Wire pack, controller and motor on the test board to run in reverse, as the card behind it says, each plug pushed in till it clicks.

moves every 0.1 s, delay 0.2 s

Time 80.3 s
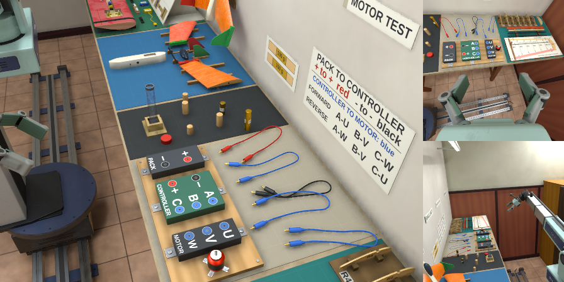C541 R432606366577563502517483403096e380575388

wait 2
R499500501 B500499500
R499500502 B500498500
R499500503 B500497500
R499500505 B500496500
R498500506 B500495500
R498500507 B500494500
R497500508 B500493500
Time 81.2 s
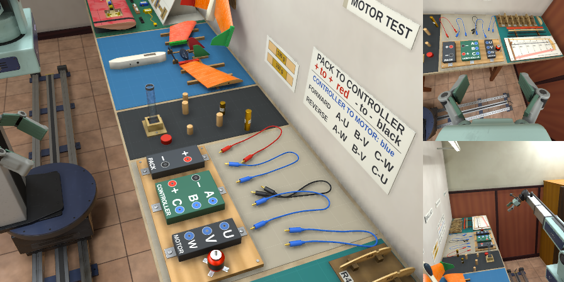C541 R432606366577563502517483403096e380575388

R497500509 B499492500
R496500510 B499491500
R495500511 B500490500
R496500513 B500489500
R495500513 B500489499
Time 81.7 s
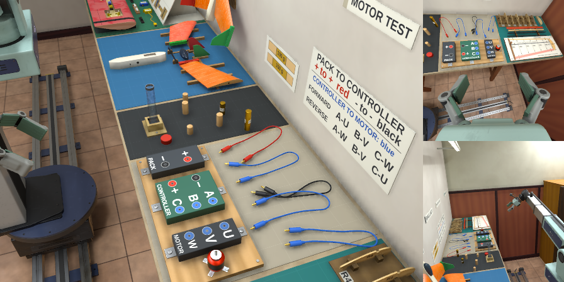C541 R432606366577563502516483403096e380575388

R495500514 B500488499
R495500515 B499487500
R495501516 B499486500
R494501516 B500486500
R495500518 B500485500
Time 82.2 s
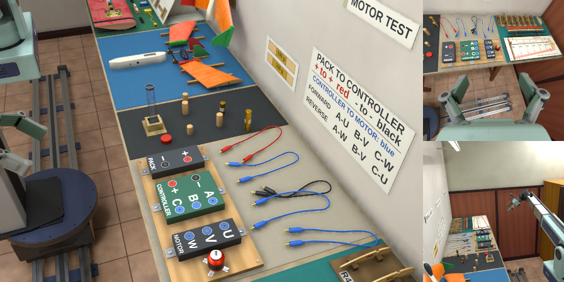C541 R432606365577563502516483403096e380575388

R494500518 B500485500
R493500518 B500484500
R493500520 B499484500
R493500520 B499483499
R492500520 B500483499
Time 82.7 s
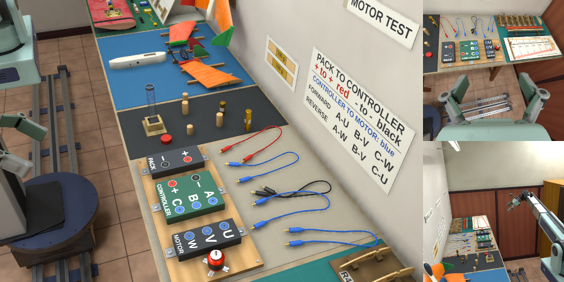C541 R432606365577564502516482403096e380576388

R494500521 B500483500
R493500521 B499483500
R492500521 B499483500
R493500521 B500482500
R493500521 B500482500
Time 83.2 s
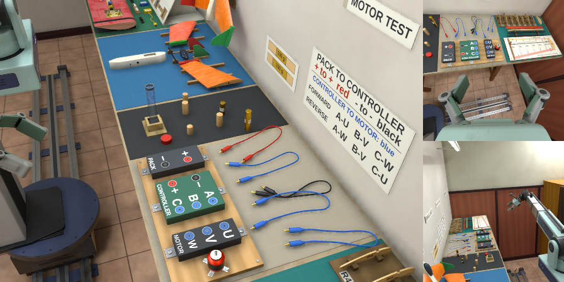C541 R431606365577563501516482403096e380576388

R493500521 B499482499
R492500521 B499483499
R493500521 B500483500
R493500520 B500483500
R493500520 B500483500
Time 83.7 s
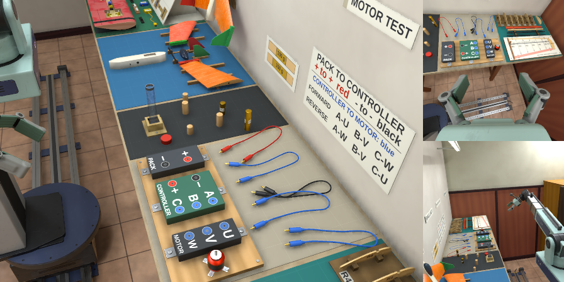C541 R431606365577563501516483403096e380576387

R492500519 B500483500
R494500520 B499484500
R493500519 B499484500
R493500519 B500485499
R495500518 B500485499
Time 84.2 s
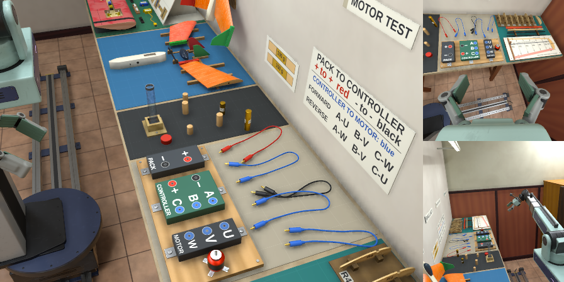C541 R431606365577563501516483403096e380577387

R494500517 B500486500
R494500516 B500486500
R495500516 B499487500
R495500515 B499488500
R495500514 B500489500
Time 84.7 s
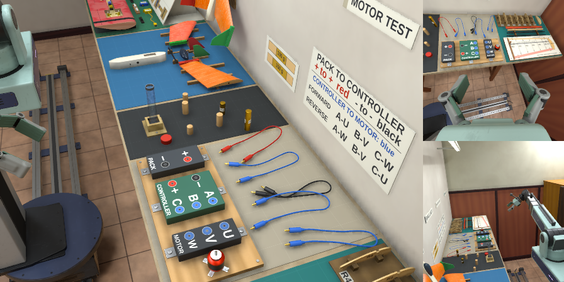C541 R431606365577564501516482403096e380577387

R497500513 B500490500
R496500512 B500490500
R495500511 B500491500
R497500510 B500492500
R497500508 B500493500
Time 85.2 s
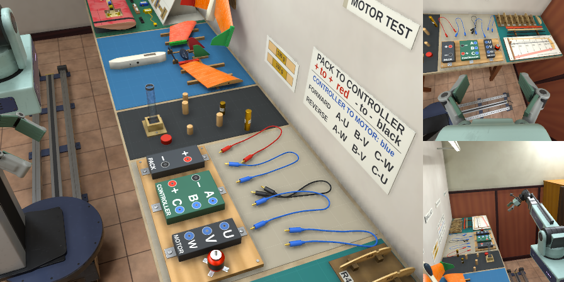C541 R431606365577563501516483403096e380577387

R498500507 B500494500
R498500506 B500495500
R498500505 B500496500
R498500504 B500497499
R499500503
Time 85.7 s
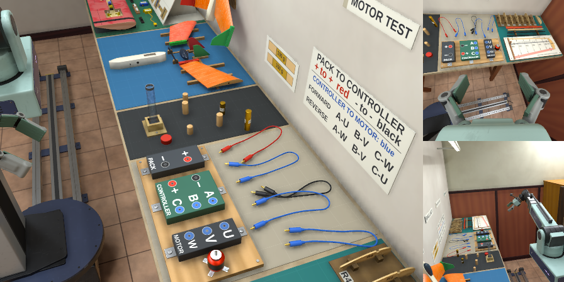C541 R431606366577563501516483403096e380577388

hold
hold
hold
hold
hold
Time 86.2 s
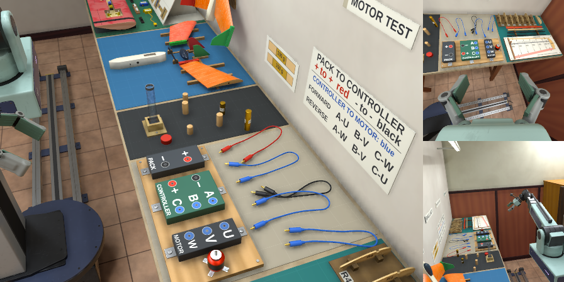C541 R431606366577563501516483403096e380577388

R500501500e499500500
Re500500500
Re500499500
Re499497501
Re500496501
Re500496502
Re500496501
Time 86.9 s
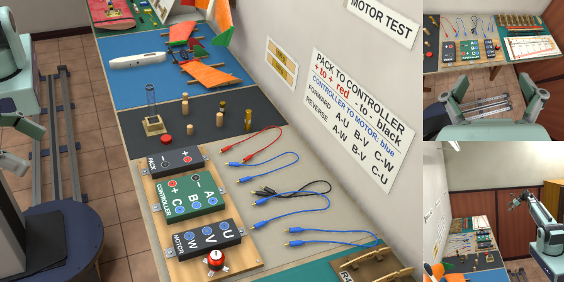C541 R431606366577563501516483403096e380577388

Re500496502
R500499500e499496500
hold
Re499498500
hold
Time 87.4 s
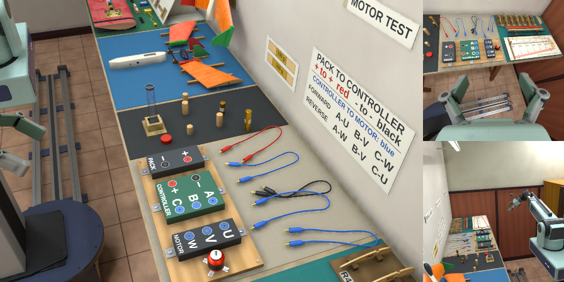C541 R431606366577563501516483403096e380575388

hold
hold
R501500500499500500460
R508502502496498501460
R518505505491496502460
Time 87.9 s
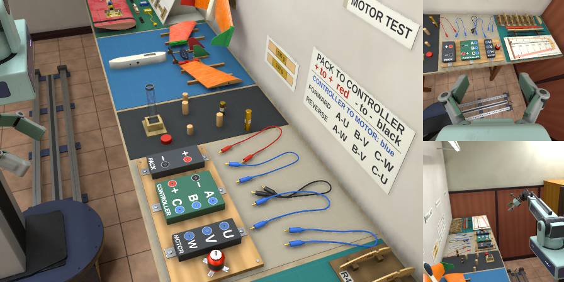C541 R431606366577563501516482403096e380575389

R532509509484492503460
R544513512477488504460
R553516514472485506468
R557519515470483508500
R559520515469482509500
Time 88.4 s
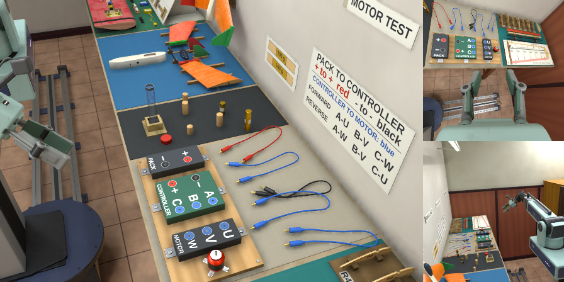C541 R444610369575566495529461412031e392577395

R558520514469481511500
R556520514470480512500
R554521513471480513500
R552521513472479514500
R550521512473479515500
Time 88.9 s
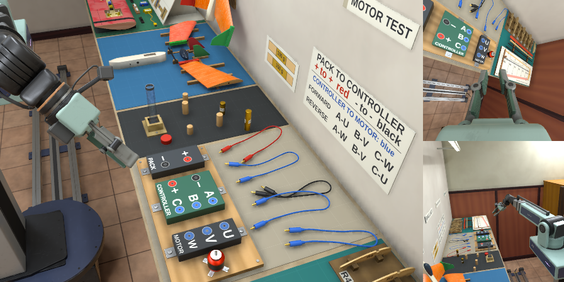C541 R469619375566573483557436448024e415581404

R548521512474478517500
R545521511475478518500
R543521510477477519500
R541521509478476520500
R540521508480476521500
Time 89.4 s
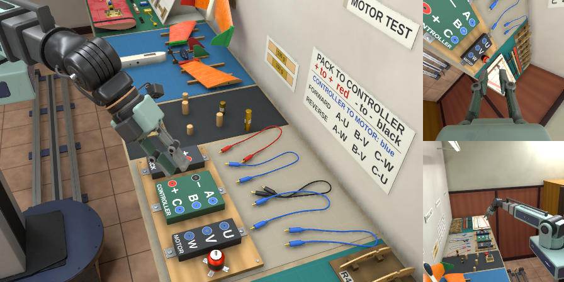C541 R489628380554580474582442495024e439585411

R538521508481476522500
R535520507483476523500
R533521507484475524500
R531520506486475525500
R530520506488475525500
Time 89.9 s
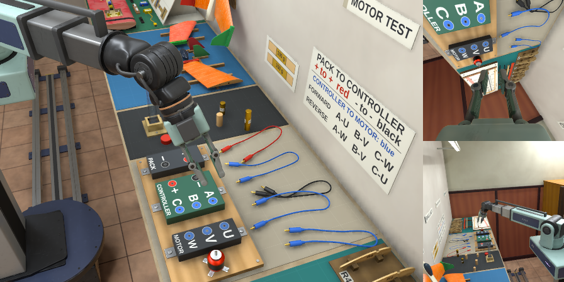C541 R504637383538586467589475538024e462589416

R528519505490475526500
R526519504491475526500
R524519503493474527500
R522518503495474527500
R521518503497474528500
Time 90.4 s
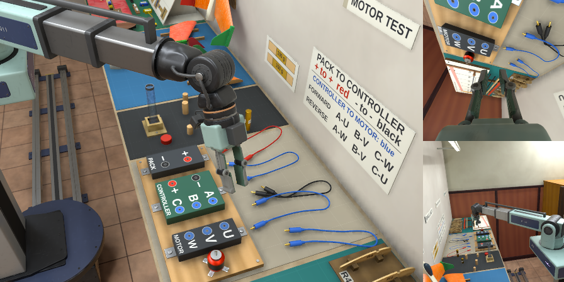C541 R516645386517591463570515569024e484593418

R519518502498475528500
R518518502500475528500
R516518501502476528500
R515517501504476529500
R514517501506476529500
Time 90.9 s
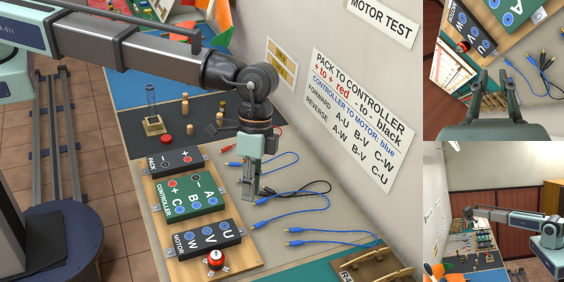C541 R524653386493593463529537588024e505600418

R512518500508476529500
R511518499509477529500
R510518499511478529500
R509518499512479528500
R507517499513481527500
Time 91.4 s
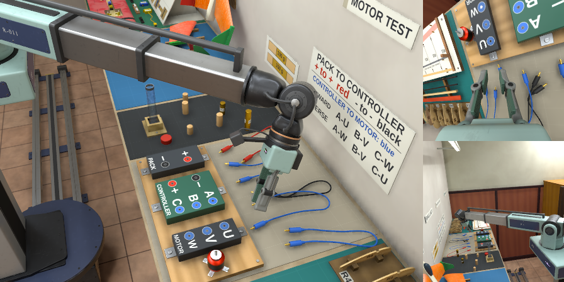C541 R530661386464587466478527594024e525609415

R506515499513483524500
R504512499511487519500
R502510499509491514500
R501505499505495508500
hold
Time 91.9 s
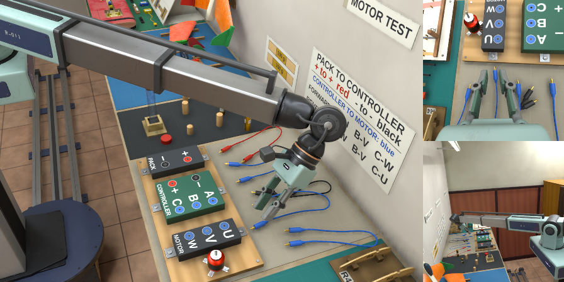C541 R532666386446579470455504589024e539619412

hold
hold
R499508500500499500500
R499516501
R499521501500498500500
R500520501500498500500
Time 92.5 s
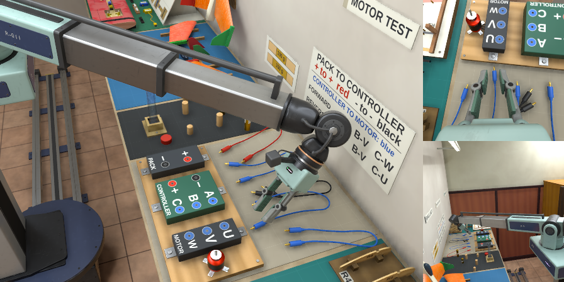C541 R532668386445578470453500588024e540622412

R500515501
R500509500
hold
hold
hold
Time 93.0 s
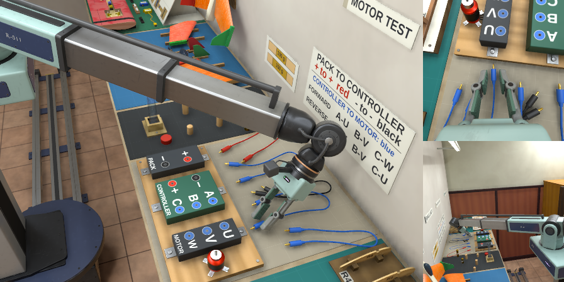C541 R531675386445578469451500587024e540627413

R500501500
R500503500
R500505500
R500506500
R500500500
hold
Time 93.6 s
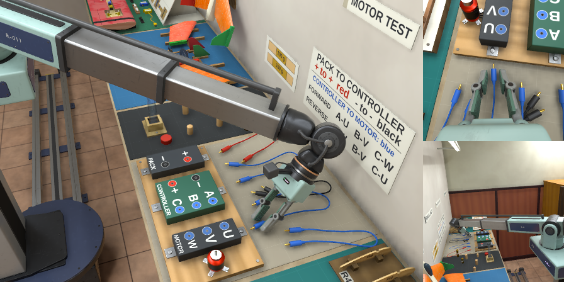C541 R531675386445578469451500587023e540628413

hold
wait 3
R500500500500500500476
hold
hold
hold
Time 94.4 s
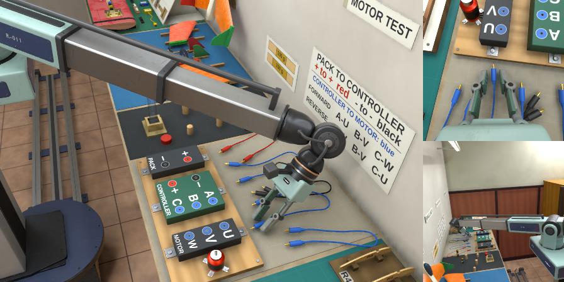C541 R531675386445578469451500587022e540627413

hold
hold
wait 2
R500490500
R499480500500500498500
R496471500500498490500
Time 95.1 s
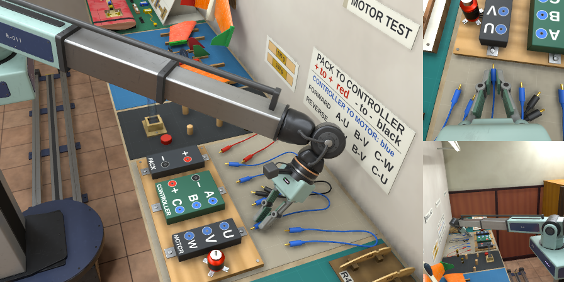C541 R531675386445578469451500587010e540627413

R493467499499497480500
R489467498499496471500
R487467497499497465500
R485470496500497463500
R483471495501497462500
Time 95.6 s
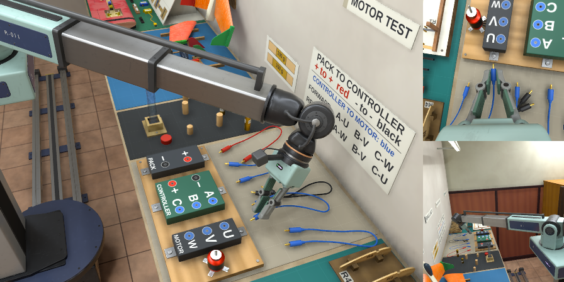C541 R529663386465588467450512586010e522609414

R481475494503497462500
R479478494505497462500
R476484492508497463500
R474488491511497464500
R473494490515497466500
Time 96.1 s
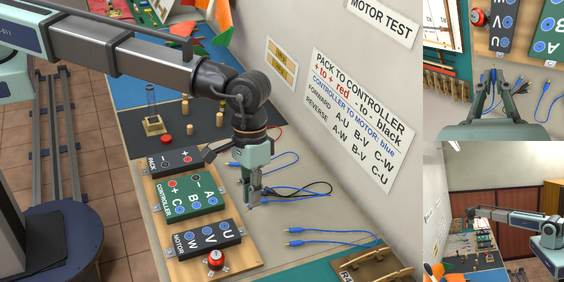C541 R521653383518594471460534585010e486599411

R473500490518497468500
R475507490522497471500
R478512491525496474500
R483516492527495479500
R488518494527494484500
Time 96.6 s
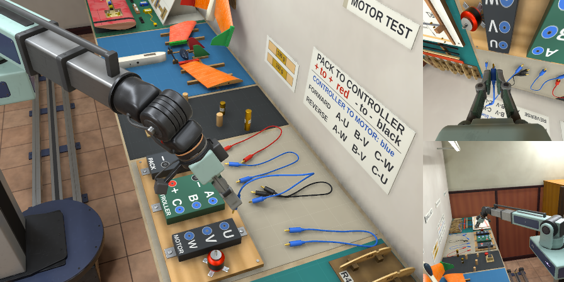C541 R510653379563578497472526592010e455606397

R493516497523494489500
R497512498518495494500
R499507500510497497500
R500503500
hold
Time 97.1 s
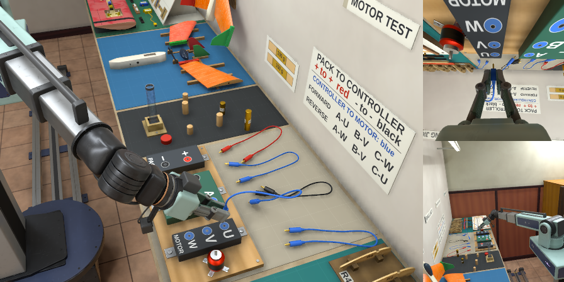C541 R506659377573564524467502594010e448619382

hold
hold
hold
R500506501
R500512501
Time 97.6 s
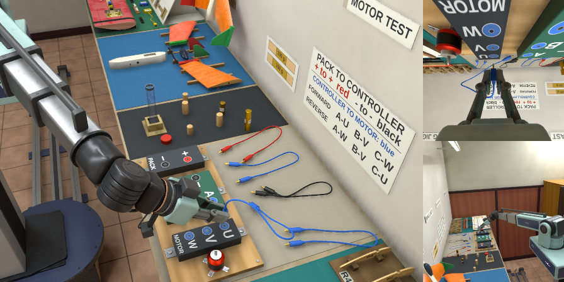C541 R506659377573563525467501594010e448619381

R500514501501500500500
R500513500
R500511500
R500512500
R500513500
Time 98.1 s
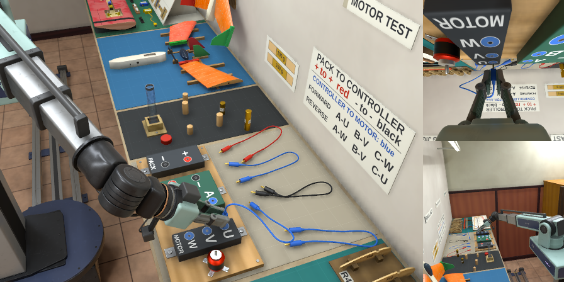C541 R506663378573563526467500594010e448623381

R501514500499500501500
R501512500
R501511500499499503500
hold
hold
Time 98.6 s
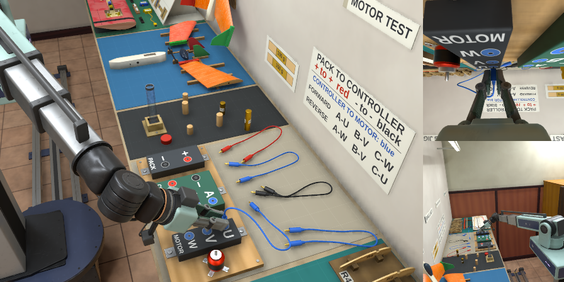C541 R506665378575561525468501595010e447626381

hold
hold
R501512501
R501513501499500504500
R501514501
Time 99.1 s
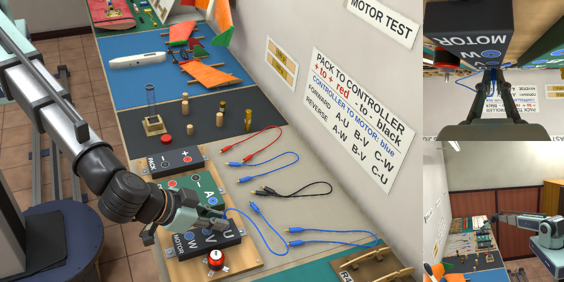C541 R506665378574562526467501594010e447626381

hold
R501511500
hold
hold
R501505500
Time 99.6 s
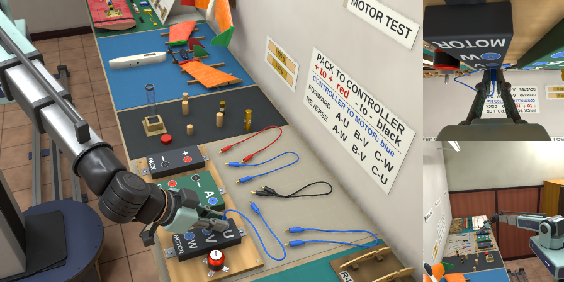C541 R506666378574562525467501595010e447626381

R501500500500499502500
R501499500
hold
R501499500500500500500
hold
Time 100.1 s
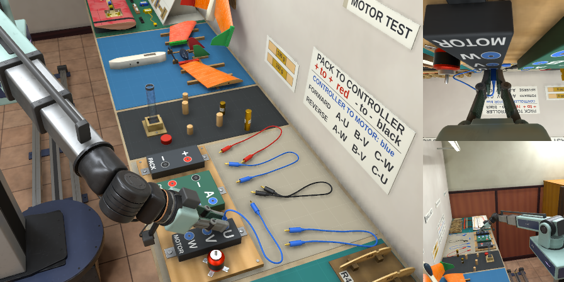C541 R506666378573563526467500594010e448625381

hold
hold
R500500500500500500500
hold
hold
hold
R500500500500500500513
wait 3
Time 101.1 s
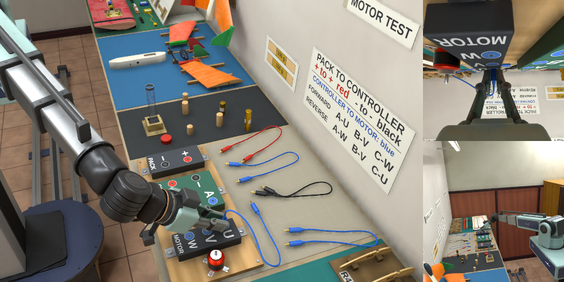C541 R506666378573563526467500594018e448625381

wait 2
R498498499
R492491498
R487483497497501501500
R483473498489504503500
R487467503480506508500
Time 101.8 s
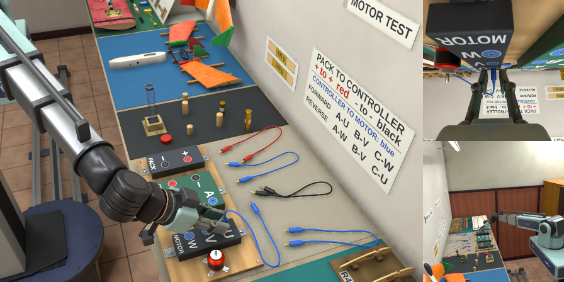C541 R504663377573564525467501594024e446623381

R496464513475508513500
R507466523474507518500
R518471535476507523500
R526478544479505527500
R530486551483505531500
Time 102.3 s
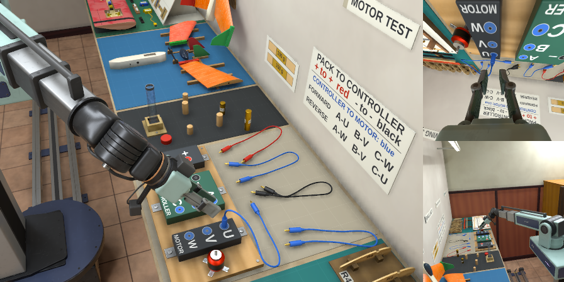C541 R502651382562578499472523593024e450603402

R531494552486504533500
R530501552489504534500
R528509550492504535500
R526515546495504535500
R523522541497504536500
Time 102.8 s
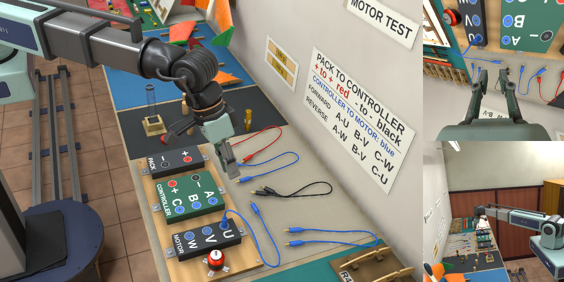C541 R515647403522595477465529589024e483594429

R520528534499503536500
R516532528501503535500
R512533520502503533500
R509531513502504529500
R506526507502503523500
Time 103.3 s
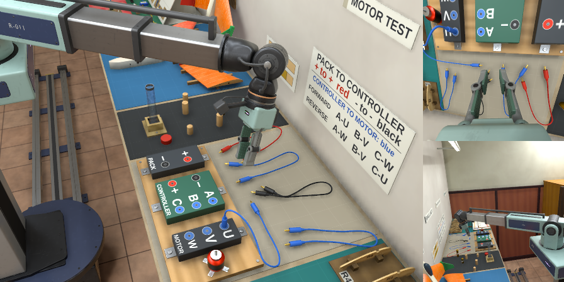C541 R523658418471592474459513590024e518606441

R504519503501502516500
R501511501
hold
hold
hold
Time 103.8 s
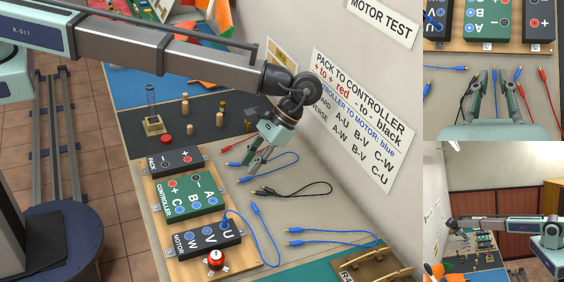C541 R525667421447581476460500592024e532618441

R500509501
R500518501
R500523501500500501500
R500522501
R500516500
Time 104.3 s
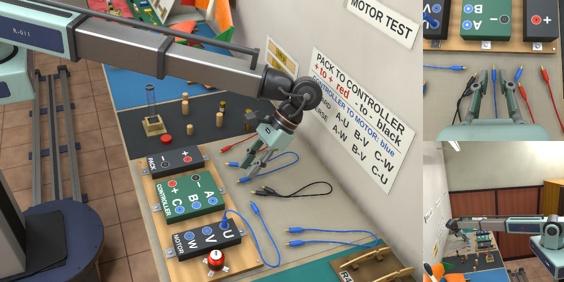C541 R525671421446581477460500592024e532621441

R500510500
hold
hold
hold
R500500500500500500476
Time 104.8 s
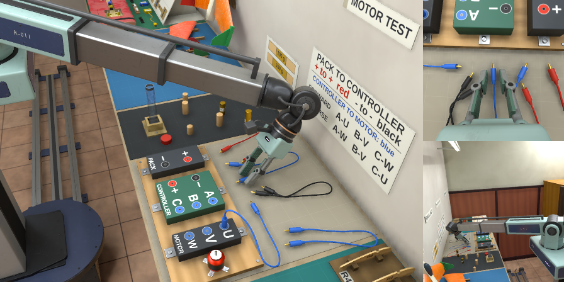C541 R525675421446581476460500592024e532626441

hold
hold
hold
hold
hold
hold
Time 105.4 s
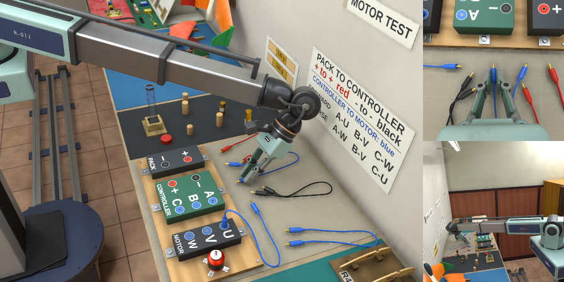C541 R525675421446581476460500592010e532626441

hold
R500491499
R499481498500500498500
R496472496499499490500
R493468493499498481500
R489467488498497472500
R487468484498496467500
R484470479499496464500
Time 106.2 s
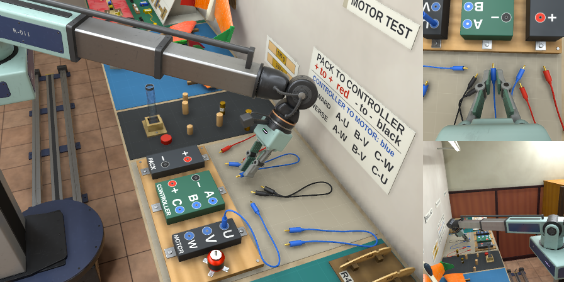C541 R524667420457587475459506591012e522612440

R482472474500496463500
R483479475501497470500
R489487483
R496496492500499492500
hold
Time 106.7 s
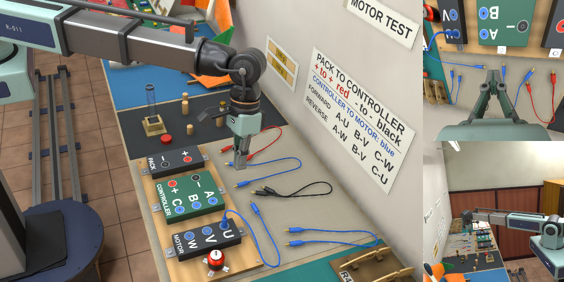C541 R517655410503597474462525589000e491599434

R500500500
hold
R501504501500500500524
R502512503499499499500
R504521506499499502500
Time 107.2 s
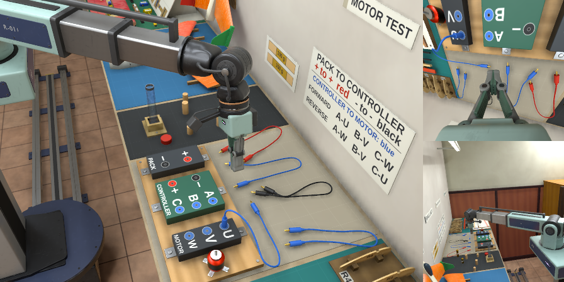C541 R517655409507596474463527589000e489599433

R507527511499499512500
R510526514499501523500
R512521514500502531500
R512514512500503534500
R511508510501503534500
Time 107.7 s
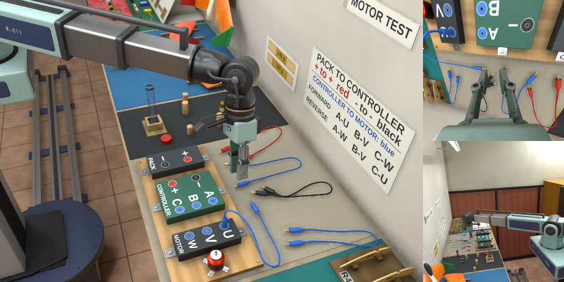C541 R519663413493596473459522588024e503608437

R509504508501503530500
R507502507501503524500
R504501505501502517500
hold
R501500501500501504500
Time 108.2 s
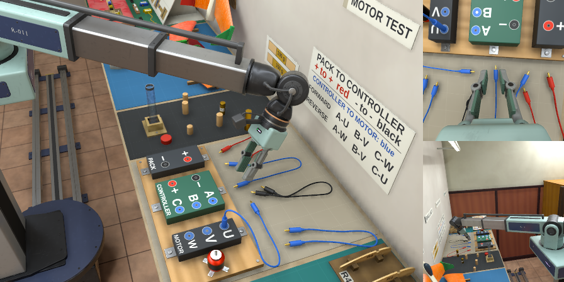C541 R523667417451583475457502590024e527616438

hold
hold
R500509500499500502500
R500518501499500503500
R501523501498500504500
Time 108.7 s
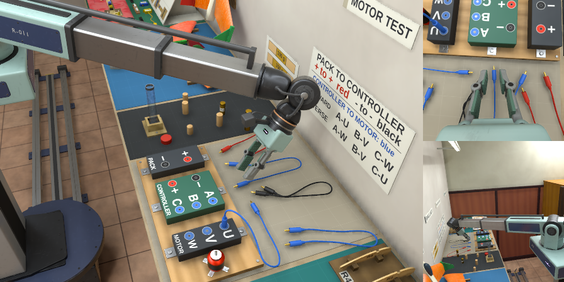C541 R524667417447581475458500591024e530618438

R501522501498500504500
R500516500
R500510500500500502500
hold
hold
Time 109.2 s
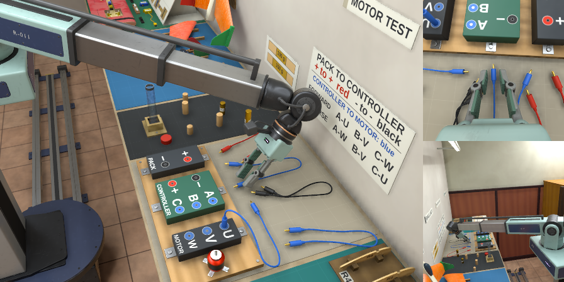C541 R524675417443578473458500591024e532627439

hold
R500500500500500500476
hold
hold
hold
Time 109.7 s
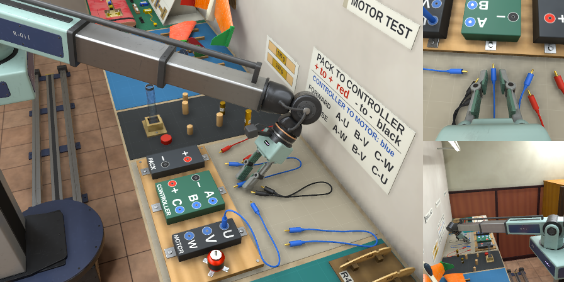C541 R524675417443578474458500591019e532627439

hold
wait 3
R499491499
R499481498500500498500
R496472496499498490500
R493468493498497480500
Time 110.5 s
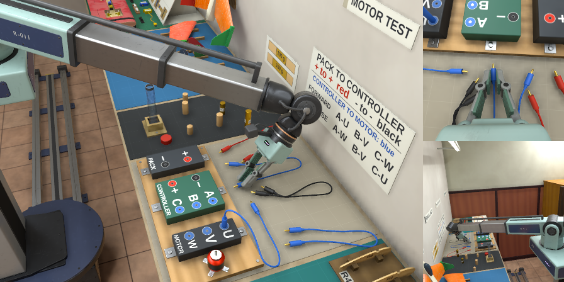C541 R524674417443578474458500591010e532625439

R489467489498496470500
R487468485499496465500
R484470480500496463500
R483472476501496463500
R480475471502497463500
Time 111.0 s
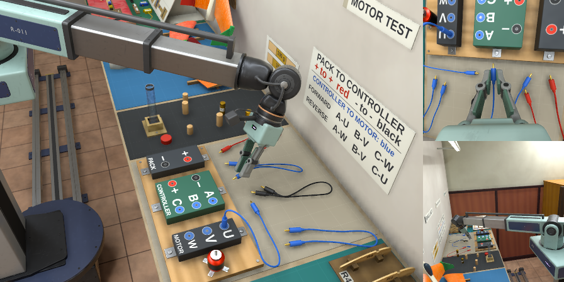C541 R520661413473592471457516589010e508605437

R478478466504497463500
R475483461507497463500
R473488457509496463500
R472493453512496465500
R471498450516496467500
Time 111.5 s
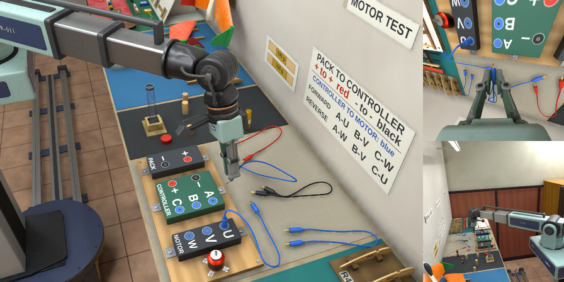C541 R511652400525594477466531589010e471598422

R472505451520496470500
R475511454524495473500
R480515463526495478500
R486517472526494483500
R492516484522494489500
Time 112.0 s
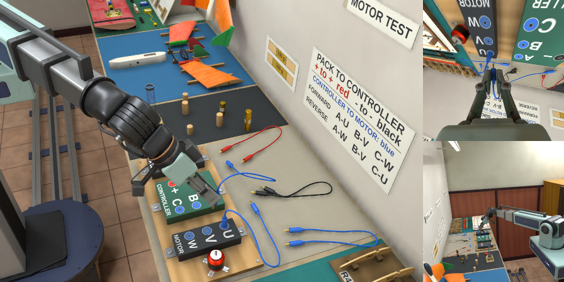C541 R499654379567574506472517594010e443609393

R496512492517495494500
R499508497510496497500
hold
hold
hold
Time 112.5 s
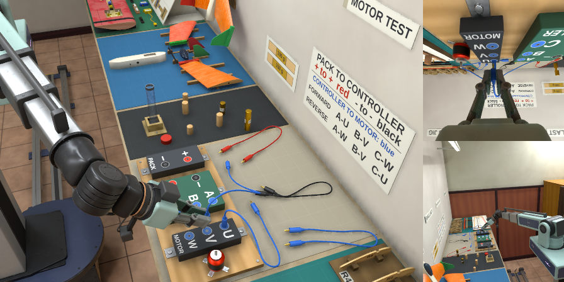C541 R497659374573563526467499594010e440619378

hold
hold
hold
R499505500
R499511501
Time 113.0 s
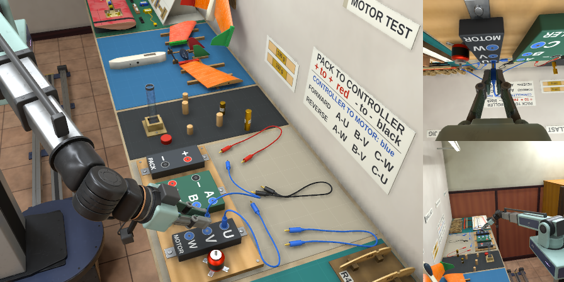C541 R497659374573563527466499594010e440619378

R500513501
R500512500
R500511500
R500512500
R500514500500500501500
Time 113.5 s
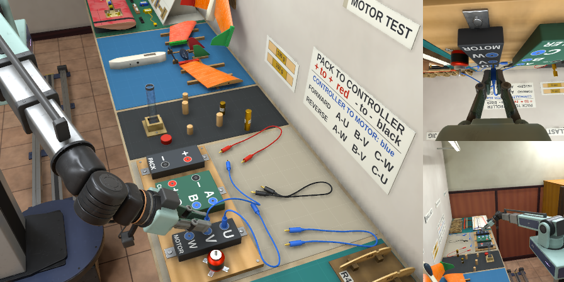C541 R497663374573563527466499594010e439623378

R501516501500500502500
R501515500499500503500
hold
hold
hold
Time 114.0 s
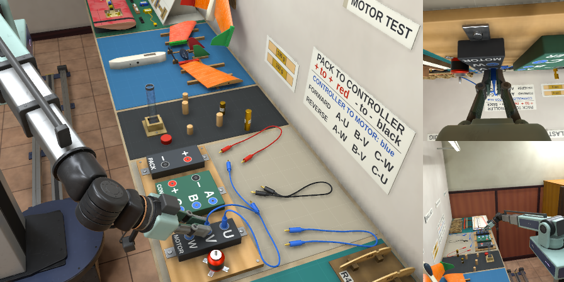C541 R497666374574562526467499594010e440626378

R501505500500500502500
R500500500
R500499500
R500498500500500501500
hold
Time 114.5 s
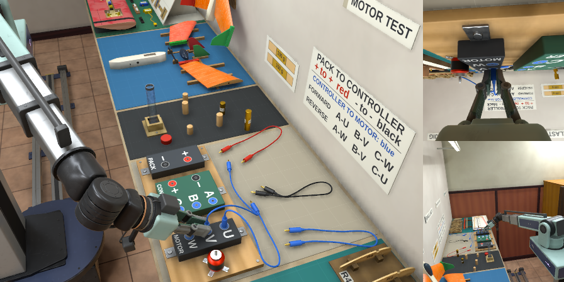C541 R497666374573563526467499594010e439625378

hold
hold
R500500500
hold
hold
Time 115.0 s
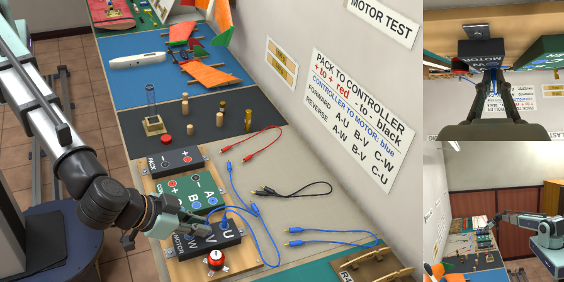C541 R497666374573563526467499594010e440625378

hold
R500500500500500500514
hold
hold
hold
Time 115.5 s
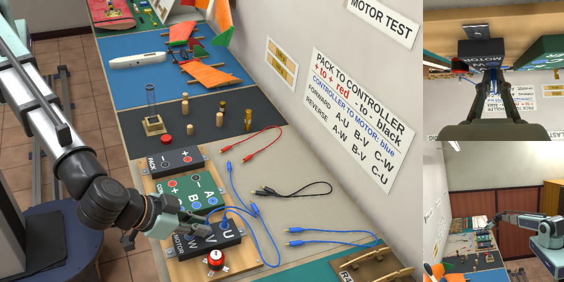C541 R497666374573563526467499594010e440625378

hold
hold
R499499500
R494494498
R489486496
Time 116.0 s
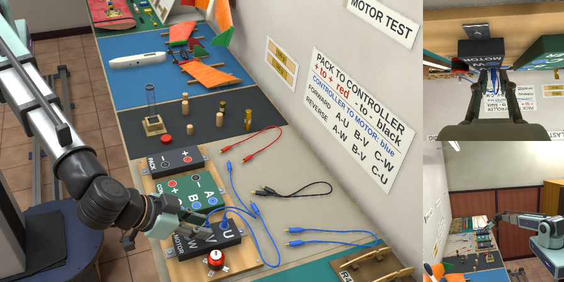C541 R497666374573563526467499594024e440625378

R486475495493503503500
R487466495485508507500
R500459497479511513500
R515456499477513518500
R536459501478512522500
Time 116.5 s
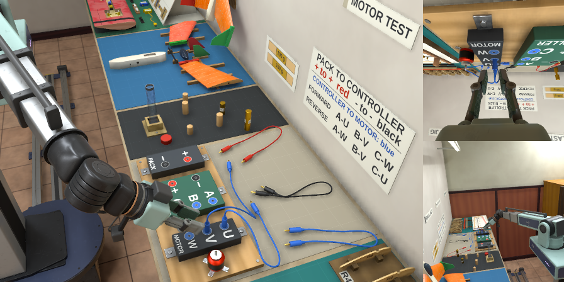C541 R493655373570570513473509596024e437612384

R551465502481511525500
R563474502485509528500
R568484502490509530500
R570496501494508532500
R569505501496508533500
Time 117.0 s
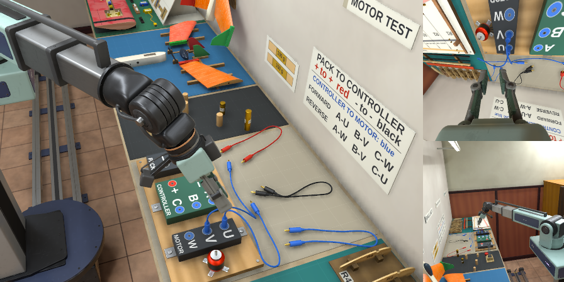C541 R513642373539591484480525595024e470591397

R565515500499507534500
R560523500501507535500
R551532500503506535500
R543539500505506535500
R533542500506506533500
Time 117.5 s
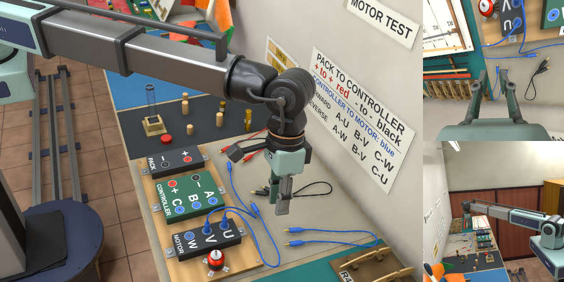C541 R539648374490598481479517596024e523593396

R524543499506505530500
R515537499505504524500
R508529500504503518500
R503517500
R500508500501501505500
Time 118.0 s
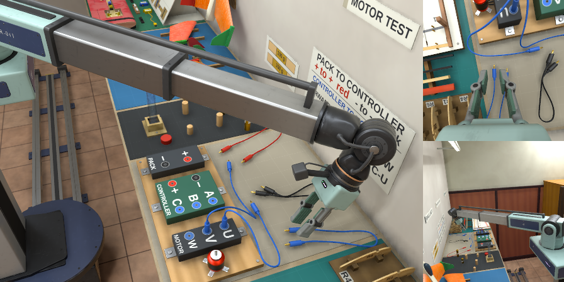C541 R550665374451586490482502598024e555613390

hold
hold
hold
R501509499500500501500
R501518499499500503500
R502523499499500504500
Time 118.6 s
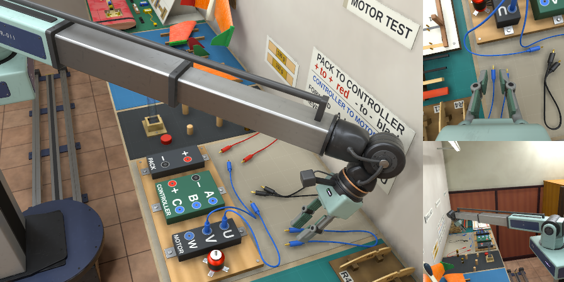C541 R550667374447584491483500599024e558617389

R501522500499499504500
R501515500500499503500
R500510500
R500505500500500501500
hold
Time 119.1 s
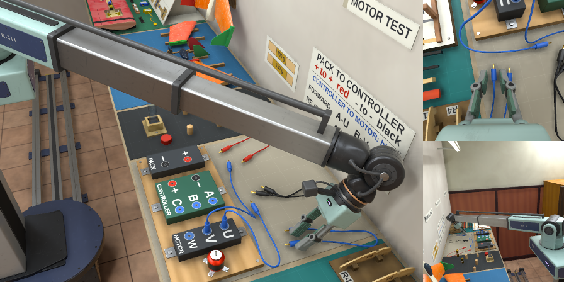C541 R550674373443581490483500598024e560625390

R500500500500500500476
R500500500500500500500
hold
hold
hold
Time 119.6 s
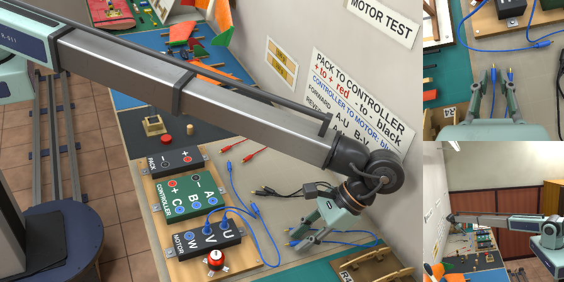C541 R550675373442581490483500598013e560626390

hold
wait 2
R498492505
R495483511500500499500
R490471519499499492500
R484464524497497484500
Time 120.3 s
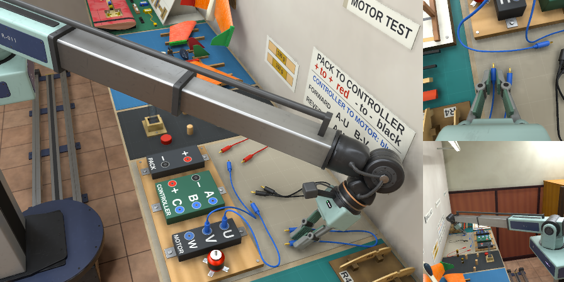C541 R550673375442581490483500598010e560624391

R477459527496496475500
R472459529495495469500
R468462529496494465500
R465465529496494463500
R461469528497493462500
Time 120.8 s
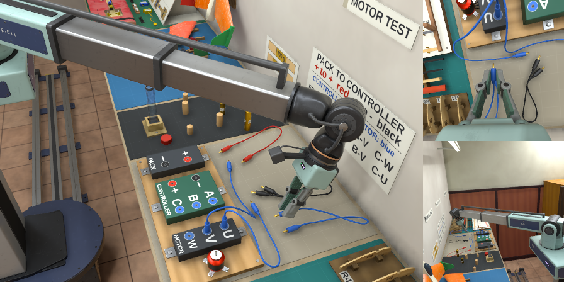C541 R540658385474595483479512597010e533603405

R457472526499493462500
R453478524501493463500
R450483522503493463500
R448491519506492463500
R448499514509492464500
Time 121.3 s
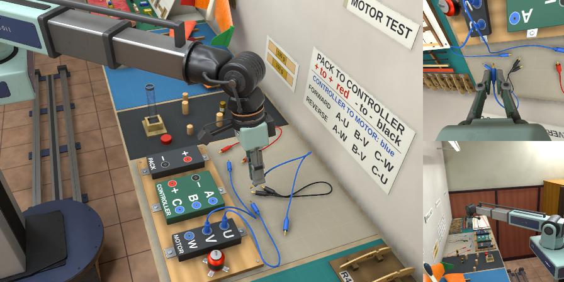C541 R522647396528594483479524595010e484593418

R451509507514491467500
R456518501518490470500
R467524493521489475500
R479528488521489479500
R490526486519490485500
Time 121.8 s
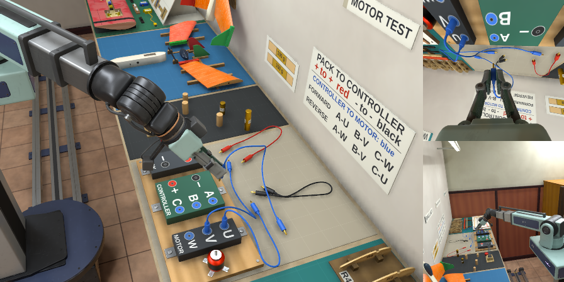C541 R501652399571570510475512596010e444608411

R498521488515492490500
R500512493509495495500
hold
R500502500501499500500
hold
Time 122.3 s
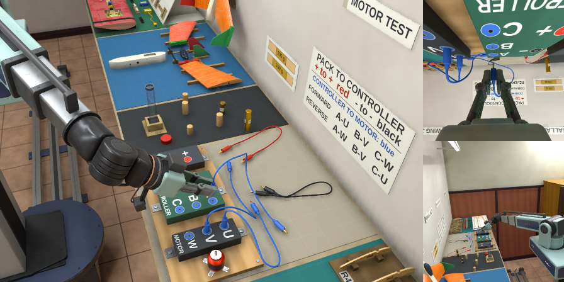C541 R500659395577558527467500595010e439621397

hold
hold
hold
R500506500
R500511500
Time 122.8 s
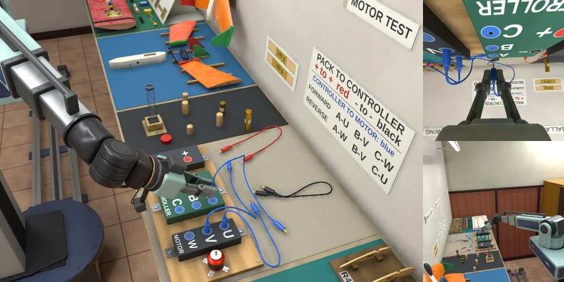C541 R500659395577558527467499594010e439621397

R500514500
R500512500
R500511500
R500512500
R500515500500500501500
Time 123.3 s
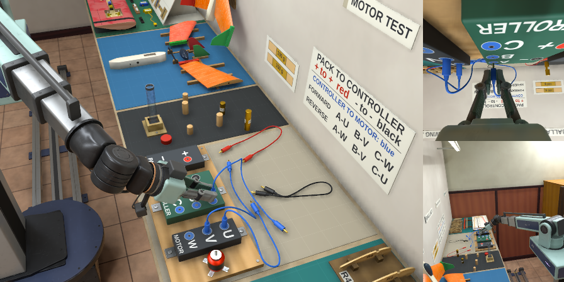C541 R500664395577558527467499594010e439625397

R501517500499500503500
R501515500
hold
R501511500
hold
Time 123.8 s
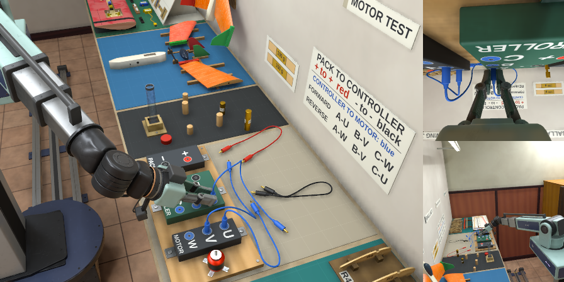C541 R500666395577558527467500595010e439628397

hold
R501505500500499503500
R501500500500499502500
R501499500
hold
hold
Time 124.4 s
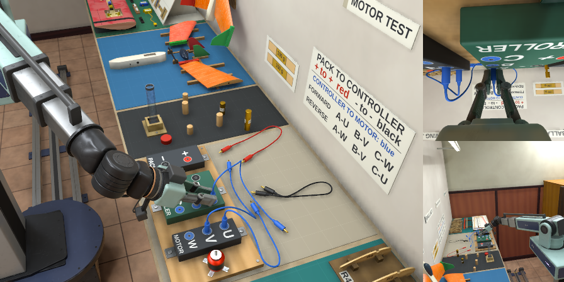C541 R500666395576558527467499594010e439627397

hold
hold
R500499500500500499513
hold
hold
hold
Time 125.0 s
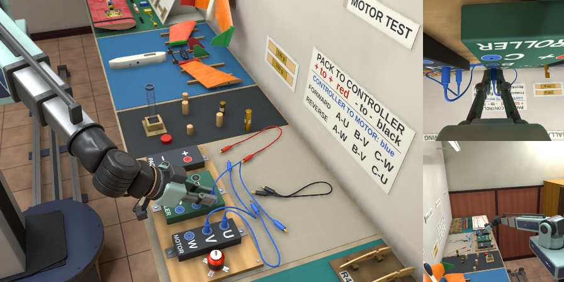C541 R500666395576559527467499594010e439627397

hold
hold
R496497499
R490490496
R486484494495499500500
R485480494485497500500
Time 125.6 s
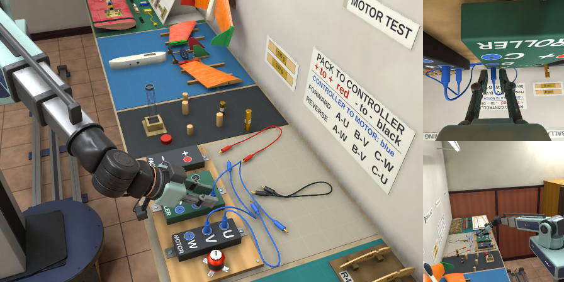C541 R499665395576558527467500594024e438626397

R489478495474494500500
R494476495467491500500
R499475495464490501500
R504474495463489502500
R509475496463488504500
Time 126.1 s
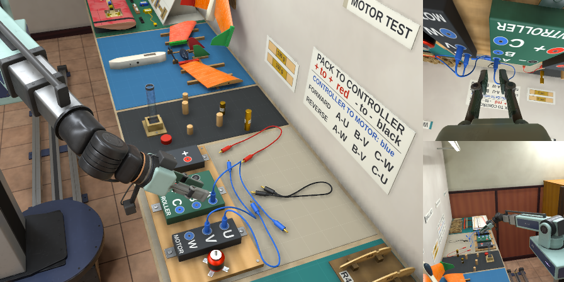C541 R495656393575564515460526588024e435614402

R515475497464487505500
R520477497464487506500
R524479497465486507500
R529482497466485508500
R532485496466484510500
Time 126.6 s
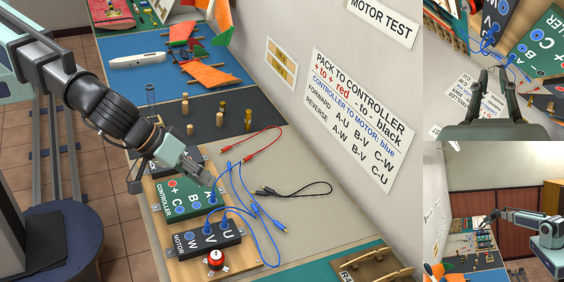C541 R500646391570571492443562554024e442603412

R536489495467484511500
R538493496467484512500
R540498495468483514500
R541503495469483515500
R541510495470482516500
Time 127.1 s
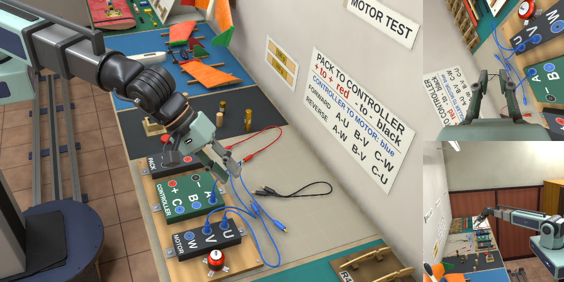C541 R514641389563572472426567506024e459599419

R541517495471482517500
R538526495472482519500
R535533495473481520500
R529540496475482520500
R523546498478482520500
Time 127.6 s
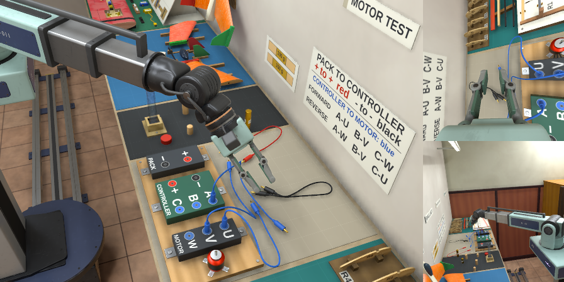C541 R531647387555571456417539461024e479606424

R516544499482485518500
R509538500487488514500
R504527500491492509500
R501515500
hold
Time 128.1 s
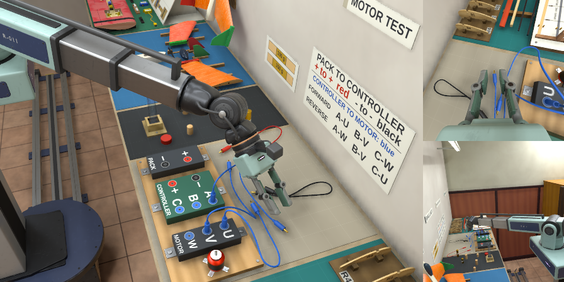C541 R539664386547571448423504436024e490621426

R500501500500500501500
hold
hold
R500509500
R500517500
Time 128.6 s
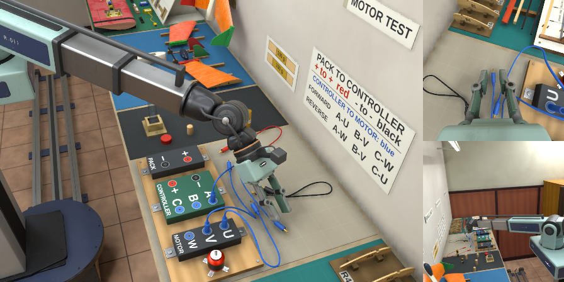C541 R539667386546571447425500434024e490622426

R500523501
R500521501
R500516501
R500510500
hold
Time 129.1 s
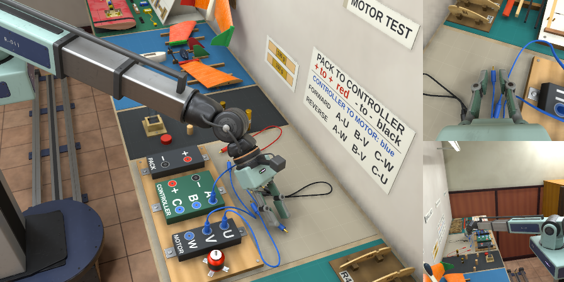C541 R539674387546571447425500434024e490629427

hold
hold
R500500500500500500476
hold
hold
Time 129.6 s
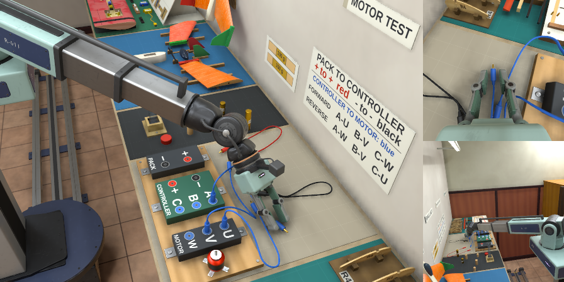C541 R539675386546571447425500434018e490630427

hold
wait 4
R500491500
R499479499501501499500
R495464498505505495500
R490453496510510489500
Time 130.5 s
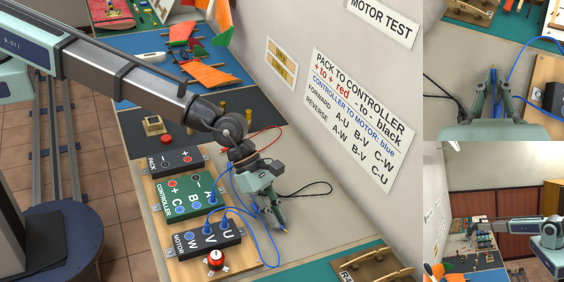C541 R539674386546571447425500434010e490628427

R483449494515515484500
R478449493519518480500
R473454491523519479500
R469460489525520480500
R465467488526520481500
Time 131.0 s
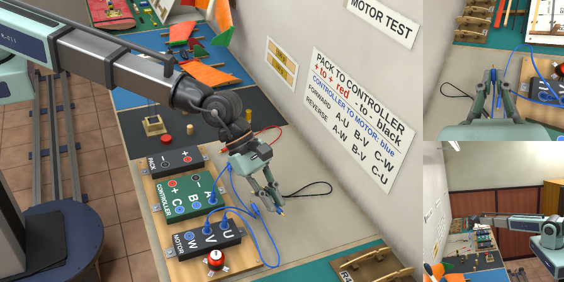C541 R533655384551571451417526451010e480610422

R463473488527520482500
R461480488528520483500
R461485488529519485500
R461492488530519487500
R461496488531518488500
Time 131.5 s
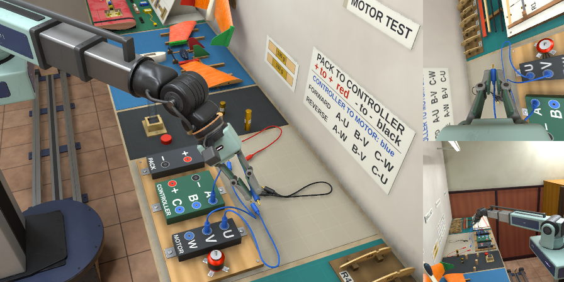C541 R517642379558573466421562498010e463599412

R462501488532518489500
R463505489533518490500
R466509490533517492500
R468513491533517494500
R471516492534516496500
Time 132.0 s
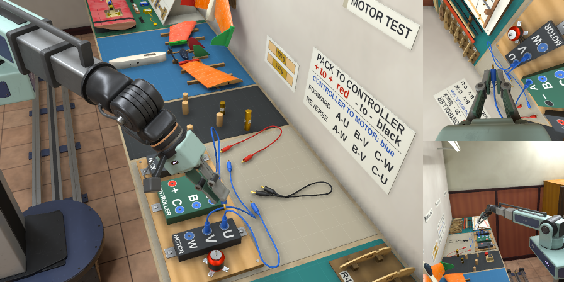C541 R502642375563576482436564542010e446599400

R474519493535516497500
R478522495535515498500
R482524496535515499500
R487526497533513501500
R491525498530512502500
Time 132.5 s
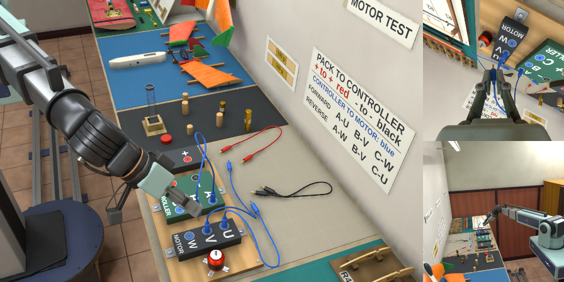C541 R491649372566575505454535581010e436606386

R495521499524509502500
R497515500518506502500
R499509500511503501500
hold
hold
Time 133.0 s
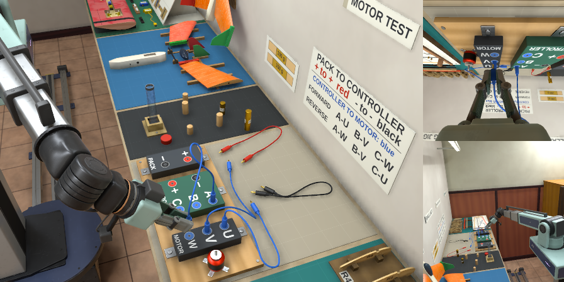C541 R488658371567571523466501594010e435615377

hold
R499505501
R499510501
R499512501
R500511500
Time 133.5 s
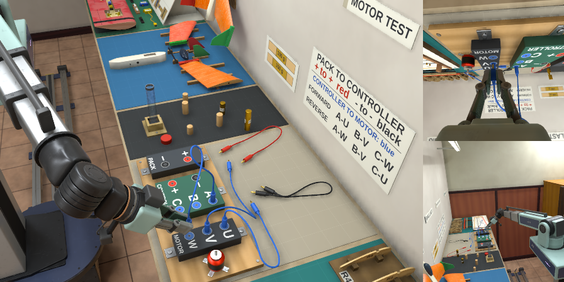C541 R488660371567570525467498594010e434617377

R500509500
R500507500
hold
hold
hold
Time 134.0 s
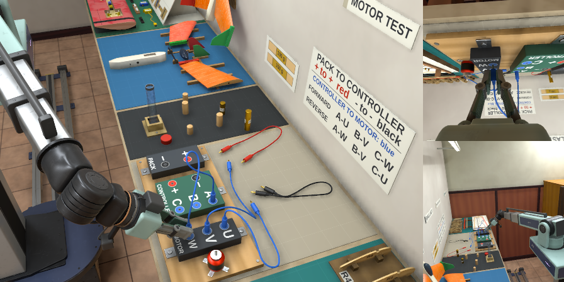C541 R488663371567570525467498594010e434619377

R500505500
R500509500500500501500
R501513500499500502500
R501515500499500503500
R501515500
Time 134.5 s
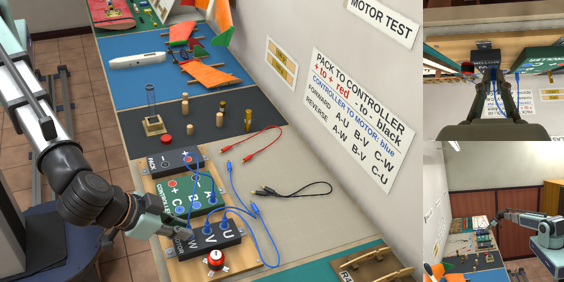C541 R487665371567570525467499594010e434621377

hold
hold
R501505500500500502500
R500500500500500501500
R500499500
hold
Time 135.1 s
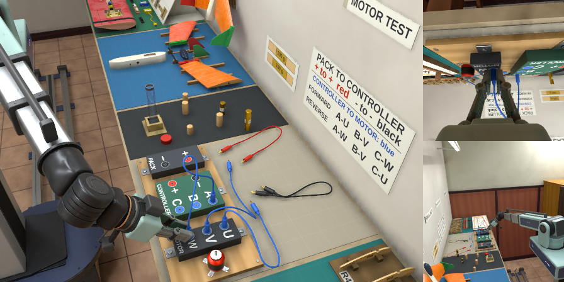C541 R487666371567570524467499594010e434622377

hold
hold
hold
R500499500500500500513
hold
hold
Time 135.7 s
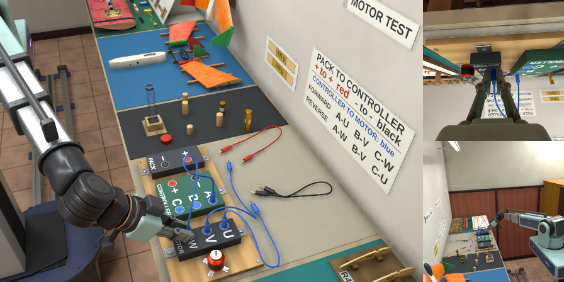C541 R488666371567571524467498594011e435621377

hold
R496496500
R490489499
R484480502500505502500
R480474508501515504500
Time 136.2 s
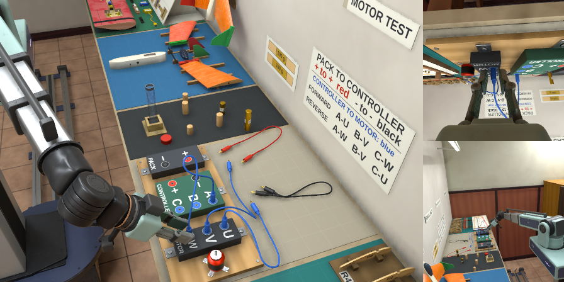C541 R486664371567570524467498594024e433620377

R481471520504526507500
R485470533507533509500
R491472546511535510500
R499476556514535511500
R506481564517533512500
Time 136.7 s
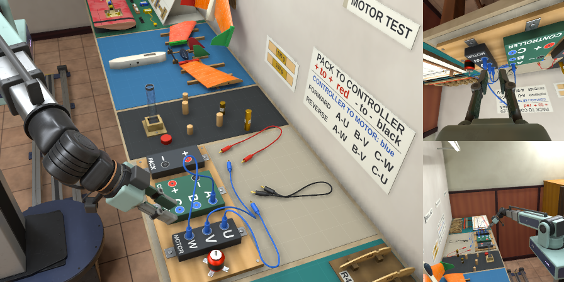C541 R480653380564576507501490600024e427607395

R513485568520532512500
R519490570522530513500
R524495568524529515500
R527500565525527516500
R529504559526525518500
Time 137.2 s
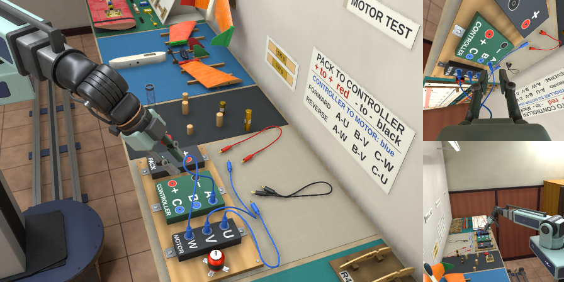C541 R485647408551586503548469582024e436597422

R530508552527524519500
R531512545527522520500
R532516536527521521500
R532519528526520523500
R531523518526519524500
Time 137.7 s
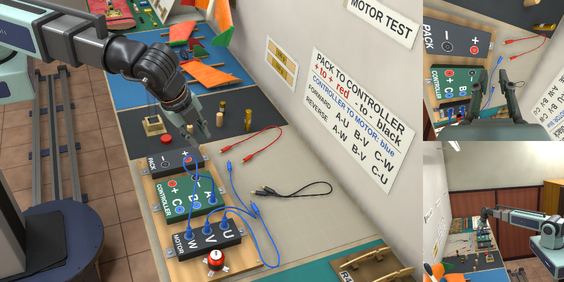C541 R497650430530593523581463546024e458597429

R531526508526517525500
R528528499525515525500
R525528491523513525500
R520526488519510522500
R515521487515508517500
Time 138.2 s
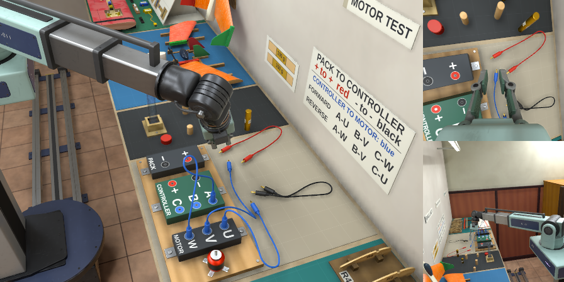C541 R510661433506586551598485514024e484610416

R510515490510505511500
R505508493
hold
hold
hold
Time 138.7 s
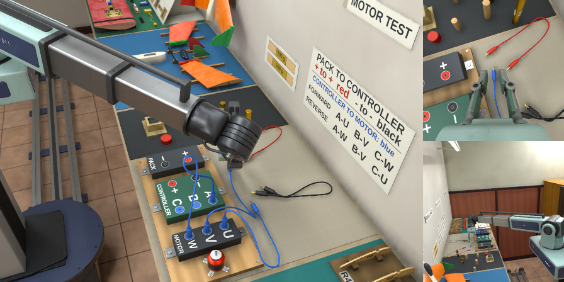C541 R514667430496578563600500505024e494619406

R500508501
R501517502
R501522502
R501522501
R500516500
R500510500
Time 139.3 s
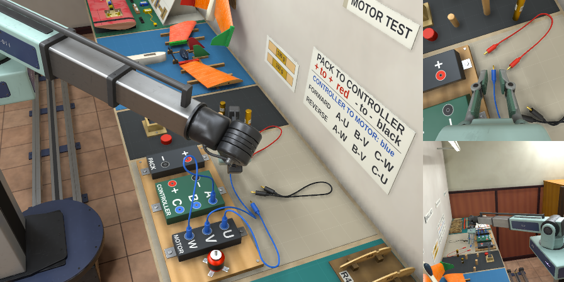C541 R514672430497578563600500505024e495624406

hold
hold
R500501500500500500476
hold
hold
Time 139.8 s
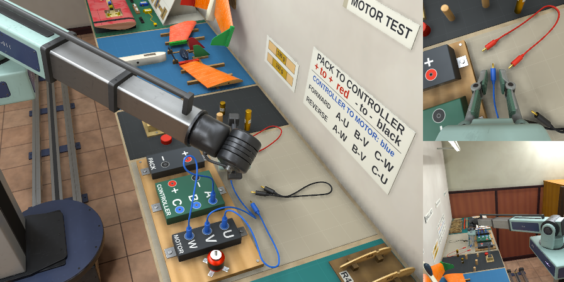C541 R514675430497578563600500505024e495627406

hold
hold
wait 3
R499490500
R498480500499500499500
R495469501495498494500
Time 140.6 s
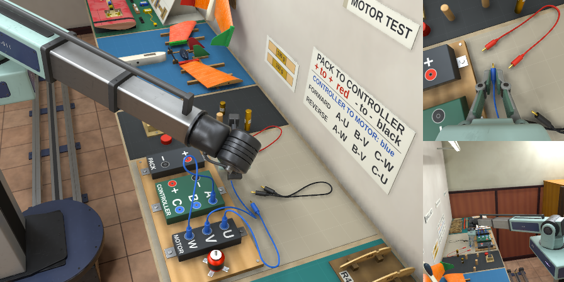C541 R514675430497578563600500505010e495626406

R491464501490495487500
R487464500484491481500
R484466498481489477500
R482471496478487475500
R480475494478486475500
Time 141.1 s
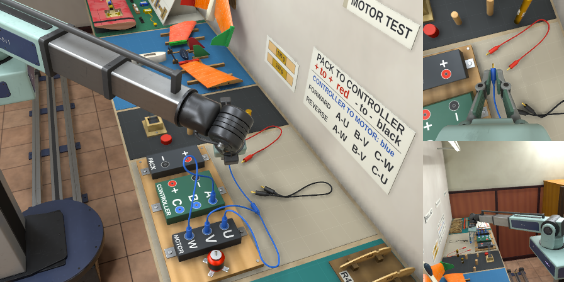C541 R511662430505585553598486513010e484610413

R478478492477484476500
R477481490477483477500
R476485488476482478500
R475489486476482478500
R475492483476481479500
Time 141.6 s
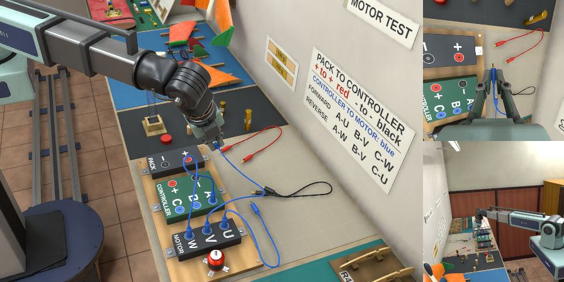C541 R502652427528592528582462542010e462599424

R475495482476480480500
R476499480477479482500
R477503478477477483500
R480507475477476484500
R482509473477475484500
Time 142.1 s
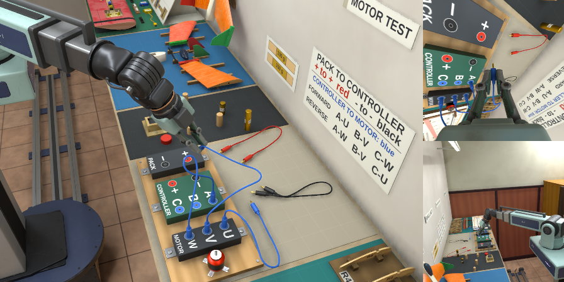C541 R492650420550586508553462575010e441601428

R487511471479474485500
R491513469480472485500
R498514466482471486500
R503514464484470487500
R508512464487471488500
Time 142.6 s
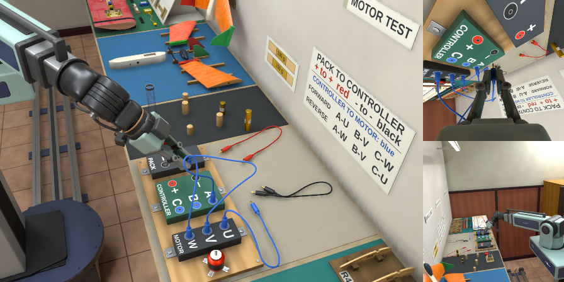C541 R486654408566574506513481597010e429610419

R512509466490472489500
R512506472494477490500
R510504479496483493500
R506501488498490496500
R503500494
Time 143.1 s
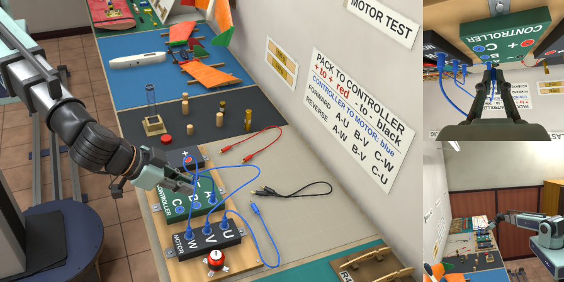C541 R490659394573565523473497596010e432618398

hold
hold
hold
R500506501
R500511501
R500513501
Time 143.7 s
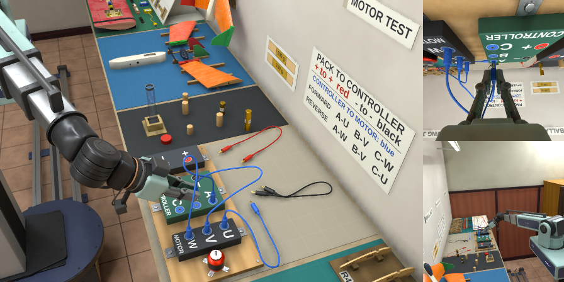C541 R491659392573563526467499594010e433619395

R500511501
R500508500
R500506500
hold
R500503500
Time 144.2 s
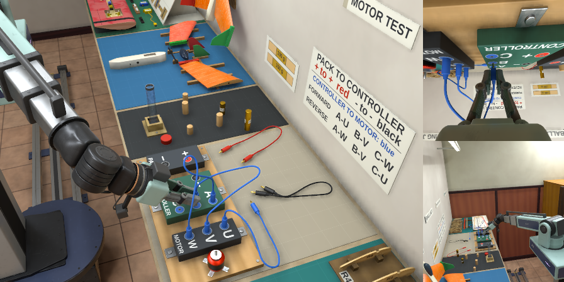C541 R491663392573563526467499594010e433622395

R501502500500500500500
hold
hold
R501505500
R501508500
R501513500500500501500
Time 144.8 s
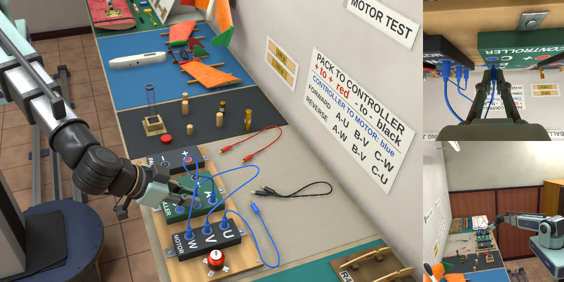C541 R491664392573563526467499594010e433623395

R501515501499500502500
R501515501
hold
hold
R501505500500499503500
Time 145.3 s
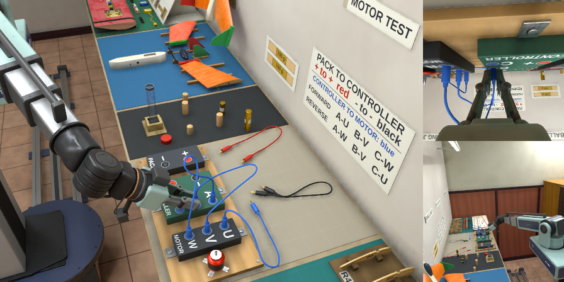C541 R491666392574562526467500595010e432625395

R501500500500499502500
R501499500
hold
hold
hold
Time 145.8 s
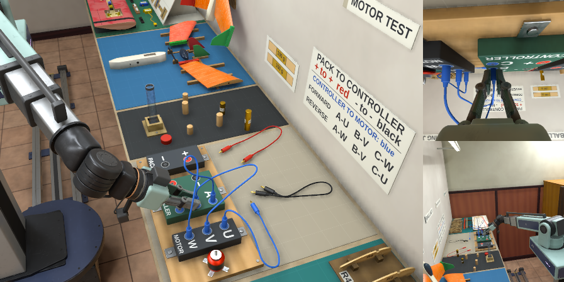C541 R491666392573563526467499594010e433624395

hold
R500499500501500499513
hold
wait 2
R500500500
hold
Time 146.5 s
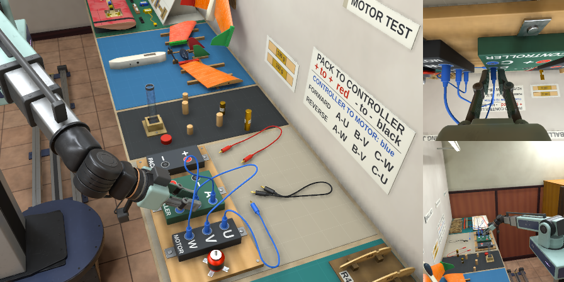C541 R491665392573563527467499594024e433624395

R497497500
R490490499
R485480505499505502500
R483470515499513506500
R491464529501521510500
R506464542503527513500
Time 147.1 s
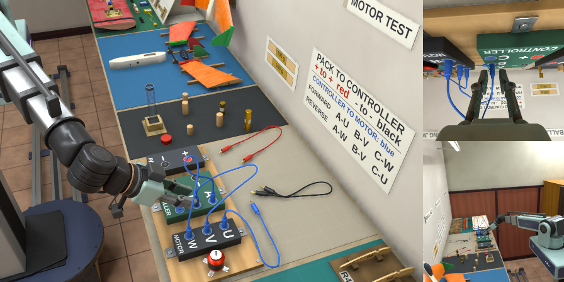C541 R486658394573566520474498597024e429619399

R526469547506529515500
R544476546508529515500
R557484539511528515500
R566492529513527515500
R571500519516525517500
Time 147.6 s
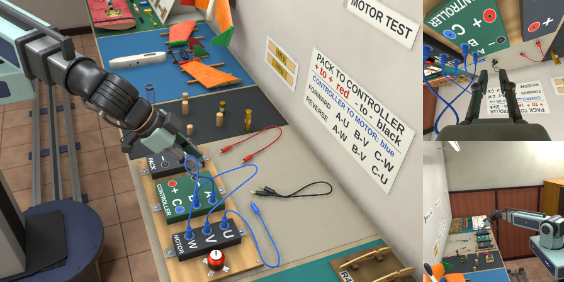C541 R498648411562578502512489599024e442602424

R573507508517524518500
R571514497519524520500
R567519488519523521500
R558523481520522522500
R548525476520520523500
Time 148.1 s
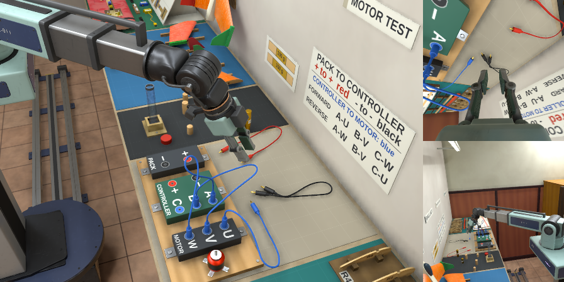C541 R527651414539592504550475583024e482598423

R535525472521519524500
R522525470521518525500
R508523471520518526500
R495521473520517527500
R483516476519515527500
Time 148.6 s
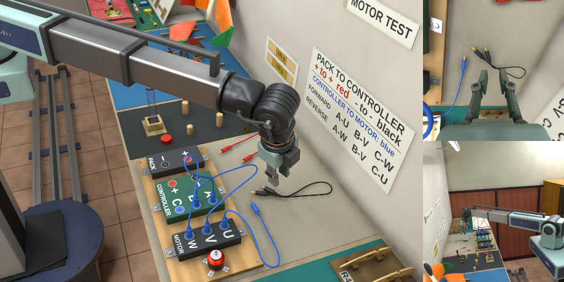C541 R541662403509596526579477557024e514605401

R473512481518512525500
R469508486515510522500
R471503492511507517500
R479501496507505512500
R488501499
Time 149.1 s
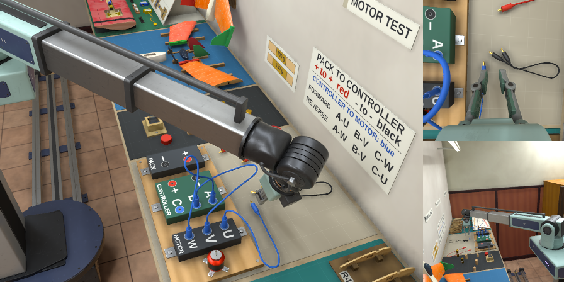C541 R532666396484586548592496538024e520615381

hold
hold
hold
hold
R500509500502499501500
R500517500504499501500
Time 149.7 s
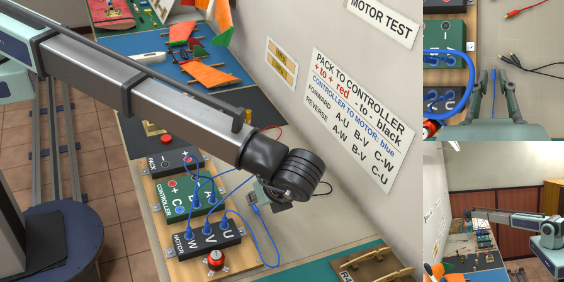C541 R529667395480584551593500536024e519617380

R501523499505499502500
R501521499504499502500
R500516500503499501500
R500510500
hold
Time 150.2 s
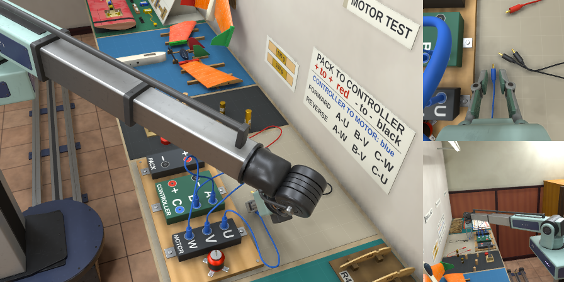C541 R529674395478580555593500537024e521625377

hold
hold
R500500500500500500476
hold
hold
hold
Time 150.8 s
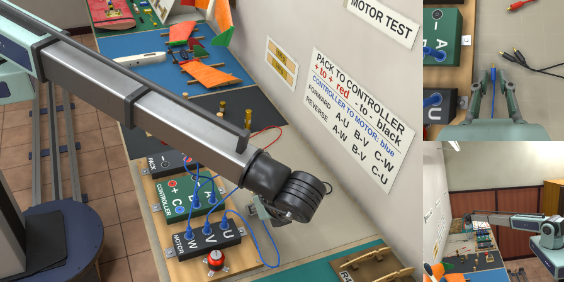C541 R529675395478580556593500538016e521626377

hold
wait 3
R504492504
R508483509
R512469517497498496500
R512460524494496491500
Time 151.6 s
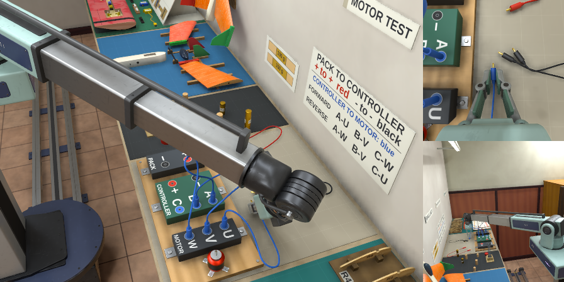C541 R530673396478580556593500537010e522624378

R505455528488493483500
R497456531484490476500
R486460530481488472500
R478464529480486471500
R469470526479485472500
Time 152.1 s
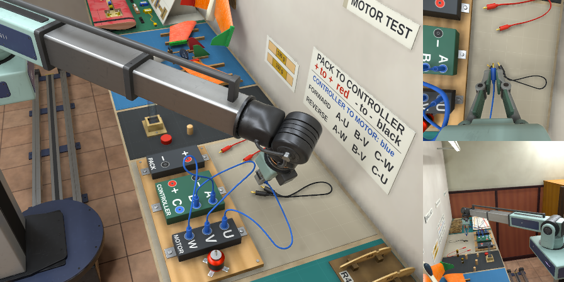C541 R531656407494591540586485548010e513603397

R462475523479484472500
R454481520479483473500
R448486516479481474500
R443492510479480475500
R440498505479479476500
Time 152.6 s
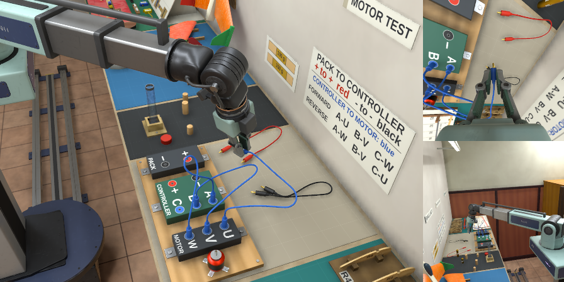C541 R515646417526596513562473573010e478592421

R439505497479478477500
R440510489480477478500
R444516479481475479500
R450520470482473479500
R461524459484471480500
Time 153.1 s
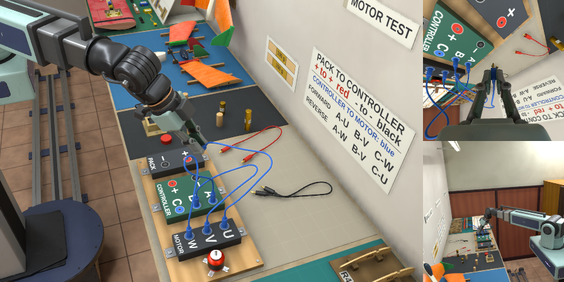C541 R490648415555583501526482595010e438600428

R472525451487470481500
R487522448491471483500
R499517451494472484500
R506511460497477487500
R508506471499483491500
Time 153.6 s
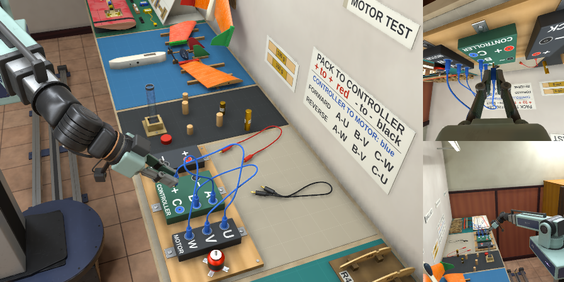C541 R479657396573566515482497598010e421615406

R506503484500490495500
hold
R501500499
hold
hold
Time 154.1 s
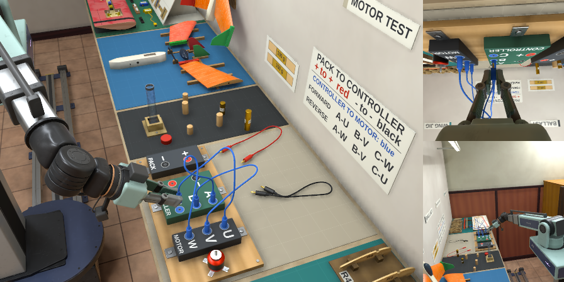C541 R481659388575560527467500594010e423620393

R500506501
R500511501
R500513501
R500510500
R500508500
R500506500
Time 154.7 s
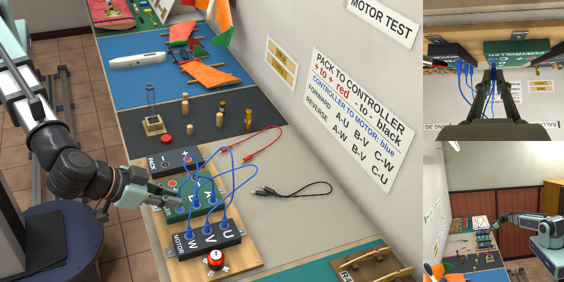C541 R481662389575560527467500594010e423623393

R500505500
hold
hold
hold
R500504500
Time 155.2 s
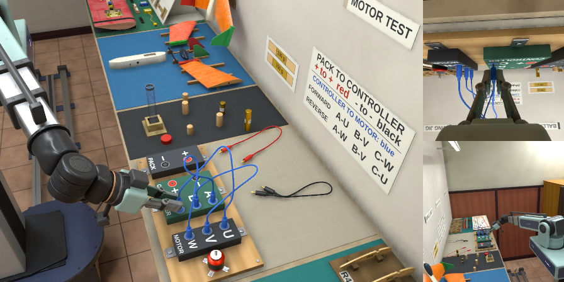C541 R481664389576560527467500594010e423624393

R500508500
R501513500499500501500
R501515500499500502500
hold
R501510500
hold
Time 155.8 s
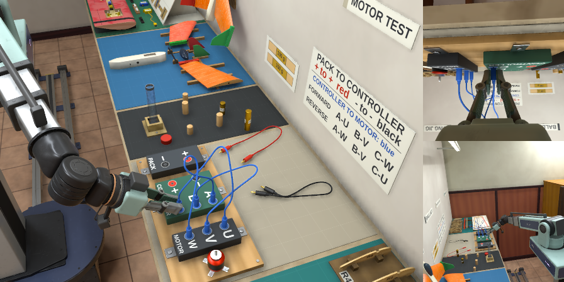C541 R481666389576559526467500594010e423626393

hold
R501504500
R501499500500499502500
R501498500
hold
hold
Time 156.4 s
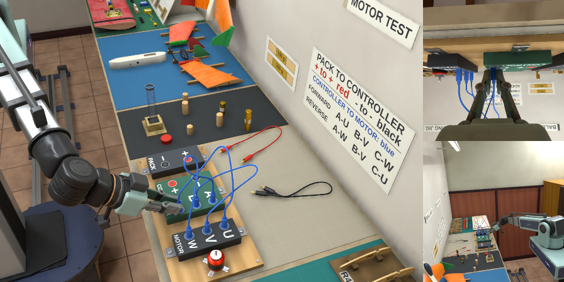C541 R481666389576560526467500594010e423626393

R501498500500500499513
hold
hold
hold
R499500500500500500500
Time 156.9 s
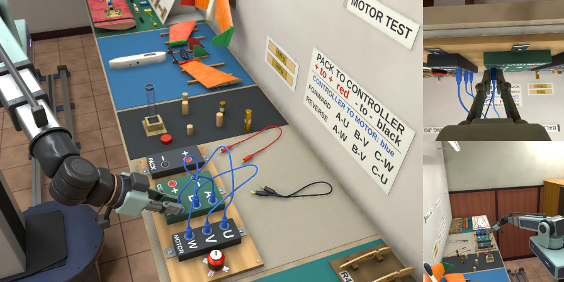C541 R481665389575560527467500594017e424625393

hold
R498500500
R493494499
R487487498498500500500
R483479502490501502500
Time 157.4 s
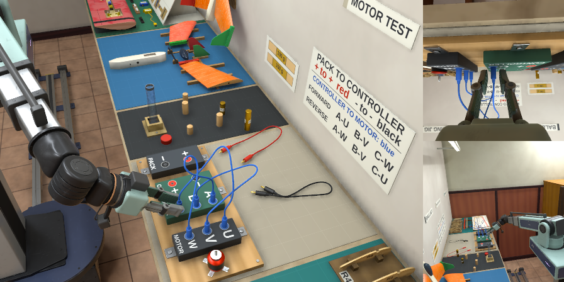C541 R481665389575560527466500594024e423625393

R483474509481503505500
R492472523473503509500
R503472536469502513500
R517476547470501517500
R528480555472501520500
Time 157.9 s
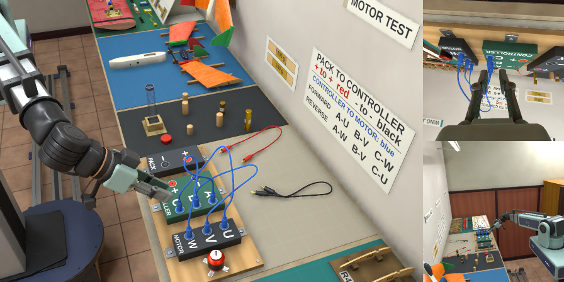C541 R477654396568573504467526591024e420611409

R537485558476500521500
R542490558479499522500
R545495557482499524500
R547499555484499526500
R550503553486499528500
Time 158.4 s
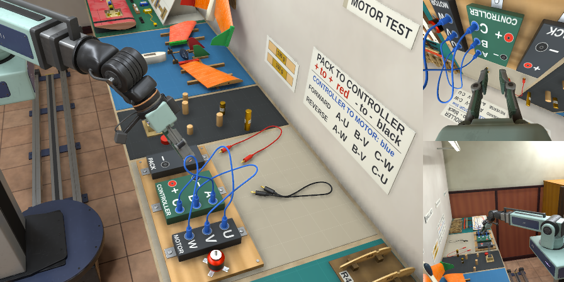C541 R491649418545587480457541580024e443599441

R551507550487499529500
R552512545489499532500
R552517540490500534500
R549522530492500535500
R544526521493500536500
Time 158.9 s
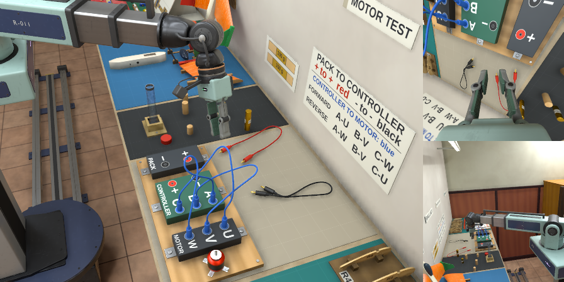C541 R514653440500592462438530572024e484599464

R535529509495500534500
R528529500497501531500
R519526495498501525500
R512519492499501519500
R506512494
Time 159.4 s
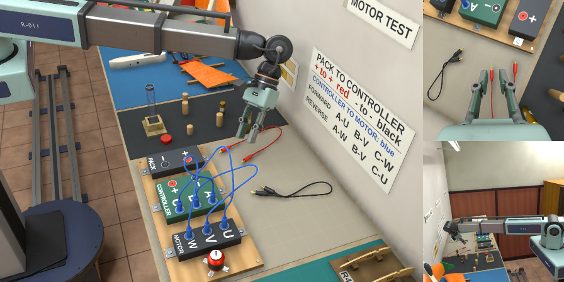C541 R527664443463582456430506571024e523614471

R502505496500501505500
R500502499
hold
hold
R500509500
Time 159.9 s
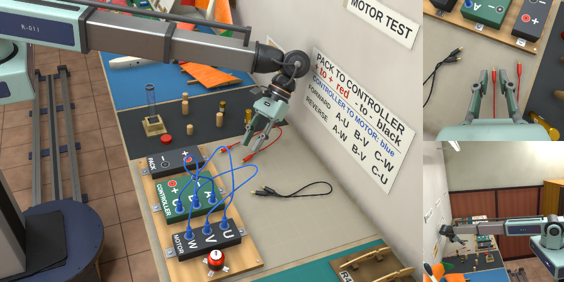C541 R528667442455578456430500572024e529619469

R500518501501501499500
R500523501
R500521500501501499500
R500515500
R500510500
hold
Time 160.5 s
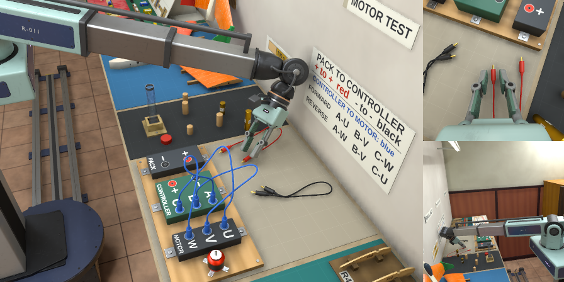C541 R528673442455578457431500573024e529625469

hold
hold
R500500500500500499476
hold
hold
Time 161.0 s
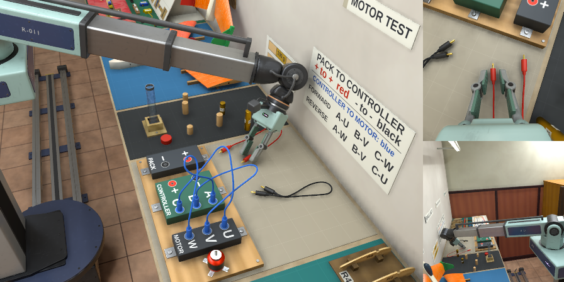C541 R528675442455579458431500573022e529626469

hold
hold
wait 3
R502493494
R504485487500500499500
R503476478501500491500
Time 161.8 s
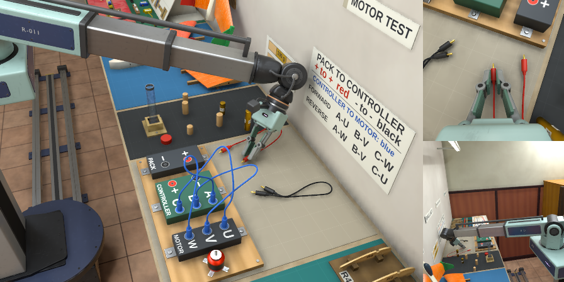C541 R528674441456579458431501573010e529626468

R500472474503500481500
R495469472504499472500
R489470472505499466500
R484472474506500463500
R478475476508500462500
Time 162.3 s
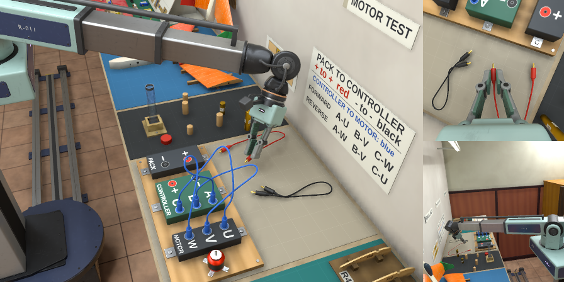C541 R528664431479590461433516573010e515611458

R473477479510501462500
R467480481512501463500
R462484485514502464500
R456488488516502465500
R452493494519502467500
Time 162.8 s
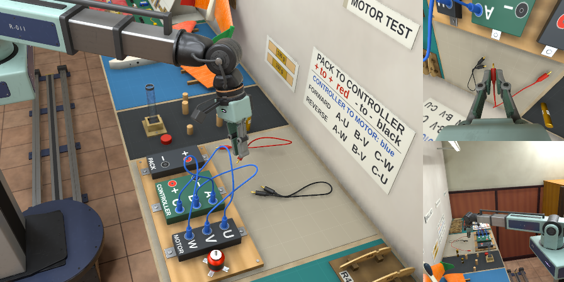C541 R516655422528593475449536578010e476601444

R448497499522502469500
R447502505526502473500
R447507511529501476500
R454510517530500481500
R463512520529499486500
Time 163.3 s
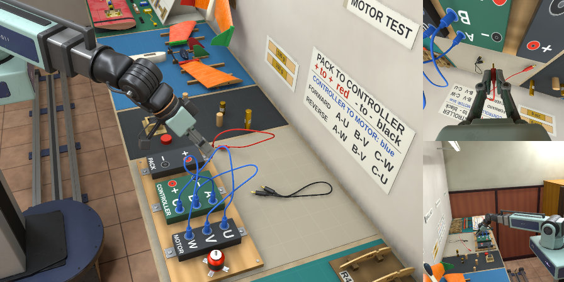C541 R493655423568574506467524591010e437608434

R476511520524499492500
R486509516519499495500
R493506511511499498500
hold
hold
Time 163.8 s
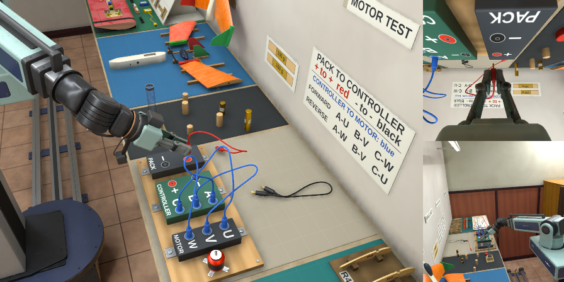C541 R484659429575561526467500595010e422618430

hold
hold
hold
hold
R500506500
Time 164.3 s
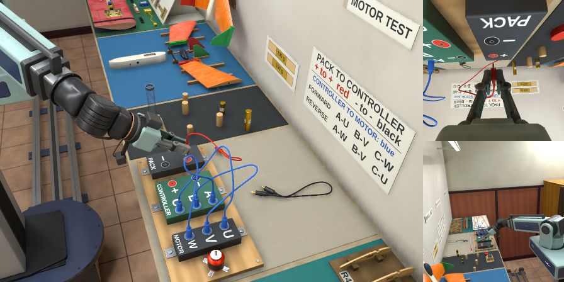C541 R484659430575561527467499594010e422618430

R500511501
R500513501
R500512500
R500512500
R500513500
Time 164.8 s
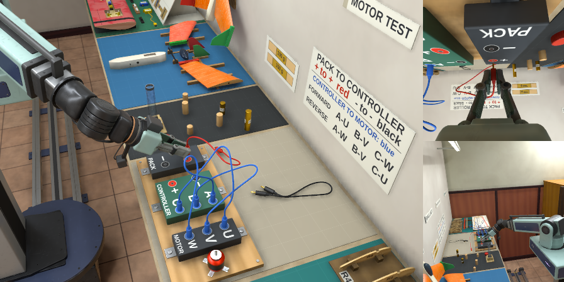C541 R484663430575561527467499594010e422621430

R500514500500500501500
R501516500500499503500
R501515500
R501512500499499503500
hold
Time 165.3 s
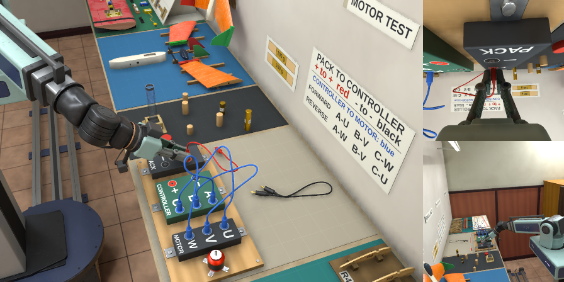C541 R484666430575560527467499594010e423625429

hold
hold
R501505500499500503500
R501500500
R501499500500500502500
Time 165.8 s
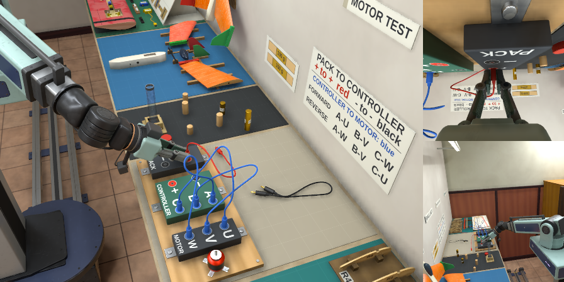C541 R484666430575560527467499594010e422625429

hold
R500499500
R500499500500500500500
hold
hold
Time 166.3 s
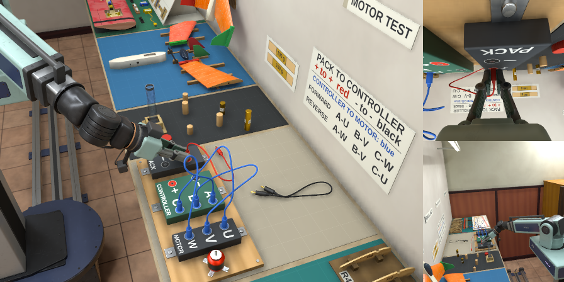C541 R484666430574561527467499594010e423624430

hold
hold
hold
hold
R500500500500500500500
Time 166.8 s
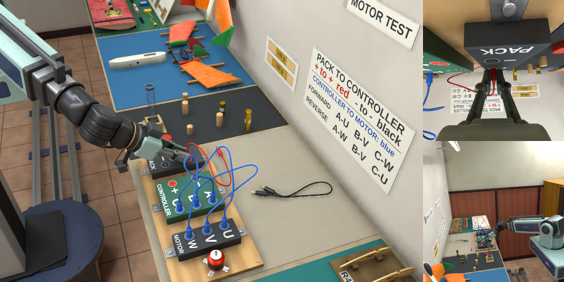C541 R484666430574562527467499594010e423624430

hold
hold
hold
R500500500500500500513
hold
hold
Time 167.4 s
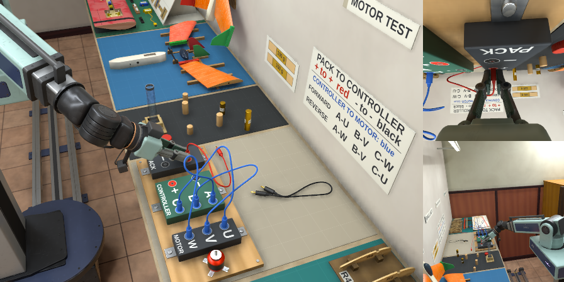C541 R484666430574562527467499594010e423624430

hold
hold
R496495499
R490488497
R488474496496503504500
R492459496490507510500
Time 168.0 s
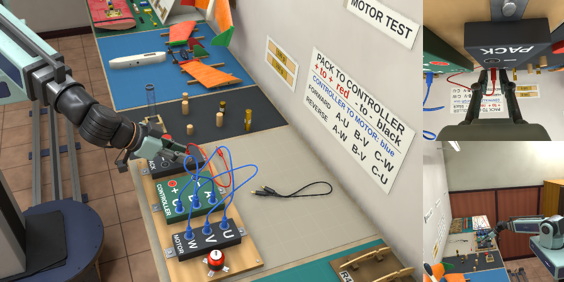C541 R483665430574562527467499594024e422623429

R508451498485512516500
R528451499483517520497
R548458496485518523500
R563468491488517526500
R570481484493515530500
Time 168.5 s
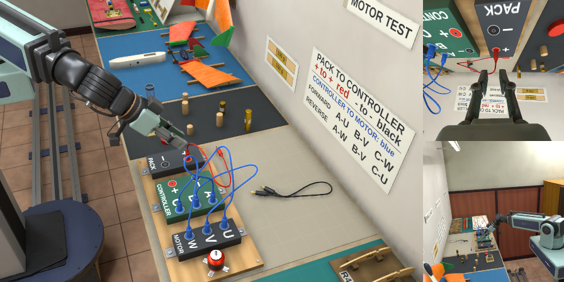C541 R485648429563578506479509597024e432600440

R573493479497513533500
R569505476500511536500
R563516474502510537500
R553527474504509537500
R542536474505509538500
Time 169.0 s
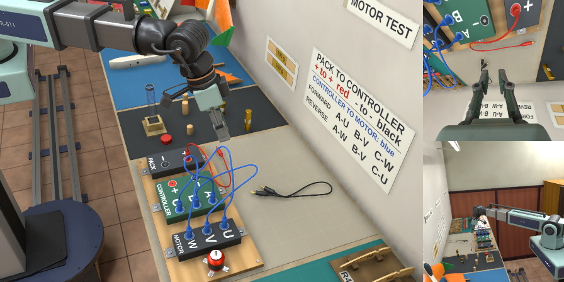C541 R514643422521597491493511599021e484589435

R530543477506508536500
R520545480506507534500
R511542484505506528500
R505534489504505522500
R501523493502503514500
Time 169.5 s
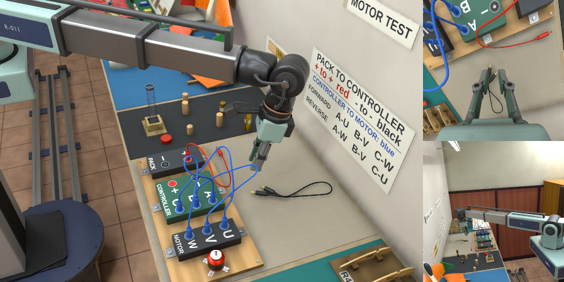C541 R529659412469595498502502600021e526606421

hold
hold
hold
hold
R500509500501500502496
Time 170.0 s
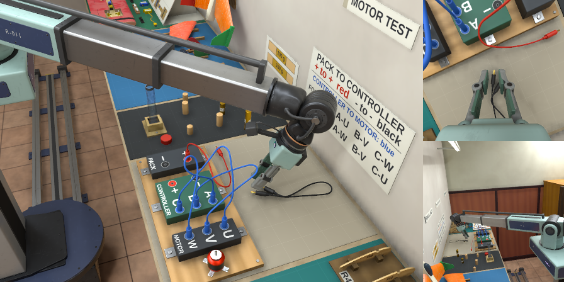C541 R530667409454589502505500600021e533614417

R501517500501499504500
R501523499501499505500
R501521499500499504500
R500515500500500503500
R500509499500498502500
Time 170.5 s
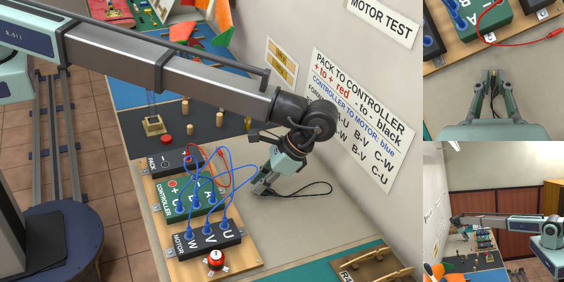C541 R530673409450587502504500600017e535621417

R500505496500491501500
R500502492500482500500
R502500489500475500500
R505500489500473500500
R509500491500477500500
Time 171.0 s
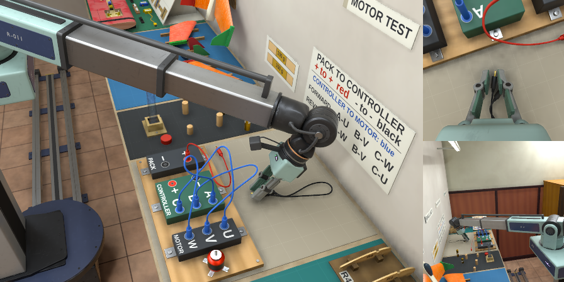C541 R530675407449586494488499599017e536623419

R510500495500483500500
R510500498499493500500
R508501501499500500483
R505501502500503500500
hold
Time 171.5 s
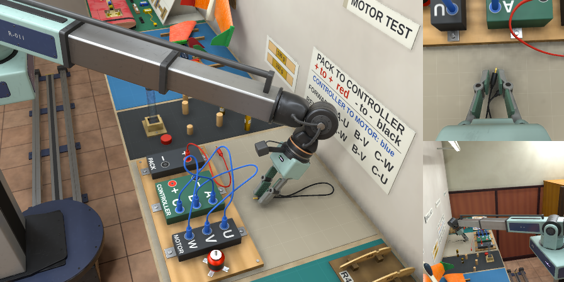C541 R534675405451586483467500594017e538623423

R501500501
R500500500500501500500
hold
R500500500
hold
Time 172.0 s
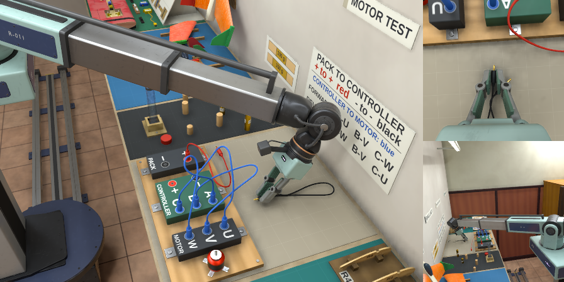C541 R534675405451586485470500595011e539623422

hold
R500500500500500500510
R500500500500500500507
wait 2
R502500500500502500500
R504500501500505500500
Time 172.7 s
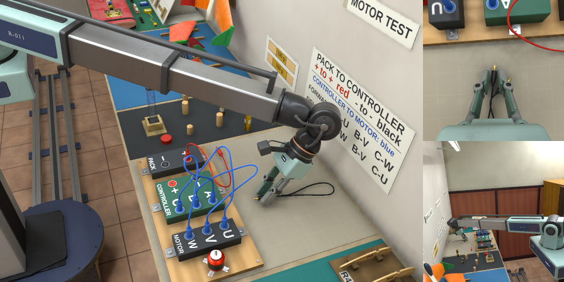C541 R534675405451586485470500595018e539623422

R505500501500506500482
hold
hold
hold
hold
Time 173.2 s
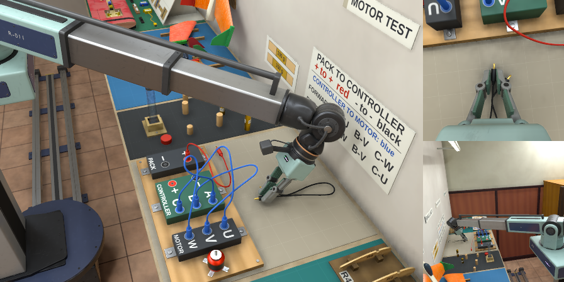C541 R536675406450586487475500597011e541623421

hold
R499492504
R498482509500500499500
R494467515499499493500
R490458519498498485500
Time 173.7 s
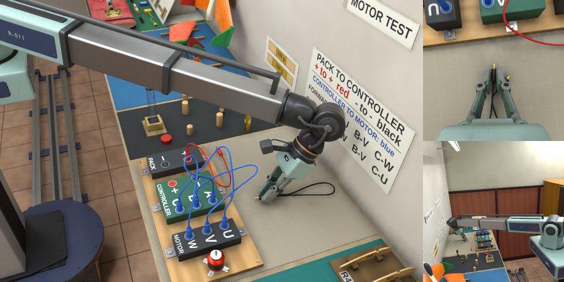C541 R536673407450586488475500597011e540621422

R484452521497497476500
R479451522497496469500
R473454520497495465500
R469457519498494463500
R464463516499494463500
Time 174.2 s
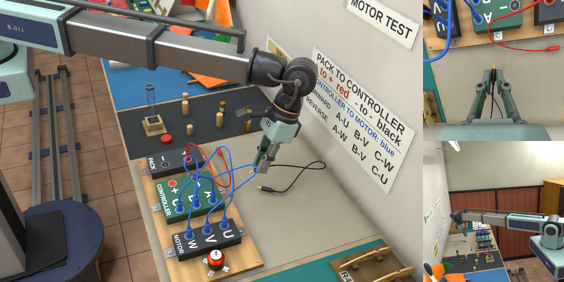C541 R529655415482597483473512595011e516599433

R461468514500494463500
R457475510502494463500
R453482507504494464500
R450491503507493464500
R449501499509492465500
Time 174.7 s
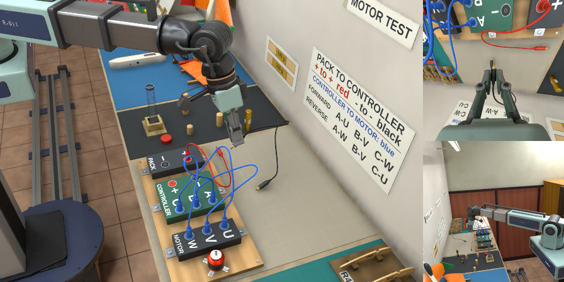C541 R512642421535592485475525593011e469590439

R451514494513492466500
R455524489516491469500
R465534485519490473500
R477539483519490478500
R488537485516491484500
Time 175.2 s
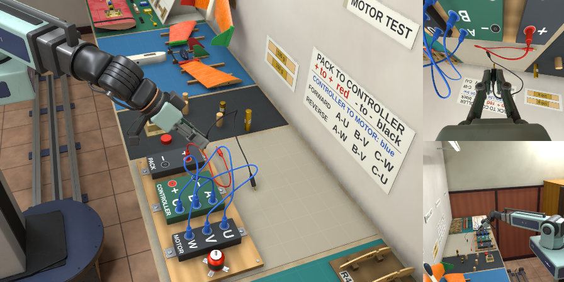C541 R492648418574567508474518595011e430607428

R496529488513493489500
R499518493
hold
hold
hold
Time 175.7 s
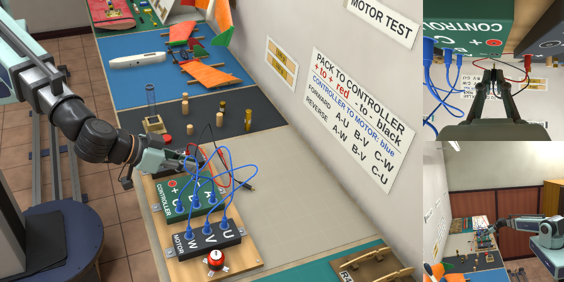C541 R489659413582552525467507594011e425624416

hold
R501505500
R501511501
R501513501
R500512501
R500511500
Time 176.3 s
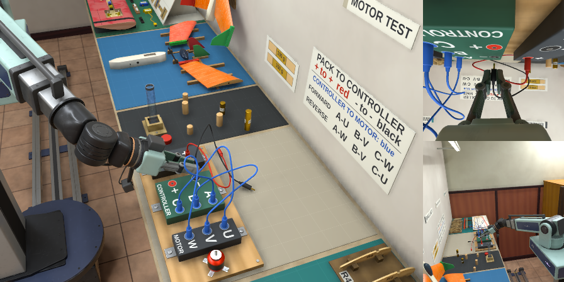C541 R490662414582552525467507594011e426626416

R500513500
R500515500500500501500
R501517500
R501514500499500503500
R501511500
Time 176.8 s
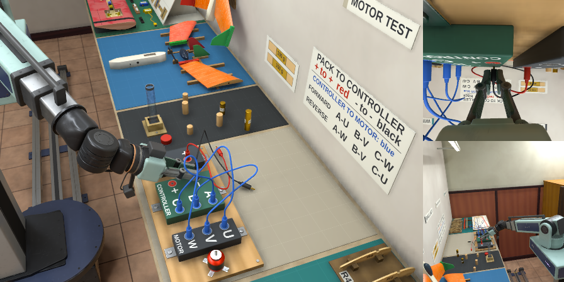C541 R489666414582551525467507594011e425630416

hold
hold
R501509500499499503500
R501504500
R501500500499499502500
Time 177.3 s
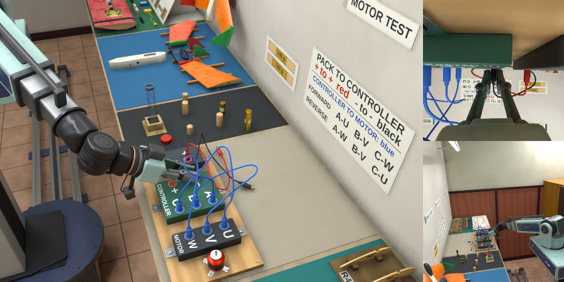C541 R489667414583550525468507594011e425630416

R501499500
hold
R501499500500500500500
hold
hold
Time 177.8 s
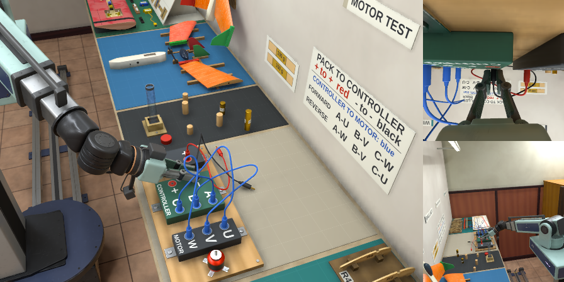C541 R490666414582552525467507594011e426629416

hold
R500500500500500500500
hold
hold
hold
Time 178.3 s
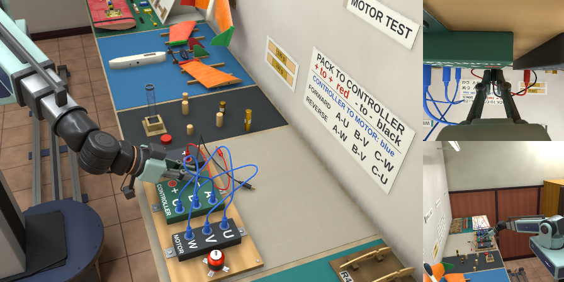C541 R490666414582552525467506594011e426629416

R500500500500500500513
hold
hold
hold
hold
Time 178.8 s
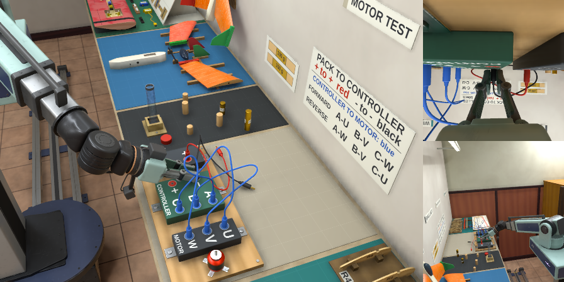C541 R490666414582552525467506594021e426629416

hold
R497498499
R491491497500500499500
R485485495496499499500
R484480494486497500500
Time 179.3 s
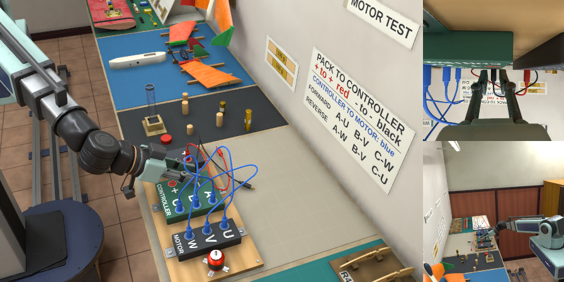C541 R489666414582552525467506594024e425629415

R487478495475494501500
R492477496468491501500
R497475497464490502500
R501474498463488503500
R506474499463487505500
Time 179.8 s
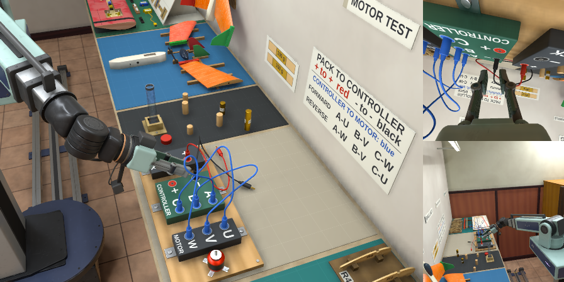C541 R484658411580558516460531586024e421618420

R511474500463486506500
R516476500464485507500
R521477502465484508500
R525480502466483509500
R528483503467482510500
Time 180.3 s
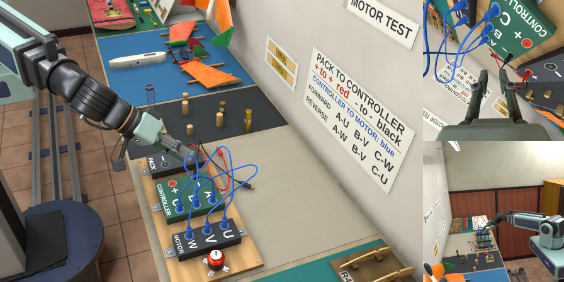C541 R487647411573568497442565549024e427605429

R531486504468481511500
R533491505469480513500
R535496505470479514500
R536502505472478515500
R536508505473477516500
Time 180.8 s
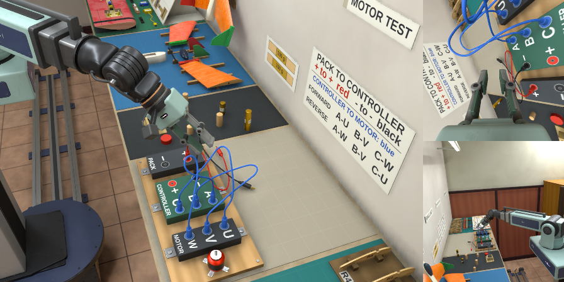C541 R500641413565574482424565498024e443598436

R535515505474476518500
R532523505476475519500
R530532504478474519500
R525540504480474519500
R520546504483475519500
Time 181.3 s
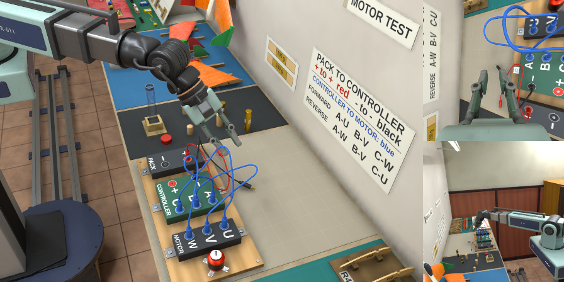C541 R516647415552581472422532446024e463601440

R514545503486477517500
R508540502490482513500
R504530501493487509500
R502517501497493505500
hold
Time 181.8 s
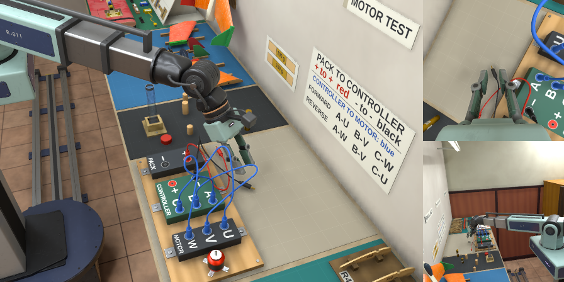C541 R522664416543586470438504422024e474613442

hold
hold
R499509499501498501500
R499517498501496502500
R500523498502495503500
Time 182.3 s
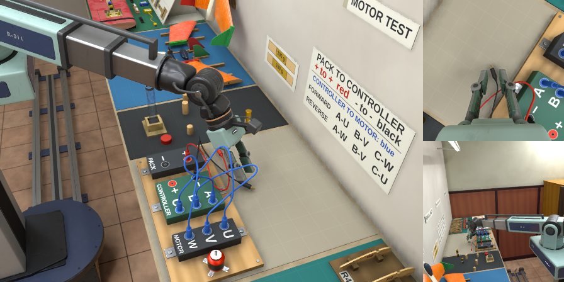C541 R522667416541586471442500419024e475615441

R501521499502496503500
R500516499501497502500
R500510500
hold
hold
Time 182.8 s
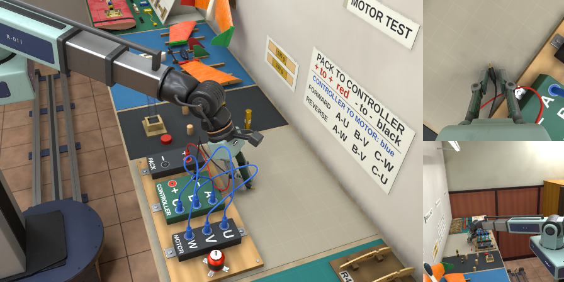C541 R522675416540588475446500416024e476620439

hold
R500500500500500500476
hold
hold
hold
hold
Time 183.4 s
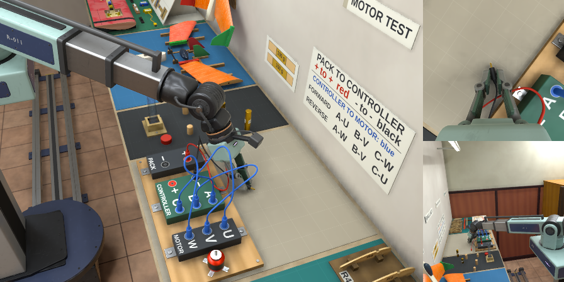C541 R522675416540588475446500416011e476621439

hold
hold
hold
R500491500
R499480500501501500500
R496465500503506496500
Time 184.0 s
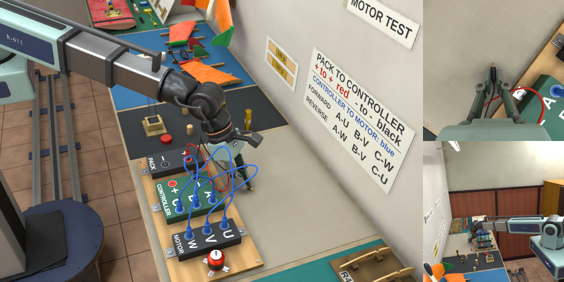C541 R522675416540588475446500416010e476620439

R491455500506512492500
R485450501509519487500
R480450502512523484500
R476454503515526483500
R473459504518526483500
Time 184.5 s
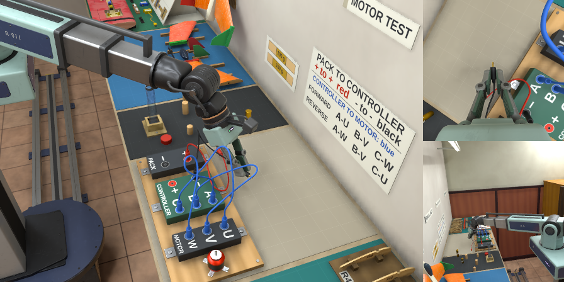C541 R519659416544586475435512425010e469607439

R469466505520526483500
R467471505522525484500
R464478505523524485500
R464482506525523487500
R464488506526522488500
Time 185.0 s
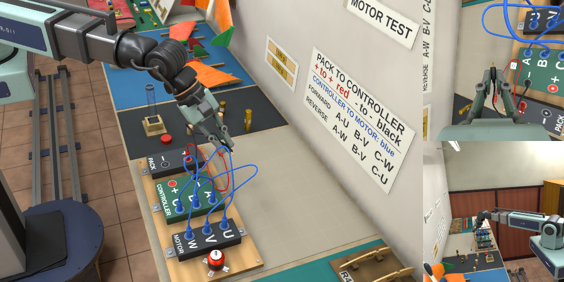C541 R506644417556580479420546461010e450597440

R464492507528522489500
R464497506529521491500
R465501507530520492500
R467506507530519494500
R468509506531518495500
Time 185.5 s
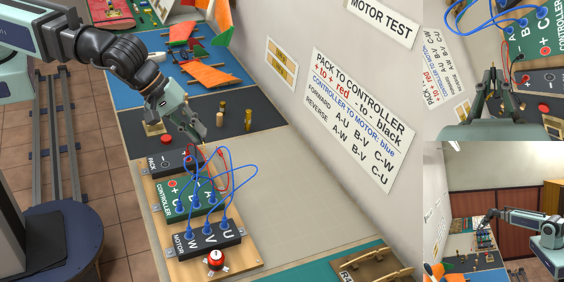C541 R491639420564576491424565510010e431596438

R471512505532516498500
R474514505533514500500
R478518505534514501500
R480520505534514501500
R481522505533515502500
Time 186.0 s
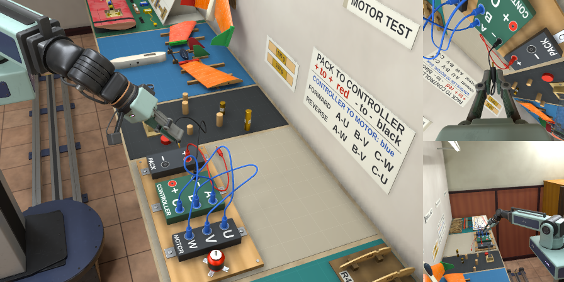C541 R478644422567573510435552555010e420602432

R484524504533515502500
R488524504531513504500
R492523503529510504500
R496519501523507504500
R498515501517505504500
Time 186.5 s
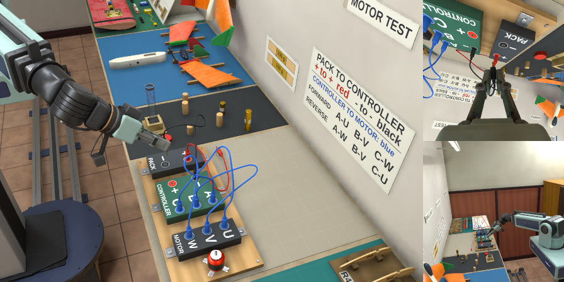C541 R471653424569566529449516585010e414613424

R499509500510503503500
hold
hold
hold
R500506501
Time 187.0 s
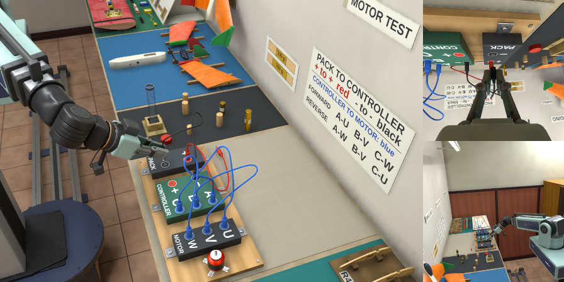C541 R471658425569562538454497589010e414617421

R500511502
R500513502
R500511501
R500508500
R500507500
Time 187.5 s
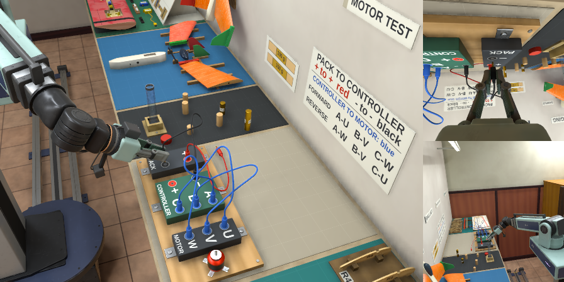C541 R471661425569562538454497589010e415620421

hold
hold
hold
hold
R500505500
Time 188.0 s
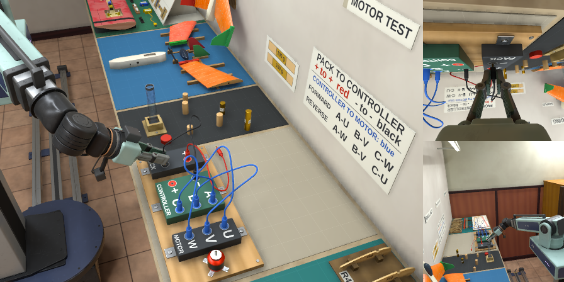C541 R471663425569562538454497589010e414622421

R500508500
R500513500
R500515500499499502500
R500514500
hold
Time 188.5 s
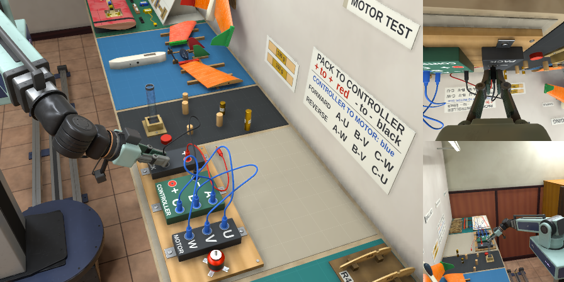C541 R471665425570561538454497589011e414624421

hold
R500505500
R500500500500500502500
R500499500
hold
R499499500
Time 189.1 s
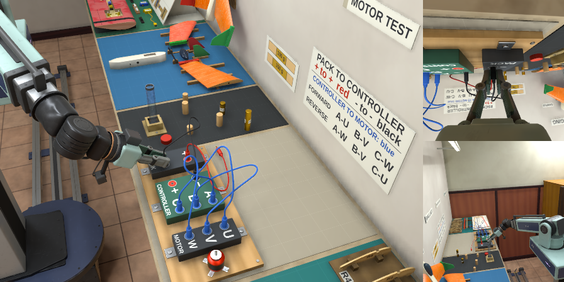C541 R471665425569562538454497589010e415623421

hold
hold
R499499500500500500513
hold
hold
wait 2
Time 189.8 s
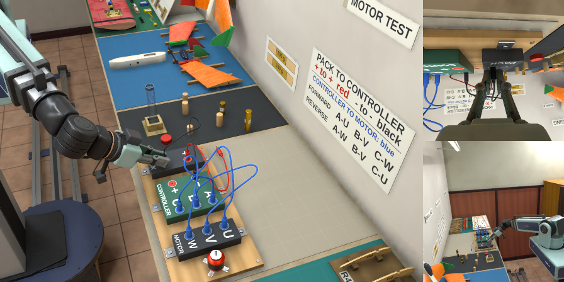C541 R471665425569562538454497589023e415623421

R500500500
R497496498
R492489495
R489475493500504502500
R491459493500511506500
R501447496502518512500
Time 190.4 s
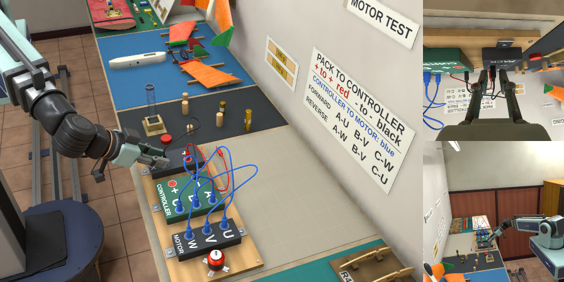C541 R469663424569562538454497589024e413620420

R516440503504524516500
R531442512506529518500
R544450520507532517500
R553463526508532516500
R558478529511530518500
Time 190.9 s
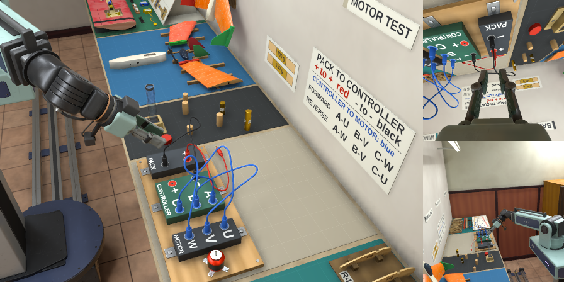C541 R473641425564574521484486598024e420596431

R558495529514528520500
R555509529517526522500
R548522527518525523500
R540531524519523525500
R532538520519521526500
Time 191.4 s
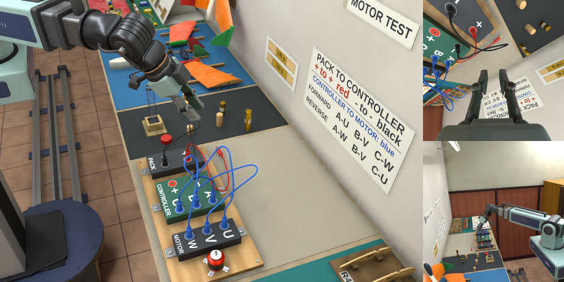C541 R498637438544589513535471589024e451588441

R525542516519520527500
R519543513519519528500
R512543510518518529500
R507540506518516530500
R502536503518515530500
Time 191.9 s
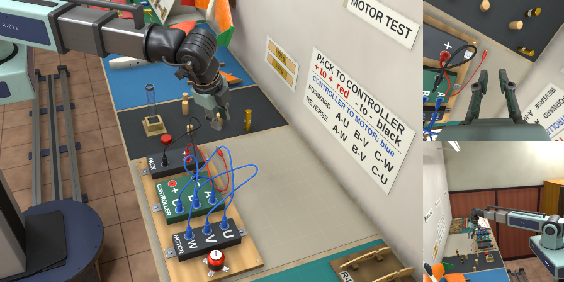C541 R509654445512595529570471565024e479599437

R499529500517513530500
R497522498515512529500
R497513498513509525500
R497507498510506519500
R497503498506504513500
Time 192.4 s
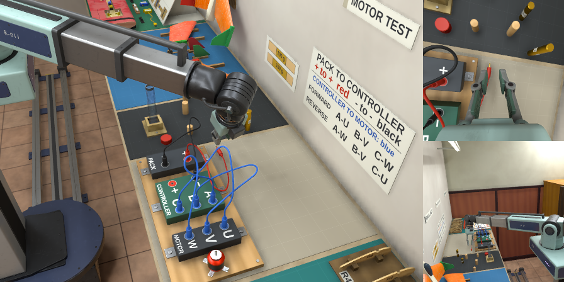C541 R509665445484585549588490546024e496615426

R498501499503502507500
hold
hold
hold
R500509500502502500500
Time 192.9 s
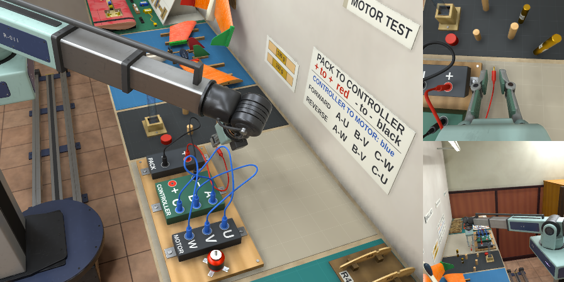C541 R508667445474578557591500541024e500619423

R500518500504503501500
R500523499505504502500
R500521499504504502500
R500516499
R500510500501502500500
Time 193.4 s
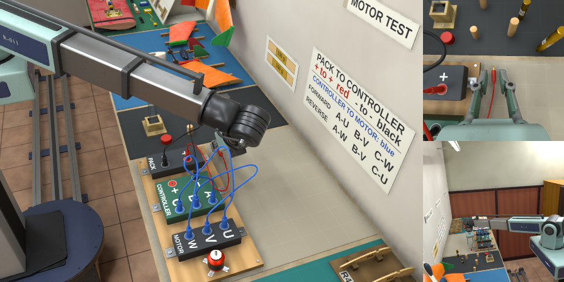C541 R508673445475575561593500538024e500626420

R500505500501501500500
hold
hold
R500500500500500500476
hold
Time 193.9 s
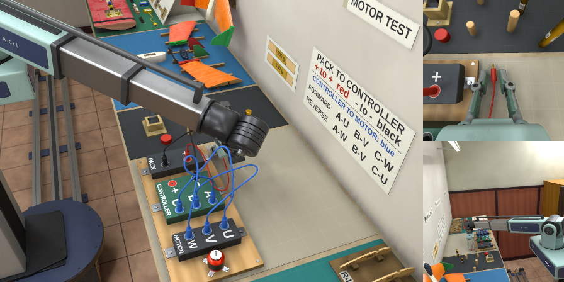C541 R508675444476574563593500536024e500628419

hold
hold
hold
hold
R503491499
R505480496499500499500
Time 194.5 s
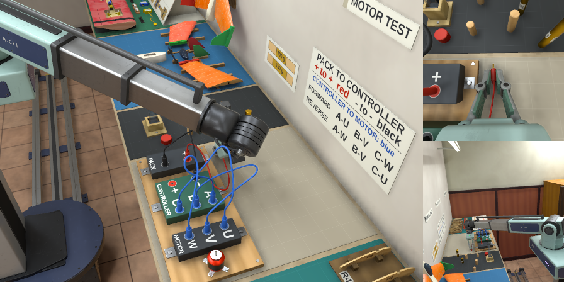C541 R508675444476574563593500536010e500628419

R506466493496498494500
R506457490493496488500
R503453488488494480500
R500453487485492474500
R496456486482490471500
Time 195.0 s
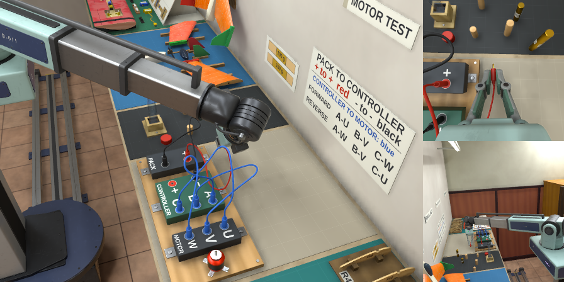C541 R510662441483581556591492540010e498613420

R493459485480488470500
R490463483479486470500
R486466482479485471500
R482470480479484472500
R479473478479484473500
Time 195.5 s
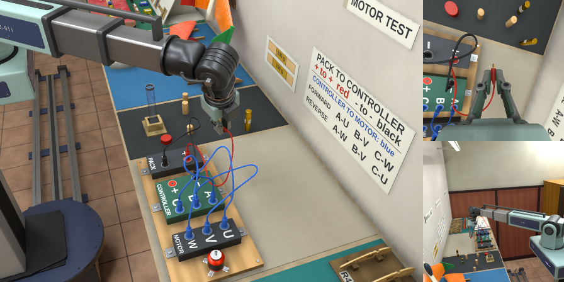C541 R507645435513594531574470560010e477592428

R475478476479482474500
R472483475479481475500
R469489474478480476500
R466495473478479477500
R463503472478477478500
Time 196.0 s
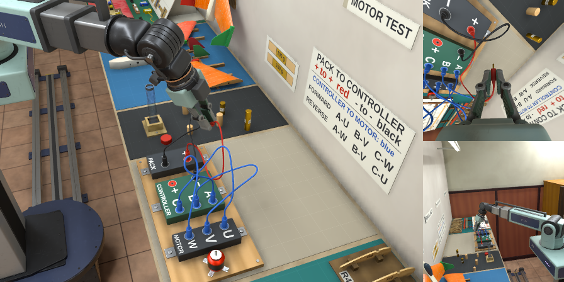C541 R496636424546588509538471588010e451587431

R462512472480475479500
R462524472481472481500
R464533474483471483500
R471542478486470486500
R479546483490472488500
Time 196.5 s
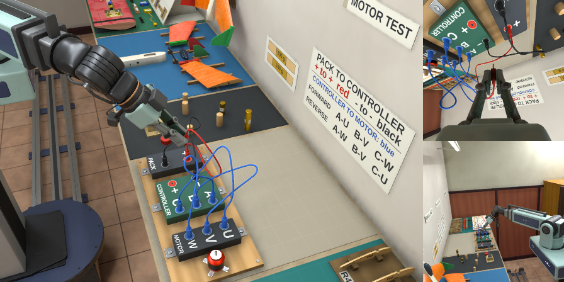C541 R481642413566575508500489599010e425599425

R487543489494476491500
R493534494497482494500
R497521498499489497500
hold
hold
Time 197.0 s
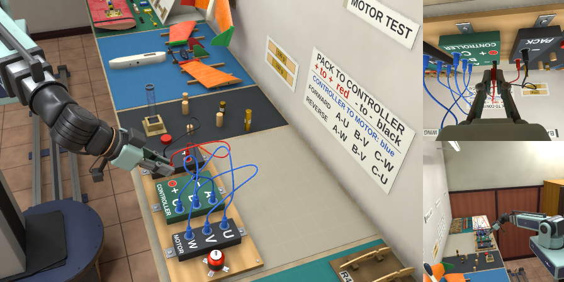C541 R476658409570567524467500595010e419615413

hold
hold
R500505500
R500510500
R500513499
R500511499
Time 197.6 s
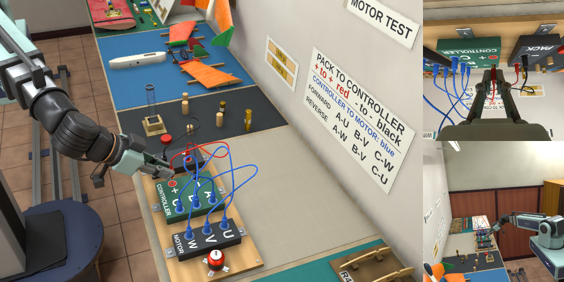C541 R476660409570567525467500594010e419617412

R500508499
R500506500
hold
R500503500
hold
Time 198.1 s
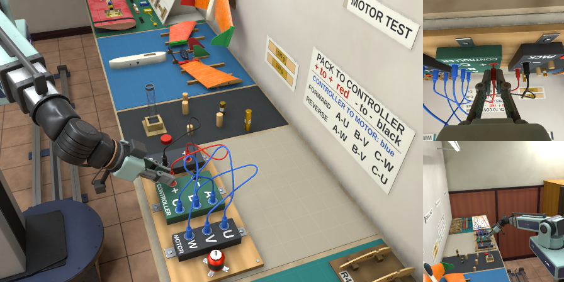C541 R476663408570567525467500594010e419620412

hold
hold
R500505500
R500508500
R501512500499500501500
R501514500499500502500
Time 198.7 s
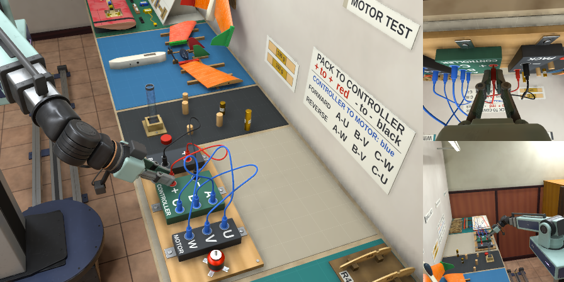C541 R475664408570567525467500594010e419621412

R501513500
hold
hold
hold
R501505500
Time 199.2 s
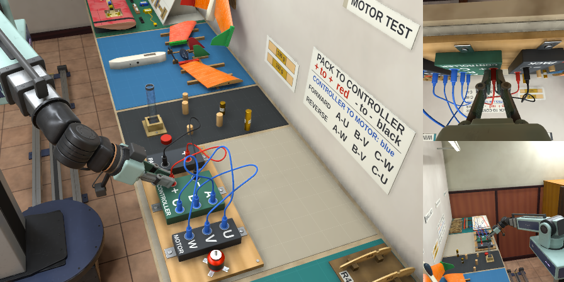C541 R475666409571566525467500594010e419622412

R501500500500500502500
R501499500
hold
hold
hold
hold
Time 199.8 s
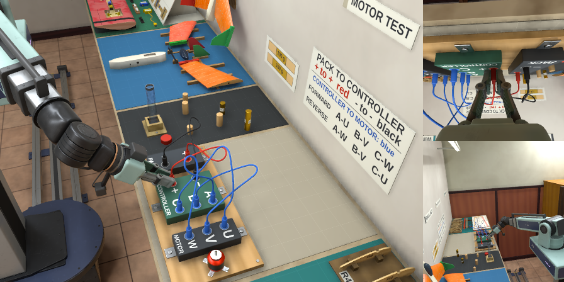C541 R476666409570567525467500594010e419622412

R500499500500500499513
hold
hold
R500499500
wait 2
R498498499
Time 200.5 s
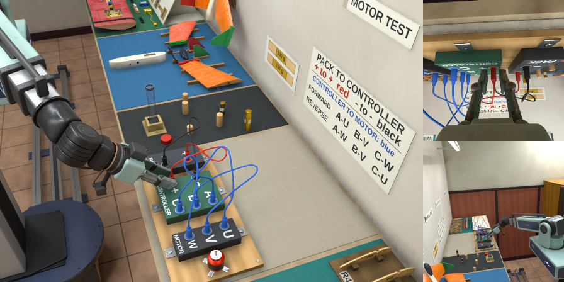C541 R476665409570567525467500594024e419621412

R493493497
R487484495
R480475493
R477466492
R475458492
R477455492
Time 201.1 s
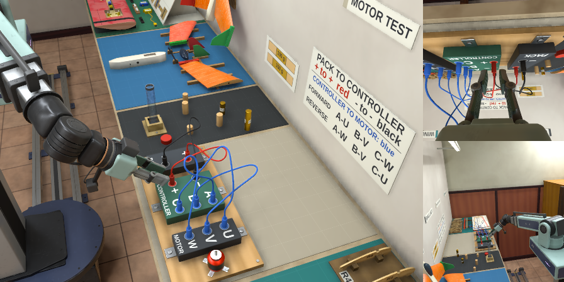C541 R469656406570567524467500594023e414615411

R481455494
R486461495
R490469497
R494480498
R497490499
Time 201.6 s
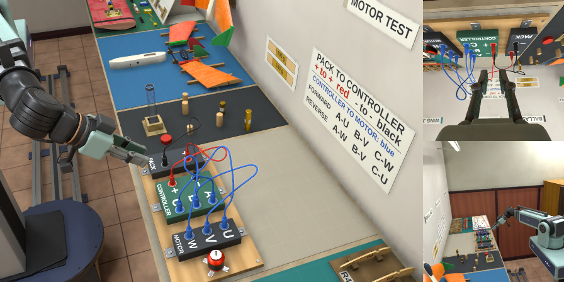C541 R462639404570567524467500594023e407601410

hold
hold
hold
hold
hold
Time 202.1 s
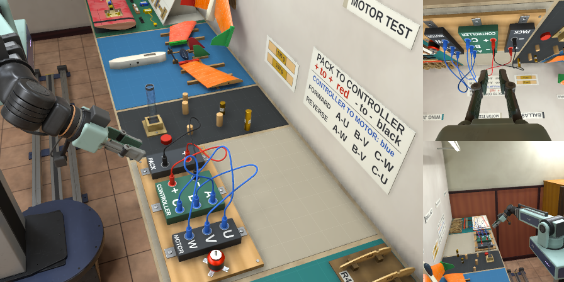C541 R461638403570567525467500594023e407599410

hold
hold
hold
hold
hold
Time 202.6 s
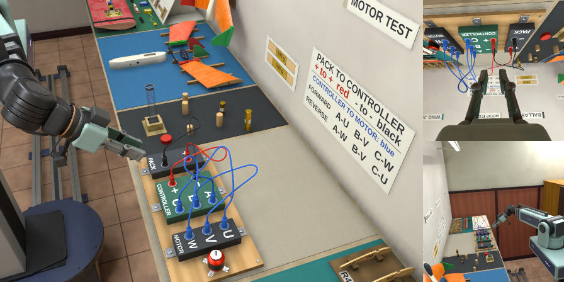C541 R461638403570567525467500594023e407599410

done
